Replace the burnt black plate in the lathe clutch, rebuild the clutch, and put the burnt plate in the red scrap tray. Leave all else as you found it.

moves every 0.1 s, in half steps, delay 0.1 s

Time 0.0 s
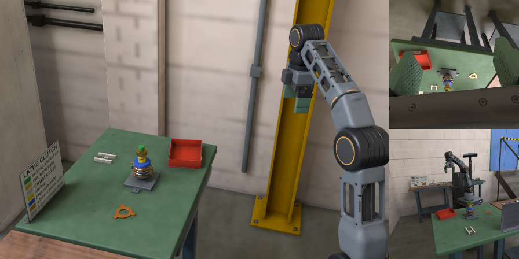C529 R580621516500600501511501401094e602615447

hold
B503500496
B510500487
B520499472
B530499457
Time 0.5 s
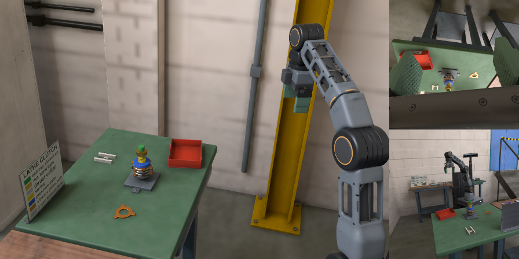C529 R579621517500600501509501400094e601615447

R500500500 B540498446
B547497437
B552497429
B556496426
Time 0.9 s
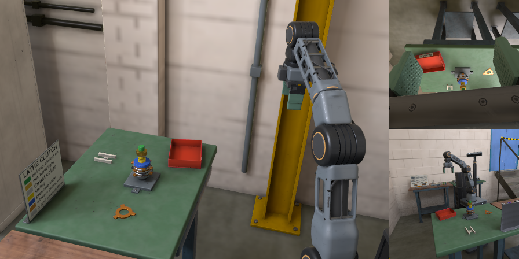C529 R578621523500600501492501400094e589615450

B558496423
B557496423
R504500502 B555496427
B551497432
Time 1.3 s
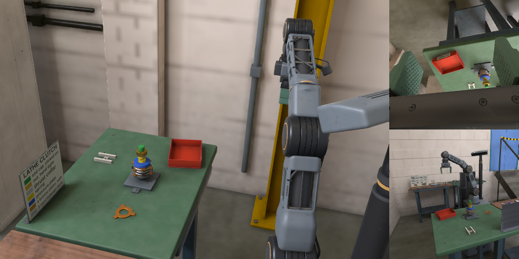C529 R577621531500600501470501405094e572615457

B545497441
B537498452
B528499464
R500500500 B518499478
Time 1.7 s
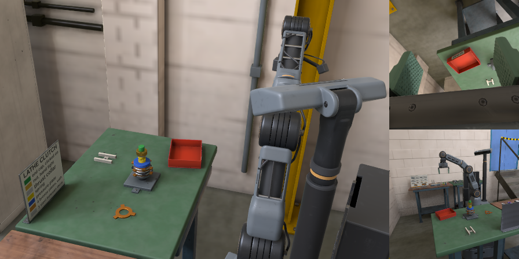C529 R577621537500600501455501411094e559615466

B508499490
R500500500
hold
R498500499
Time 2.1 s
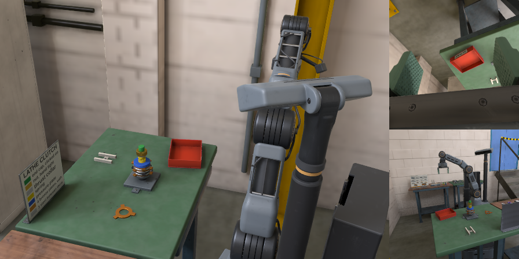C529 R577621539500600501452501412094e556615469

hold
hold
hold
hold
R487504499500504500460 B500500500
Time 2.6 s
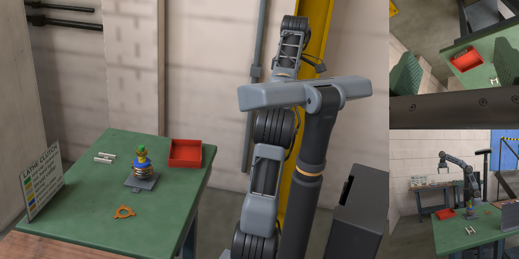C529 R576621539500600501452501412094e556615468

R470510498500508500460
R444518497500512500460
R422526498500518500500
R403532496500524500460
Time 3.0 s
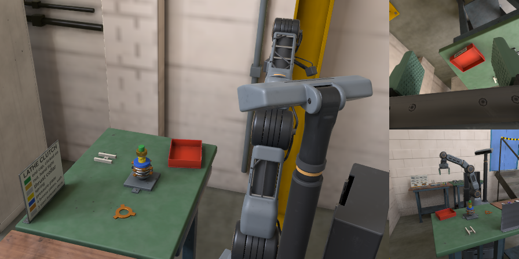C529 R569623538500600501447501416086e554614465

R395534495499528502500
R392534496499528502500
R392536498500528500500
R390536497500528500500
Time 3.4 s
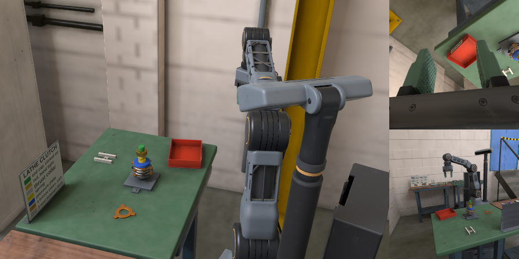C529 R544632538500600500429500429050e548612458

R391536495500528500500
R391536495499526502500
R390536497499526502500
R392536498500528500500
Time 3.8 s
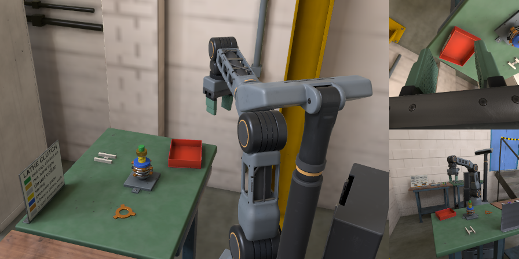C529 R524638537500600500418500442050e546612458

R392538498500528500500
R390538497501528503500
R390538497501528503500
R392538498500528500500
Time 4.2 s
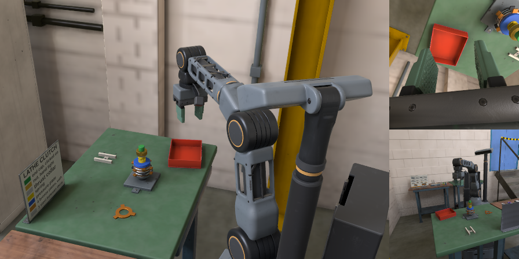C529 R501646536500600500408500460050e541613462

R392540498500526500500
R393544499499526502500
R396548498499526502500
R404552499500524500500
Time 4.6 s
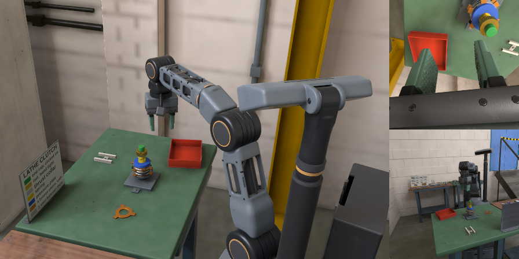C529 R479655535500600500402500478050e532616468

R417552500502520501500
R445544500502514501500
R473530501499508502500
R491516500
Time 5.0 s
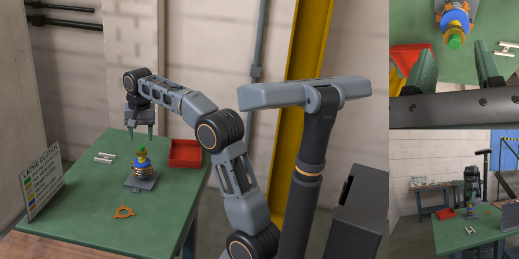C529 R464664535501600500400501491050e523621473

hold
hold
hold
R503510503502500501484
R506522507
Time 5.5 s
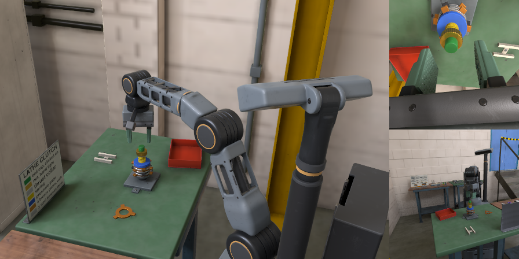C529 R463666535500600500400500491050e522621474

R507534510500500500500
R506540507
R503536503
R502526501
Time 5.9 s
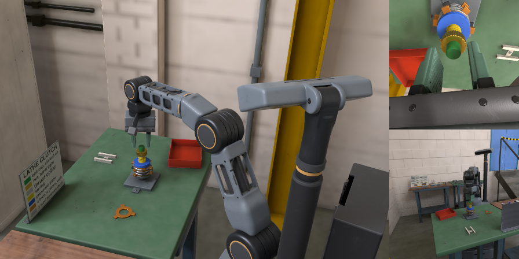C529 R465672536500600500400500492034e523621474

R500514500
hold
hold
hold
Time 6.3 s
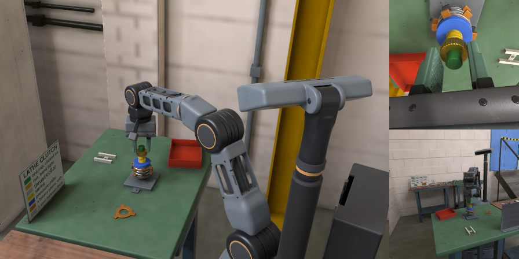C529 R465676536500600500400500491034e523621474

R500500500500500500466
hold
hold
hold
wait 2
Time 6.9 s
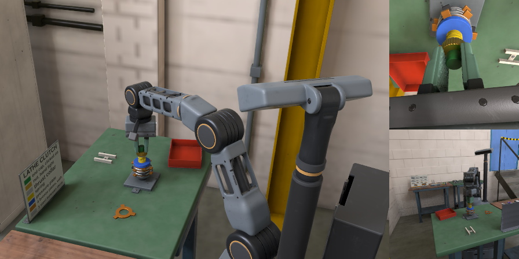C529 R465676536500600500400500491020e523621474

R500498500
R500490500
R500480500
R500464500
R503454499500502500500
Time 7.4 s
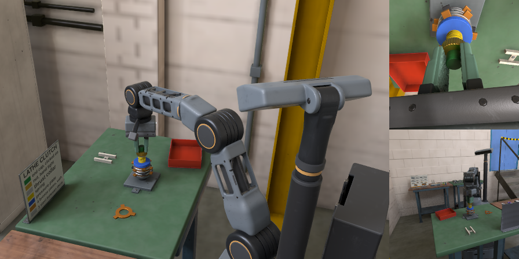C529 R465675536500600500400500491019e523621474

R514474502500512500500
R530490502500524500500
R541508501500532500500
R546522501500536500500
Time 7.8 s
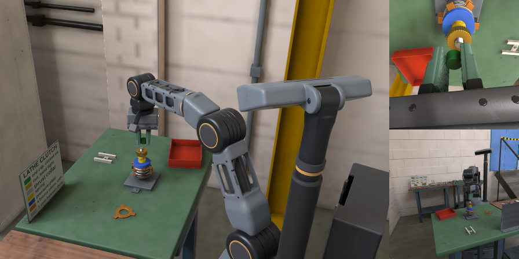C529 R468668536500600500400500500019e525620473

R548532500501538498500
R550536500501538498500
R548542500500538500500
R548550501500538500500
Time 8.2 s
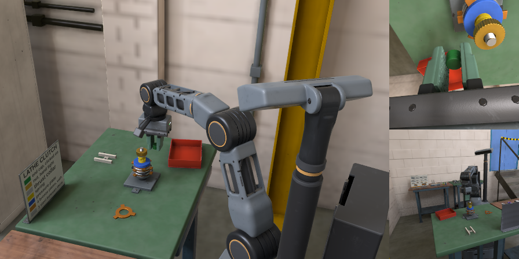C529 R478674537500600500404500526019e530617470

R548564501500538500500
R546580501498534499500
R537592501500528500500
R524594500500520500500
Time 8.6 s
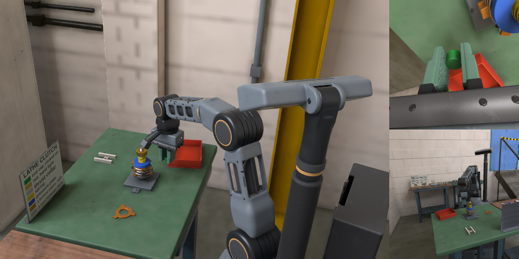C529 R488690537500600500415500553019e534616469

R513578499500510500500
R507558499500504500500
R503536499
R500524500
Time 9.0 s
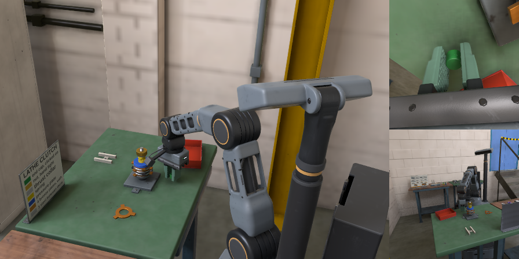C529 R491704537500600500419500559019e532617472

R498512499
hold
hold
R500502500
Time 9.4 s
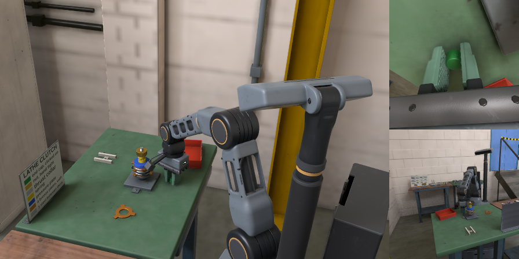C529 R491707537500600500419500559019e532618473

R500502500500500500527
hold
hold
hold
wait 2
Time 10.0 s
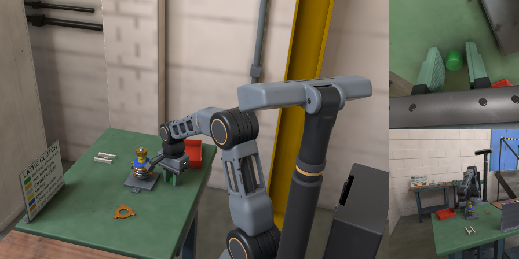C529 R491708537500600500419500559035e532618473

hold
hold
R500498500
R500488500
R499474502
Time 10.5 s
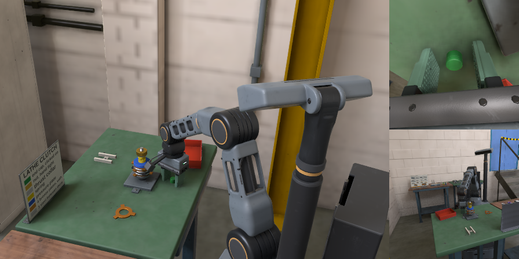C529 R491707537500600500419500559046e532618473

R497450501500502500500
R496428500500504500500
R487410499500508500500
R478402499500512500500
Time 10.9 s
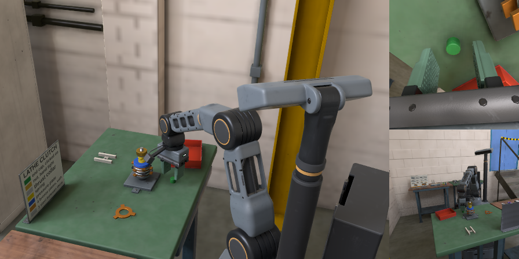C529 R491698537500600500420500560046e533616470

R467402501499520497500
R456408500499528497500
R447426501500534500500
R443442501500536500500
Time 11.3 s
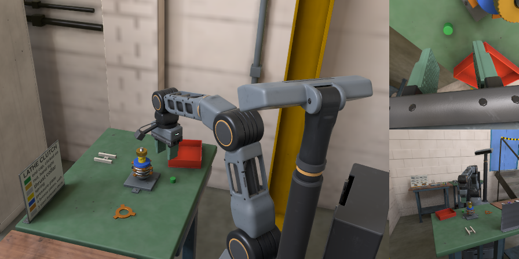C529 R484678537500600500429500571046e533616468

R441458500500536500500
R441474500500536500500
R444498499500536500500
R448522499500534500500
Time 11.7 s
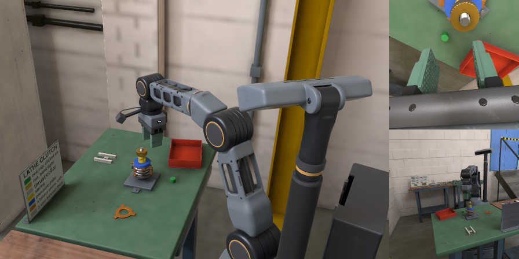C529 R472668537500600500450500586046e527619472

R465544500500522500500
R485550500
R498544499499502502500
R500532500
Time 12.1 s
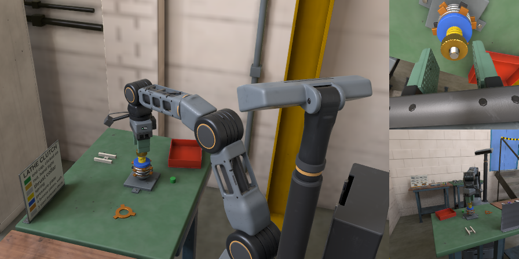C529 R465676536501600500465500594046e522621475

R500516500
hold
hold
hold
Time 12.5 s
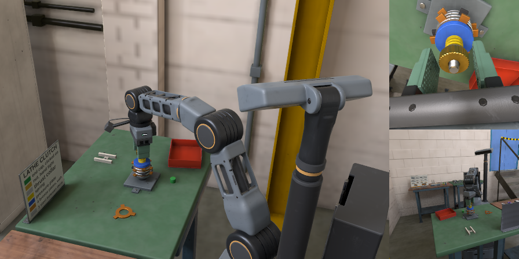C529 R465679536500600500465500594046e522622475

R502500501500500500460
R500500500500500500460
R500500500500500500460
hold
R500500500500500500461
hold
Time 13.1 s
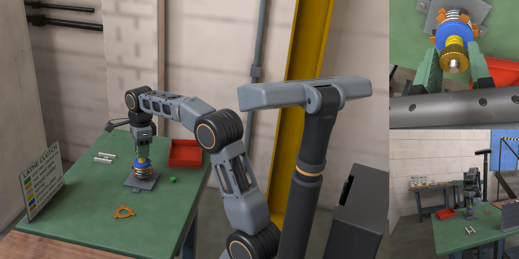C529 R465679536500600500465500594035e522621475

R500500500500486500500
R500500500500460500500
R500500500500430500500
R500500500500406500500
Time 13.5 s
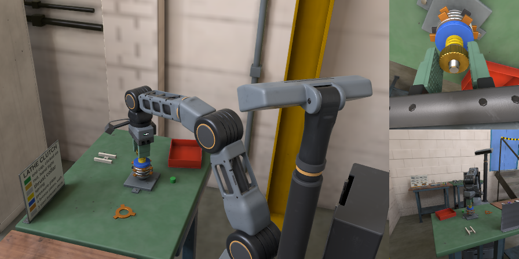C529 R465679536500600500448500586035e522621475

R500500500500392500500
R500500500499388502500
R500500500499388502500
R500500500499388502500
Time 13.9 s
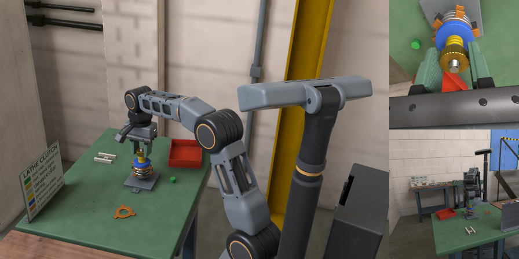C529 R465679536500600500403500526035e522621475

R500500500499388502500
R500500500499388502500
R500500500499388502500
R500500500499388502500
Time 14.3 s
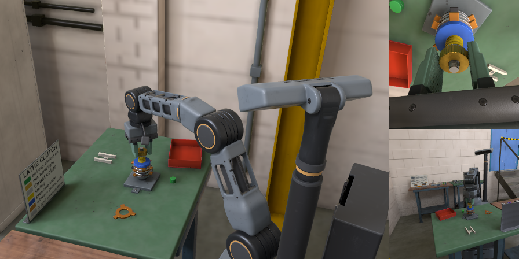C529 R465679536501600501420501440035e522621474

R500500500497388501500
R498500499497386501500
R498500499497388501500
R498500499497388501500
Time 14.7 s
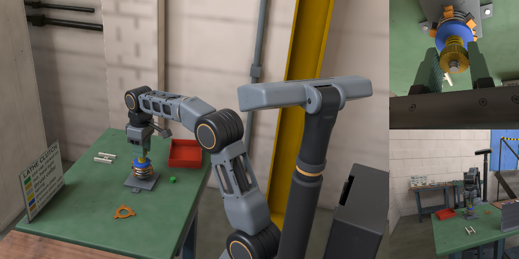C529 R465679536500600501478501402035e522621474

R498500499497388501500
R498500499497388501500
R498500499497386501500
R498500499498388499500
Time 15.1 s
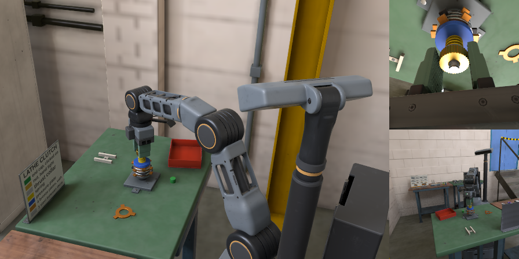C529 R465679537500600501555501416035e523621474

R499500497498388499500
R499500497498388499500
R499500497498388499500
R499500497498388499500
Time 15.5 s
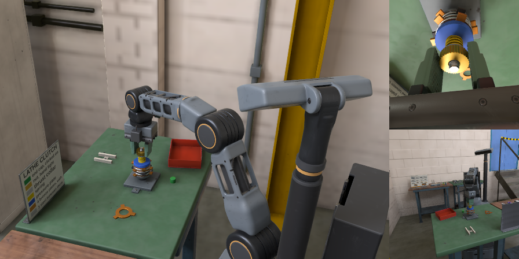C529 R465679537499600501598501481035e523621474

R501500498498396499500
R501500498498412499500
R501500498498440499500
hold
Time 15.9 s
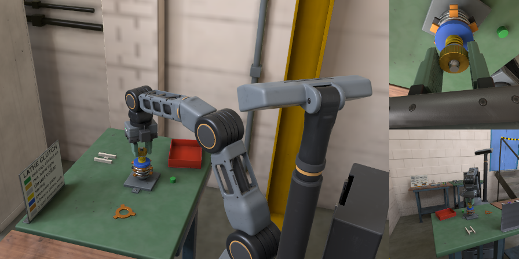C529 R465679537499600501588500548035e523621474

R501500498498494499500
hold
hold
R501500498498500499510
R501500498498500499507
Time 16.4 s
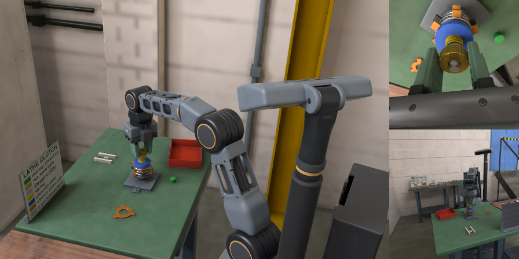C529 R465679537499600500584500554035e523621474

hold
hold
R500500500500516500500
R500500500500542500500
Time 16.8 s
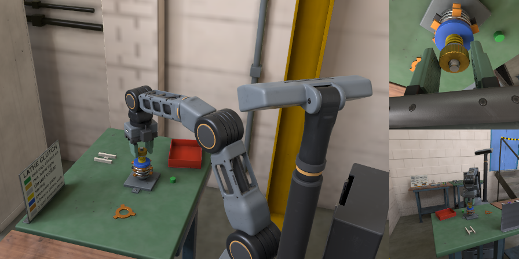C529 R465679536500600500585500553042e523621474

R500500500501572498500
R500500500501596498500
R500500500500610500500
R500498500500616500500
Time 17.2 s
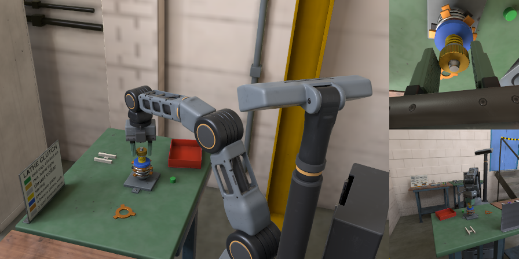C529 R465679536500600500600500500042e522621474

R500500500500616500500
R500500500501616498500
R500500500501616498500
R500500500500616500500
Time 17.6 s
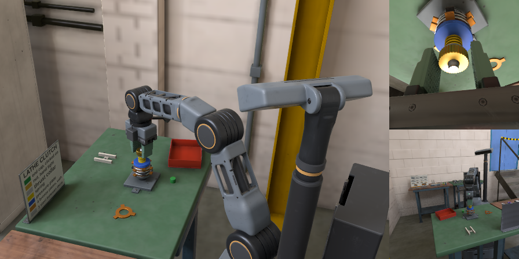C529 R465679536500600500567500426042e523621474

R500500500500616500500
R500500500500616500500
R500500500501616498500
R500500500501616498500
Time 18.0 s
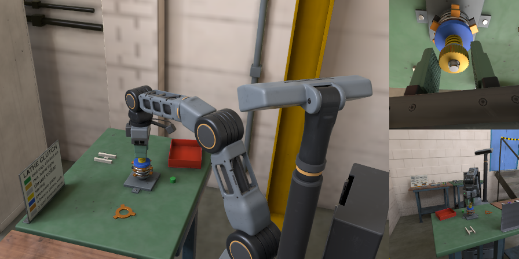C529 R465679536500600500490500400042e523621474

R500500500500616500500
R500500500500616500500
R500500500500616500500
R500500500501616498500
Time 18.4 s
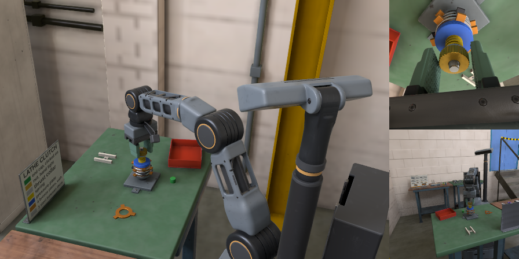C529 R465679536500600500420500440042e523621474

R500500500501616498500
R500500500500616500500
R500500500500616500500
R500500500500616500500
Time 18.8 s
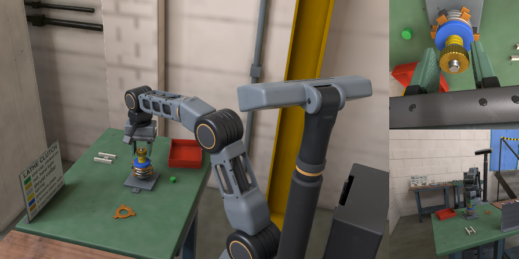C529 R465679536500600500402500519042e522621475

R500500500501616498500
R500500500501616498500
R500498500502616501500
R500500500502614501500
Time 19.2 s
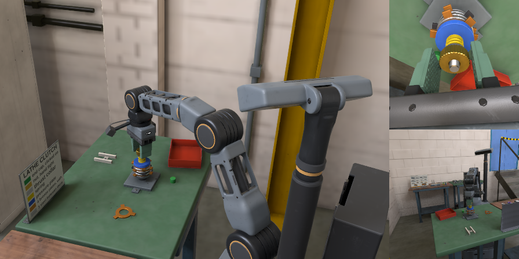C529 R465679536500600500448500586042e522621475

R500500500500614500500
R500500500500616500500
R500500500501606498500
R500498500501588498500
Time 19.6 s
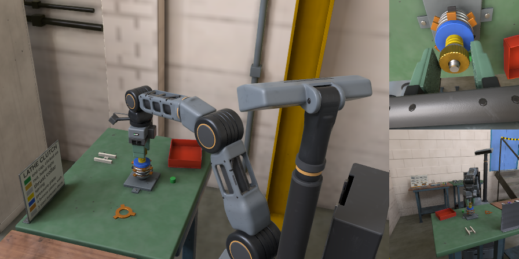C529 R465679536500600500528500596042e523621474

R498500499500560500500
R500500500500528500500
R500500500500508500500
R500500500
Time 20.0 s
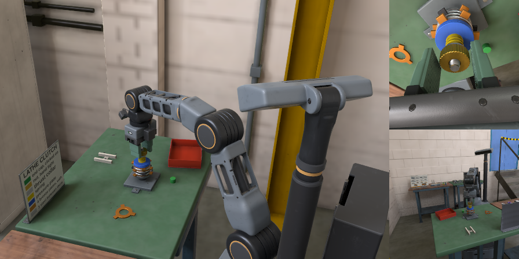C529 R465679536500600500560500580042e522621474

hold
R500500500500500500460
R500500500500500500460
R500500500500500500460
hold
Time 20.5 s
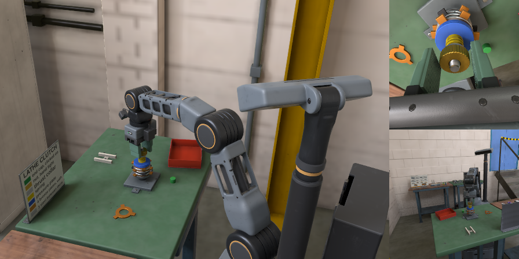C529 R465679536500600500560500580037e523621474

R500500500500500500463
hold
R498500499500484500500
R500500500500458500500
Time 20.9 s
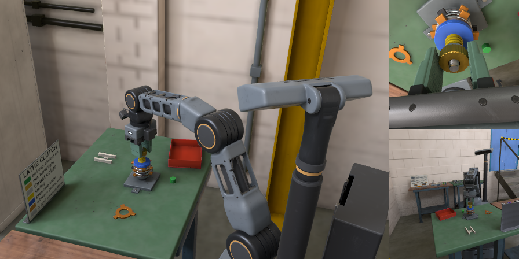C529 R465679536500600500559500581035e523621474

R500500500500428500500
R498500499500404500500
R498500499499390502500
R498500499499384502500
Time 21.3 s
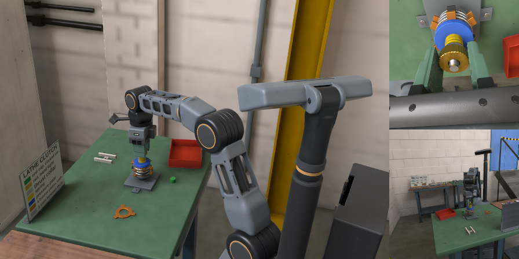C529 R465679536500600500508500600035e523621474

R498500499497384501500
R498500499497384501500
R499500497497384501500
R499500497498384499500
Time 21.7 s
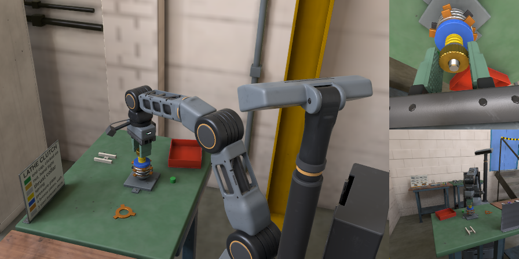C529 R465679537500600501431500573035e523621474

R499500497498384499500
R499500497498384499500
R499500497498384499500
R499500497498382499500
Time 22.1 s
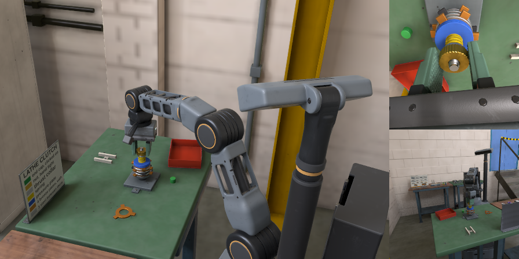C529 R465679537500600501400500499035e523621474

R501500498498382499500
R501500498498384499500
R501500498498384499500
R501500498498384499500
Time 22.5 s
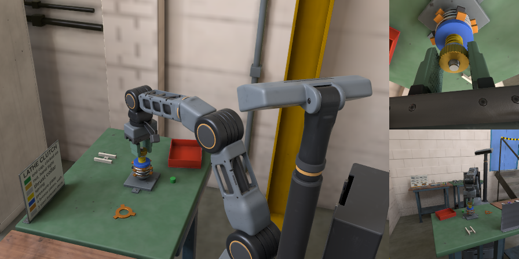C529 R465679537500600501434500425035e523621474

R501500498498384499500
R501500498498384499500
R501500498498384499500
R501500498498384499500
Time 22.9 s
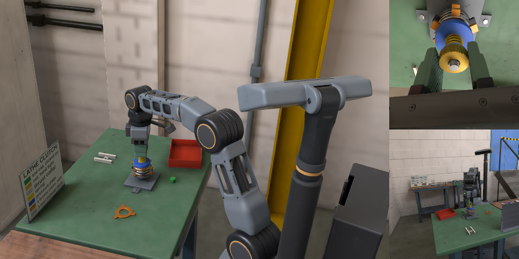C529 R465679536500600500522501402035e523621474

R501500498498384499500
R501500498498384499500
R500500500498384499500
R500500500498384499500
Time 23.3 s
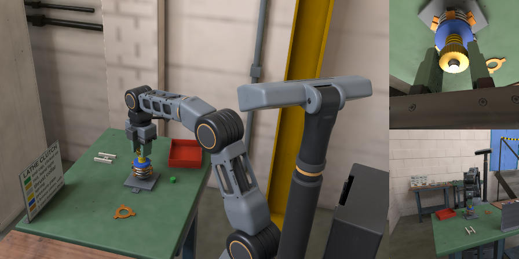C529 R465679536500600501581501441035e523621474

R500500500498382499500
R500500500498384499500
R500500500498394499500
R500500500498412499500
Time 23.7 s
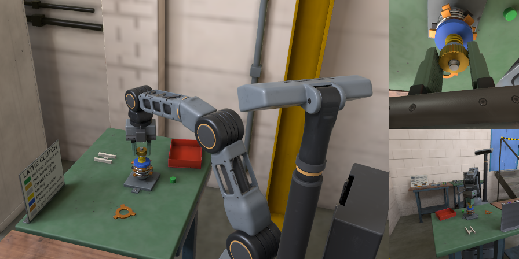C529 R465679536500600500598500520035e523621474

R500500500500440500500
R500500500500472500500
hold
hold
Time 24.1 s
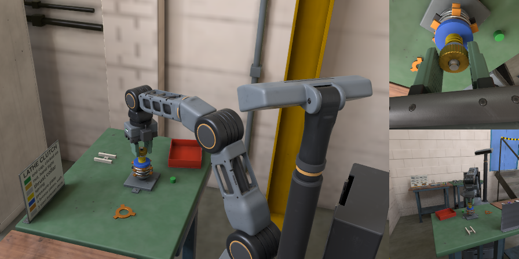C529 R465679536500600500585500553035e523621474

R500500500500500500510
R500500500500500500507
hold
hold
R500500500500504500500
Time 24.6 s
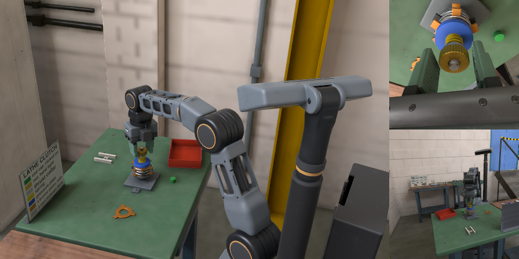C529 R465679536500600500585500553045e523621474

R500500500500528500500
R500500500500556500500
R500500500500584500500
R500500500501604498500
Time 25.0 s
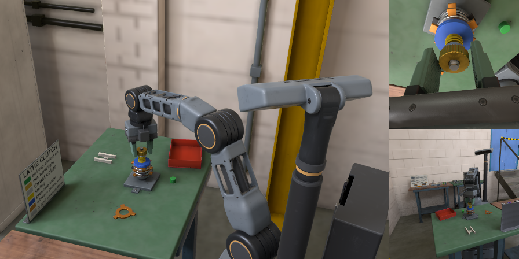C529 R465679536500600500596500529042e523621474

R500500500501614498500
R500500500500616500500
R500500500500616500500
R500498500500616500500
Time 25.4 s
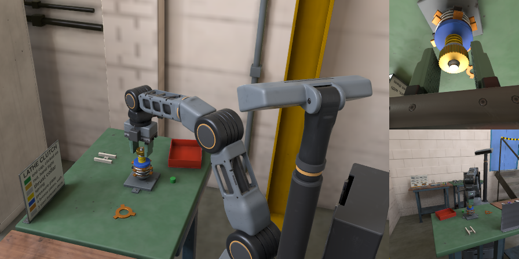C529 R465679536500600500587500451042e523621474

R500500500501616498500
R500500500501616498500
R500500500500616500500
R500500500500616500500
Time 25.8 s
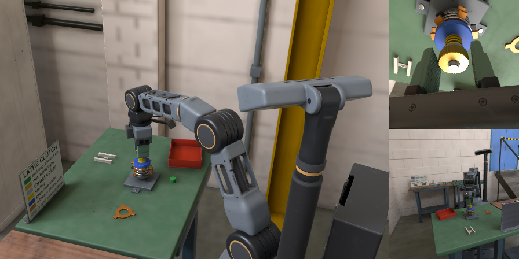C529 R465679536500600500522500402042e522621474

R500500500500616500500
R500500500501616498500
R500500500501616498500
R500500500500616500500
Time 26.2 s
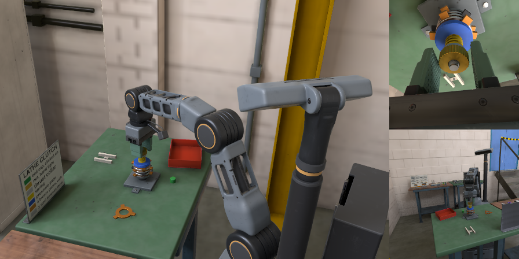C529 R465679536500600500442500418042e523621474

R500500500500616500500
R500500500500616500500
R500500500501616498500
R500500500501616498500
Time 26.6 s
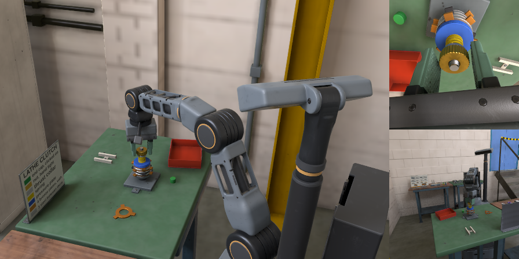C529 R465679536500600500401500488042e523621475

R500500500500616500500
R500500500502616501500
R500500500502616501500
R500498500501616498500
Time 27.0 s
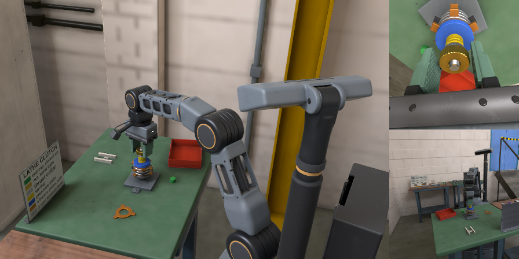C529 R465679536500600500432500573042e523621474

R500500500500616500500
R500500500500614500500
R500500500500614500500
R500500500501612498500
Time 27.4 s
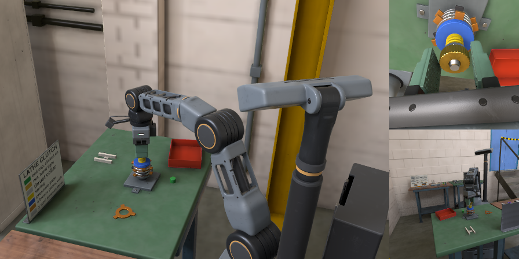C529 R465679536500600500497500600042e523621474

R500500500501598498500
R500500500500576500500
R500500500500544500500
R500500500
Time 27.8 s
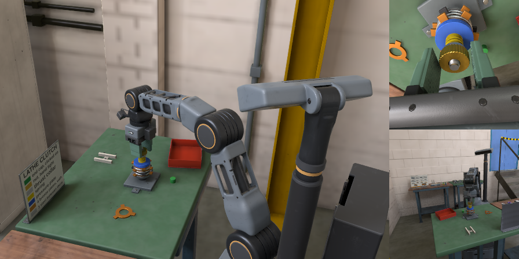C529 R465679536500600500557500582042e523621474

hold
hold
R500500500500500500460
R500500500500500500460
R500500500500500500460
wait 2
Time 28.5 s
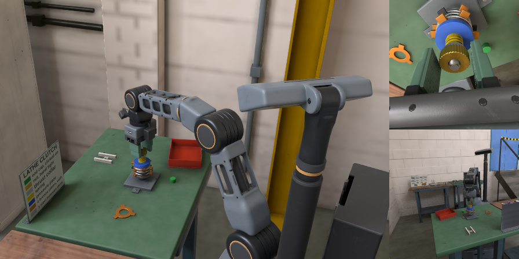C529 R465679536500600500560500580041e522621475

R500500500500500500490
R500500500500496500490
R500500500500472500490
R500500500499444502500
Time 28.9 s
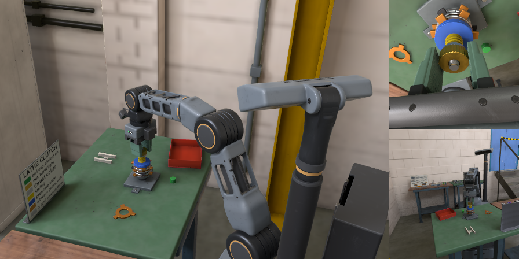C529 R465679536500600500559500581035e522621475

R500500500499414502500
R500500500499396502500
R498500499499386502500
R498500499499384502500
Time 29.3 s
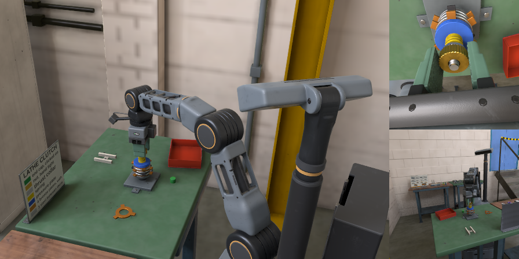C529 R465679536500600500508500600035e523621474

R498500499497384501500
R498500499497384501500
R501500498497384501500
R501500498498384499500
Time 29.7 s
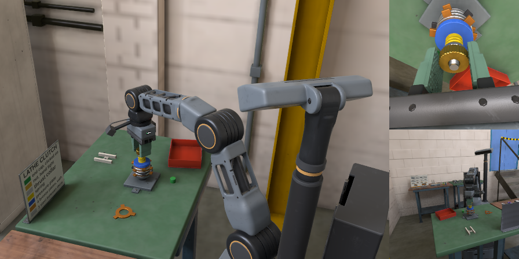C529 R465679537500600501431500573035e523621474

R501500498498384499500
R501500498498384499500
R501500498498384499500
R501500498498384499500
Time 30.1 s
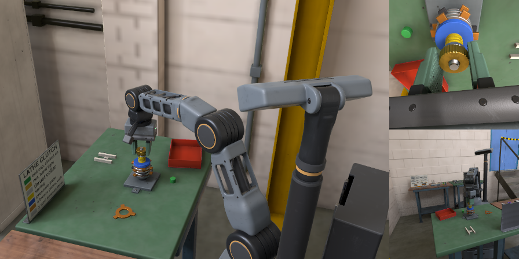C529 R465678537500600501400500498035e523621474

R501500498498384499500
R501500498498384499500
R501500498498384499500
R501500498498384499500
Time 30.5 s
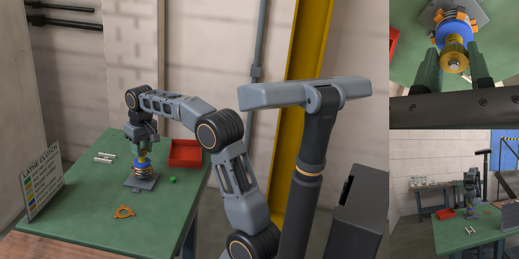C529 R465678537500600501434500425035e523621474

R501500498498384499500
R501500498498384499500
R501500498498384499500
R501500498498384499500
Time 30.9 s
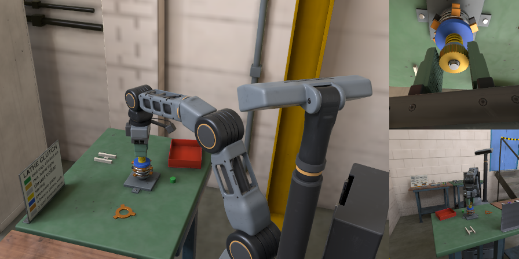C529 R465678536500600500512501401035e523621474

R501500498498384499500
R500500500498384499500
R500500500498384499500
R500500500498384499500
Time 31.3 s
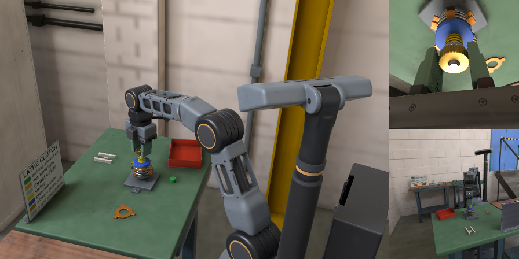C529 R465678536500600500581501442035e523621474

R500500500498384499500
R500500500500386500500
R500500500500402500500
R500500500500424500500
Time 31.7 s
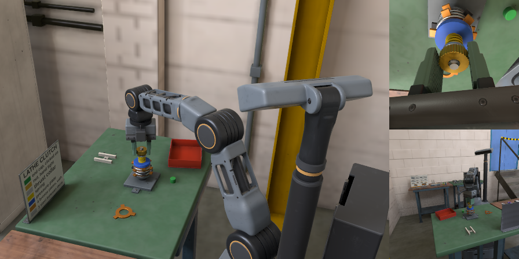C529 R465678536500600500598500520035e523621474

R500500500500456500500
hold
hold
hold
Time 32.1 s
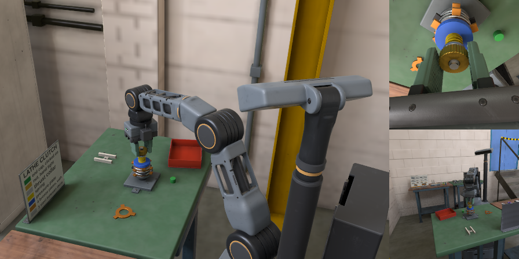C529 R465678536500600500585500553035e523621474

R500500500500500500510
R500500500500500500507
hold
hold
hold
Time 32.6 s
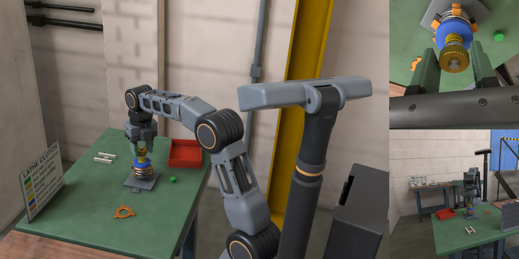C529 R465678536500600500585500553042e523621474

hold
R500500500500514500500
R500500500500542500500
R500500500500572500500
R500500500500596500500
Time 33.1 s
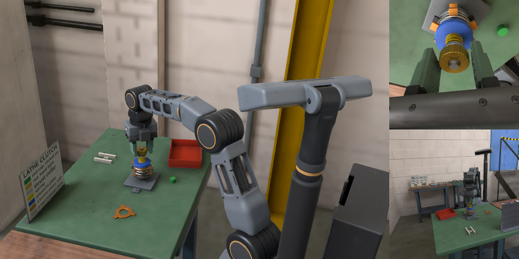C529 R465678536500600500593500536042e523621474

R500500500500610500500
R500498500501616498500
R500498500501616498500
R500500500500616500500
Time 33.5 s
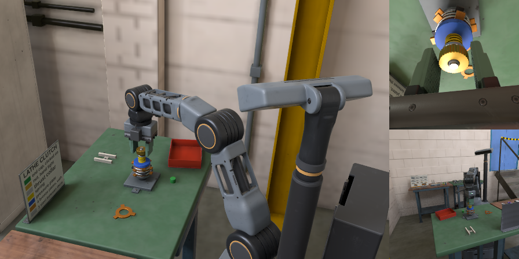C529 R465678536500600500591500460042e523621474

R500502500500616500500
R500500500500616500500
R498500499500616500500
R500500500500616500500
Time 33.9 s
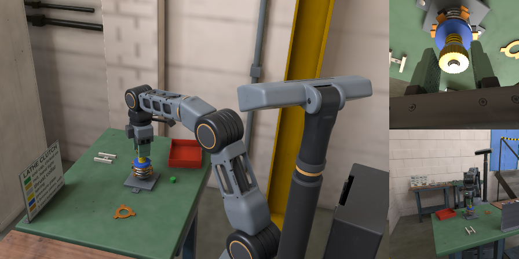C529 R465678536500600500532500405042e523621474

R500500500501616498500
R500500500501616498500
R500500500500616500500
R500500500500616500500
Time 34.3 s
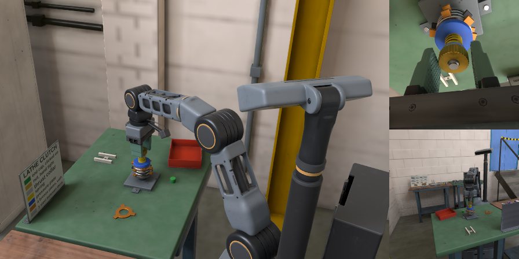C529 R465678536500600500451500413042e522621474

R500500500500616500500
R500500500500616500500
R500500500500616500500
R500498500500616500500
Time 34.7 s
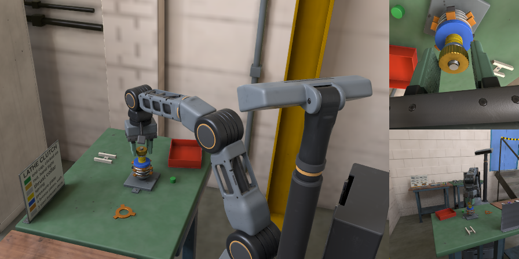C529 R465678536500600500403500478042e523621474

R500500500501616498500
R500500500501616498500
R500500500500616500500
R500500500500616500500
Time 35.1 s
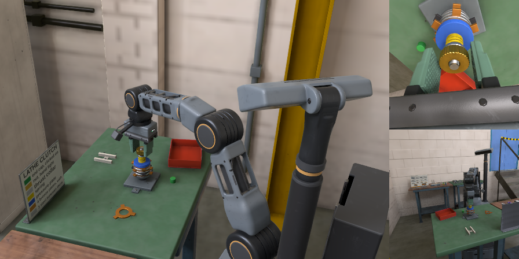C529 R465678536500600500418500557042e522621475

R500500500500616500500
R500500500501616498500
R500500500501616498500
R500500500503616499500
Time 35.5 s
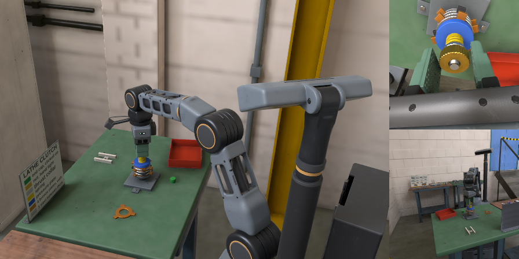C529 R465678536500600500487500599042e522621475

R500500500502606501500
R500498500500588500500
R500500500500560500500
R500500500500528500500
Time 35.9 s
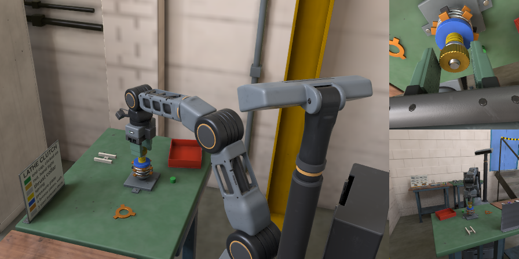C529 R465678536500600500554500584042e523621474

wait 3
R500500500500500500460
R500500500500500500460
R500500500500500500460
hold
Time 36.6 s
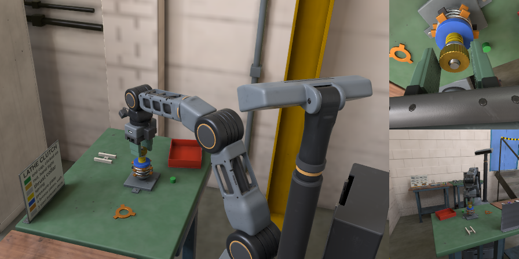C529 R465678536500600500560500580042e523621474

hold
R500500500500500500490
R500500500500500500490
R500500500500500500490
R500500500500484500500
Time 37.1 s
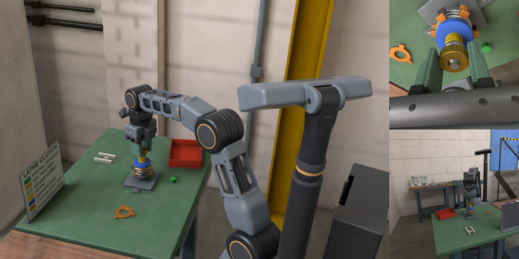C529 R465678536500600500560500580035e523621474

R500500500500458500500
R500500500500428500500
R500500500500404500500
R498500499500390500500
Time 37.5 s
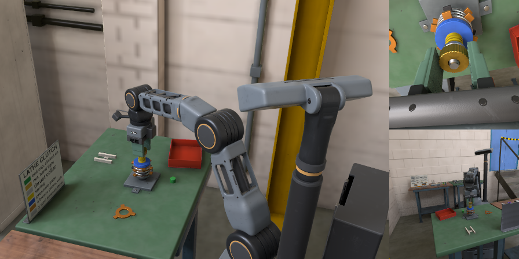C529 R465678536500600500517500599035e523621474

R498500499500386500500
R498500499497384501500
R498500499497384501500
R500500500500384500500
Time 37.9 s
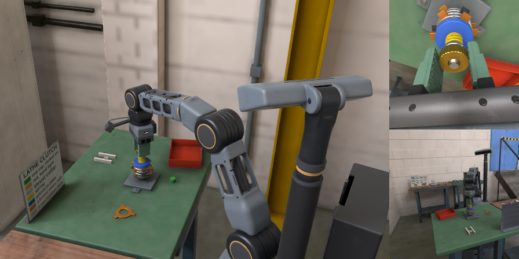C529 R465678537500600500448500585035e523621474

R501500498500384500500
R501500498498384499500
R501500498498384499500
R501500498498384499500
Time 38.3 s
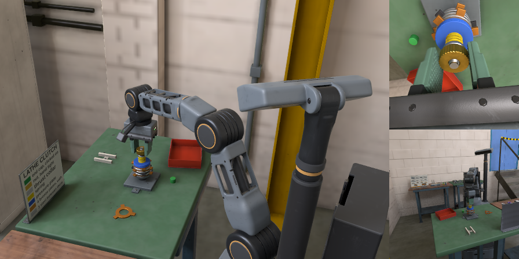C529 R465678537500600501402500519035e523621474

R501500498498384499500
R501500498498384499500
R501500498498384499500
R501500498498384499500
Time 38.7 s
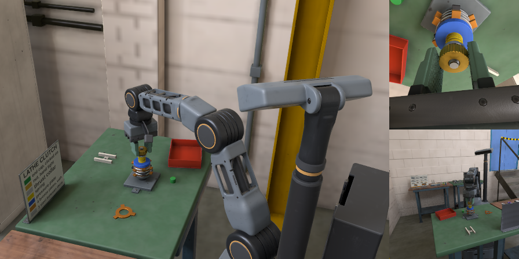C529 R465678537500600501420500440035e523621474

R501500498498382499500
R501500498498384499500
R501500498497384501500
R501500498497384501500
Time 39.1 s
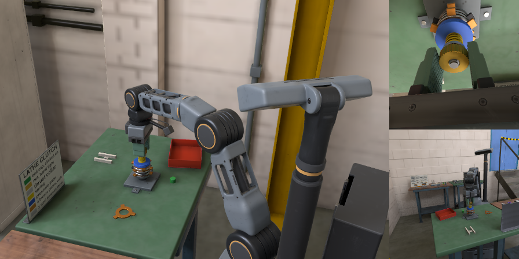C529 R465678536500600500491500400035e523621474

R501500498497384501500
R501500498498384499500
R501500498498384499500
R500500500498384499500
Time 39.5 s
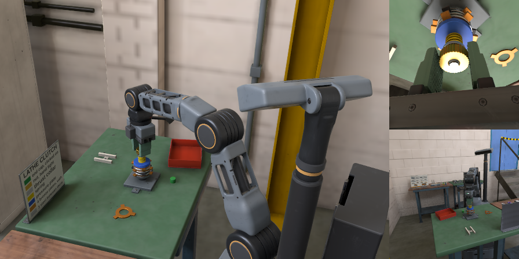C529 R465678536500600501567500426035e523621474

R500500500498384499500
R500500500498384499500
R500500500498384499500
R500500500498394499500
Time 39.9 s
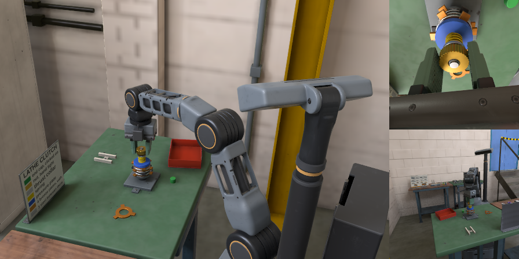C529 R465678536500600500600500500035e523621474

R500500500498412499500
R500500500500440500500
R500500500500470500500
hold
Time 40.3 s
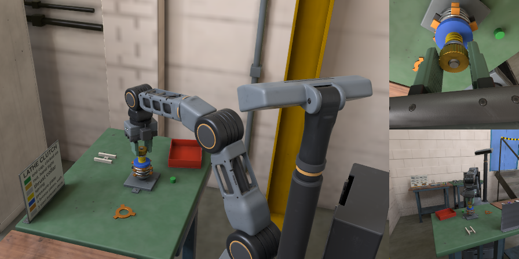C529 R465678536500600500585500553035e523621474

hold
R500500500500500500510
R500500500500500500507
hold
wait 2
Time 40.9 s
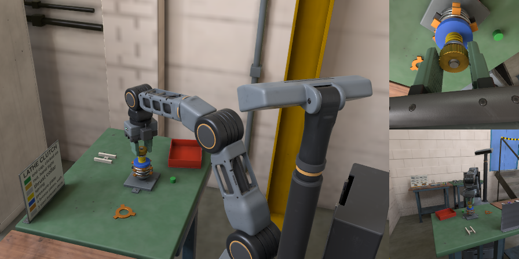C529 R465678536500600500584500554038e523621474

hold
R500500500500506500500
R500500500500528500500
R500500500500556500500
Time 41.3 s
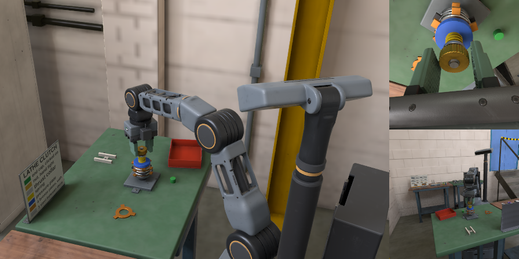C529 R465678536500600500586500551042e523621474

R500500500500586500500
R500500500500604500500
R500500500501614498500
R500500500501616498500
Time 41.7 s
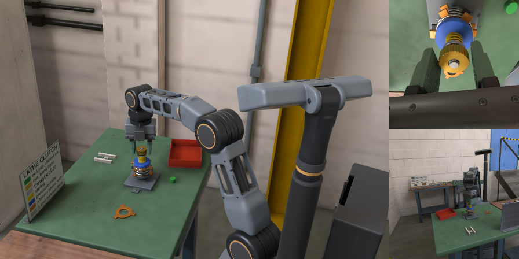C529 R465678536500600500599500490042e523621474

R500500500500616500500
R500500500500616500500
R500500500500616500500
R500500500501616498500
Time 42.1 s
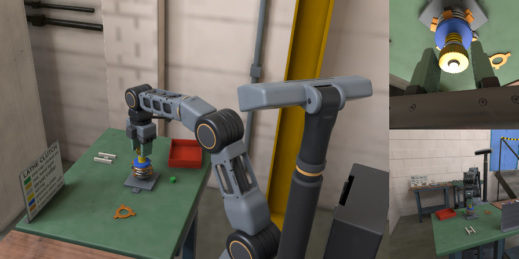C529 R465678536500600500559500419042e523621474

R500500500501616498500
R500500500500616500500
R500500500500616500500
R500500500500616500500
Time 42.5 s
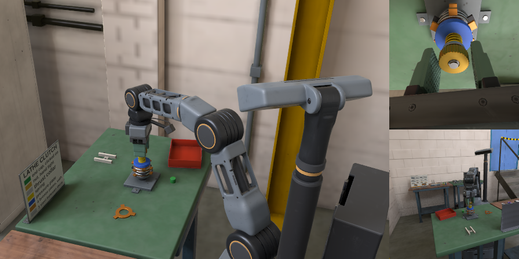C529 R465678536500600500480500402042e523621474

R500500500501616498500
R500500500501616498500
R500500500500616500500
R500500500500616500500
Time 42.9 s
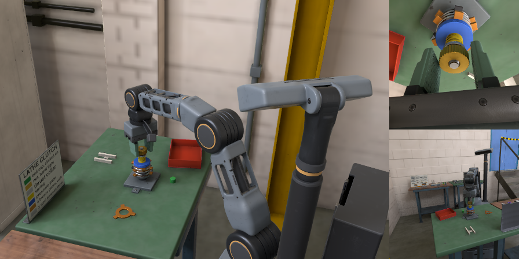C529 R465678536500600500414500449042e523621474

R500500500500616500500
R500500500501614498500
R500500500501614498500
R500500500500616500500
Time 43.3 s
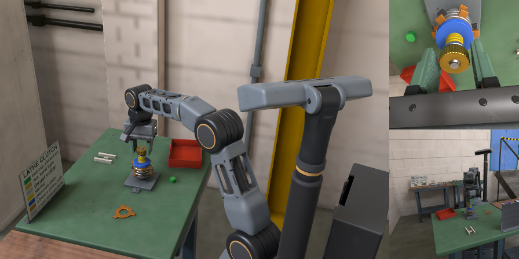C529 R465678536500600500404500529042e523621475

R500500500502616501500
R500498500502616501500
R500498500501616498500
R500500500500616500500
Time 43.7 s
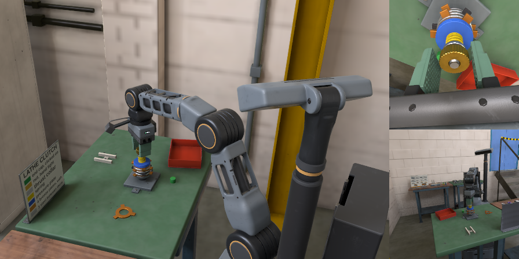C529 R465678536500600500457500590042e523621474

R500502500500616500500
R500500500500614500500
R500500500501598498500
R500500500501574498500
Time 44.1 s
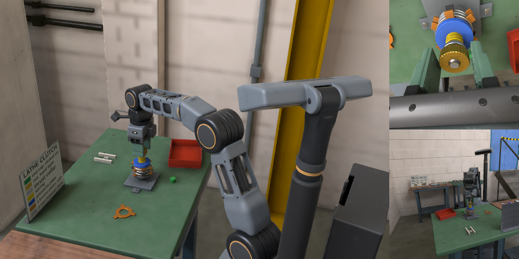C529 R465678536500600500536500593042e523621474

R500500500500542500500
R500500500500516500500
hold
hold
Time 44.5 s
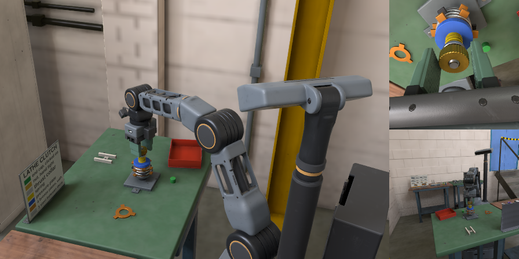C529 R465678536500600500560500580042e523621475

R500500500500500500460
R500500500500500500460
R500500500500500500460
R500500500500500500461
hold
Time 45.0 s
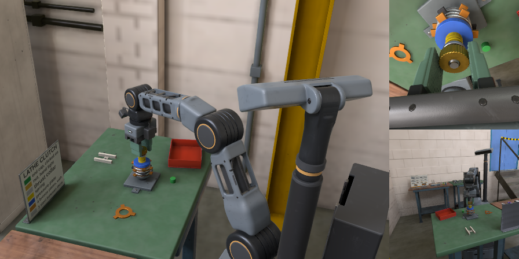C529 R465678536500600500560500580035e522621474

hold
R500500500500494500500
R500498500499474502500
R500498500499448502500
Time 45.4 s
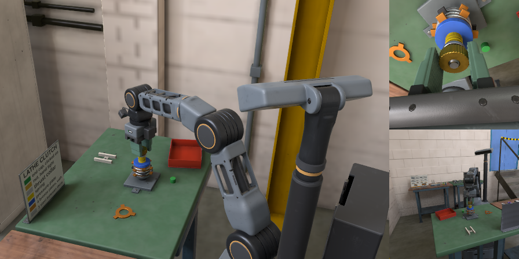C529 R465678536500600500557500582035e522621474

R500498500499420502500
R498498499499400502500
R498498499499392502500
R498498499499390502500
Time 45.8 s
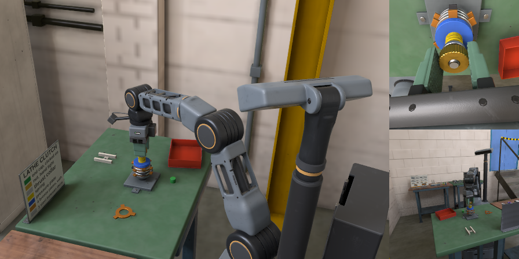C529 R465678536500600500501500600035e523621474

R498498499497392501500
R498498499497392501500
R498498499498390499500
R501498498498390499500
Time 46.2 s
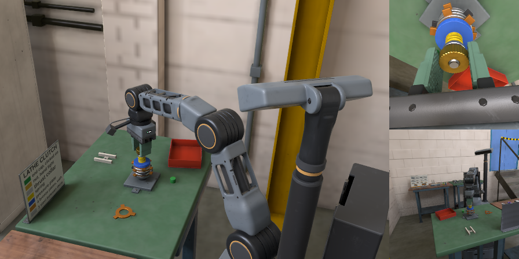C529 R465678537500600500430500572035e523621474

R501498498498392499500
R501498498498392499500
R501498498498390499500
R501498498498392499500
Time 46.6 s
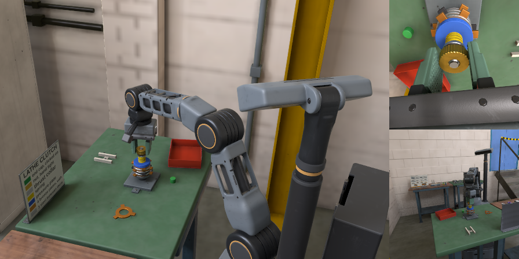C529 R465678537500600501400500492035e523621474

R501498498498408499500
R501498498498430499500
R500494500500460500500
R500490500500484500500
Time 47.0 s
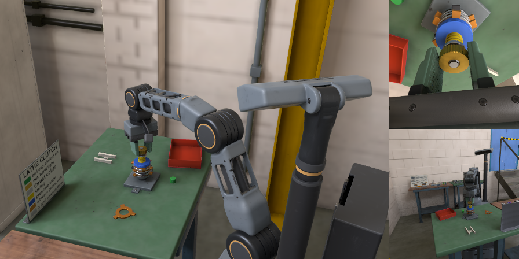C529 R465677536500600500417500445035e523621474

R500490500
R500496500
hold
hold
R500486500
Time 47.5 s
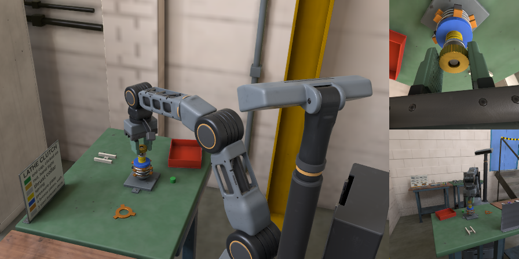C529 R465676536500600500418500442035e523621474

R500472500
R499452497500502500500
R499442493500508500500
R495450482500520500500
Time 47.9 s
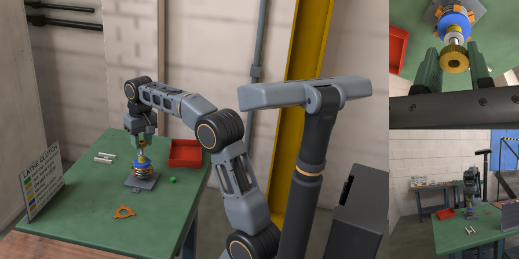C529 R465669536500600500418500443035e523621474

R493474471500532500500
R491506465500538500500
R492530464500538500500
R491548465500538500500
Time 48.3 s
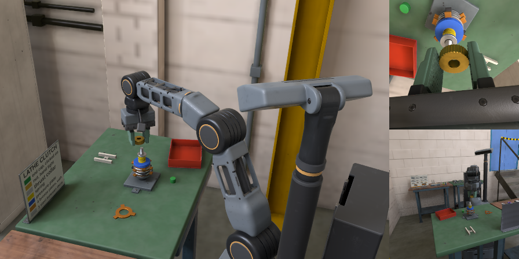C529 R463667529500600500406500466035e524619470

R491558465500540500500
R492564464500540500500
R492568464500538500500
R491570465500538500500
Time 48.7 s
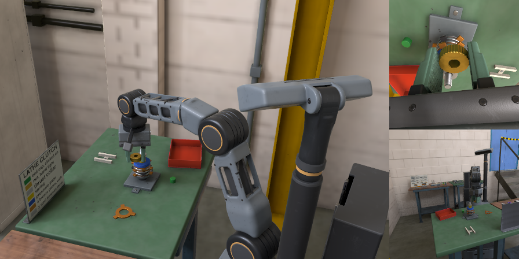C529 R461679523500600500400500491035e525618467

R493576466500538500500
R493582466500538500500
R494586469500534500500
R495574478500524500500
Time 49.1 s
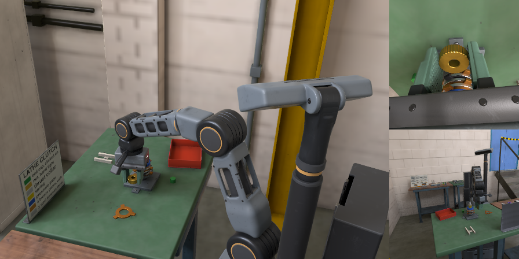C529 R460695516500600500402500518035e524618466

R497558488499514502500
R500538496
R501524498
R500512500
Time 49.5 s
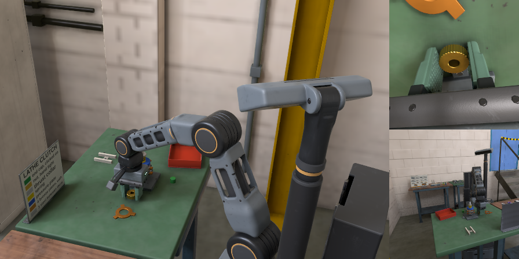C529 R459707513500600500404500527035e520620467

hold
hold
R500500500501500498510
R500500500500500500507
R500500500500500500500
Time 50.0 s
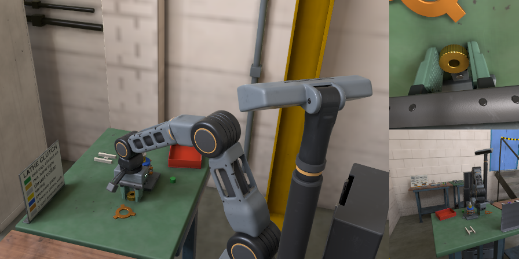C529 R459707513500600500404500527035e520620468

hold
hold
hold
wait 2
R500488500500500500540
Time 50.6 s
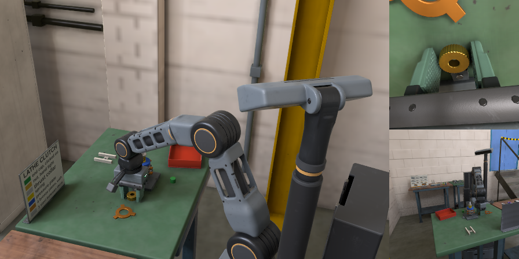C529 R459707513500600500404500527042e520620468

R500472500
R499444502497504501500
R501422503495508502500
R501408507490516502500
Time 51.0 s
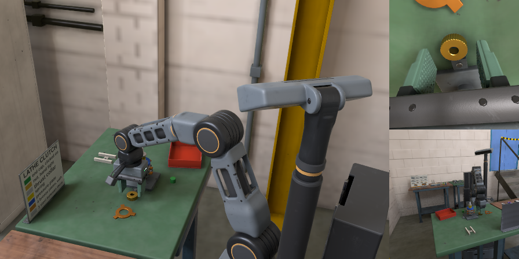C529 R459699513499600499404500529059e522619466

R502406510487524505500
R501420513482528507500
R501440513481532509500
R500458515481532509500
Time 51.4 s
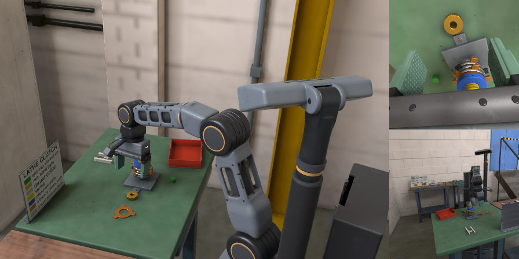C529 R459680516493599488412500547082e526617467

R500466515483532510500
R500474515484532512500
R500480515484534512500
R500484515485534513500
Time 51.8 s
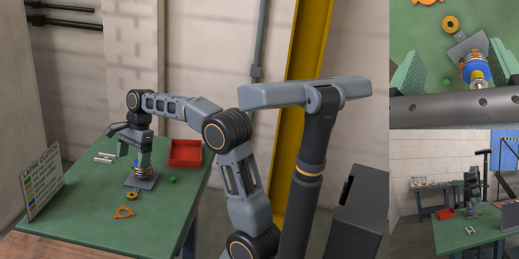C529 R459675519483596479423500564082e527618468

R500486515487532514500
R500490515486532516500
R499492517488532517500
R499494517488532517500
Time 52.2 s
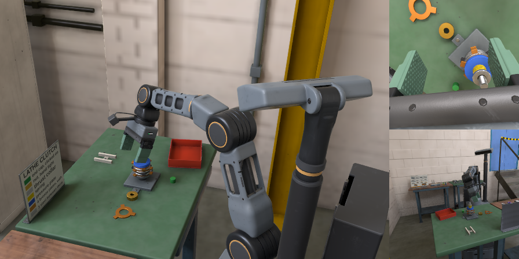C529 R459672522467591476441500581082e529617469

R499494517490532517500
R498496519492534518500
R498498519492534518500
R501498518494532519500
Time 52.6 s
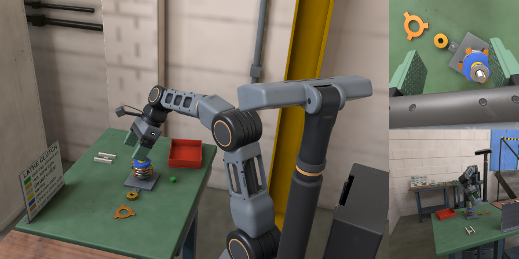C529 R459671526450584480462500592082e533616468

R500498520494532519500
R500498520496532520500
R500500520497532521500
R500502520497532521500
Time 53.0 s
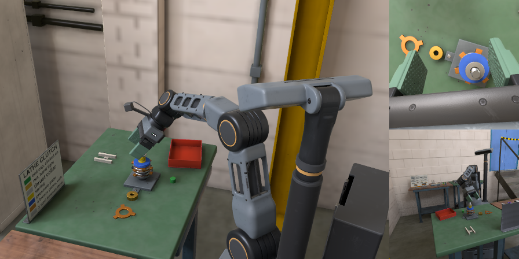C529 R459671530433574491487500599082e537614465

R500502520499532522500
R499506522500532520500
R501510522502532521500
R502516521503530519500
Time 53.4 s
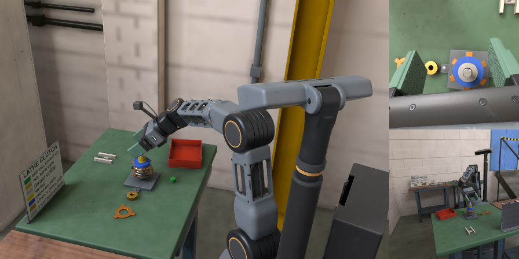C529 R459672535423563508510500599082e539613462

R503522519503526517500
R503524512501518512500
R501526507500510504500
R501516503
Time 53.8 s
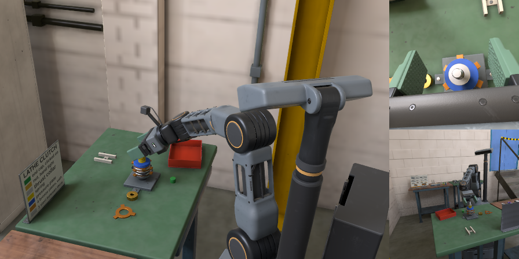C529 R460676538420556519523500597082e540613461

hold
hold
hold
R498508499502500501496
R500518500
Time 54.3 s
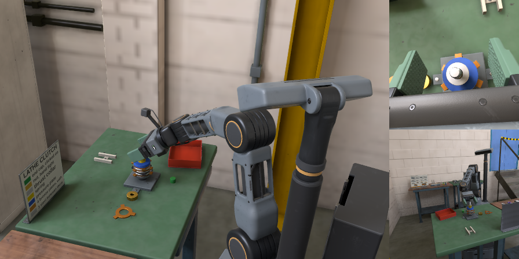C529 R460677538420556520524500597082e539613462

R500534500
R501544503
R499548502
R499544502
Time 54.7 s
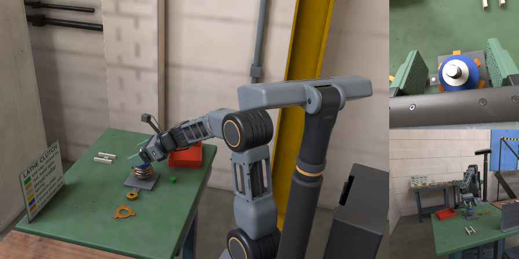C529 R460684538420556520524500597078e538614464

R500534500
R500524500
R500512500
hold
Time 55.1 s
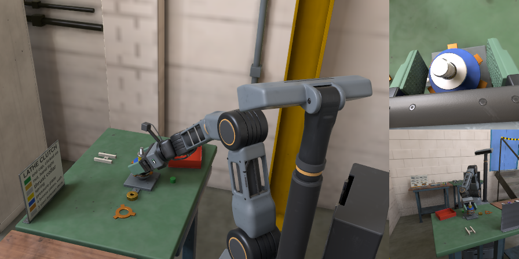C529 R459691538420556520524499597078e536615468

hold
R500500500500500500480
hold
hold
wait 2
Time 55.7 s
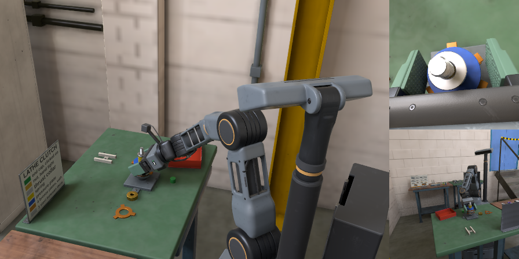C529 R459692538420556520524500597071e536615468

hold
R500498500
R501490498
R501478498
R500462500
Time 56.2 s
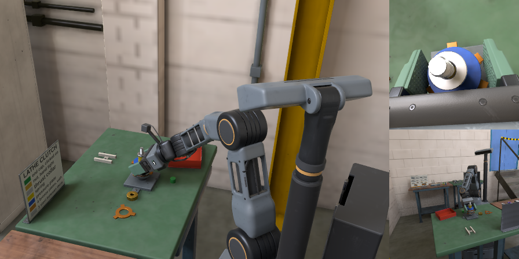C529 R459692538420556520524500597069e536615468

R500454500
R502442501
R502432501
R500420500
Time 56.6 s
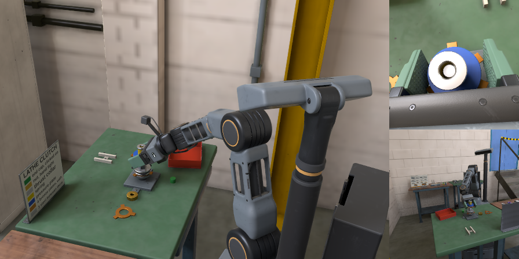C529 R459683538420556520524500597069e538614464

R494416504
R471432522500498500500
R447462544500496500500
R431504557499494502500
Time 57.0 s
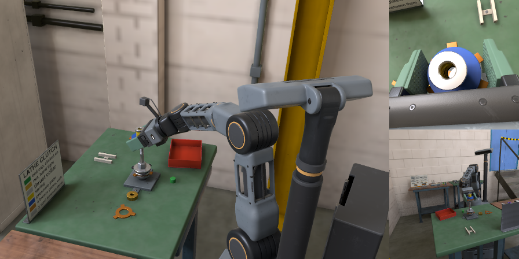C529 R457667539420556520524499597069e540613461

R428532558499494502500
R429552556
R429560556500496500500
R433564553502494501500
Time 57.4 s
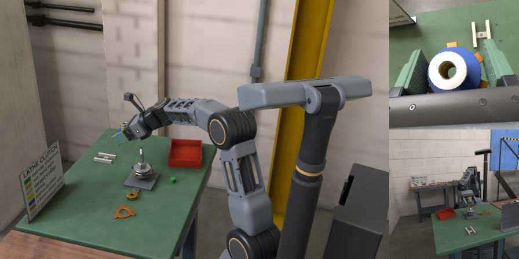C529 R443672552419556516520500598069e529620476

R435566552
R438570551499496502500
R444572547500496500500
R454572539502496501500
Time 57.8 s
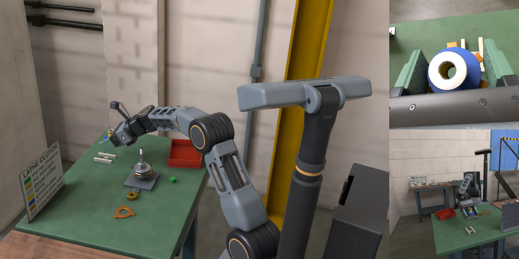C529 R427688564418556513516501599069e515637493

R466566527
R483550514
R493536506500500500500
R499520502
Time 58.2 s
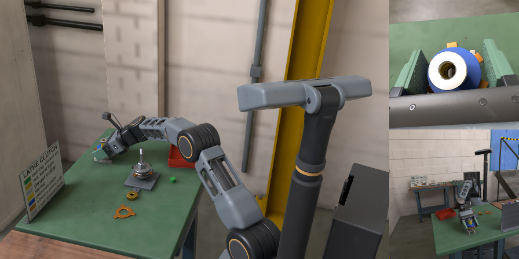C529 R421700569418556512514500599069e511645498

R502516501
R502510501
hold
hold
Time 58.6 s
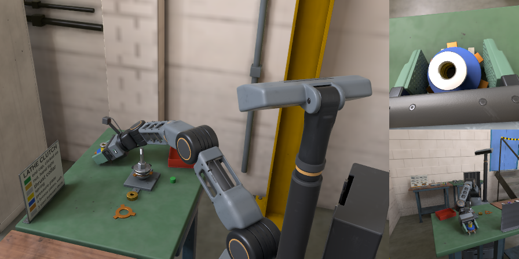C529 R421703569418556512514500599069e510647499

R501502498500500500510
R501502498500500500509
hold
hold
R500500500
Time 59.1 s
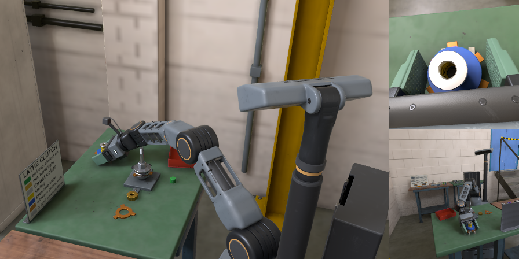C529 R421704569418556512514500599078e510647499

hold
R500492500
R500480500
R503458499500498500500
R506434496500496500500
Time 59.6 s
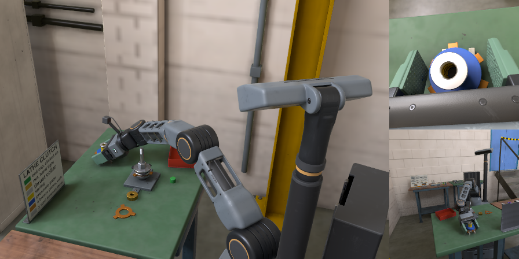C529 R421702569418556512514500599078e510646498

R514414489498492499500
R522402479499484497500
R534402469500476496500
R546408461500468496500
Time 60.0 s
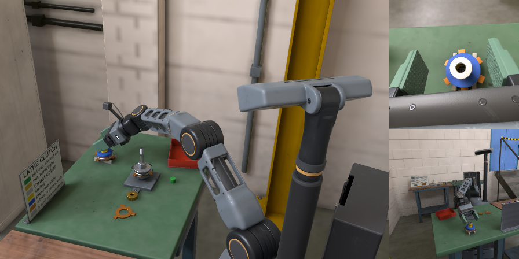C529 R425683566418557505506500600078e515638495

R553422456501464494500
R556434453501462494500
R557446451501462494500
R557456451501462494500
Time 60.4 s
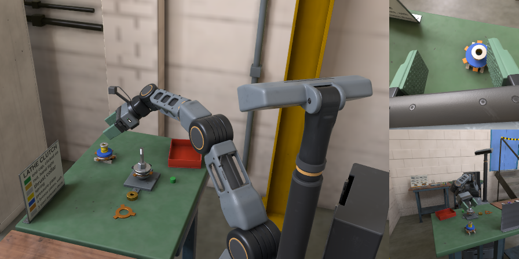C529 R436667556422561485481499598078e521632492

R557466451501460494500
R559474452501460494500
R559486452502460495500
R559500452502460495500
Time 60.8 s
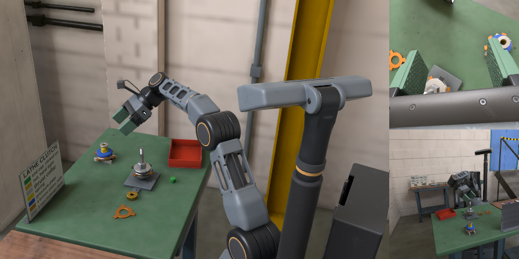C529 R446661547430564468458500591078e524630490

R558528454502462495500
R554558458502464496500
R542586464502470496500
R528602475501480498500
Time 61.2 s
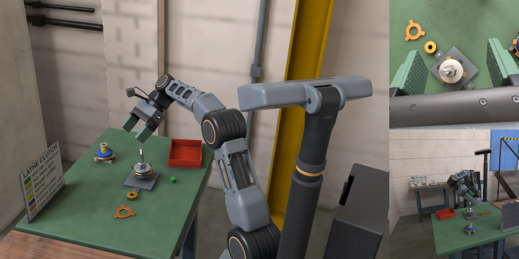C529 R458665538443567453436500577078e527626487

R517600486501488498500
R509584495
R503564497
R503544499
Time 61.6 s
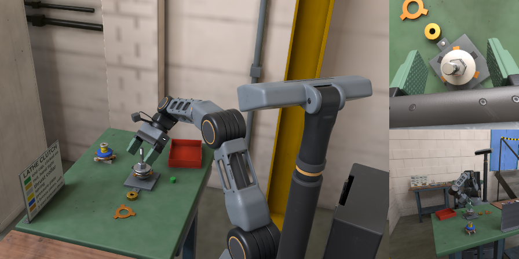C529 R462685534449568447428500570078e526628489

R500524500
hold
R500502500
hold
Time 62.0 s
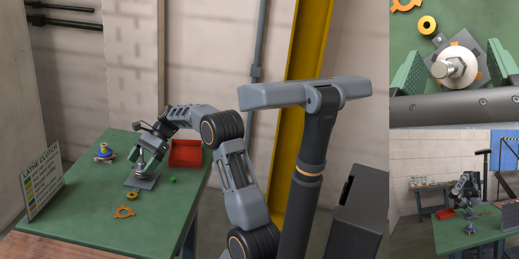C529 R462691534449568447428500570078e526629490

hold
R500498500500500500467
hold
R500500500
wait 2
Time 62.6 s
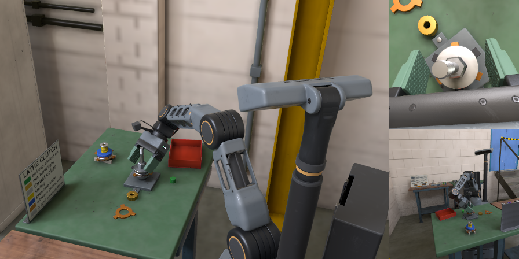C529 R462691534449568447428500570070e526629490

hold
hold
hold
R500494500
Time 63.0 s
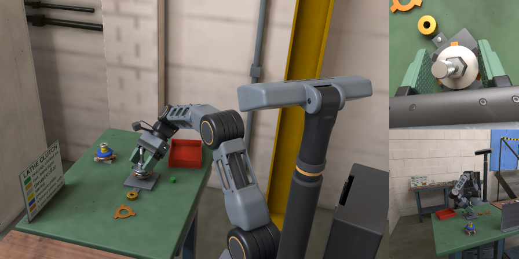C529 R462691534449568447428500570057e526629490

R501482498
R501466498
R500452500
R500434500
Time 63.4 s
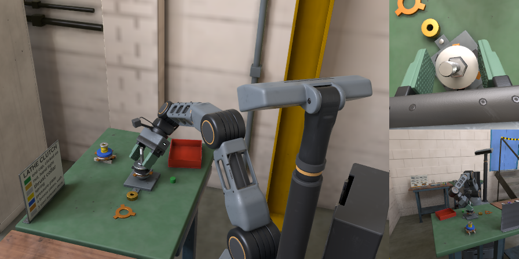C529 R463687534449568448428500570057e526628489

R500414500
R500402496
R498400486
R491432461
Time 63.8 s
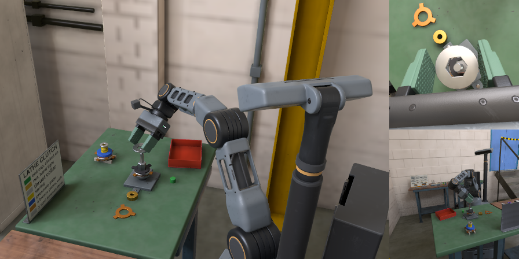C529 R463669534449568448428500570057e528625486

R484488432500498500500
R482540413
R482564413
R484572418
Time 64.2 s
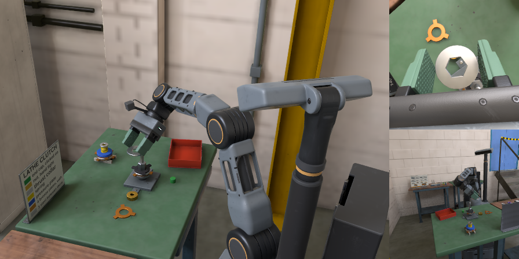C529 R459668519449568447428500569057e530620477

R484576423500498500500
R485580425
R487580426
R488578433
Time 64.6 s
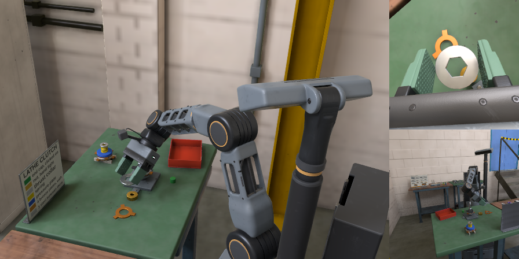C529 R455687501450568447427500569057e530617469

R488574442
R492564459
R496544479
R500524491
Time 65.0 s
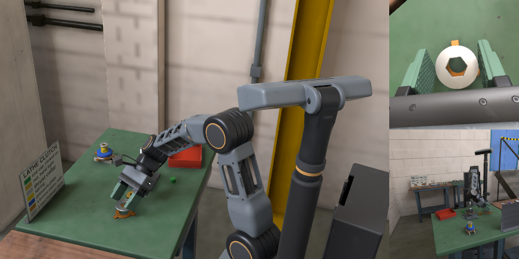C529 R453700492450568447427500569057e527618469

R501510498
hold
hold
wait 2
R497504501
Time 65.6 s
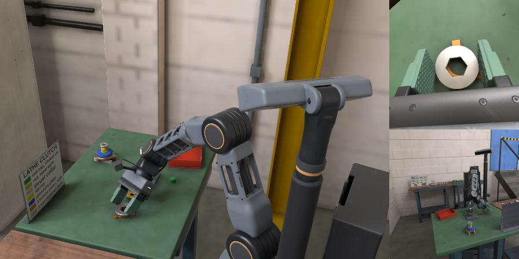C529 R453701492450568447427500569057e527618469

R496508500
R496510500
R497510501
hold
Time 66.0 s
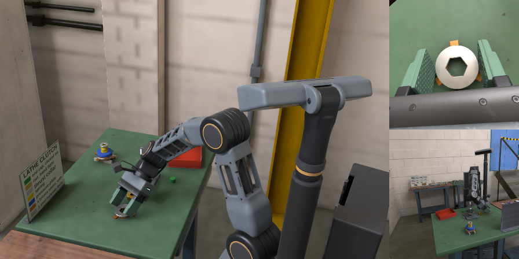C529 R453703492450568447427500569057e526618470

hold
hold
R500502500500498500523
hold
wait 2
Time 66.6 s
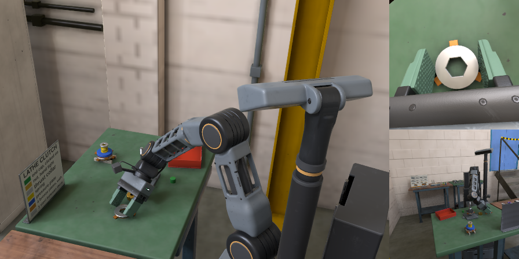C529 R453703492450568446427500568062e525619470

hold
hold
R500494500
R500482500501502498500
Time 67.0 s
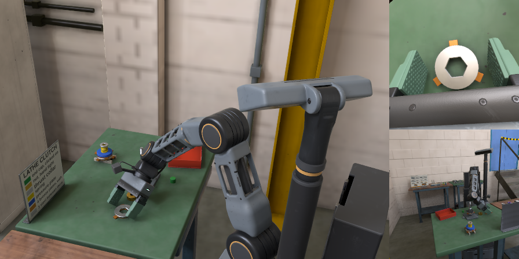C529 R453704492450568446427500568080e525619470

R501464507501506498500
R504444521501516498500
R508430536503524499500
R512428547503532497500
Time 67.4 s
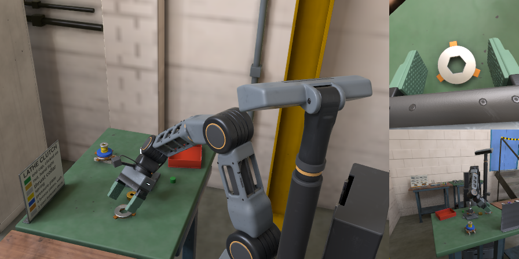C529 R453697494448569449430500572080e529617467

R511432553504536495500
R511438555502538495500
R511444553502536495500
R513446554502536495500
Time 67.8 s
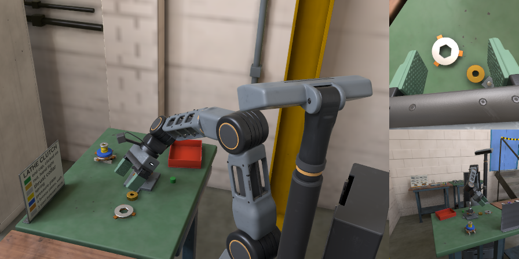C529 R455682504439571465450500587080e536614462

R513448554502536495500
R513450554502538495500
R513458554502538495500
R515464555502536495500
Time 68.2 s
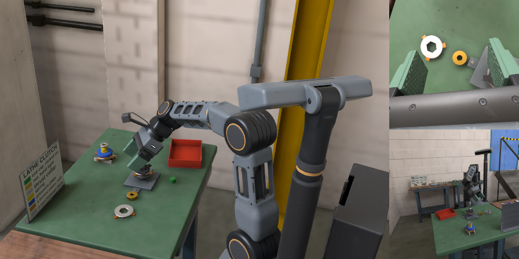C529 R458671516435574483475501597080e540612458

R513474554502536495500
R513486554500536496500
R514510552500536496500
R517542551501536494500
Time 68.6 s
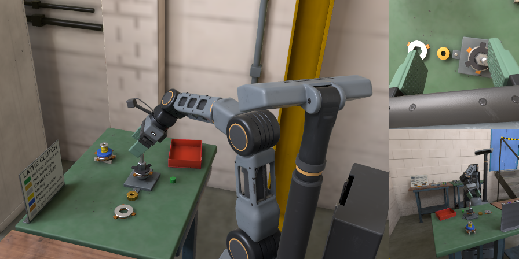C529 R461665527436577500501500600080e541612458

R512570542500530496500
R509590530499520497500
R506592516501512498500
R504580506
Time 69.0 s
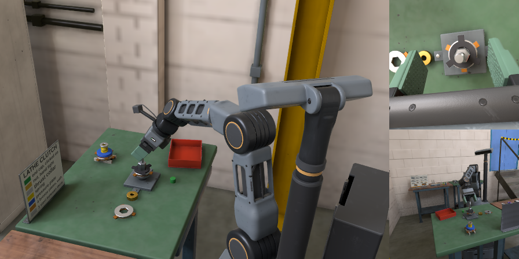C529 R464678536439578513522501598080e539613462

R502560501
R502540501
R500522500
R500508500
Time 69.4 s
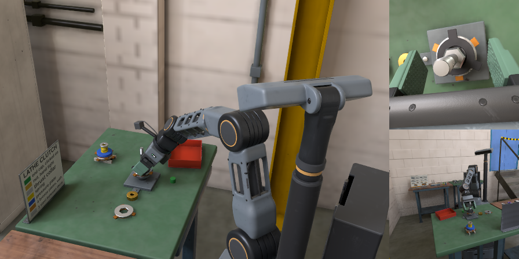C529 R464692537440579515524500597080e536615466

hold
hold
R501500498500500500478
hold
hold
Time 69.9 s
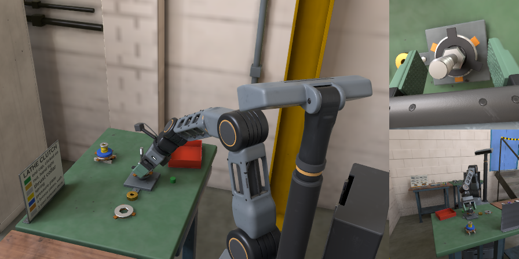C529 R465693537440579515524500597080e536615466

hold
hold
hold
R499496502
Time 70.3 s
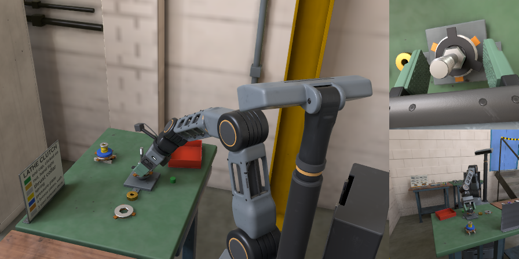C529 R464693537440579515524500597069e536615466

R499486502
R500474500
R500456500
R500440500
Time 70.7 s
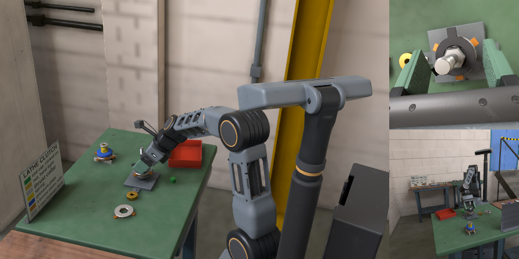C529 R464688537440579515524500597069e537614464

R500418500
R501404503
R510398513
R521410527500496500500
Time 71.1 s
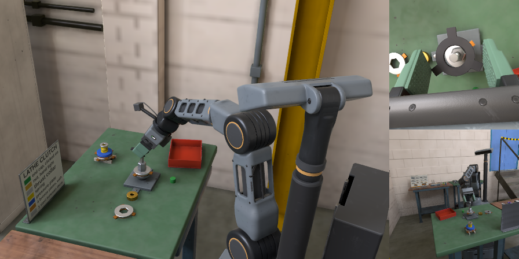C529 R465672537440579515524500597069e539613461

R539452550500492500500
R556500571500488500500
R563538580500488500500
R564550579500488500500
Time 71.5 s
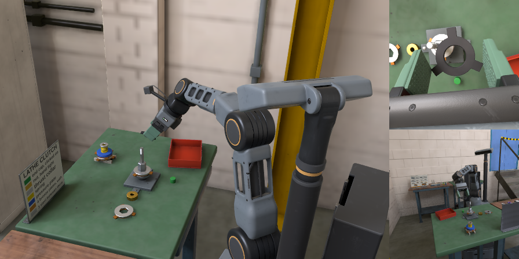C529 R474664548440579511518500598069e540614465

R561558575500488500500
R560560573500488500500
R560564573500490500500
R557564569500490500500
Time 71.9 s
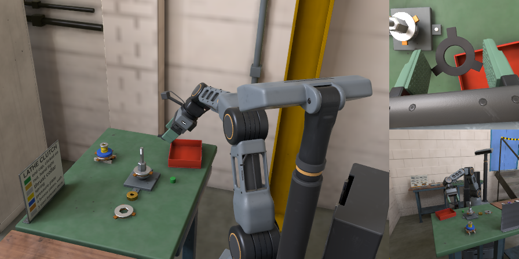C529 R487677564439579505509500600069e539619479

R551566562500490500500
R543562552500492500500
R527550534
R512534516
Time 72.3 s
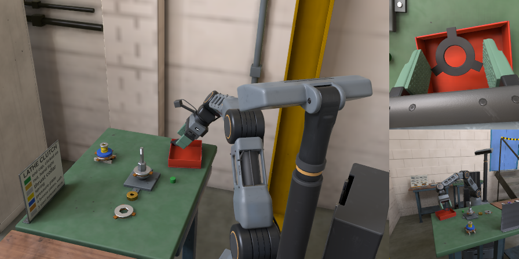C529 R497690576438579501503501600069e541627493

R505516504
hold
R500500500
hold
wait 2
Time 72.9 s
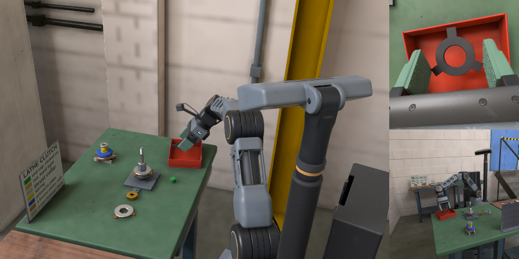C529 R498693577439579502503500600069e541630496

R503510499
R505524498
R505538498
R505540498
R504536500
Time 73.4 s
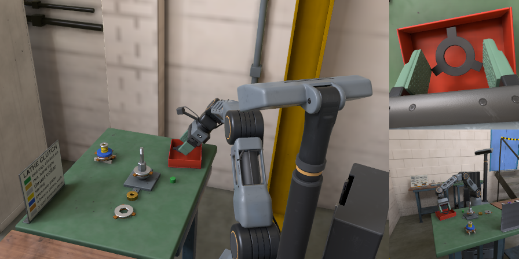C529 R499698577438579502503500600069e542630497

R503528499
R500514500
R500504500
hold
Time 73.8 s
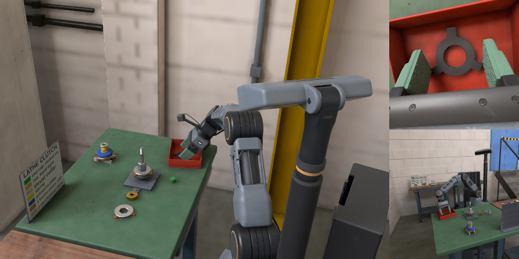C529 R499704577439579502503500600069e542632498

hold
R500500500500500500510
R500500500500500500507
hold
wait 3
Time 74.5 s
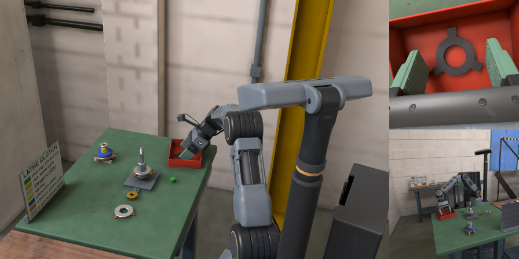C529 R499704577439579502503500600076e542632498

R500498500
R500488500
R498470499
R496444494500498500500
R492424483500494500500
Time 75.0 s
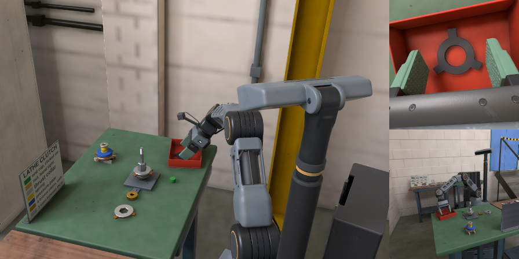C529 R499701577439579502503500600076e542631498

R477422457500486500500
R463432431500480500500
R453442413500476500500
R451448408500474500500
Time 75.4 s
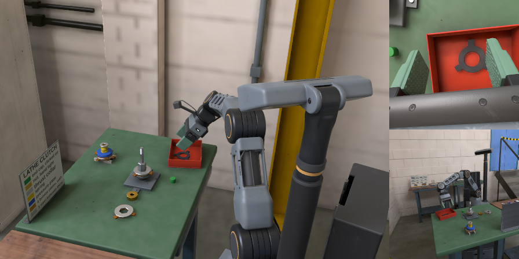C529 R495686569439579496494500600076e541625490

R450454406500472500500
R448458405500472500500
R448460405497472501500
R449462403497470501500
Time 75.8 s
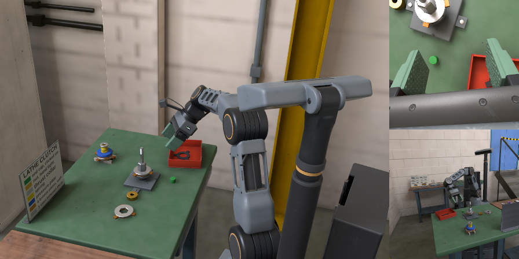C529 R484676549441579486476499597076e539618477

R449464403500470500500
R448468400500470500500
R446476399500470500500
R446486399498470499500
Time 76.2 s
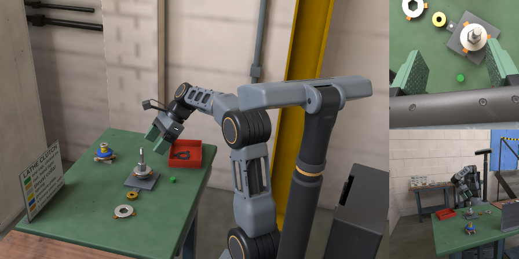C529 R473668529445579473456499590076e538615467

R448502400497472501500
R450522406499472502500
R453548413500474500500
R459570425500478500500
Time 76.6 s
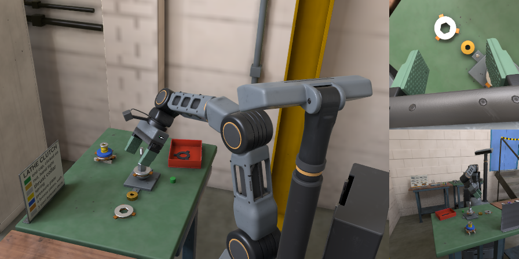C529 R461670506452579461436499577076e537613461

R471590443498482499500
R481600459497488501500
R488600477499494502500
R495590487500496500500
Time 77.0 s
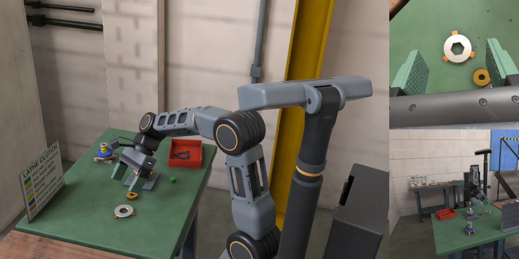C529 R456686496457579456428500570076e533614462

R498568495
R498544499
R500520500
hold
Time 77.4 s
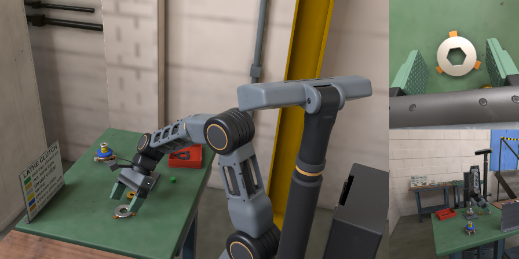C529 R455701494458579455427500568076e528617466

hold
hold
R500506500
R500512500
R500516500
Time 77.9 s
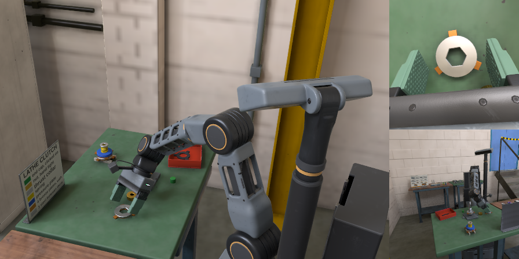C529 R455702494458579455427500569076e527617467

R500516500
hold
hold
hold
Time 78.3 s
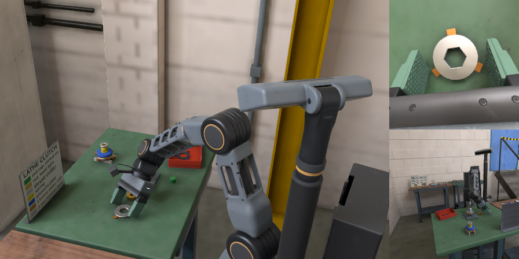C529 R455705494458579455427500568076e526618468

R500500500500500500482
hold
hold
hold
hold
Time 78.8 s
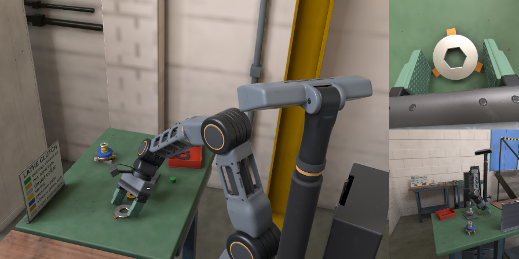C529 R455705494458579455427500568069e526618468

hold
R500494500
R500482500
R500458504500502500500
R501432507500504500500
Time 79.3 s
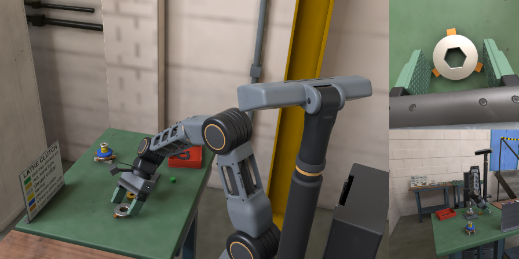C529 R455701494458579455428500569069e528617466

R502418514500510500500
R504418519500514500500
R506430527500518500500
R506446527500518500500
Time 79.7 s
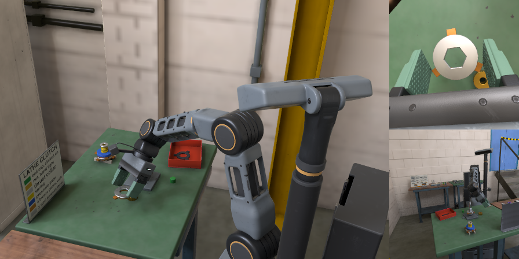C529 R455685498454579460434500575069e534614462

R504458526499520502500
R504466526499520502500
R506470527500518500500
R506476527500518500500
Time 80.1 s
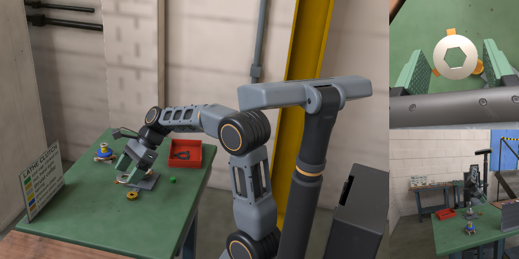C529 R456678503449579465444500583069e536613460

R504478526502518501500
R504480526502520501500
R506482527500520500500
R506484527500518500500
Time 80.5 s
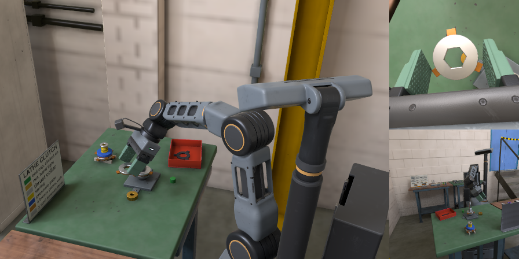C529 R457673508445579473456500590069e538613459

R506486527500518500500
R506488525500518500500
R507490527500520500500
R506490527500520500500
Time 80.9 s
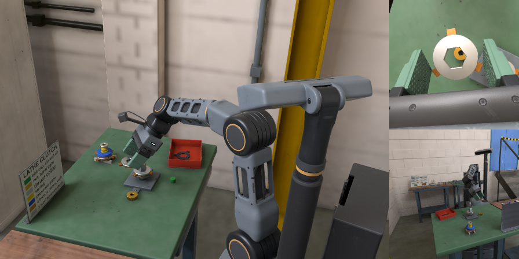C529 R459671514441579480468500595069e539613458

R506490527500518500500
R506490527500518500500
R507492527500520500500
R506492527500520500500
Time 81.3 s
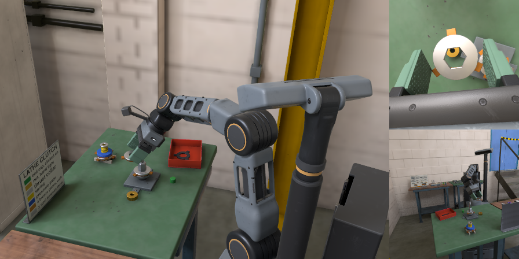C529 R460669520439579488482500598069e540612458

R506492527500518500500
R506492527500518500500
R508494526500518500500
R508492526502520501500
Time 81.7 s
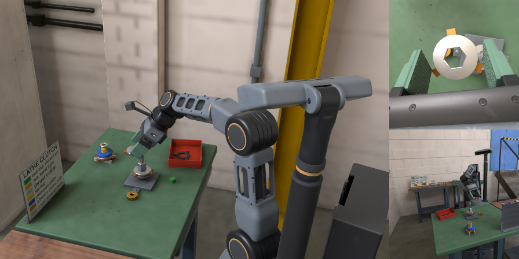C529 R461667525438579497495500600069e540612458

R506492527502520501500
R506494527500518500500
R506496527501518498500
R507498527501518498500
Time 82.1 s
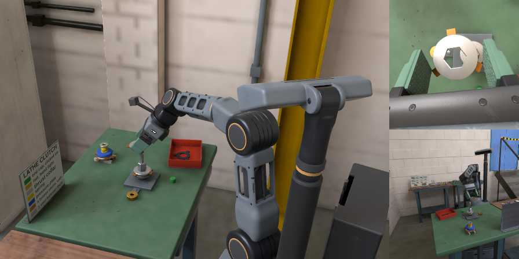C529 R463666531439579507511500599069e541612458

R506500525500518500500
R507504523500518500500
R505508518500514500500
R504514511500508500500
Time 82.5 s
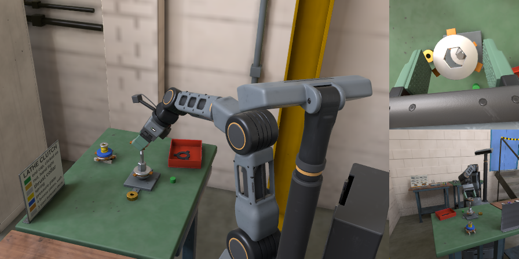C529 R464667536440579513522500598069e540613459

R502514505500504500500
hold
hold
hold
R500510500
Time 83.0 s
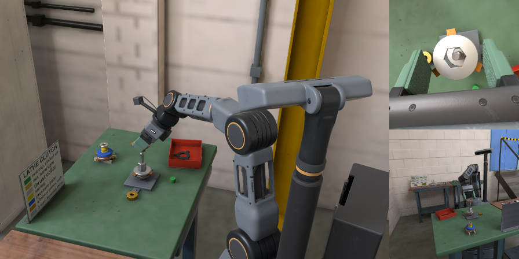C529 R464669537440579515524500597069e540613460

R500526500
R500550500
R500564500
R500562500
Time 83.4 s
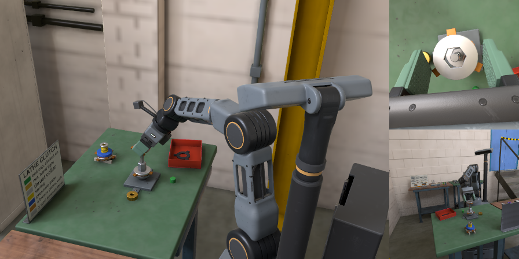C529 R464674537440579515524500597069e539613461

R500546500
R501534498
R501530498
R500528500
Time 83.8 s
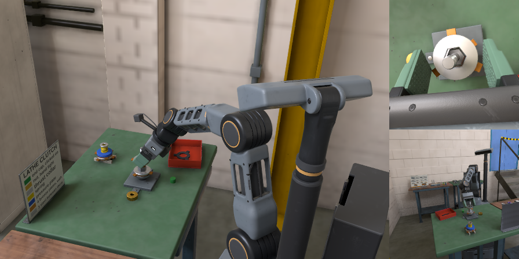C529 R464685537440579515524500597069e537614463

R500528500
R500526500
R500522500
R502512501
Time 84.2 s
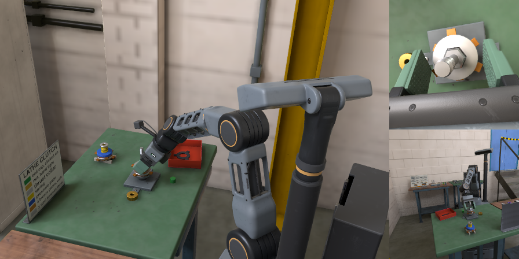C529 R464691537440579515524500597069e536615465

hold
hold
hold
R500502500500500500511
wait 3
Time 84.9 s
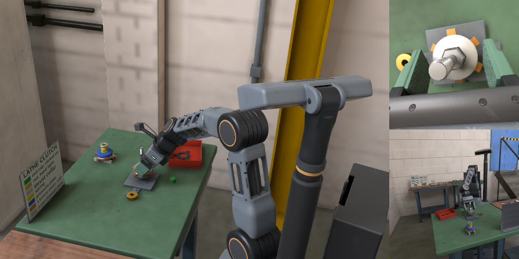C529 R464693537440579515525500597069e536615466

hold
hold
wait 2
R500492500
R500480500
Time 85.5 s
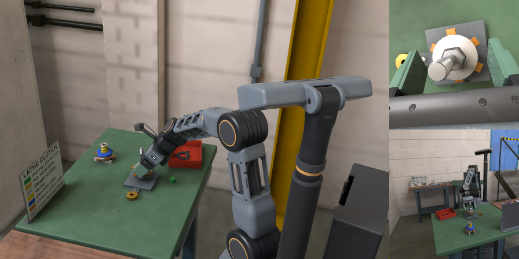C529 R464693537440579515524500597080e536615466

R497456503
R490430507501498503500
R471416520502498505500
R448420538502496510500
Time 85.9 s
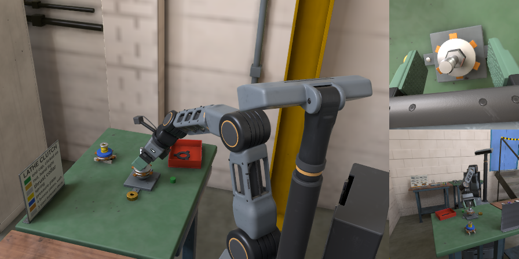C529 R463684537440578515524500597080e537614464

R427448555502496514500
R415482563503494519500
R409512567504494519500
R406530568504494519500
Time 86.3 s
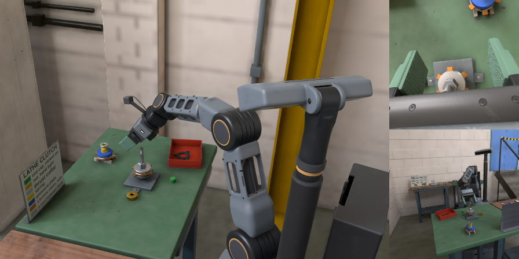C529 R450673547433572514521500598080e531618472

R410542565504494519500
R412550564504494519500
R421556559503496517500
R434562550502496516500
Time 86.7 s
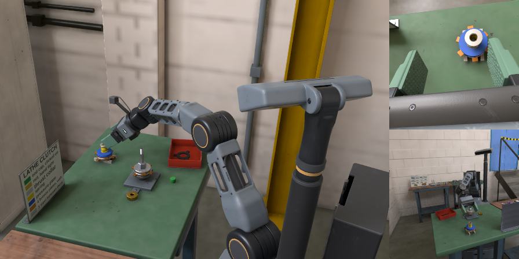C529 R432680561423563513516500599080e519630488

R451560535503498512500
R474548519
R490528507501500503500
R499512502
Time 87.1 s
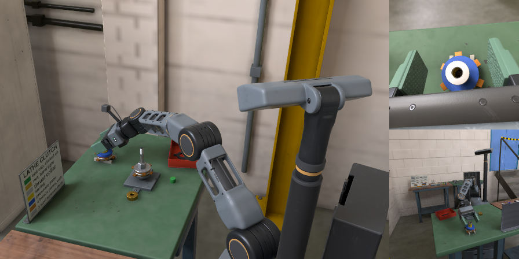C529 R421692569418556512514500599080e512643497

hold
hold
hold
R502512501
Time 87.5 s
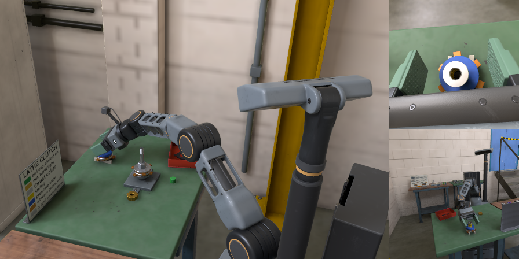C529 R421693569418556512514500599080e511644497

R502522501
R500536500
R500540500
R500536500
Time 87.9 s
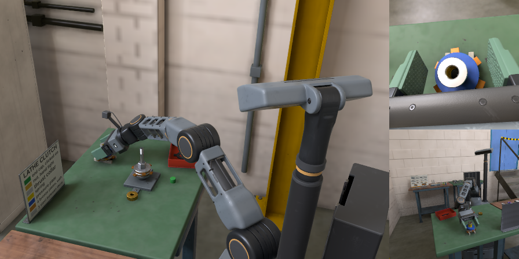C529 R421699569418556512514500599080e511645498

R500528500
R500516500
hold
hold
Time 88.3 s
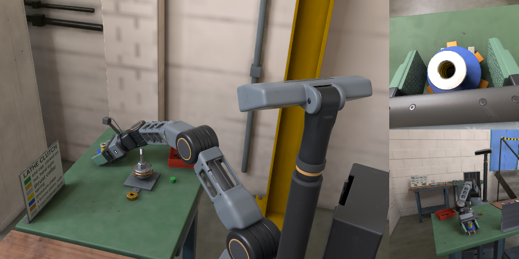C529 R421704569418556512514500599080e510647499

R500498500500500500478
hold
hold
R500500500
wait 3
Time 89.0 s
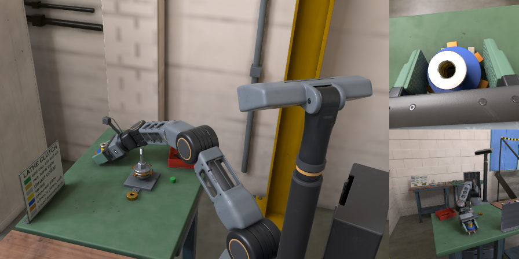C529 R421703569418556512514500599070e510647499

hold
R500498500
R500488500
R500472500
R506442496
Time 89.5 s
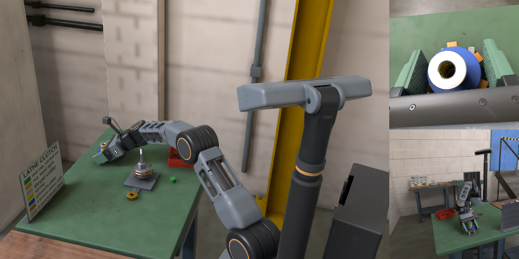C529 R421702569418556512514500599069e510646498

R514420489
R530406476500502500500
R544404465500504500500
R558414454500504500500
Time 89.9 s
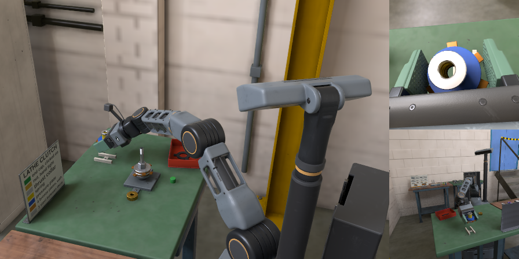C529 R425686566418556513515500599069e514639494

R567426447500504500500
R574440441500506500500
R579448436500506500500
R582458434500506500500
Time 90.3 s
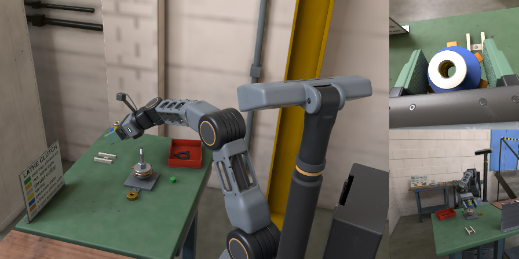C529 R439672555418556516520500598069e525623481

R583466432498506499500
R579486436498506499500
R567504447
R543518467501502498500
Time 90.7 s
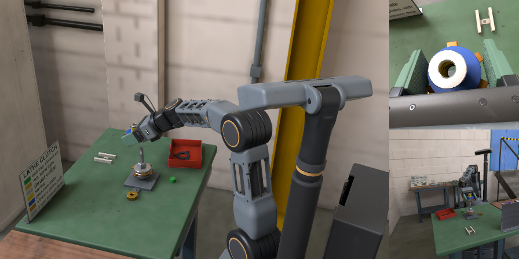C529 R456667541419556520524500597069e538614464

R520524485
R504518495
hold
hold
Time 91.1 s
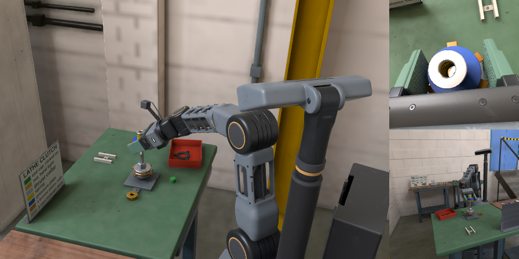C529 R459671538420556520524500597069e541613459

hold
R502508501
R502520501
R502528501
R502528501
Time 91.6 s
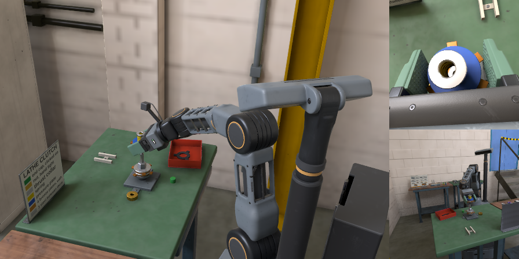C529 R460673538420556520524500597069e540613460

R503526499
R501524498
R501526498
R500530500
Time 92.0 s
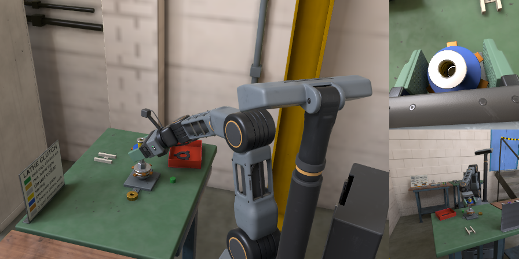C529 R460679538420556520524500597069e539613462

R502532501
R502532501
R503530499
R501530498
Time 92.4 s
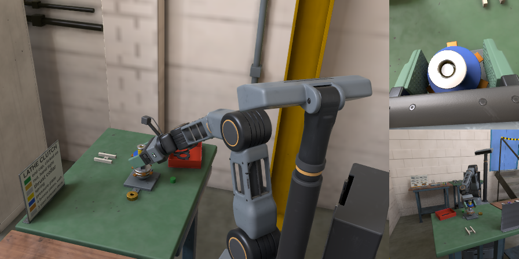C529 R460685538420556520524500597069e538614465

R500524500
R500520500
hold
R503502499
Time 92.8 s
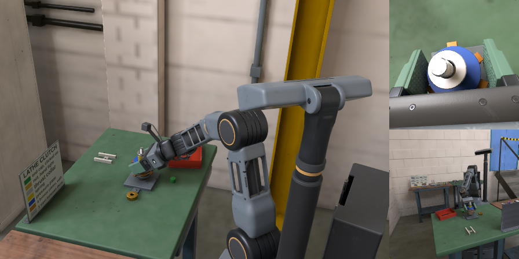C529 R460691538420556520524500597069e536615468

hold
hold
R500500500500500500511
hold
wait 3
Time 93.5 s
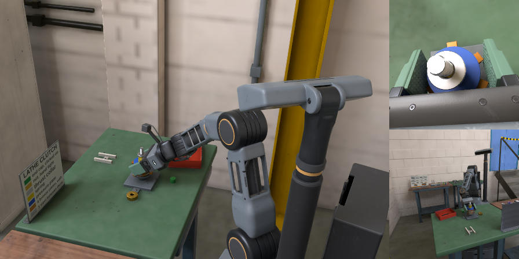C529 R460692538420556520524500597069e536615468

hold
R500494500
R500482500
R499458497498496499500
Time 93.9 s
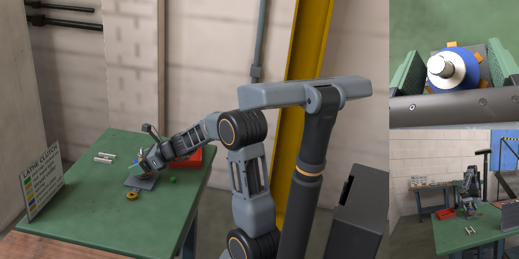C529 R460691538420556520524500597080e536615468

R499432493498492495500
R499422488498484490500
R497428481498474484500
R498448479498468479500
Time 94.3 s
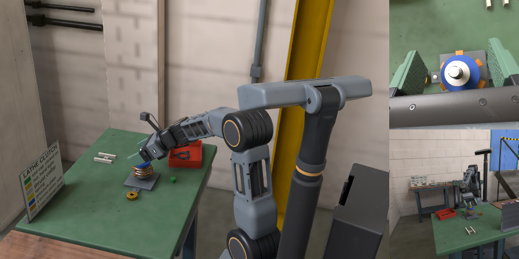C529 R460679537421559515518500598080e539614463

R499464478498468479500
R499478478500468480500
R498486479501466478500
R500492480503466479500
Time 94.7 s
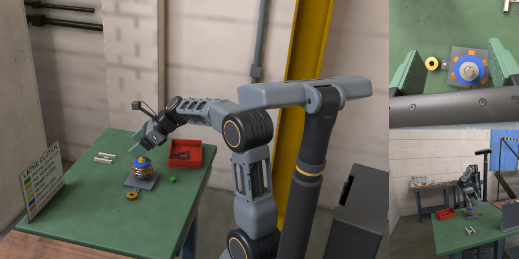C529 R459671532429570497496500600080e538614464

R500496480503466479500
R501498478504466480500
R500502480506468481500
R500504480506468481500
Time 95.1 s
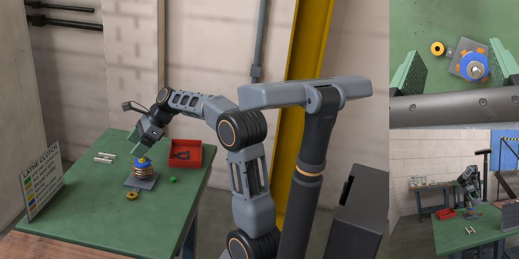C529 R459670527445581482469500595080e534615467

R500506480508466482500
R500508480510466483500
R500508480510466483500
R501510483512468483500
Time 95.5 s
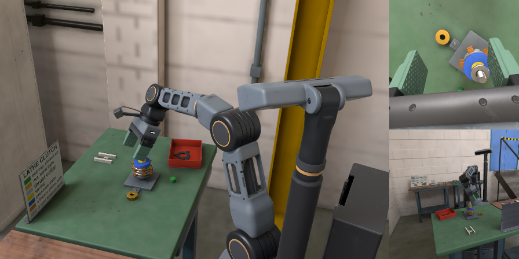C529 R459671524459588477450500586080e532616469

R500514485512468483500
R501514483514468484500
R500516485515466485500
R500520485515466485500
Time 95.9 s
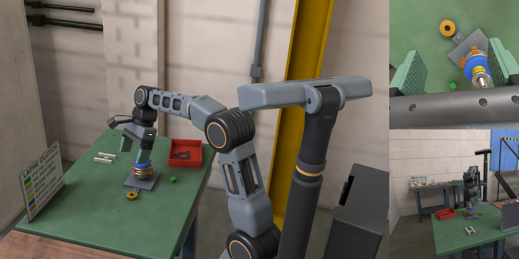C529 R459673520476594477431500572080e528617469

R498524484516468488500
R498530484516468488500
R500534485517466490500
R499546487517466490500
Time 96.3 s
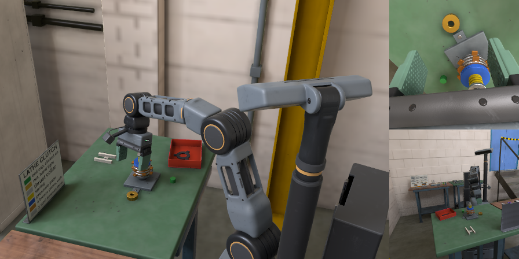C529 R459678517490598485416500554080e526618467

R500560485519468491500
R499574487517472492500
R500584491513478495500
R500578496508486497500
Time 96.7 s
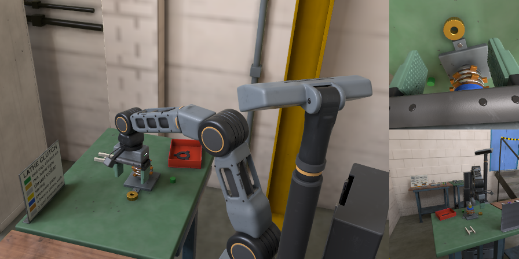C529 R459690514499600496406500533080e524618465

R499556497
R500528500
R500510500
hold
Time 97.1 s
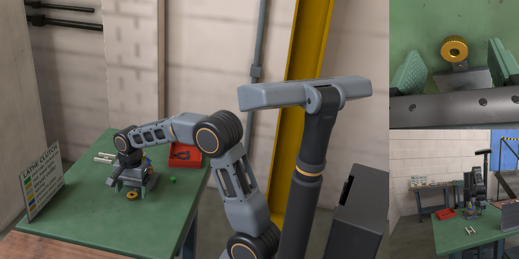C529 R459703513501600500404501527080e521619467

hold
R500500500
R500502500502500501466
R500508500
R500514500
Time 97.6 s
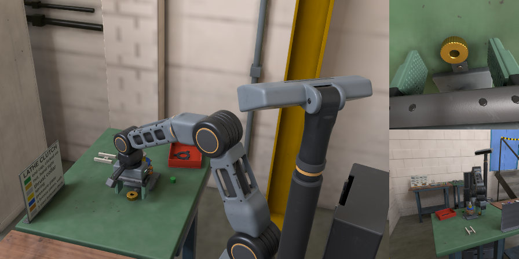C529 R459703513500600500404500527080e521619467

R500520500
R500520500
R500512500
hold
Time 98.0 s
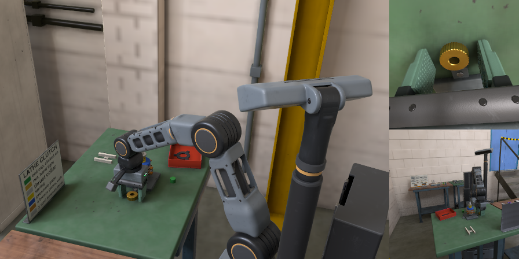C529 R459707513500600500404500527053e520620467

hold
R500500500500500500460
R500500500500500500460
R500500500500500500460
hold
R500500500500500500463
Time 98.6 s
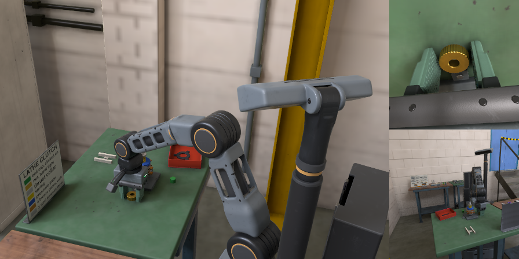C529 R459707513500600501404500527038e520620467

hold
R500498500
R500486500
R500468500
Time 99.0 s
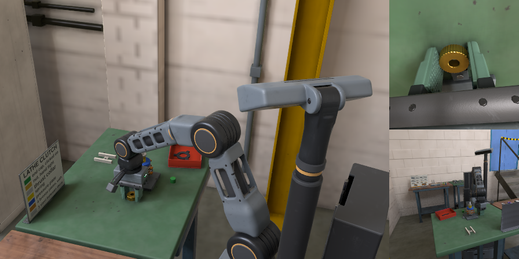C529 R459707513500600500404500527035e520620467

R501440503500498500500
R502416505498494499500
R501396512498486499500
R503392517500478500500
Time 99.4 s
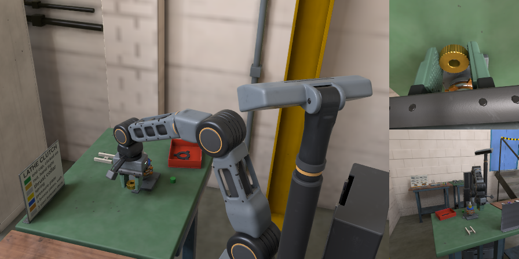C529 R459693514500600500403500524035e523618465

R506404525500470500500
R509420530500464500500
R507444534500462500500
R507462534500460500500
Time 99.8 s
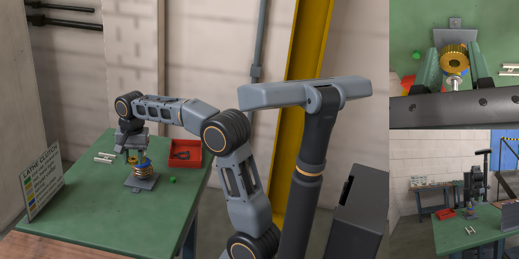C529 R461674519500600500400500501035e526617465

R507476534500460500500
R507484534500460500500
R508490532500460500500
R508492532500460500500
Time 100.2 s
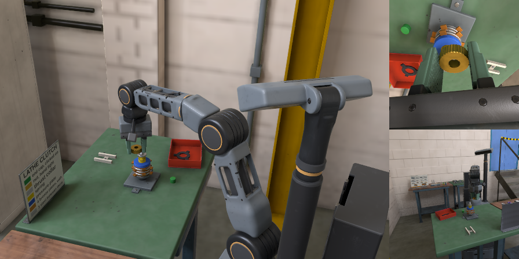C529 R462670526500600500404500473035e525618468

R508494532500460500500
R508498532500460500500
R509502530500462500500
R507508527500468500500
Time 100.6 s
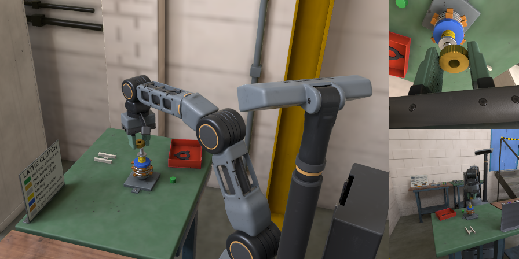C529 R464669533500600500416500446035e524620472

R504516519500478500500
R502520510500488500500
R501514503
hold
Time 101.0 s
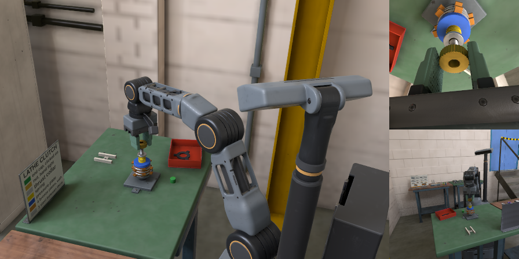C529 R465672536500600500424500435035e523621474

hold
R500506500
R500512500
R500518500
R500520500
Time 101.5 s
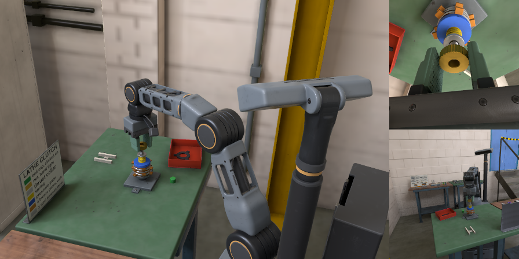C529 R465674536500600500424500435035e523621474

R500520500
R500516500500504500500
R500508500500526500500
R500502500500554500500
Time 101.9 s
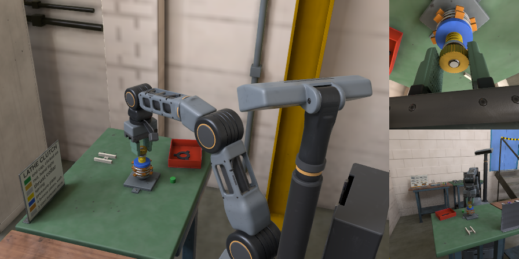C529 R465678536500600500424500436035e523621474

R500502500500584500500
R500502500500604500500
R500502500500612500500
R500502500500612500500
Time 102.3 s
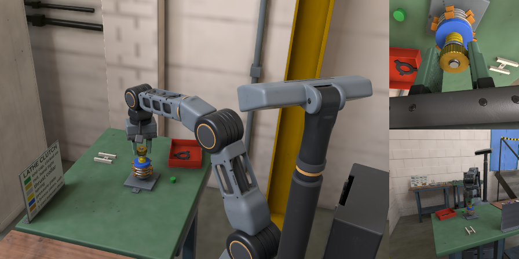C529 R465678536500600500401500484035e523621475

R500502500501612498500
R500502500501614498500
R500502500501614498500
R501502498501614498500
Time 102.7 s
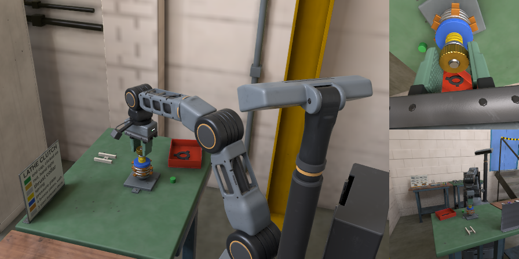C529 R465678536500600500420500560035e523621474

R501502498501612498500
R501502498500612500500
R501502498500614500500
R501502498501612498500
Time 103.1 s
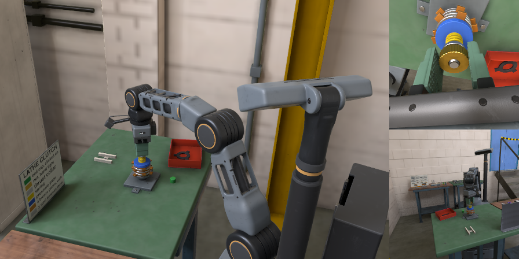C529 R465678536500600500488500599035e523621474

R501502498501594498500
R501502498500574500500
R501502498500542500500
hold
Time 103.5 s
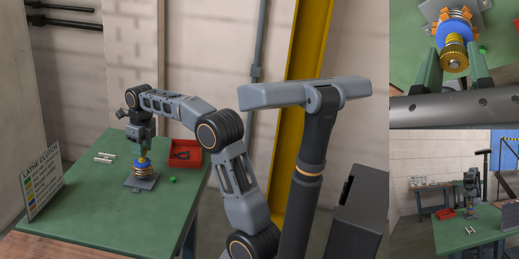C529 R465678536499600500557500582035e523621474

hold
hold
R501504498501500498510
R501504498501500498507
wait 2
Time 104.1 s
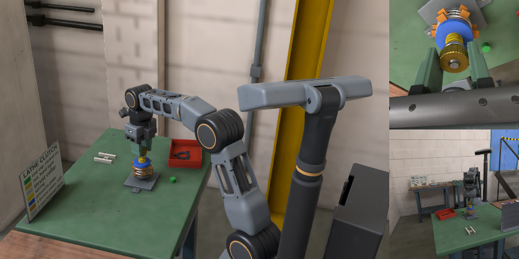C529 R465678536500600501560500580035e523621474

hold
hold
R500498500500484500500
R500498500499458502500
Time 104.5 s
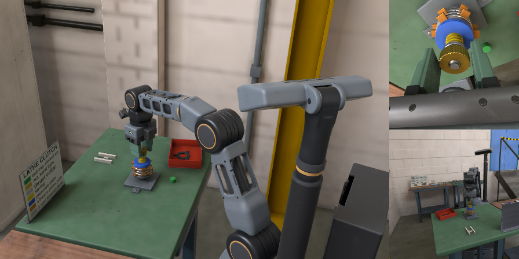C529 R465678536500600500560500580042e523621474

R500498500497428501500
R500500500498404499500
R499500502500390500500
R500500500500384500500
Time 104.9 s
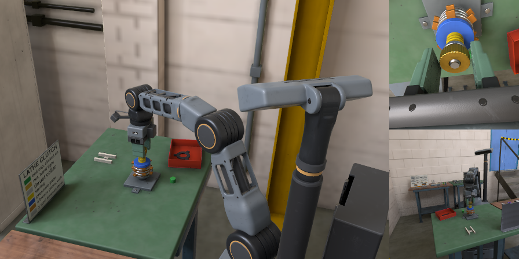C529 R465678536500600500517500598042e523621474

R500500500499384502500
R500500500499384502500
R500500500500386500500
R500500500500386500500
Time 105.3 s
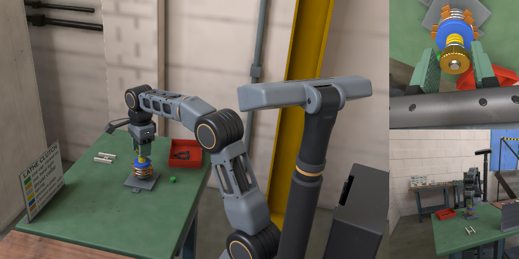C529 R465678536500600500431500572042e523621474

R500500500500384500500
R500498500499382502500
R500498500500384500500
R500500500500384500500
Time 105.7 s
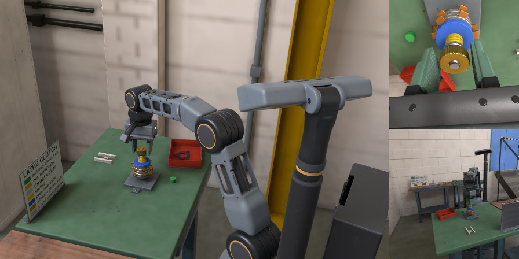C529 R465678536500600500400500508042e523621474

R500500500498384499500
R500500500498384499500
R500500500500384500500
R500500500499384502500
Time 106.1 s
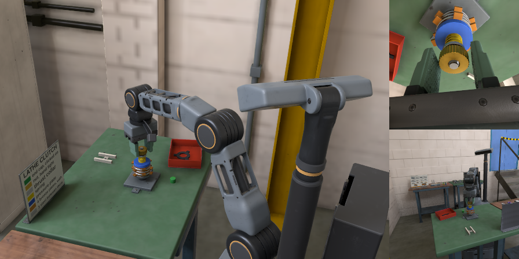C529 R465678536500600500427500432042e522621474

R500500500499384502500
R500500500500384500500
R500500500500384500500
R500498500500384500500
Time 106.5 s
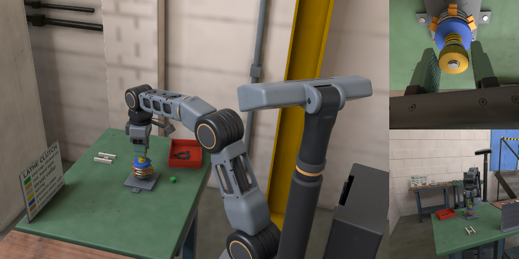C529 R465678536500600500501500400042e523621474

R500500500500384500500
R500500500500384500500
R500500500499384502500
R500500500499384502500
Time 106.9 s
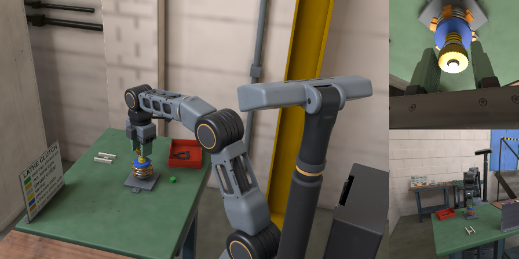C529 R465678536500600500575500434042e523621474

R500500500500384500500
R500498500500384500500
R500500500500394500500
R500500500500412500500
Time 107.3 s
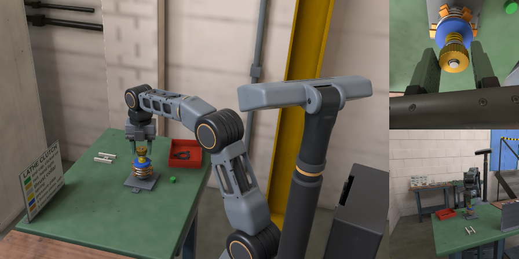C529 R465678536500600500599500511042e523621474

R500500500500440500500
R500500500500472500500
hold
hold
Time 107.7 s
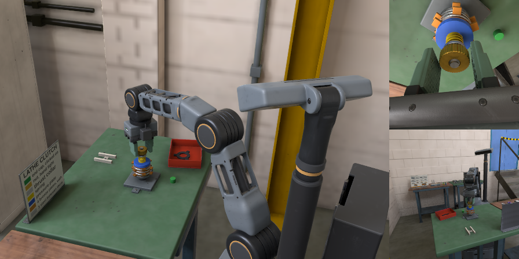C529 R465678536500600500585500553042e523621474

R500500500500500500460
R500500500500500500460
R500500500500500500460
hold
R500500500500500500463
hold
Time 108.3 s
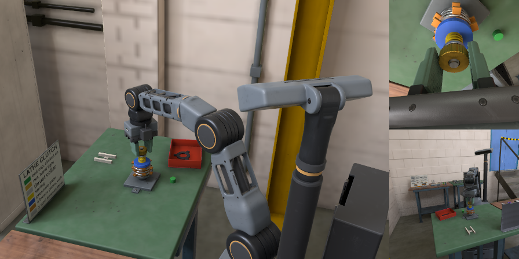C529 R465678536500600500584500554035e523621474

R500500500500506500500
R500500500500528500500
R500500500500556500500
R500500500500586500500
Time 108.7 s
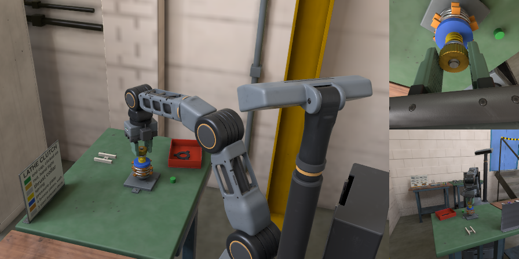C529 R465678536500600500588500547035e523621474

R500500500500604500500
R500500500500612500500
R500500500500616500500
R500500500500616500500
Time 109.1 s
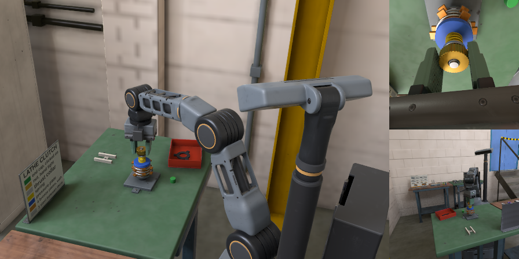C529 R465678536500600500598500480035e523621474

R500500500501616498500
R500500500501616498500
R502500501500616500500
R503500499500616500500
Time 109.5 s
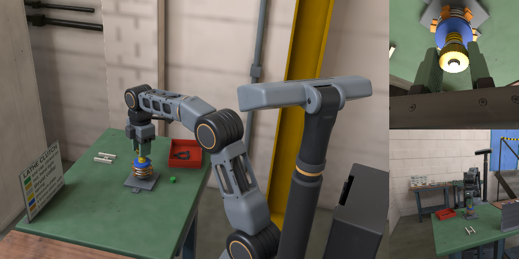C529 R465678536500600500551500414035e523621474

R503500499501616498500
R503500499501616498500
R503500499501616498500
R501500498501618498500
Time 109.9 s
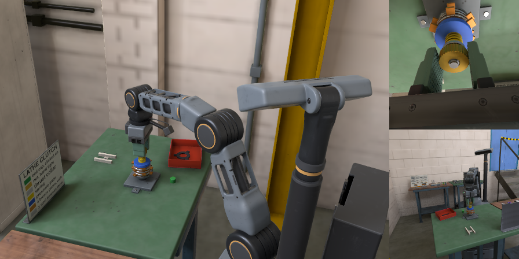C529 R464678537500600500471500404035e523621474

R501500498501618498500
R502500496501616498500
R502500496501616498500
R502500496499616497500
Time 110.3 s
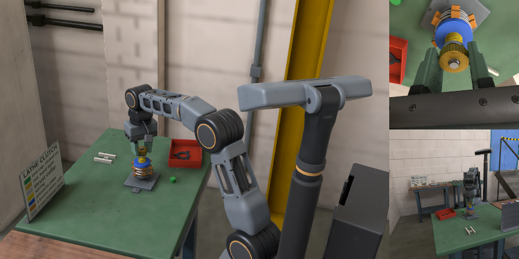C529 R465678537499600500409500458035e523621474

R502500496499616497500
R502500496499616497500
R501500498499616497500
R499500497499616497500
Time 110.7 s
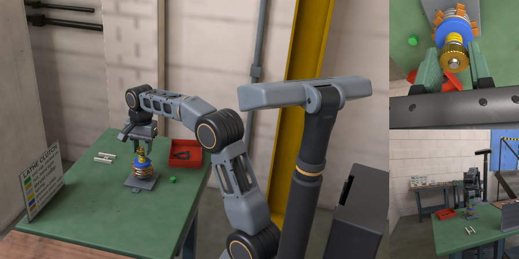C529 R465678537499600500408499539035e523621474

R499500497499616497500
R499500497498616499500
R499500497500616500500
R499500497500616500500
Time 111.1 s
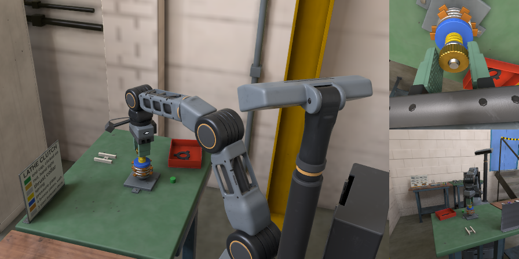C529 R465678537500600500466500594035e523621474

R499500497500614500500
R498500499500598500500
R498500499500576500500
R498500499500544500500
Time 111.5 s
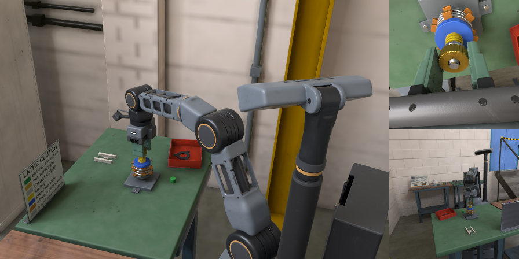C529 R465678536500600500543500590035e523621474

hold
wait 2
R498500499500498500510
R498500499500498500507
hold
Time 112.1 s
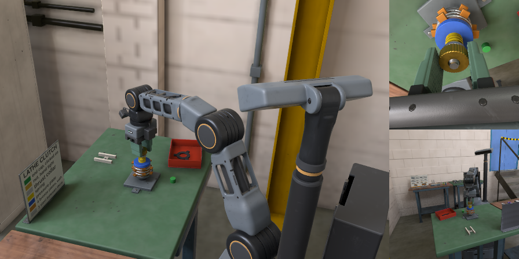C529 R465678536500600500560500580035e523621474

hold
hold
hold
R500498500500486500500
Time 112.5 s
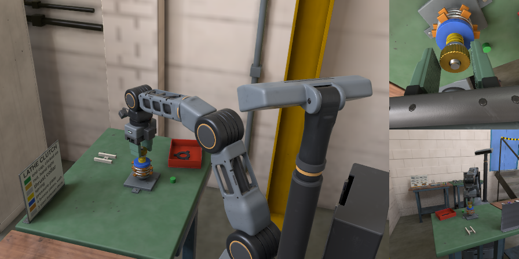C529 R465678536500600500559500580042e523621474

R500498500500458500500
R500500500500428500500
R500500500500404500500
R500500500498390499500
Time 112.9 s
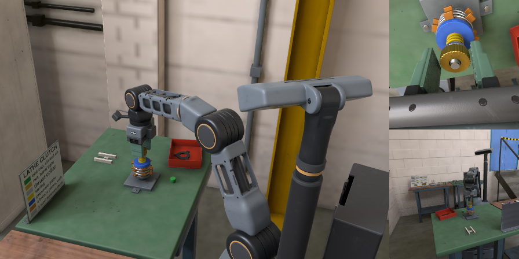C529 R465678536500600500527500596042e523621474

R500500500498384499500
R500500500499384502500
R502500501499384502500
R502500501500384500500
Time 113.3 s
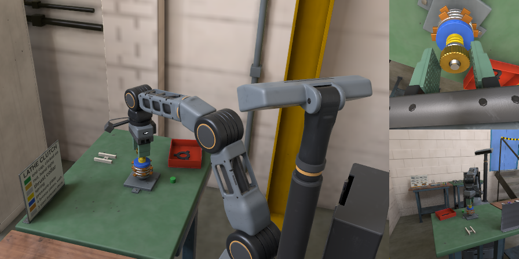C529 R465678536500600500439500579042e523621474

R500500500500384500500
R498500499500384500500
R500500500500384500500
R500500500500384500500
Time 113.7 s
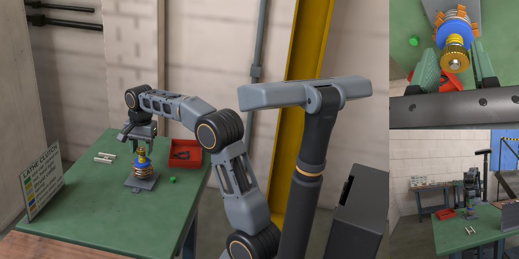C529 R465678536500600500400500508042e523621474

R500500500497384501500
R500500500497384501500
R500500500500384500500
R500500500500386500500
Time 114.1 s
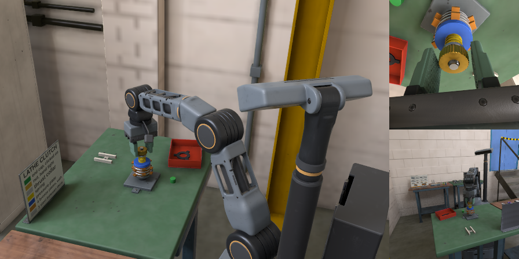C529 R465678536500600500420500440042e523621474

R500500500500384500500
R499500502500384500500
R500500500499384502500
R500500500499384502500
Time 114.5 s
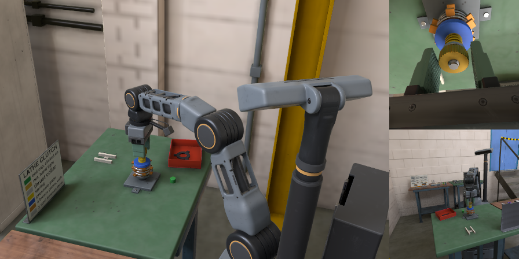C529 R465678536500600500491500400042e523621474

R500500500500384500500
R500498500500384500500
R500500500500384500500
R502500501500384500500
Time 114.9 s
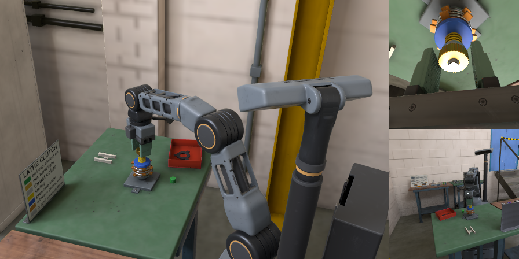C529 R465678536500600500567500426042e523621474

R500500500500384500500
R500500500499384502500
R500500500499384502500
R500500500500394500500
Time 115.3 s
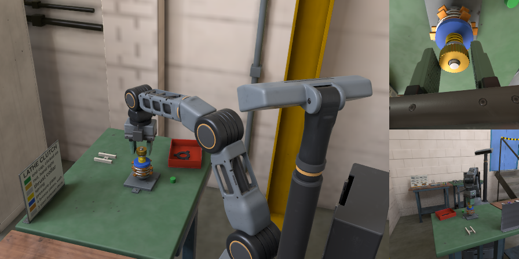C529 R465678536500600500600500500042e523621474

R500500500500412500500
R500500500500440500500
R500500500500472500500
hold
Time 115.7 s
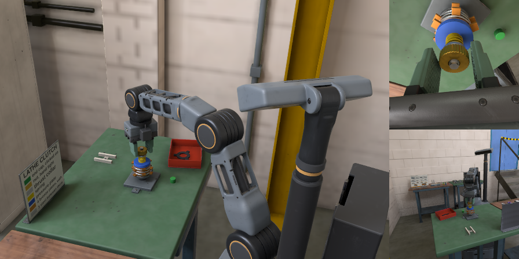C529 R465678536500600500585500553042e523621474

R500500500
hold
R500500500500500500460
R500500500500500500460
R500500500500500500460
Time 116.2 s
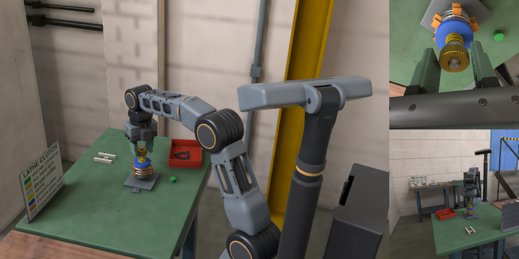C529 R465678536500600500585500553042e523621474

R500500500500500500461
hold
hold
R500500500500514500500
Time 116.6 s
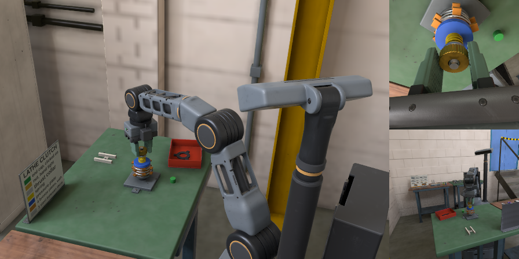C529 R465678536500600500585500553035e523621474

R500500500500542500500
R500500500500572500500
R500500500500596500500
R500500500500610500500
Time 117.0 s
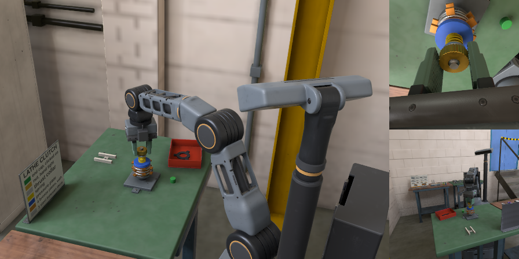C529 R465678536500600500598500520035e523621474

R500500500500614500500
R500500500501616498500
R500500500501616498500
R501500498501618498500
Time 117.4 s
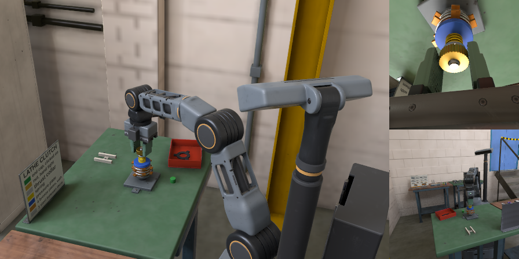C529 R465678536500600500581500442035e523621474

R501500498501616498500
R501500498501616498500
R501500498500616500500
R501500498500616500500
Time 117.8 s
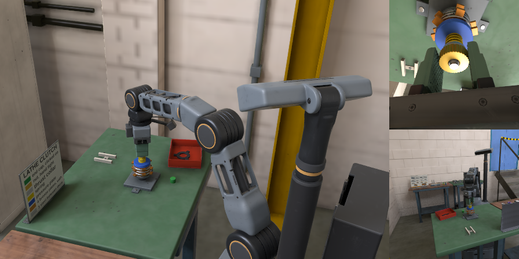C529 R465678536500600500511500401035e523621474

R501500498499616497500
R501500498501616498500
R501500498501616498500
R501500498500616500500
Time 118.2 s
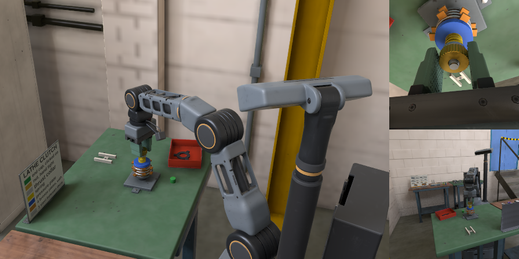C529 R465678537500600500434500425035e523621474

R501500498500616500500
R501500498501616498500
R501500498501616498500
R501500498501616498500
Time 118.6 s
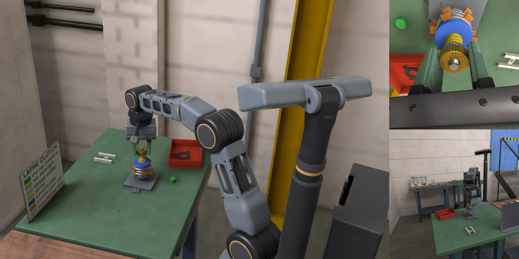C529 R465678537500600500400500498035e523621474

R501500498501616498500
R501500498501616498500
R501500498499616497500
R499500497499616497500
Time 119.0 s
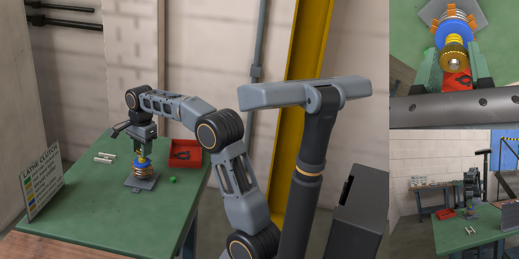C529 R465678537500600500431499572035e523621474

R499500497501616498500
R499500497500616500500
R499500497500616500500
R499500497500606500500
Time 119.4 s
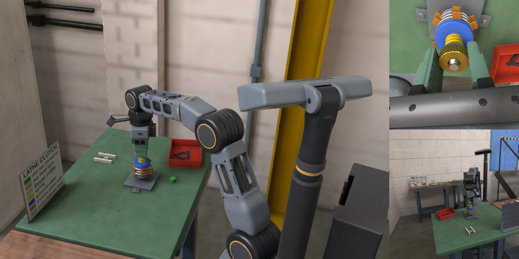C529 R465678536500600500508500600035e523621474

R501500498500588500500
R500500500500560500500
R500500500500528500500
hold
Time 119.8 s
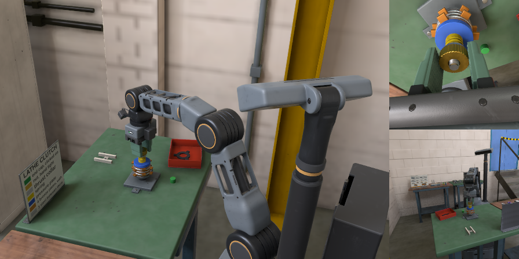C529 R465679536500600500559500581035e523621474

hold
R498500499500500500510
R498500499500500500507
hold
hold
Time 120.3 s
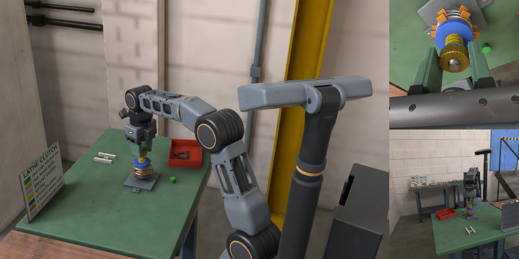C529 R465679536500600500559500580041e523621474

R502500501500496500500
R502500501500472500500
R500500500500444500500
R500498500500416500500
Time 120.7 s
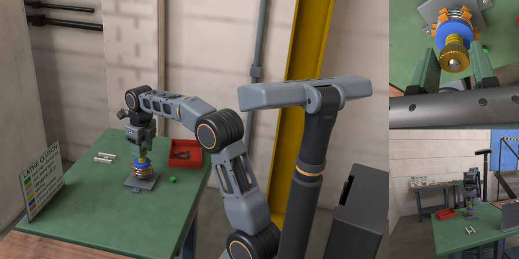C529 R465679536500600500548500588042e523621474

R500500500498396499500
R500500500498386499500
R500500500500384500500
R500500500499384502500
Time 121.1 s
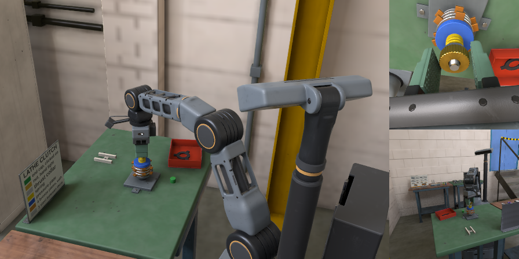C529 R465679536500600500476500597042e522621475

R501500498499384502500
R500500500500384500500
R500498500500384500500
R500500500500384500500
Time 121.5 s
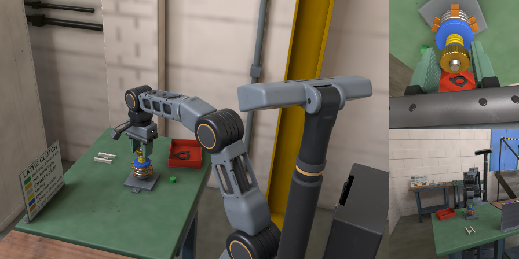C529 R465678536500600500408500538042e523621474

R500500500498384499500
R500500500498384499500
R500500500499384502500
R500500500499384502500
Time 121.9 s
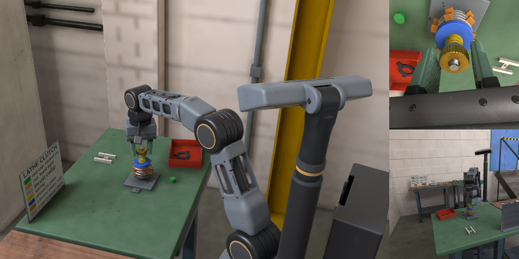C529 R465679536500600500406500467042e522621474

R500500500500384500500
R500500500500384500500
R500500500500386500500
R500498500500384500500
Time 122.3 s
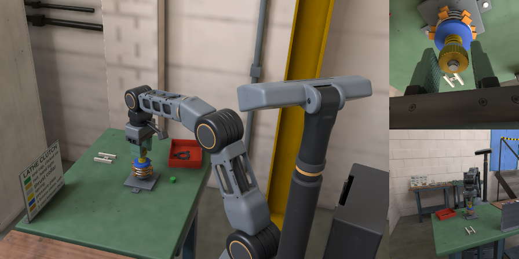C529 R465678536500600500461500408042e523621474

R500500500500384500500
R500500500498384499500
R500500500499384502500
R500500500499384502500
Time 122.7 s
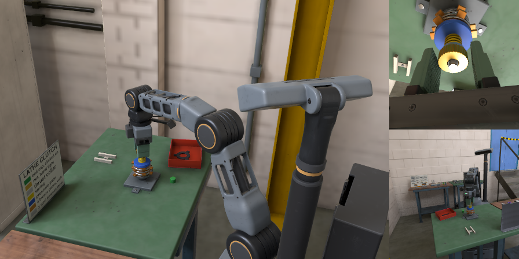C529 R465678536500600500542500409042e523621474

R500500500500384500500
R500500500500384500500
R500500500500384500500
R502500501500386500500
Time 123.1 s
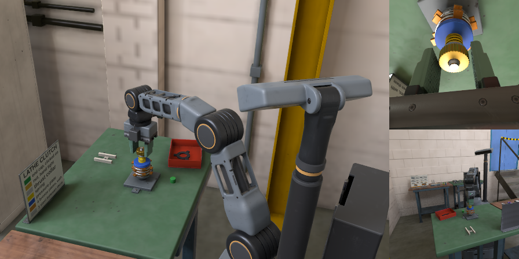C529 R465678536500600500598500480042e523621474

R500500500500388500500
R498500499499402502500
R500500500499424502500
R502500501500456500500
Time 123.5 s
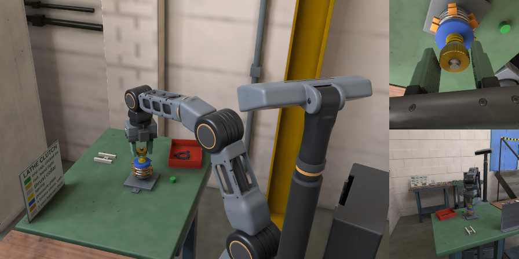C529 R465678536500600500591500542042e523621474

hold
hold
hold
R498500499500500500460
R498500499500500500460
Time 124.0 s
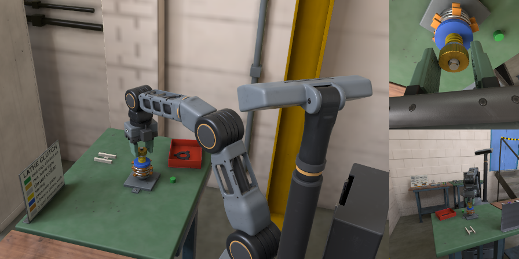C529 R465679536500600500584500553042e523621474

R500500500500500500460
R500500500500500500463
hold
hold
R500500500500516500500
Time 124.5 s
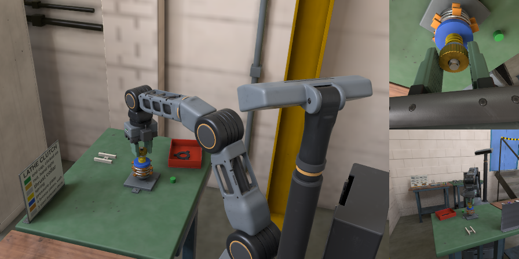C529 R465679536500600500584500554035e523621474

R500500500500542500500
R500500500500572500500
R500500500500596500500
R500500500500610500500
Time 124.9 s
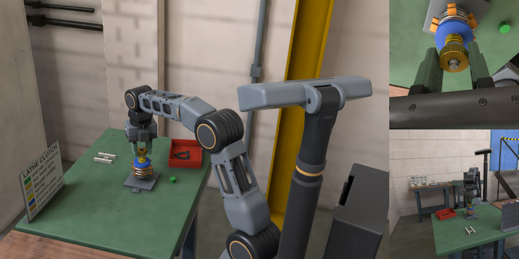C529 R465679536500600500596500528035e523621474

R500500500500614500500
R500500500500616500500
R500500500501616498500
R500500500501616498500
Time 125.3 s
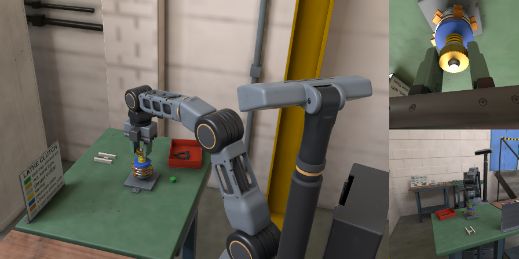C529 R465679536500600500587500451035e523621474

R500500500501616498500
R501500498501616498500
R503500499501616498500
R503500499500616500500
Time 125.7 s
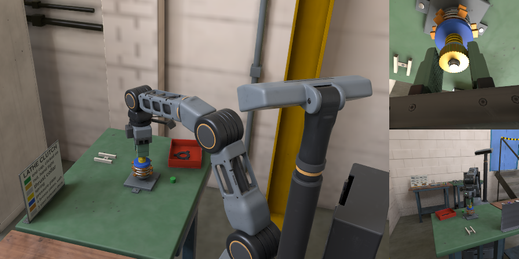C529 R465679536500600500522500402035e523621474

R503500499501618498500
R501500498501616498500
R501500498501616498500
R501500498501616498500
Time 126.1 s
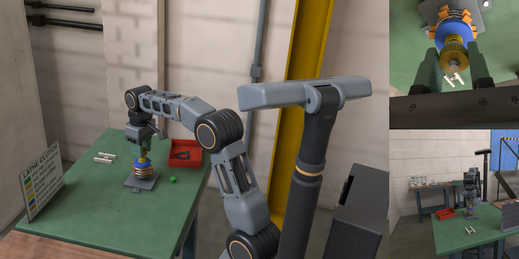C529 R465679537500600500434500425035e523621475

R501500498501616498500
R501500498501616498500
R501500498501616498500
R501500498501616498500
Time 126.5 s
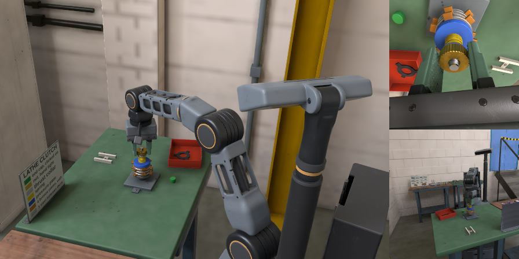C529 R465679537499600500401499488035e523621474

R501500498499616497500
R499500497499616497500
R499500497499616497500
R499500497499616497500
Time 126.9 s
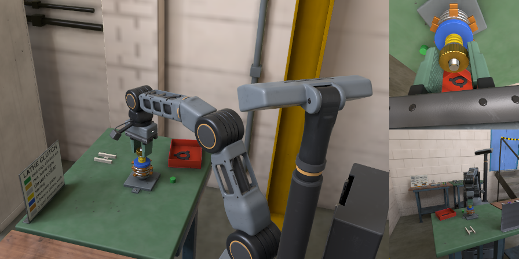C529 R465679537500600500424499565035e523621474

R499500497498616499500
R499500497500616500500
R499500497500616500500
R498500499500606500500
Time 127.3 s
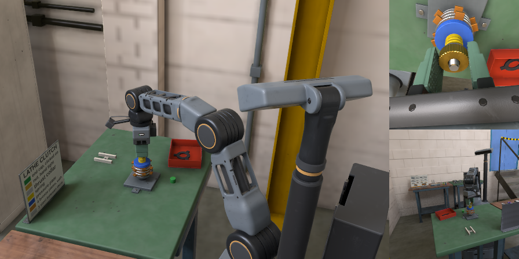C529 R465679536500600500497500600035e523621474

R498500499500588500500
R498500499500562500500
hold
hold
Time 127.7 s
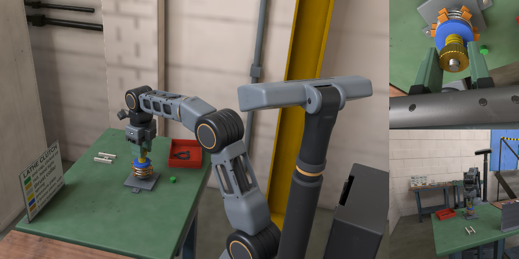C529 R465679536500600500559500581035e523621474

R498500499500500500500
hold
hold
R498500499500500500510
R498500499500500500507
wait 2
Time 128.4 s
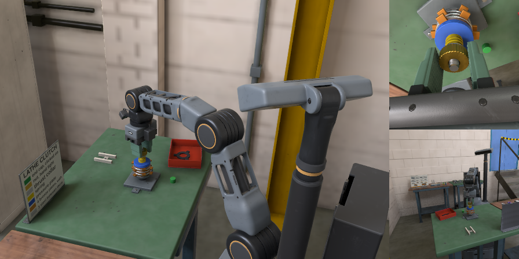C529 R465679536500600500560500580035e523621474

hold
hold
R502498501500484500500
R500500500500458500500
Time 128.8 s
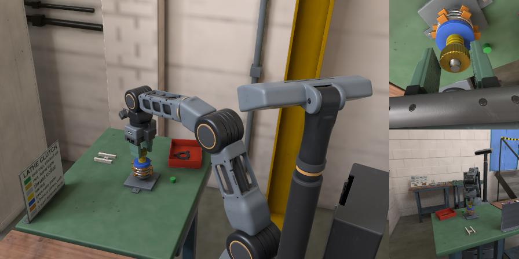C529 R465679536500600500559500581042e523621474

R500500500500428500500
R500500500500404500500
R500500500500390500500
R500500500500386500500
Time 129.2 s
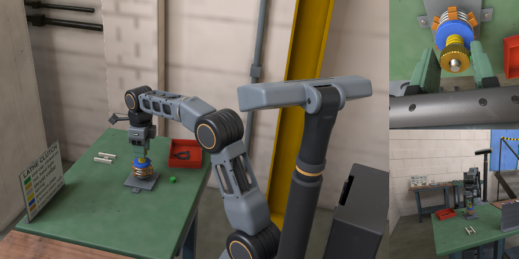C529 R465679536500600500507500600042e523621474

R500500500498384499500
R500500500498384499500
R500500500499384502500
R500500500499384502500
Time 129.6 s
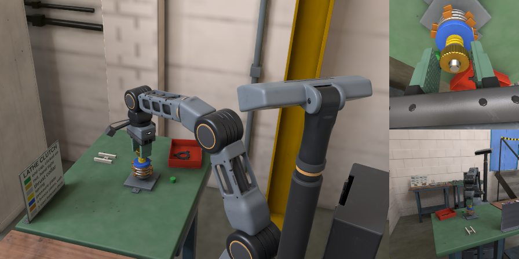C529 R465679536500600500431500573042e522621474

R502498501500384500500
R500500500500384500500
R500500500500384500500
R500500500500384500500
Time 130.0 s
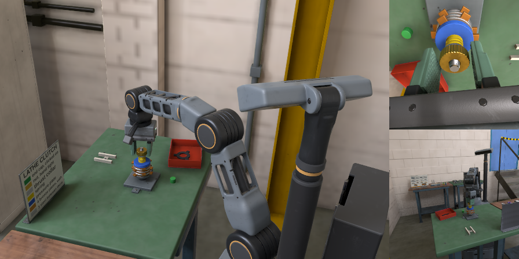C529 R465679536500600500400500498042e523621474

R500500500500384500500
R500500500498384499500
R500500500498384499500
R500500500499384502500
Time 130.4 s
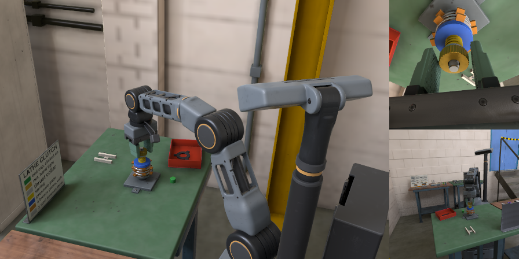C529 R465679536500600500434500425042e523621474

R500500500499384502500
R500500500500384500500
R500500500500384500500
R500500500500384500500
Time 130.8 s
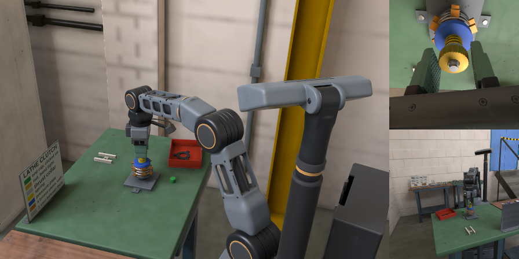C529 R465679536500600500512500401042e523621474

R500498500500384500500
R500500500500384500500
R500500500499384502500
R500500500499384502500
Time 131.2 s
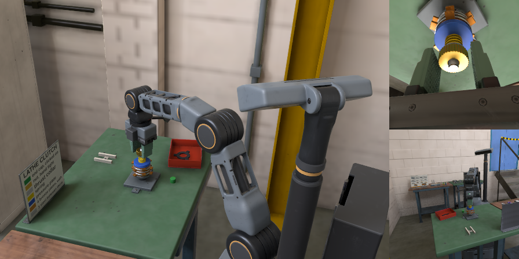C529 R465679536500600500581500442042e523621474

R500500500500386500500
R500500500500384500500
R500500500500394500500
R500500500500412500500
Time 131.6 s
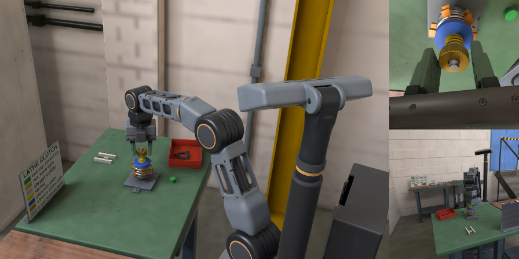C529 R465679536500600500598500521042e523621474

R500500500500440500500
R500500500500472500500
hold
R500500500500500500500
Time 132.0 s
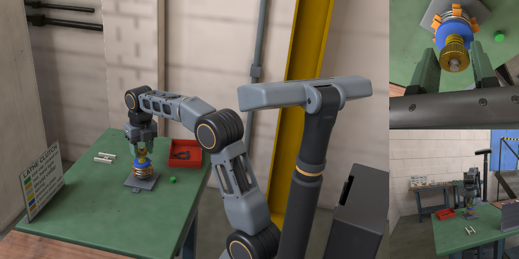C529 R465679536500600500585500553042e523621474

hold
R500500500500500500460
R500500500500500500460
R500500500500500500460
hold
R500500500500500500464
hold
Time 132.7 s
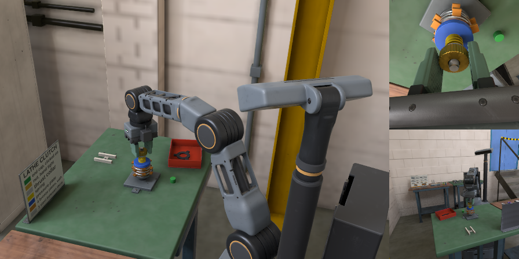C529 R465679536500600500585500553035e523621474

R500500500500514500500
R500500500500540500500
R500500500500568500500
R500500500500590500500
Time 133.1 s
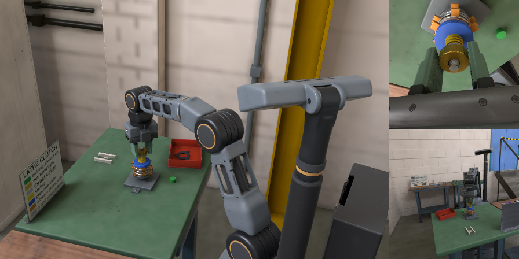C529 R465679536500600500590500543035e523621474

R500500500500604500500
R500500500500610500500
R500500500500610500500
R500500500501610498500
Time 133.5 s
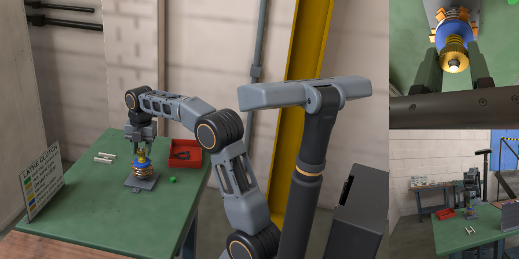C529 R465679536500600500596500474035e523621474

R500500500501610498500
R500500500501610498500
R501500498500610500500
R501500498500610500500
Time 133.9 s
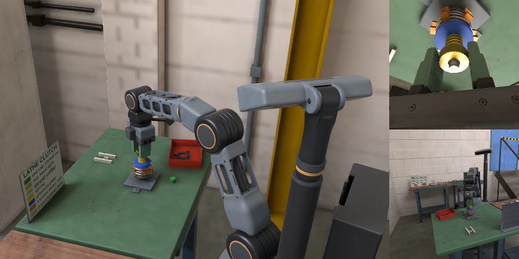C529 R465679536500600500549500413035e523621474

R501500498500610500500
R501500498501610498500
R501500498501610498500
R501500498500610500500
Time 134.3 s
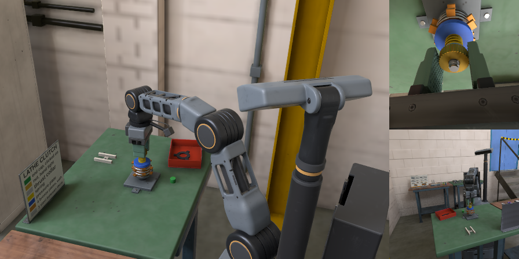C529 R465679537500600500473500404035e523621474

R501500498500610500500
R501500498500610500500
R501500498501610498500
R501500498501610498500
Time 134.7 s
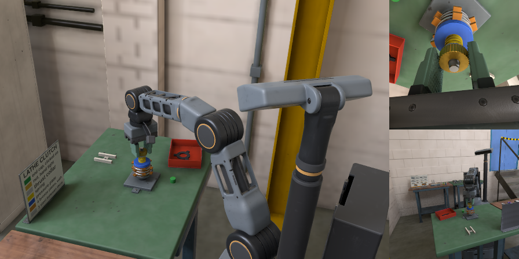C529 R465679537500600500413500451035e523621474

R501500498501610498500
R501500498501610498500
R501500498501610498500
R499500497501610498500
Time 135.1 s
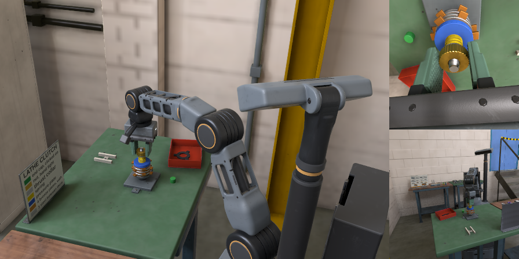C529 R465679537500600500404500528035e523621474

R499500497498610499500
R499500497498610499500
R499500497500610500500
R499500497501610498500
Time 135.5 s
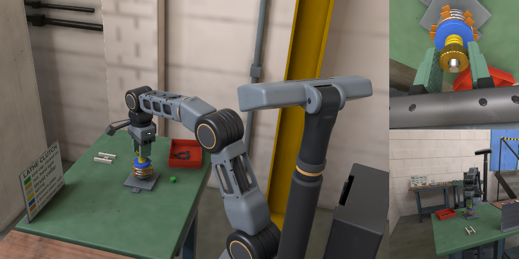C529 R465679537500600500452500588035e523621474

R499500497500602500500
R501500498500586500500
R501500498500560500500
hold
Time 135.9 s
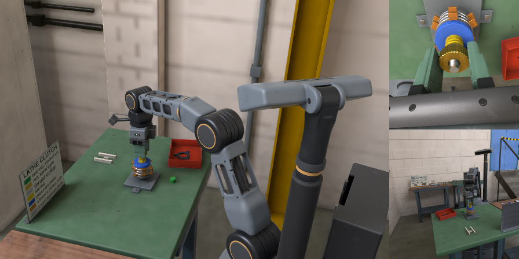C529 R465679536500600500520500598035e523621474

R499500497500510500500
hold
hold
hold
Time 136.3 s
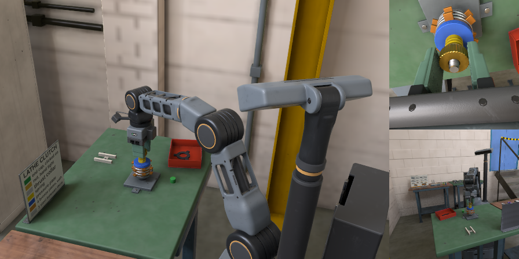C529 R465679536500600500532500595035e523621474

R498500499500502500510
hold
hold
hold
hold
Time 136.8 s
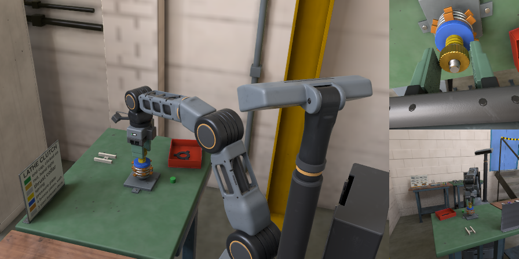C529 R465679536500600500533500594045e523621474

hold
R500492500
R502482501
R511464500
R524444500498502499500
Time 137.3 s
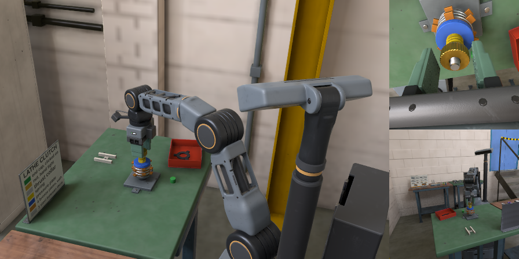C529 R465678536500600500533500594045e523621474

R548450500500506500500
R578484502500512500500
R591526501500514500500
R585558501500512500500
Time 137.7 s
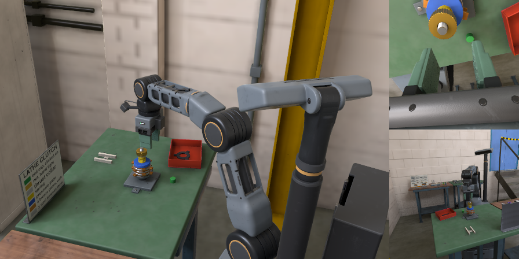C529 R474670536500600500537500593045e529618471

R564582500500508500500
R546596501498506499500
R529600500498504499500
R516592498
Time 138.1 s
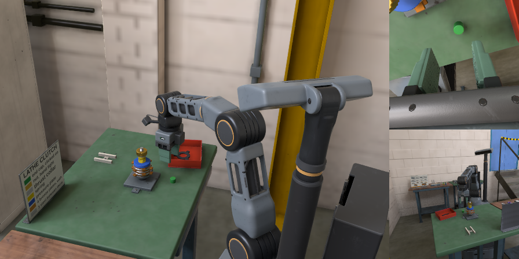C529 R489685537500600500543500590045e535615468

R509576500501502498500
R503550499
R500528500
R500510500
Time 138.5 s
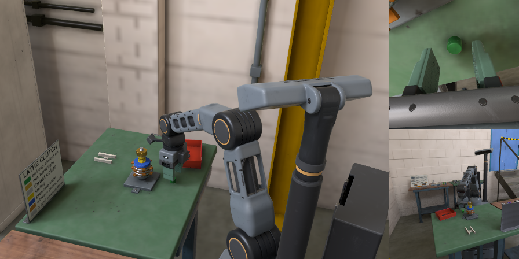C529 R491701537500600500545500589045e533617471

hold
hold
hold
R500508500500500500485
R500514500
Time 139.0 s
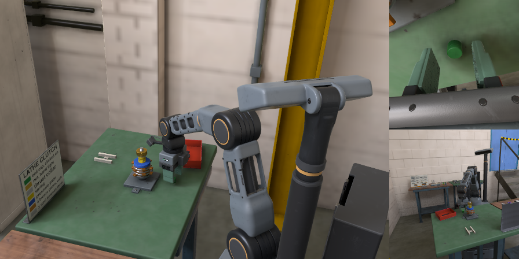C529 R491703537500600500545500589045e533617472

R500520500
R499518502
R499512502
hold
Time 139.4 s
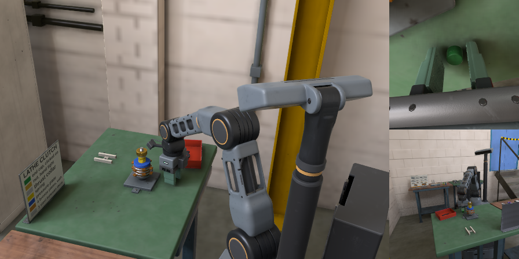C529 R491706537500600500545500589030e532618473

hold
hold
hold
hold
R500500500500500500470
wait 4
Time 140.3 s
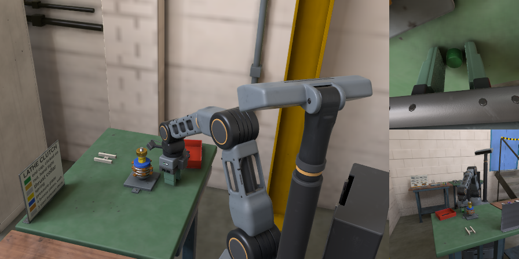C529 R491707537500600500545500589026e532618473

hold
hold
hold
R500492500
R500482500
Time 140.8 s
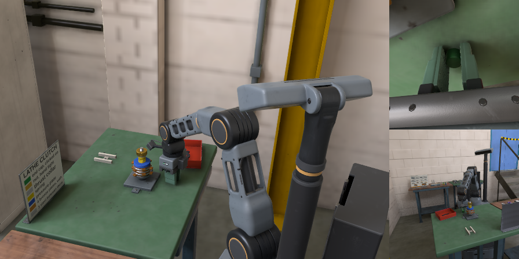C529 R491707537500600500545500589019e532618473

R498460499
R496436500500498500500
R489414500500494500500
R480402500500490500500
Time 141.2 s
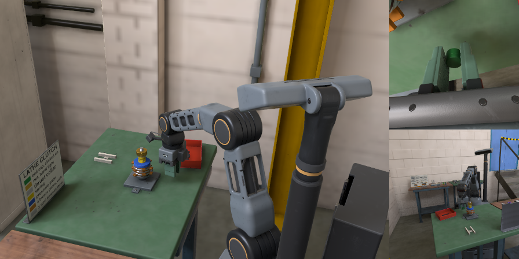C529 R490696537500600500544500590019e533617471

R467400501500484500500
R452406500500478500500
R435422499500470500500
R424444499500464500500
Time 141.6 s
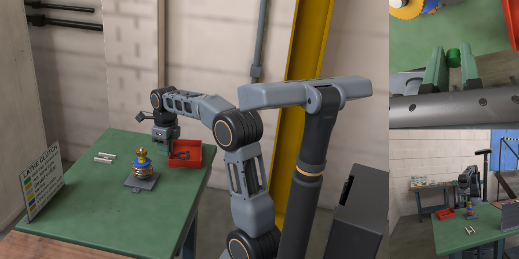C529 R483676537500600500532499595019e533616468

R424464499499464502500
R428480499497466501500
R445496500500474500500
R467514501500486500500
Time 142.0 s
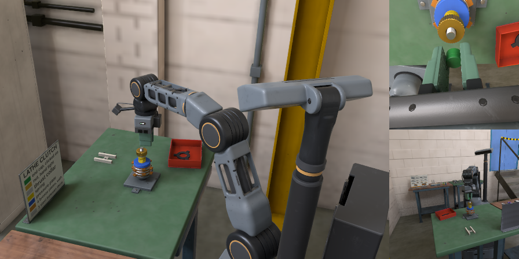C529 R467669536500600500507500600019e525620473

R489518500
R498510499499498502500
hold
R500500500
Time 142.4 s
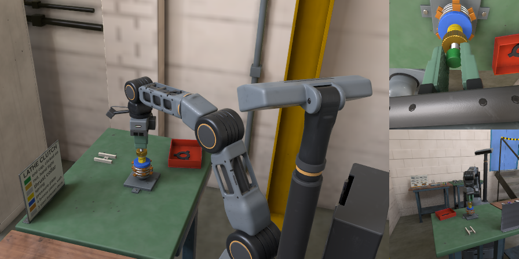C529 R465671536500600500503500600019e523621474

hold
hold
R500506500
R502512501
R502516501
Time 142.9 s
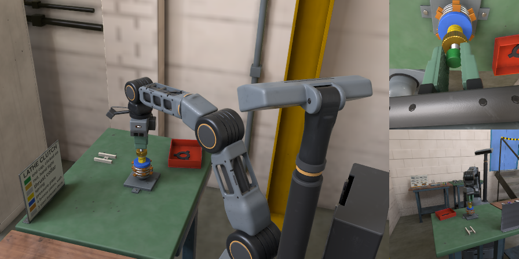C529 R465673536500600500503500600019e523621474

R500516500
R500522500
R500520500
R500520500
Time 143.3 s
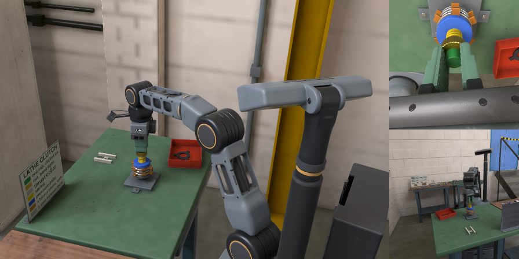C529 R465675536499600500503500600019e523621474

R501526498
hold
hold
R501520498
R501512498
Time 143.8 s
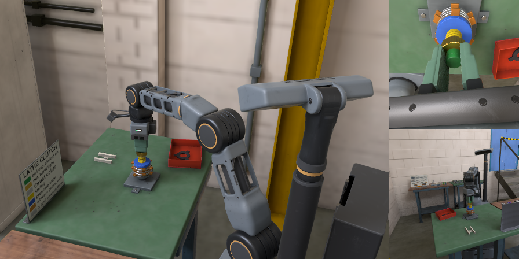C529 R465675536499600501503499600019e523621474

R501504498
R501498498
hold
hold
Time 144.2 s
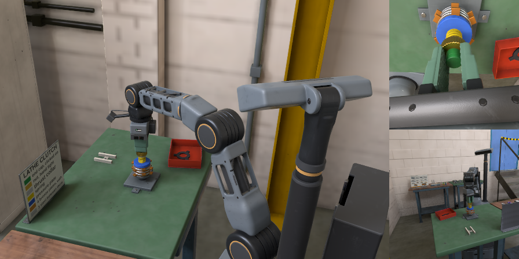C529 R465675536500600500503500600019e523621474

R501496498500500500531
hold
hold
hold
hold
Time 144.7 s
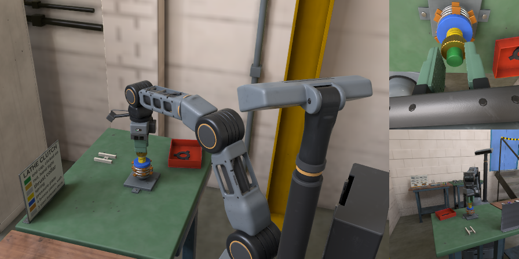C529 R465675536500600501503499600033e523621474

hold
hold
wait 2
R500492500
R500480500
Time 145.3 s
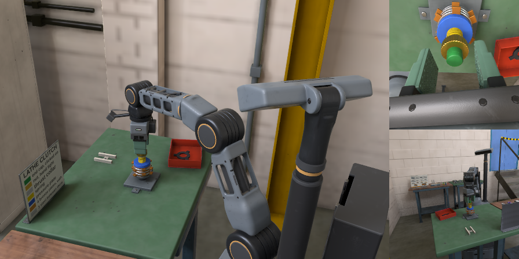C529 R465675536500600500503500600050e523621474

R503460499
R506442496
R519432482
R531430465
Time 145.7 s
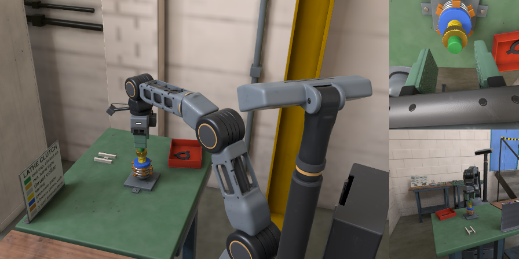C529 R465667536500600500503500600050e523621474

R539444456
R538460458
R529478469
R520486480
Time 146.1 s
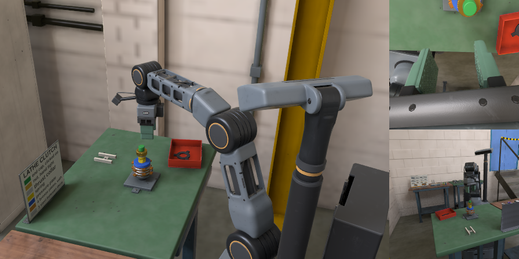C529 R473655527499600501503499600050e532615465

R509496491
R503498497
hold
hold
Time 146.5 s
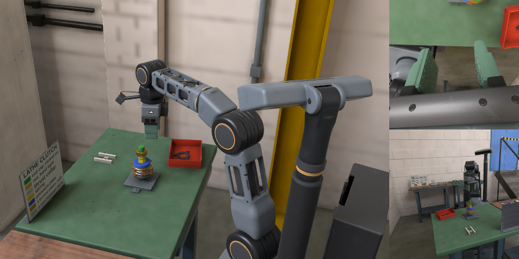C529 R475653525500600500503500600050e533615463

hold
hold
hold
hold
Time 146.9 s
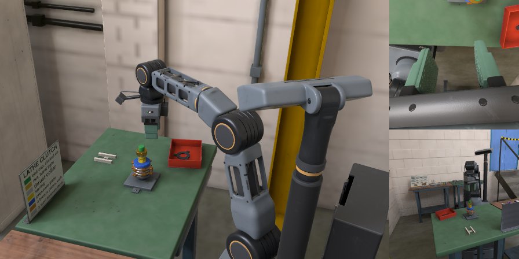C529 R475653525500600500503500600050e533615464

hold
hold
hold
hold
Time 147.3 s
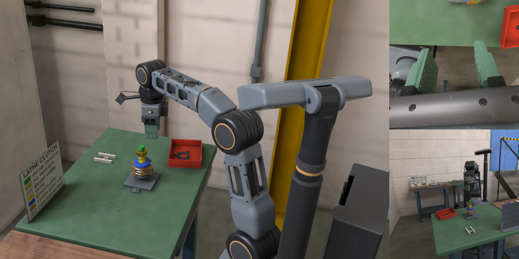C529 R475653525500600500503500600050e533615464

done
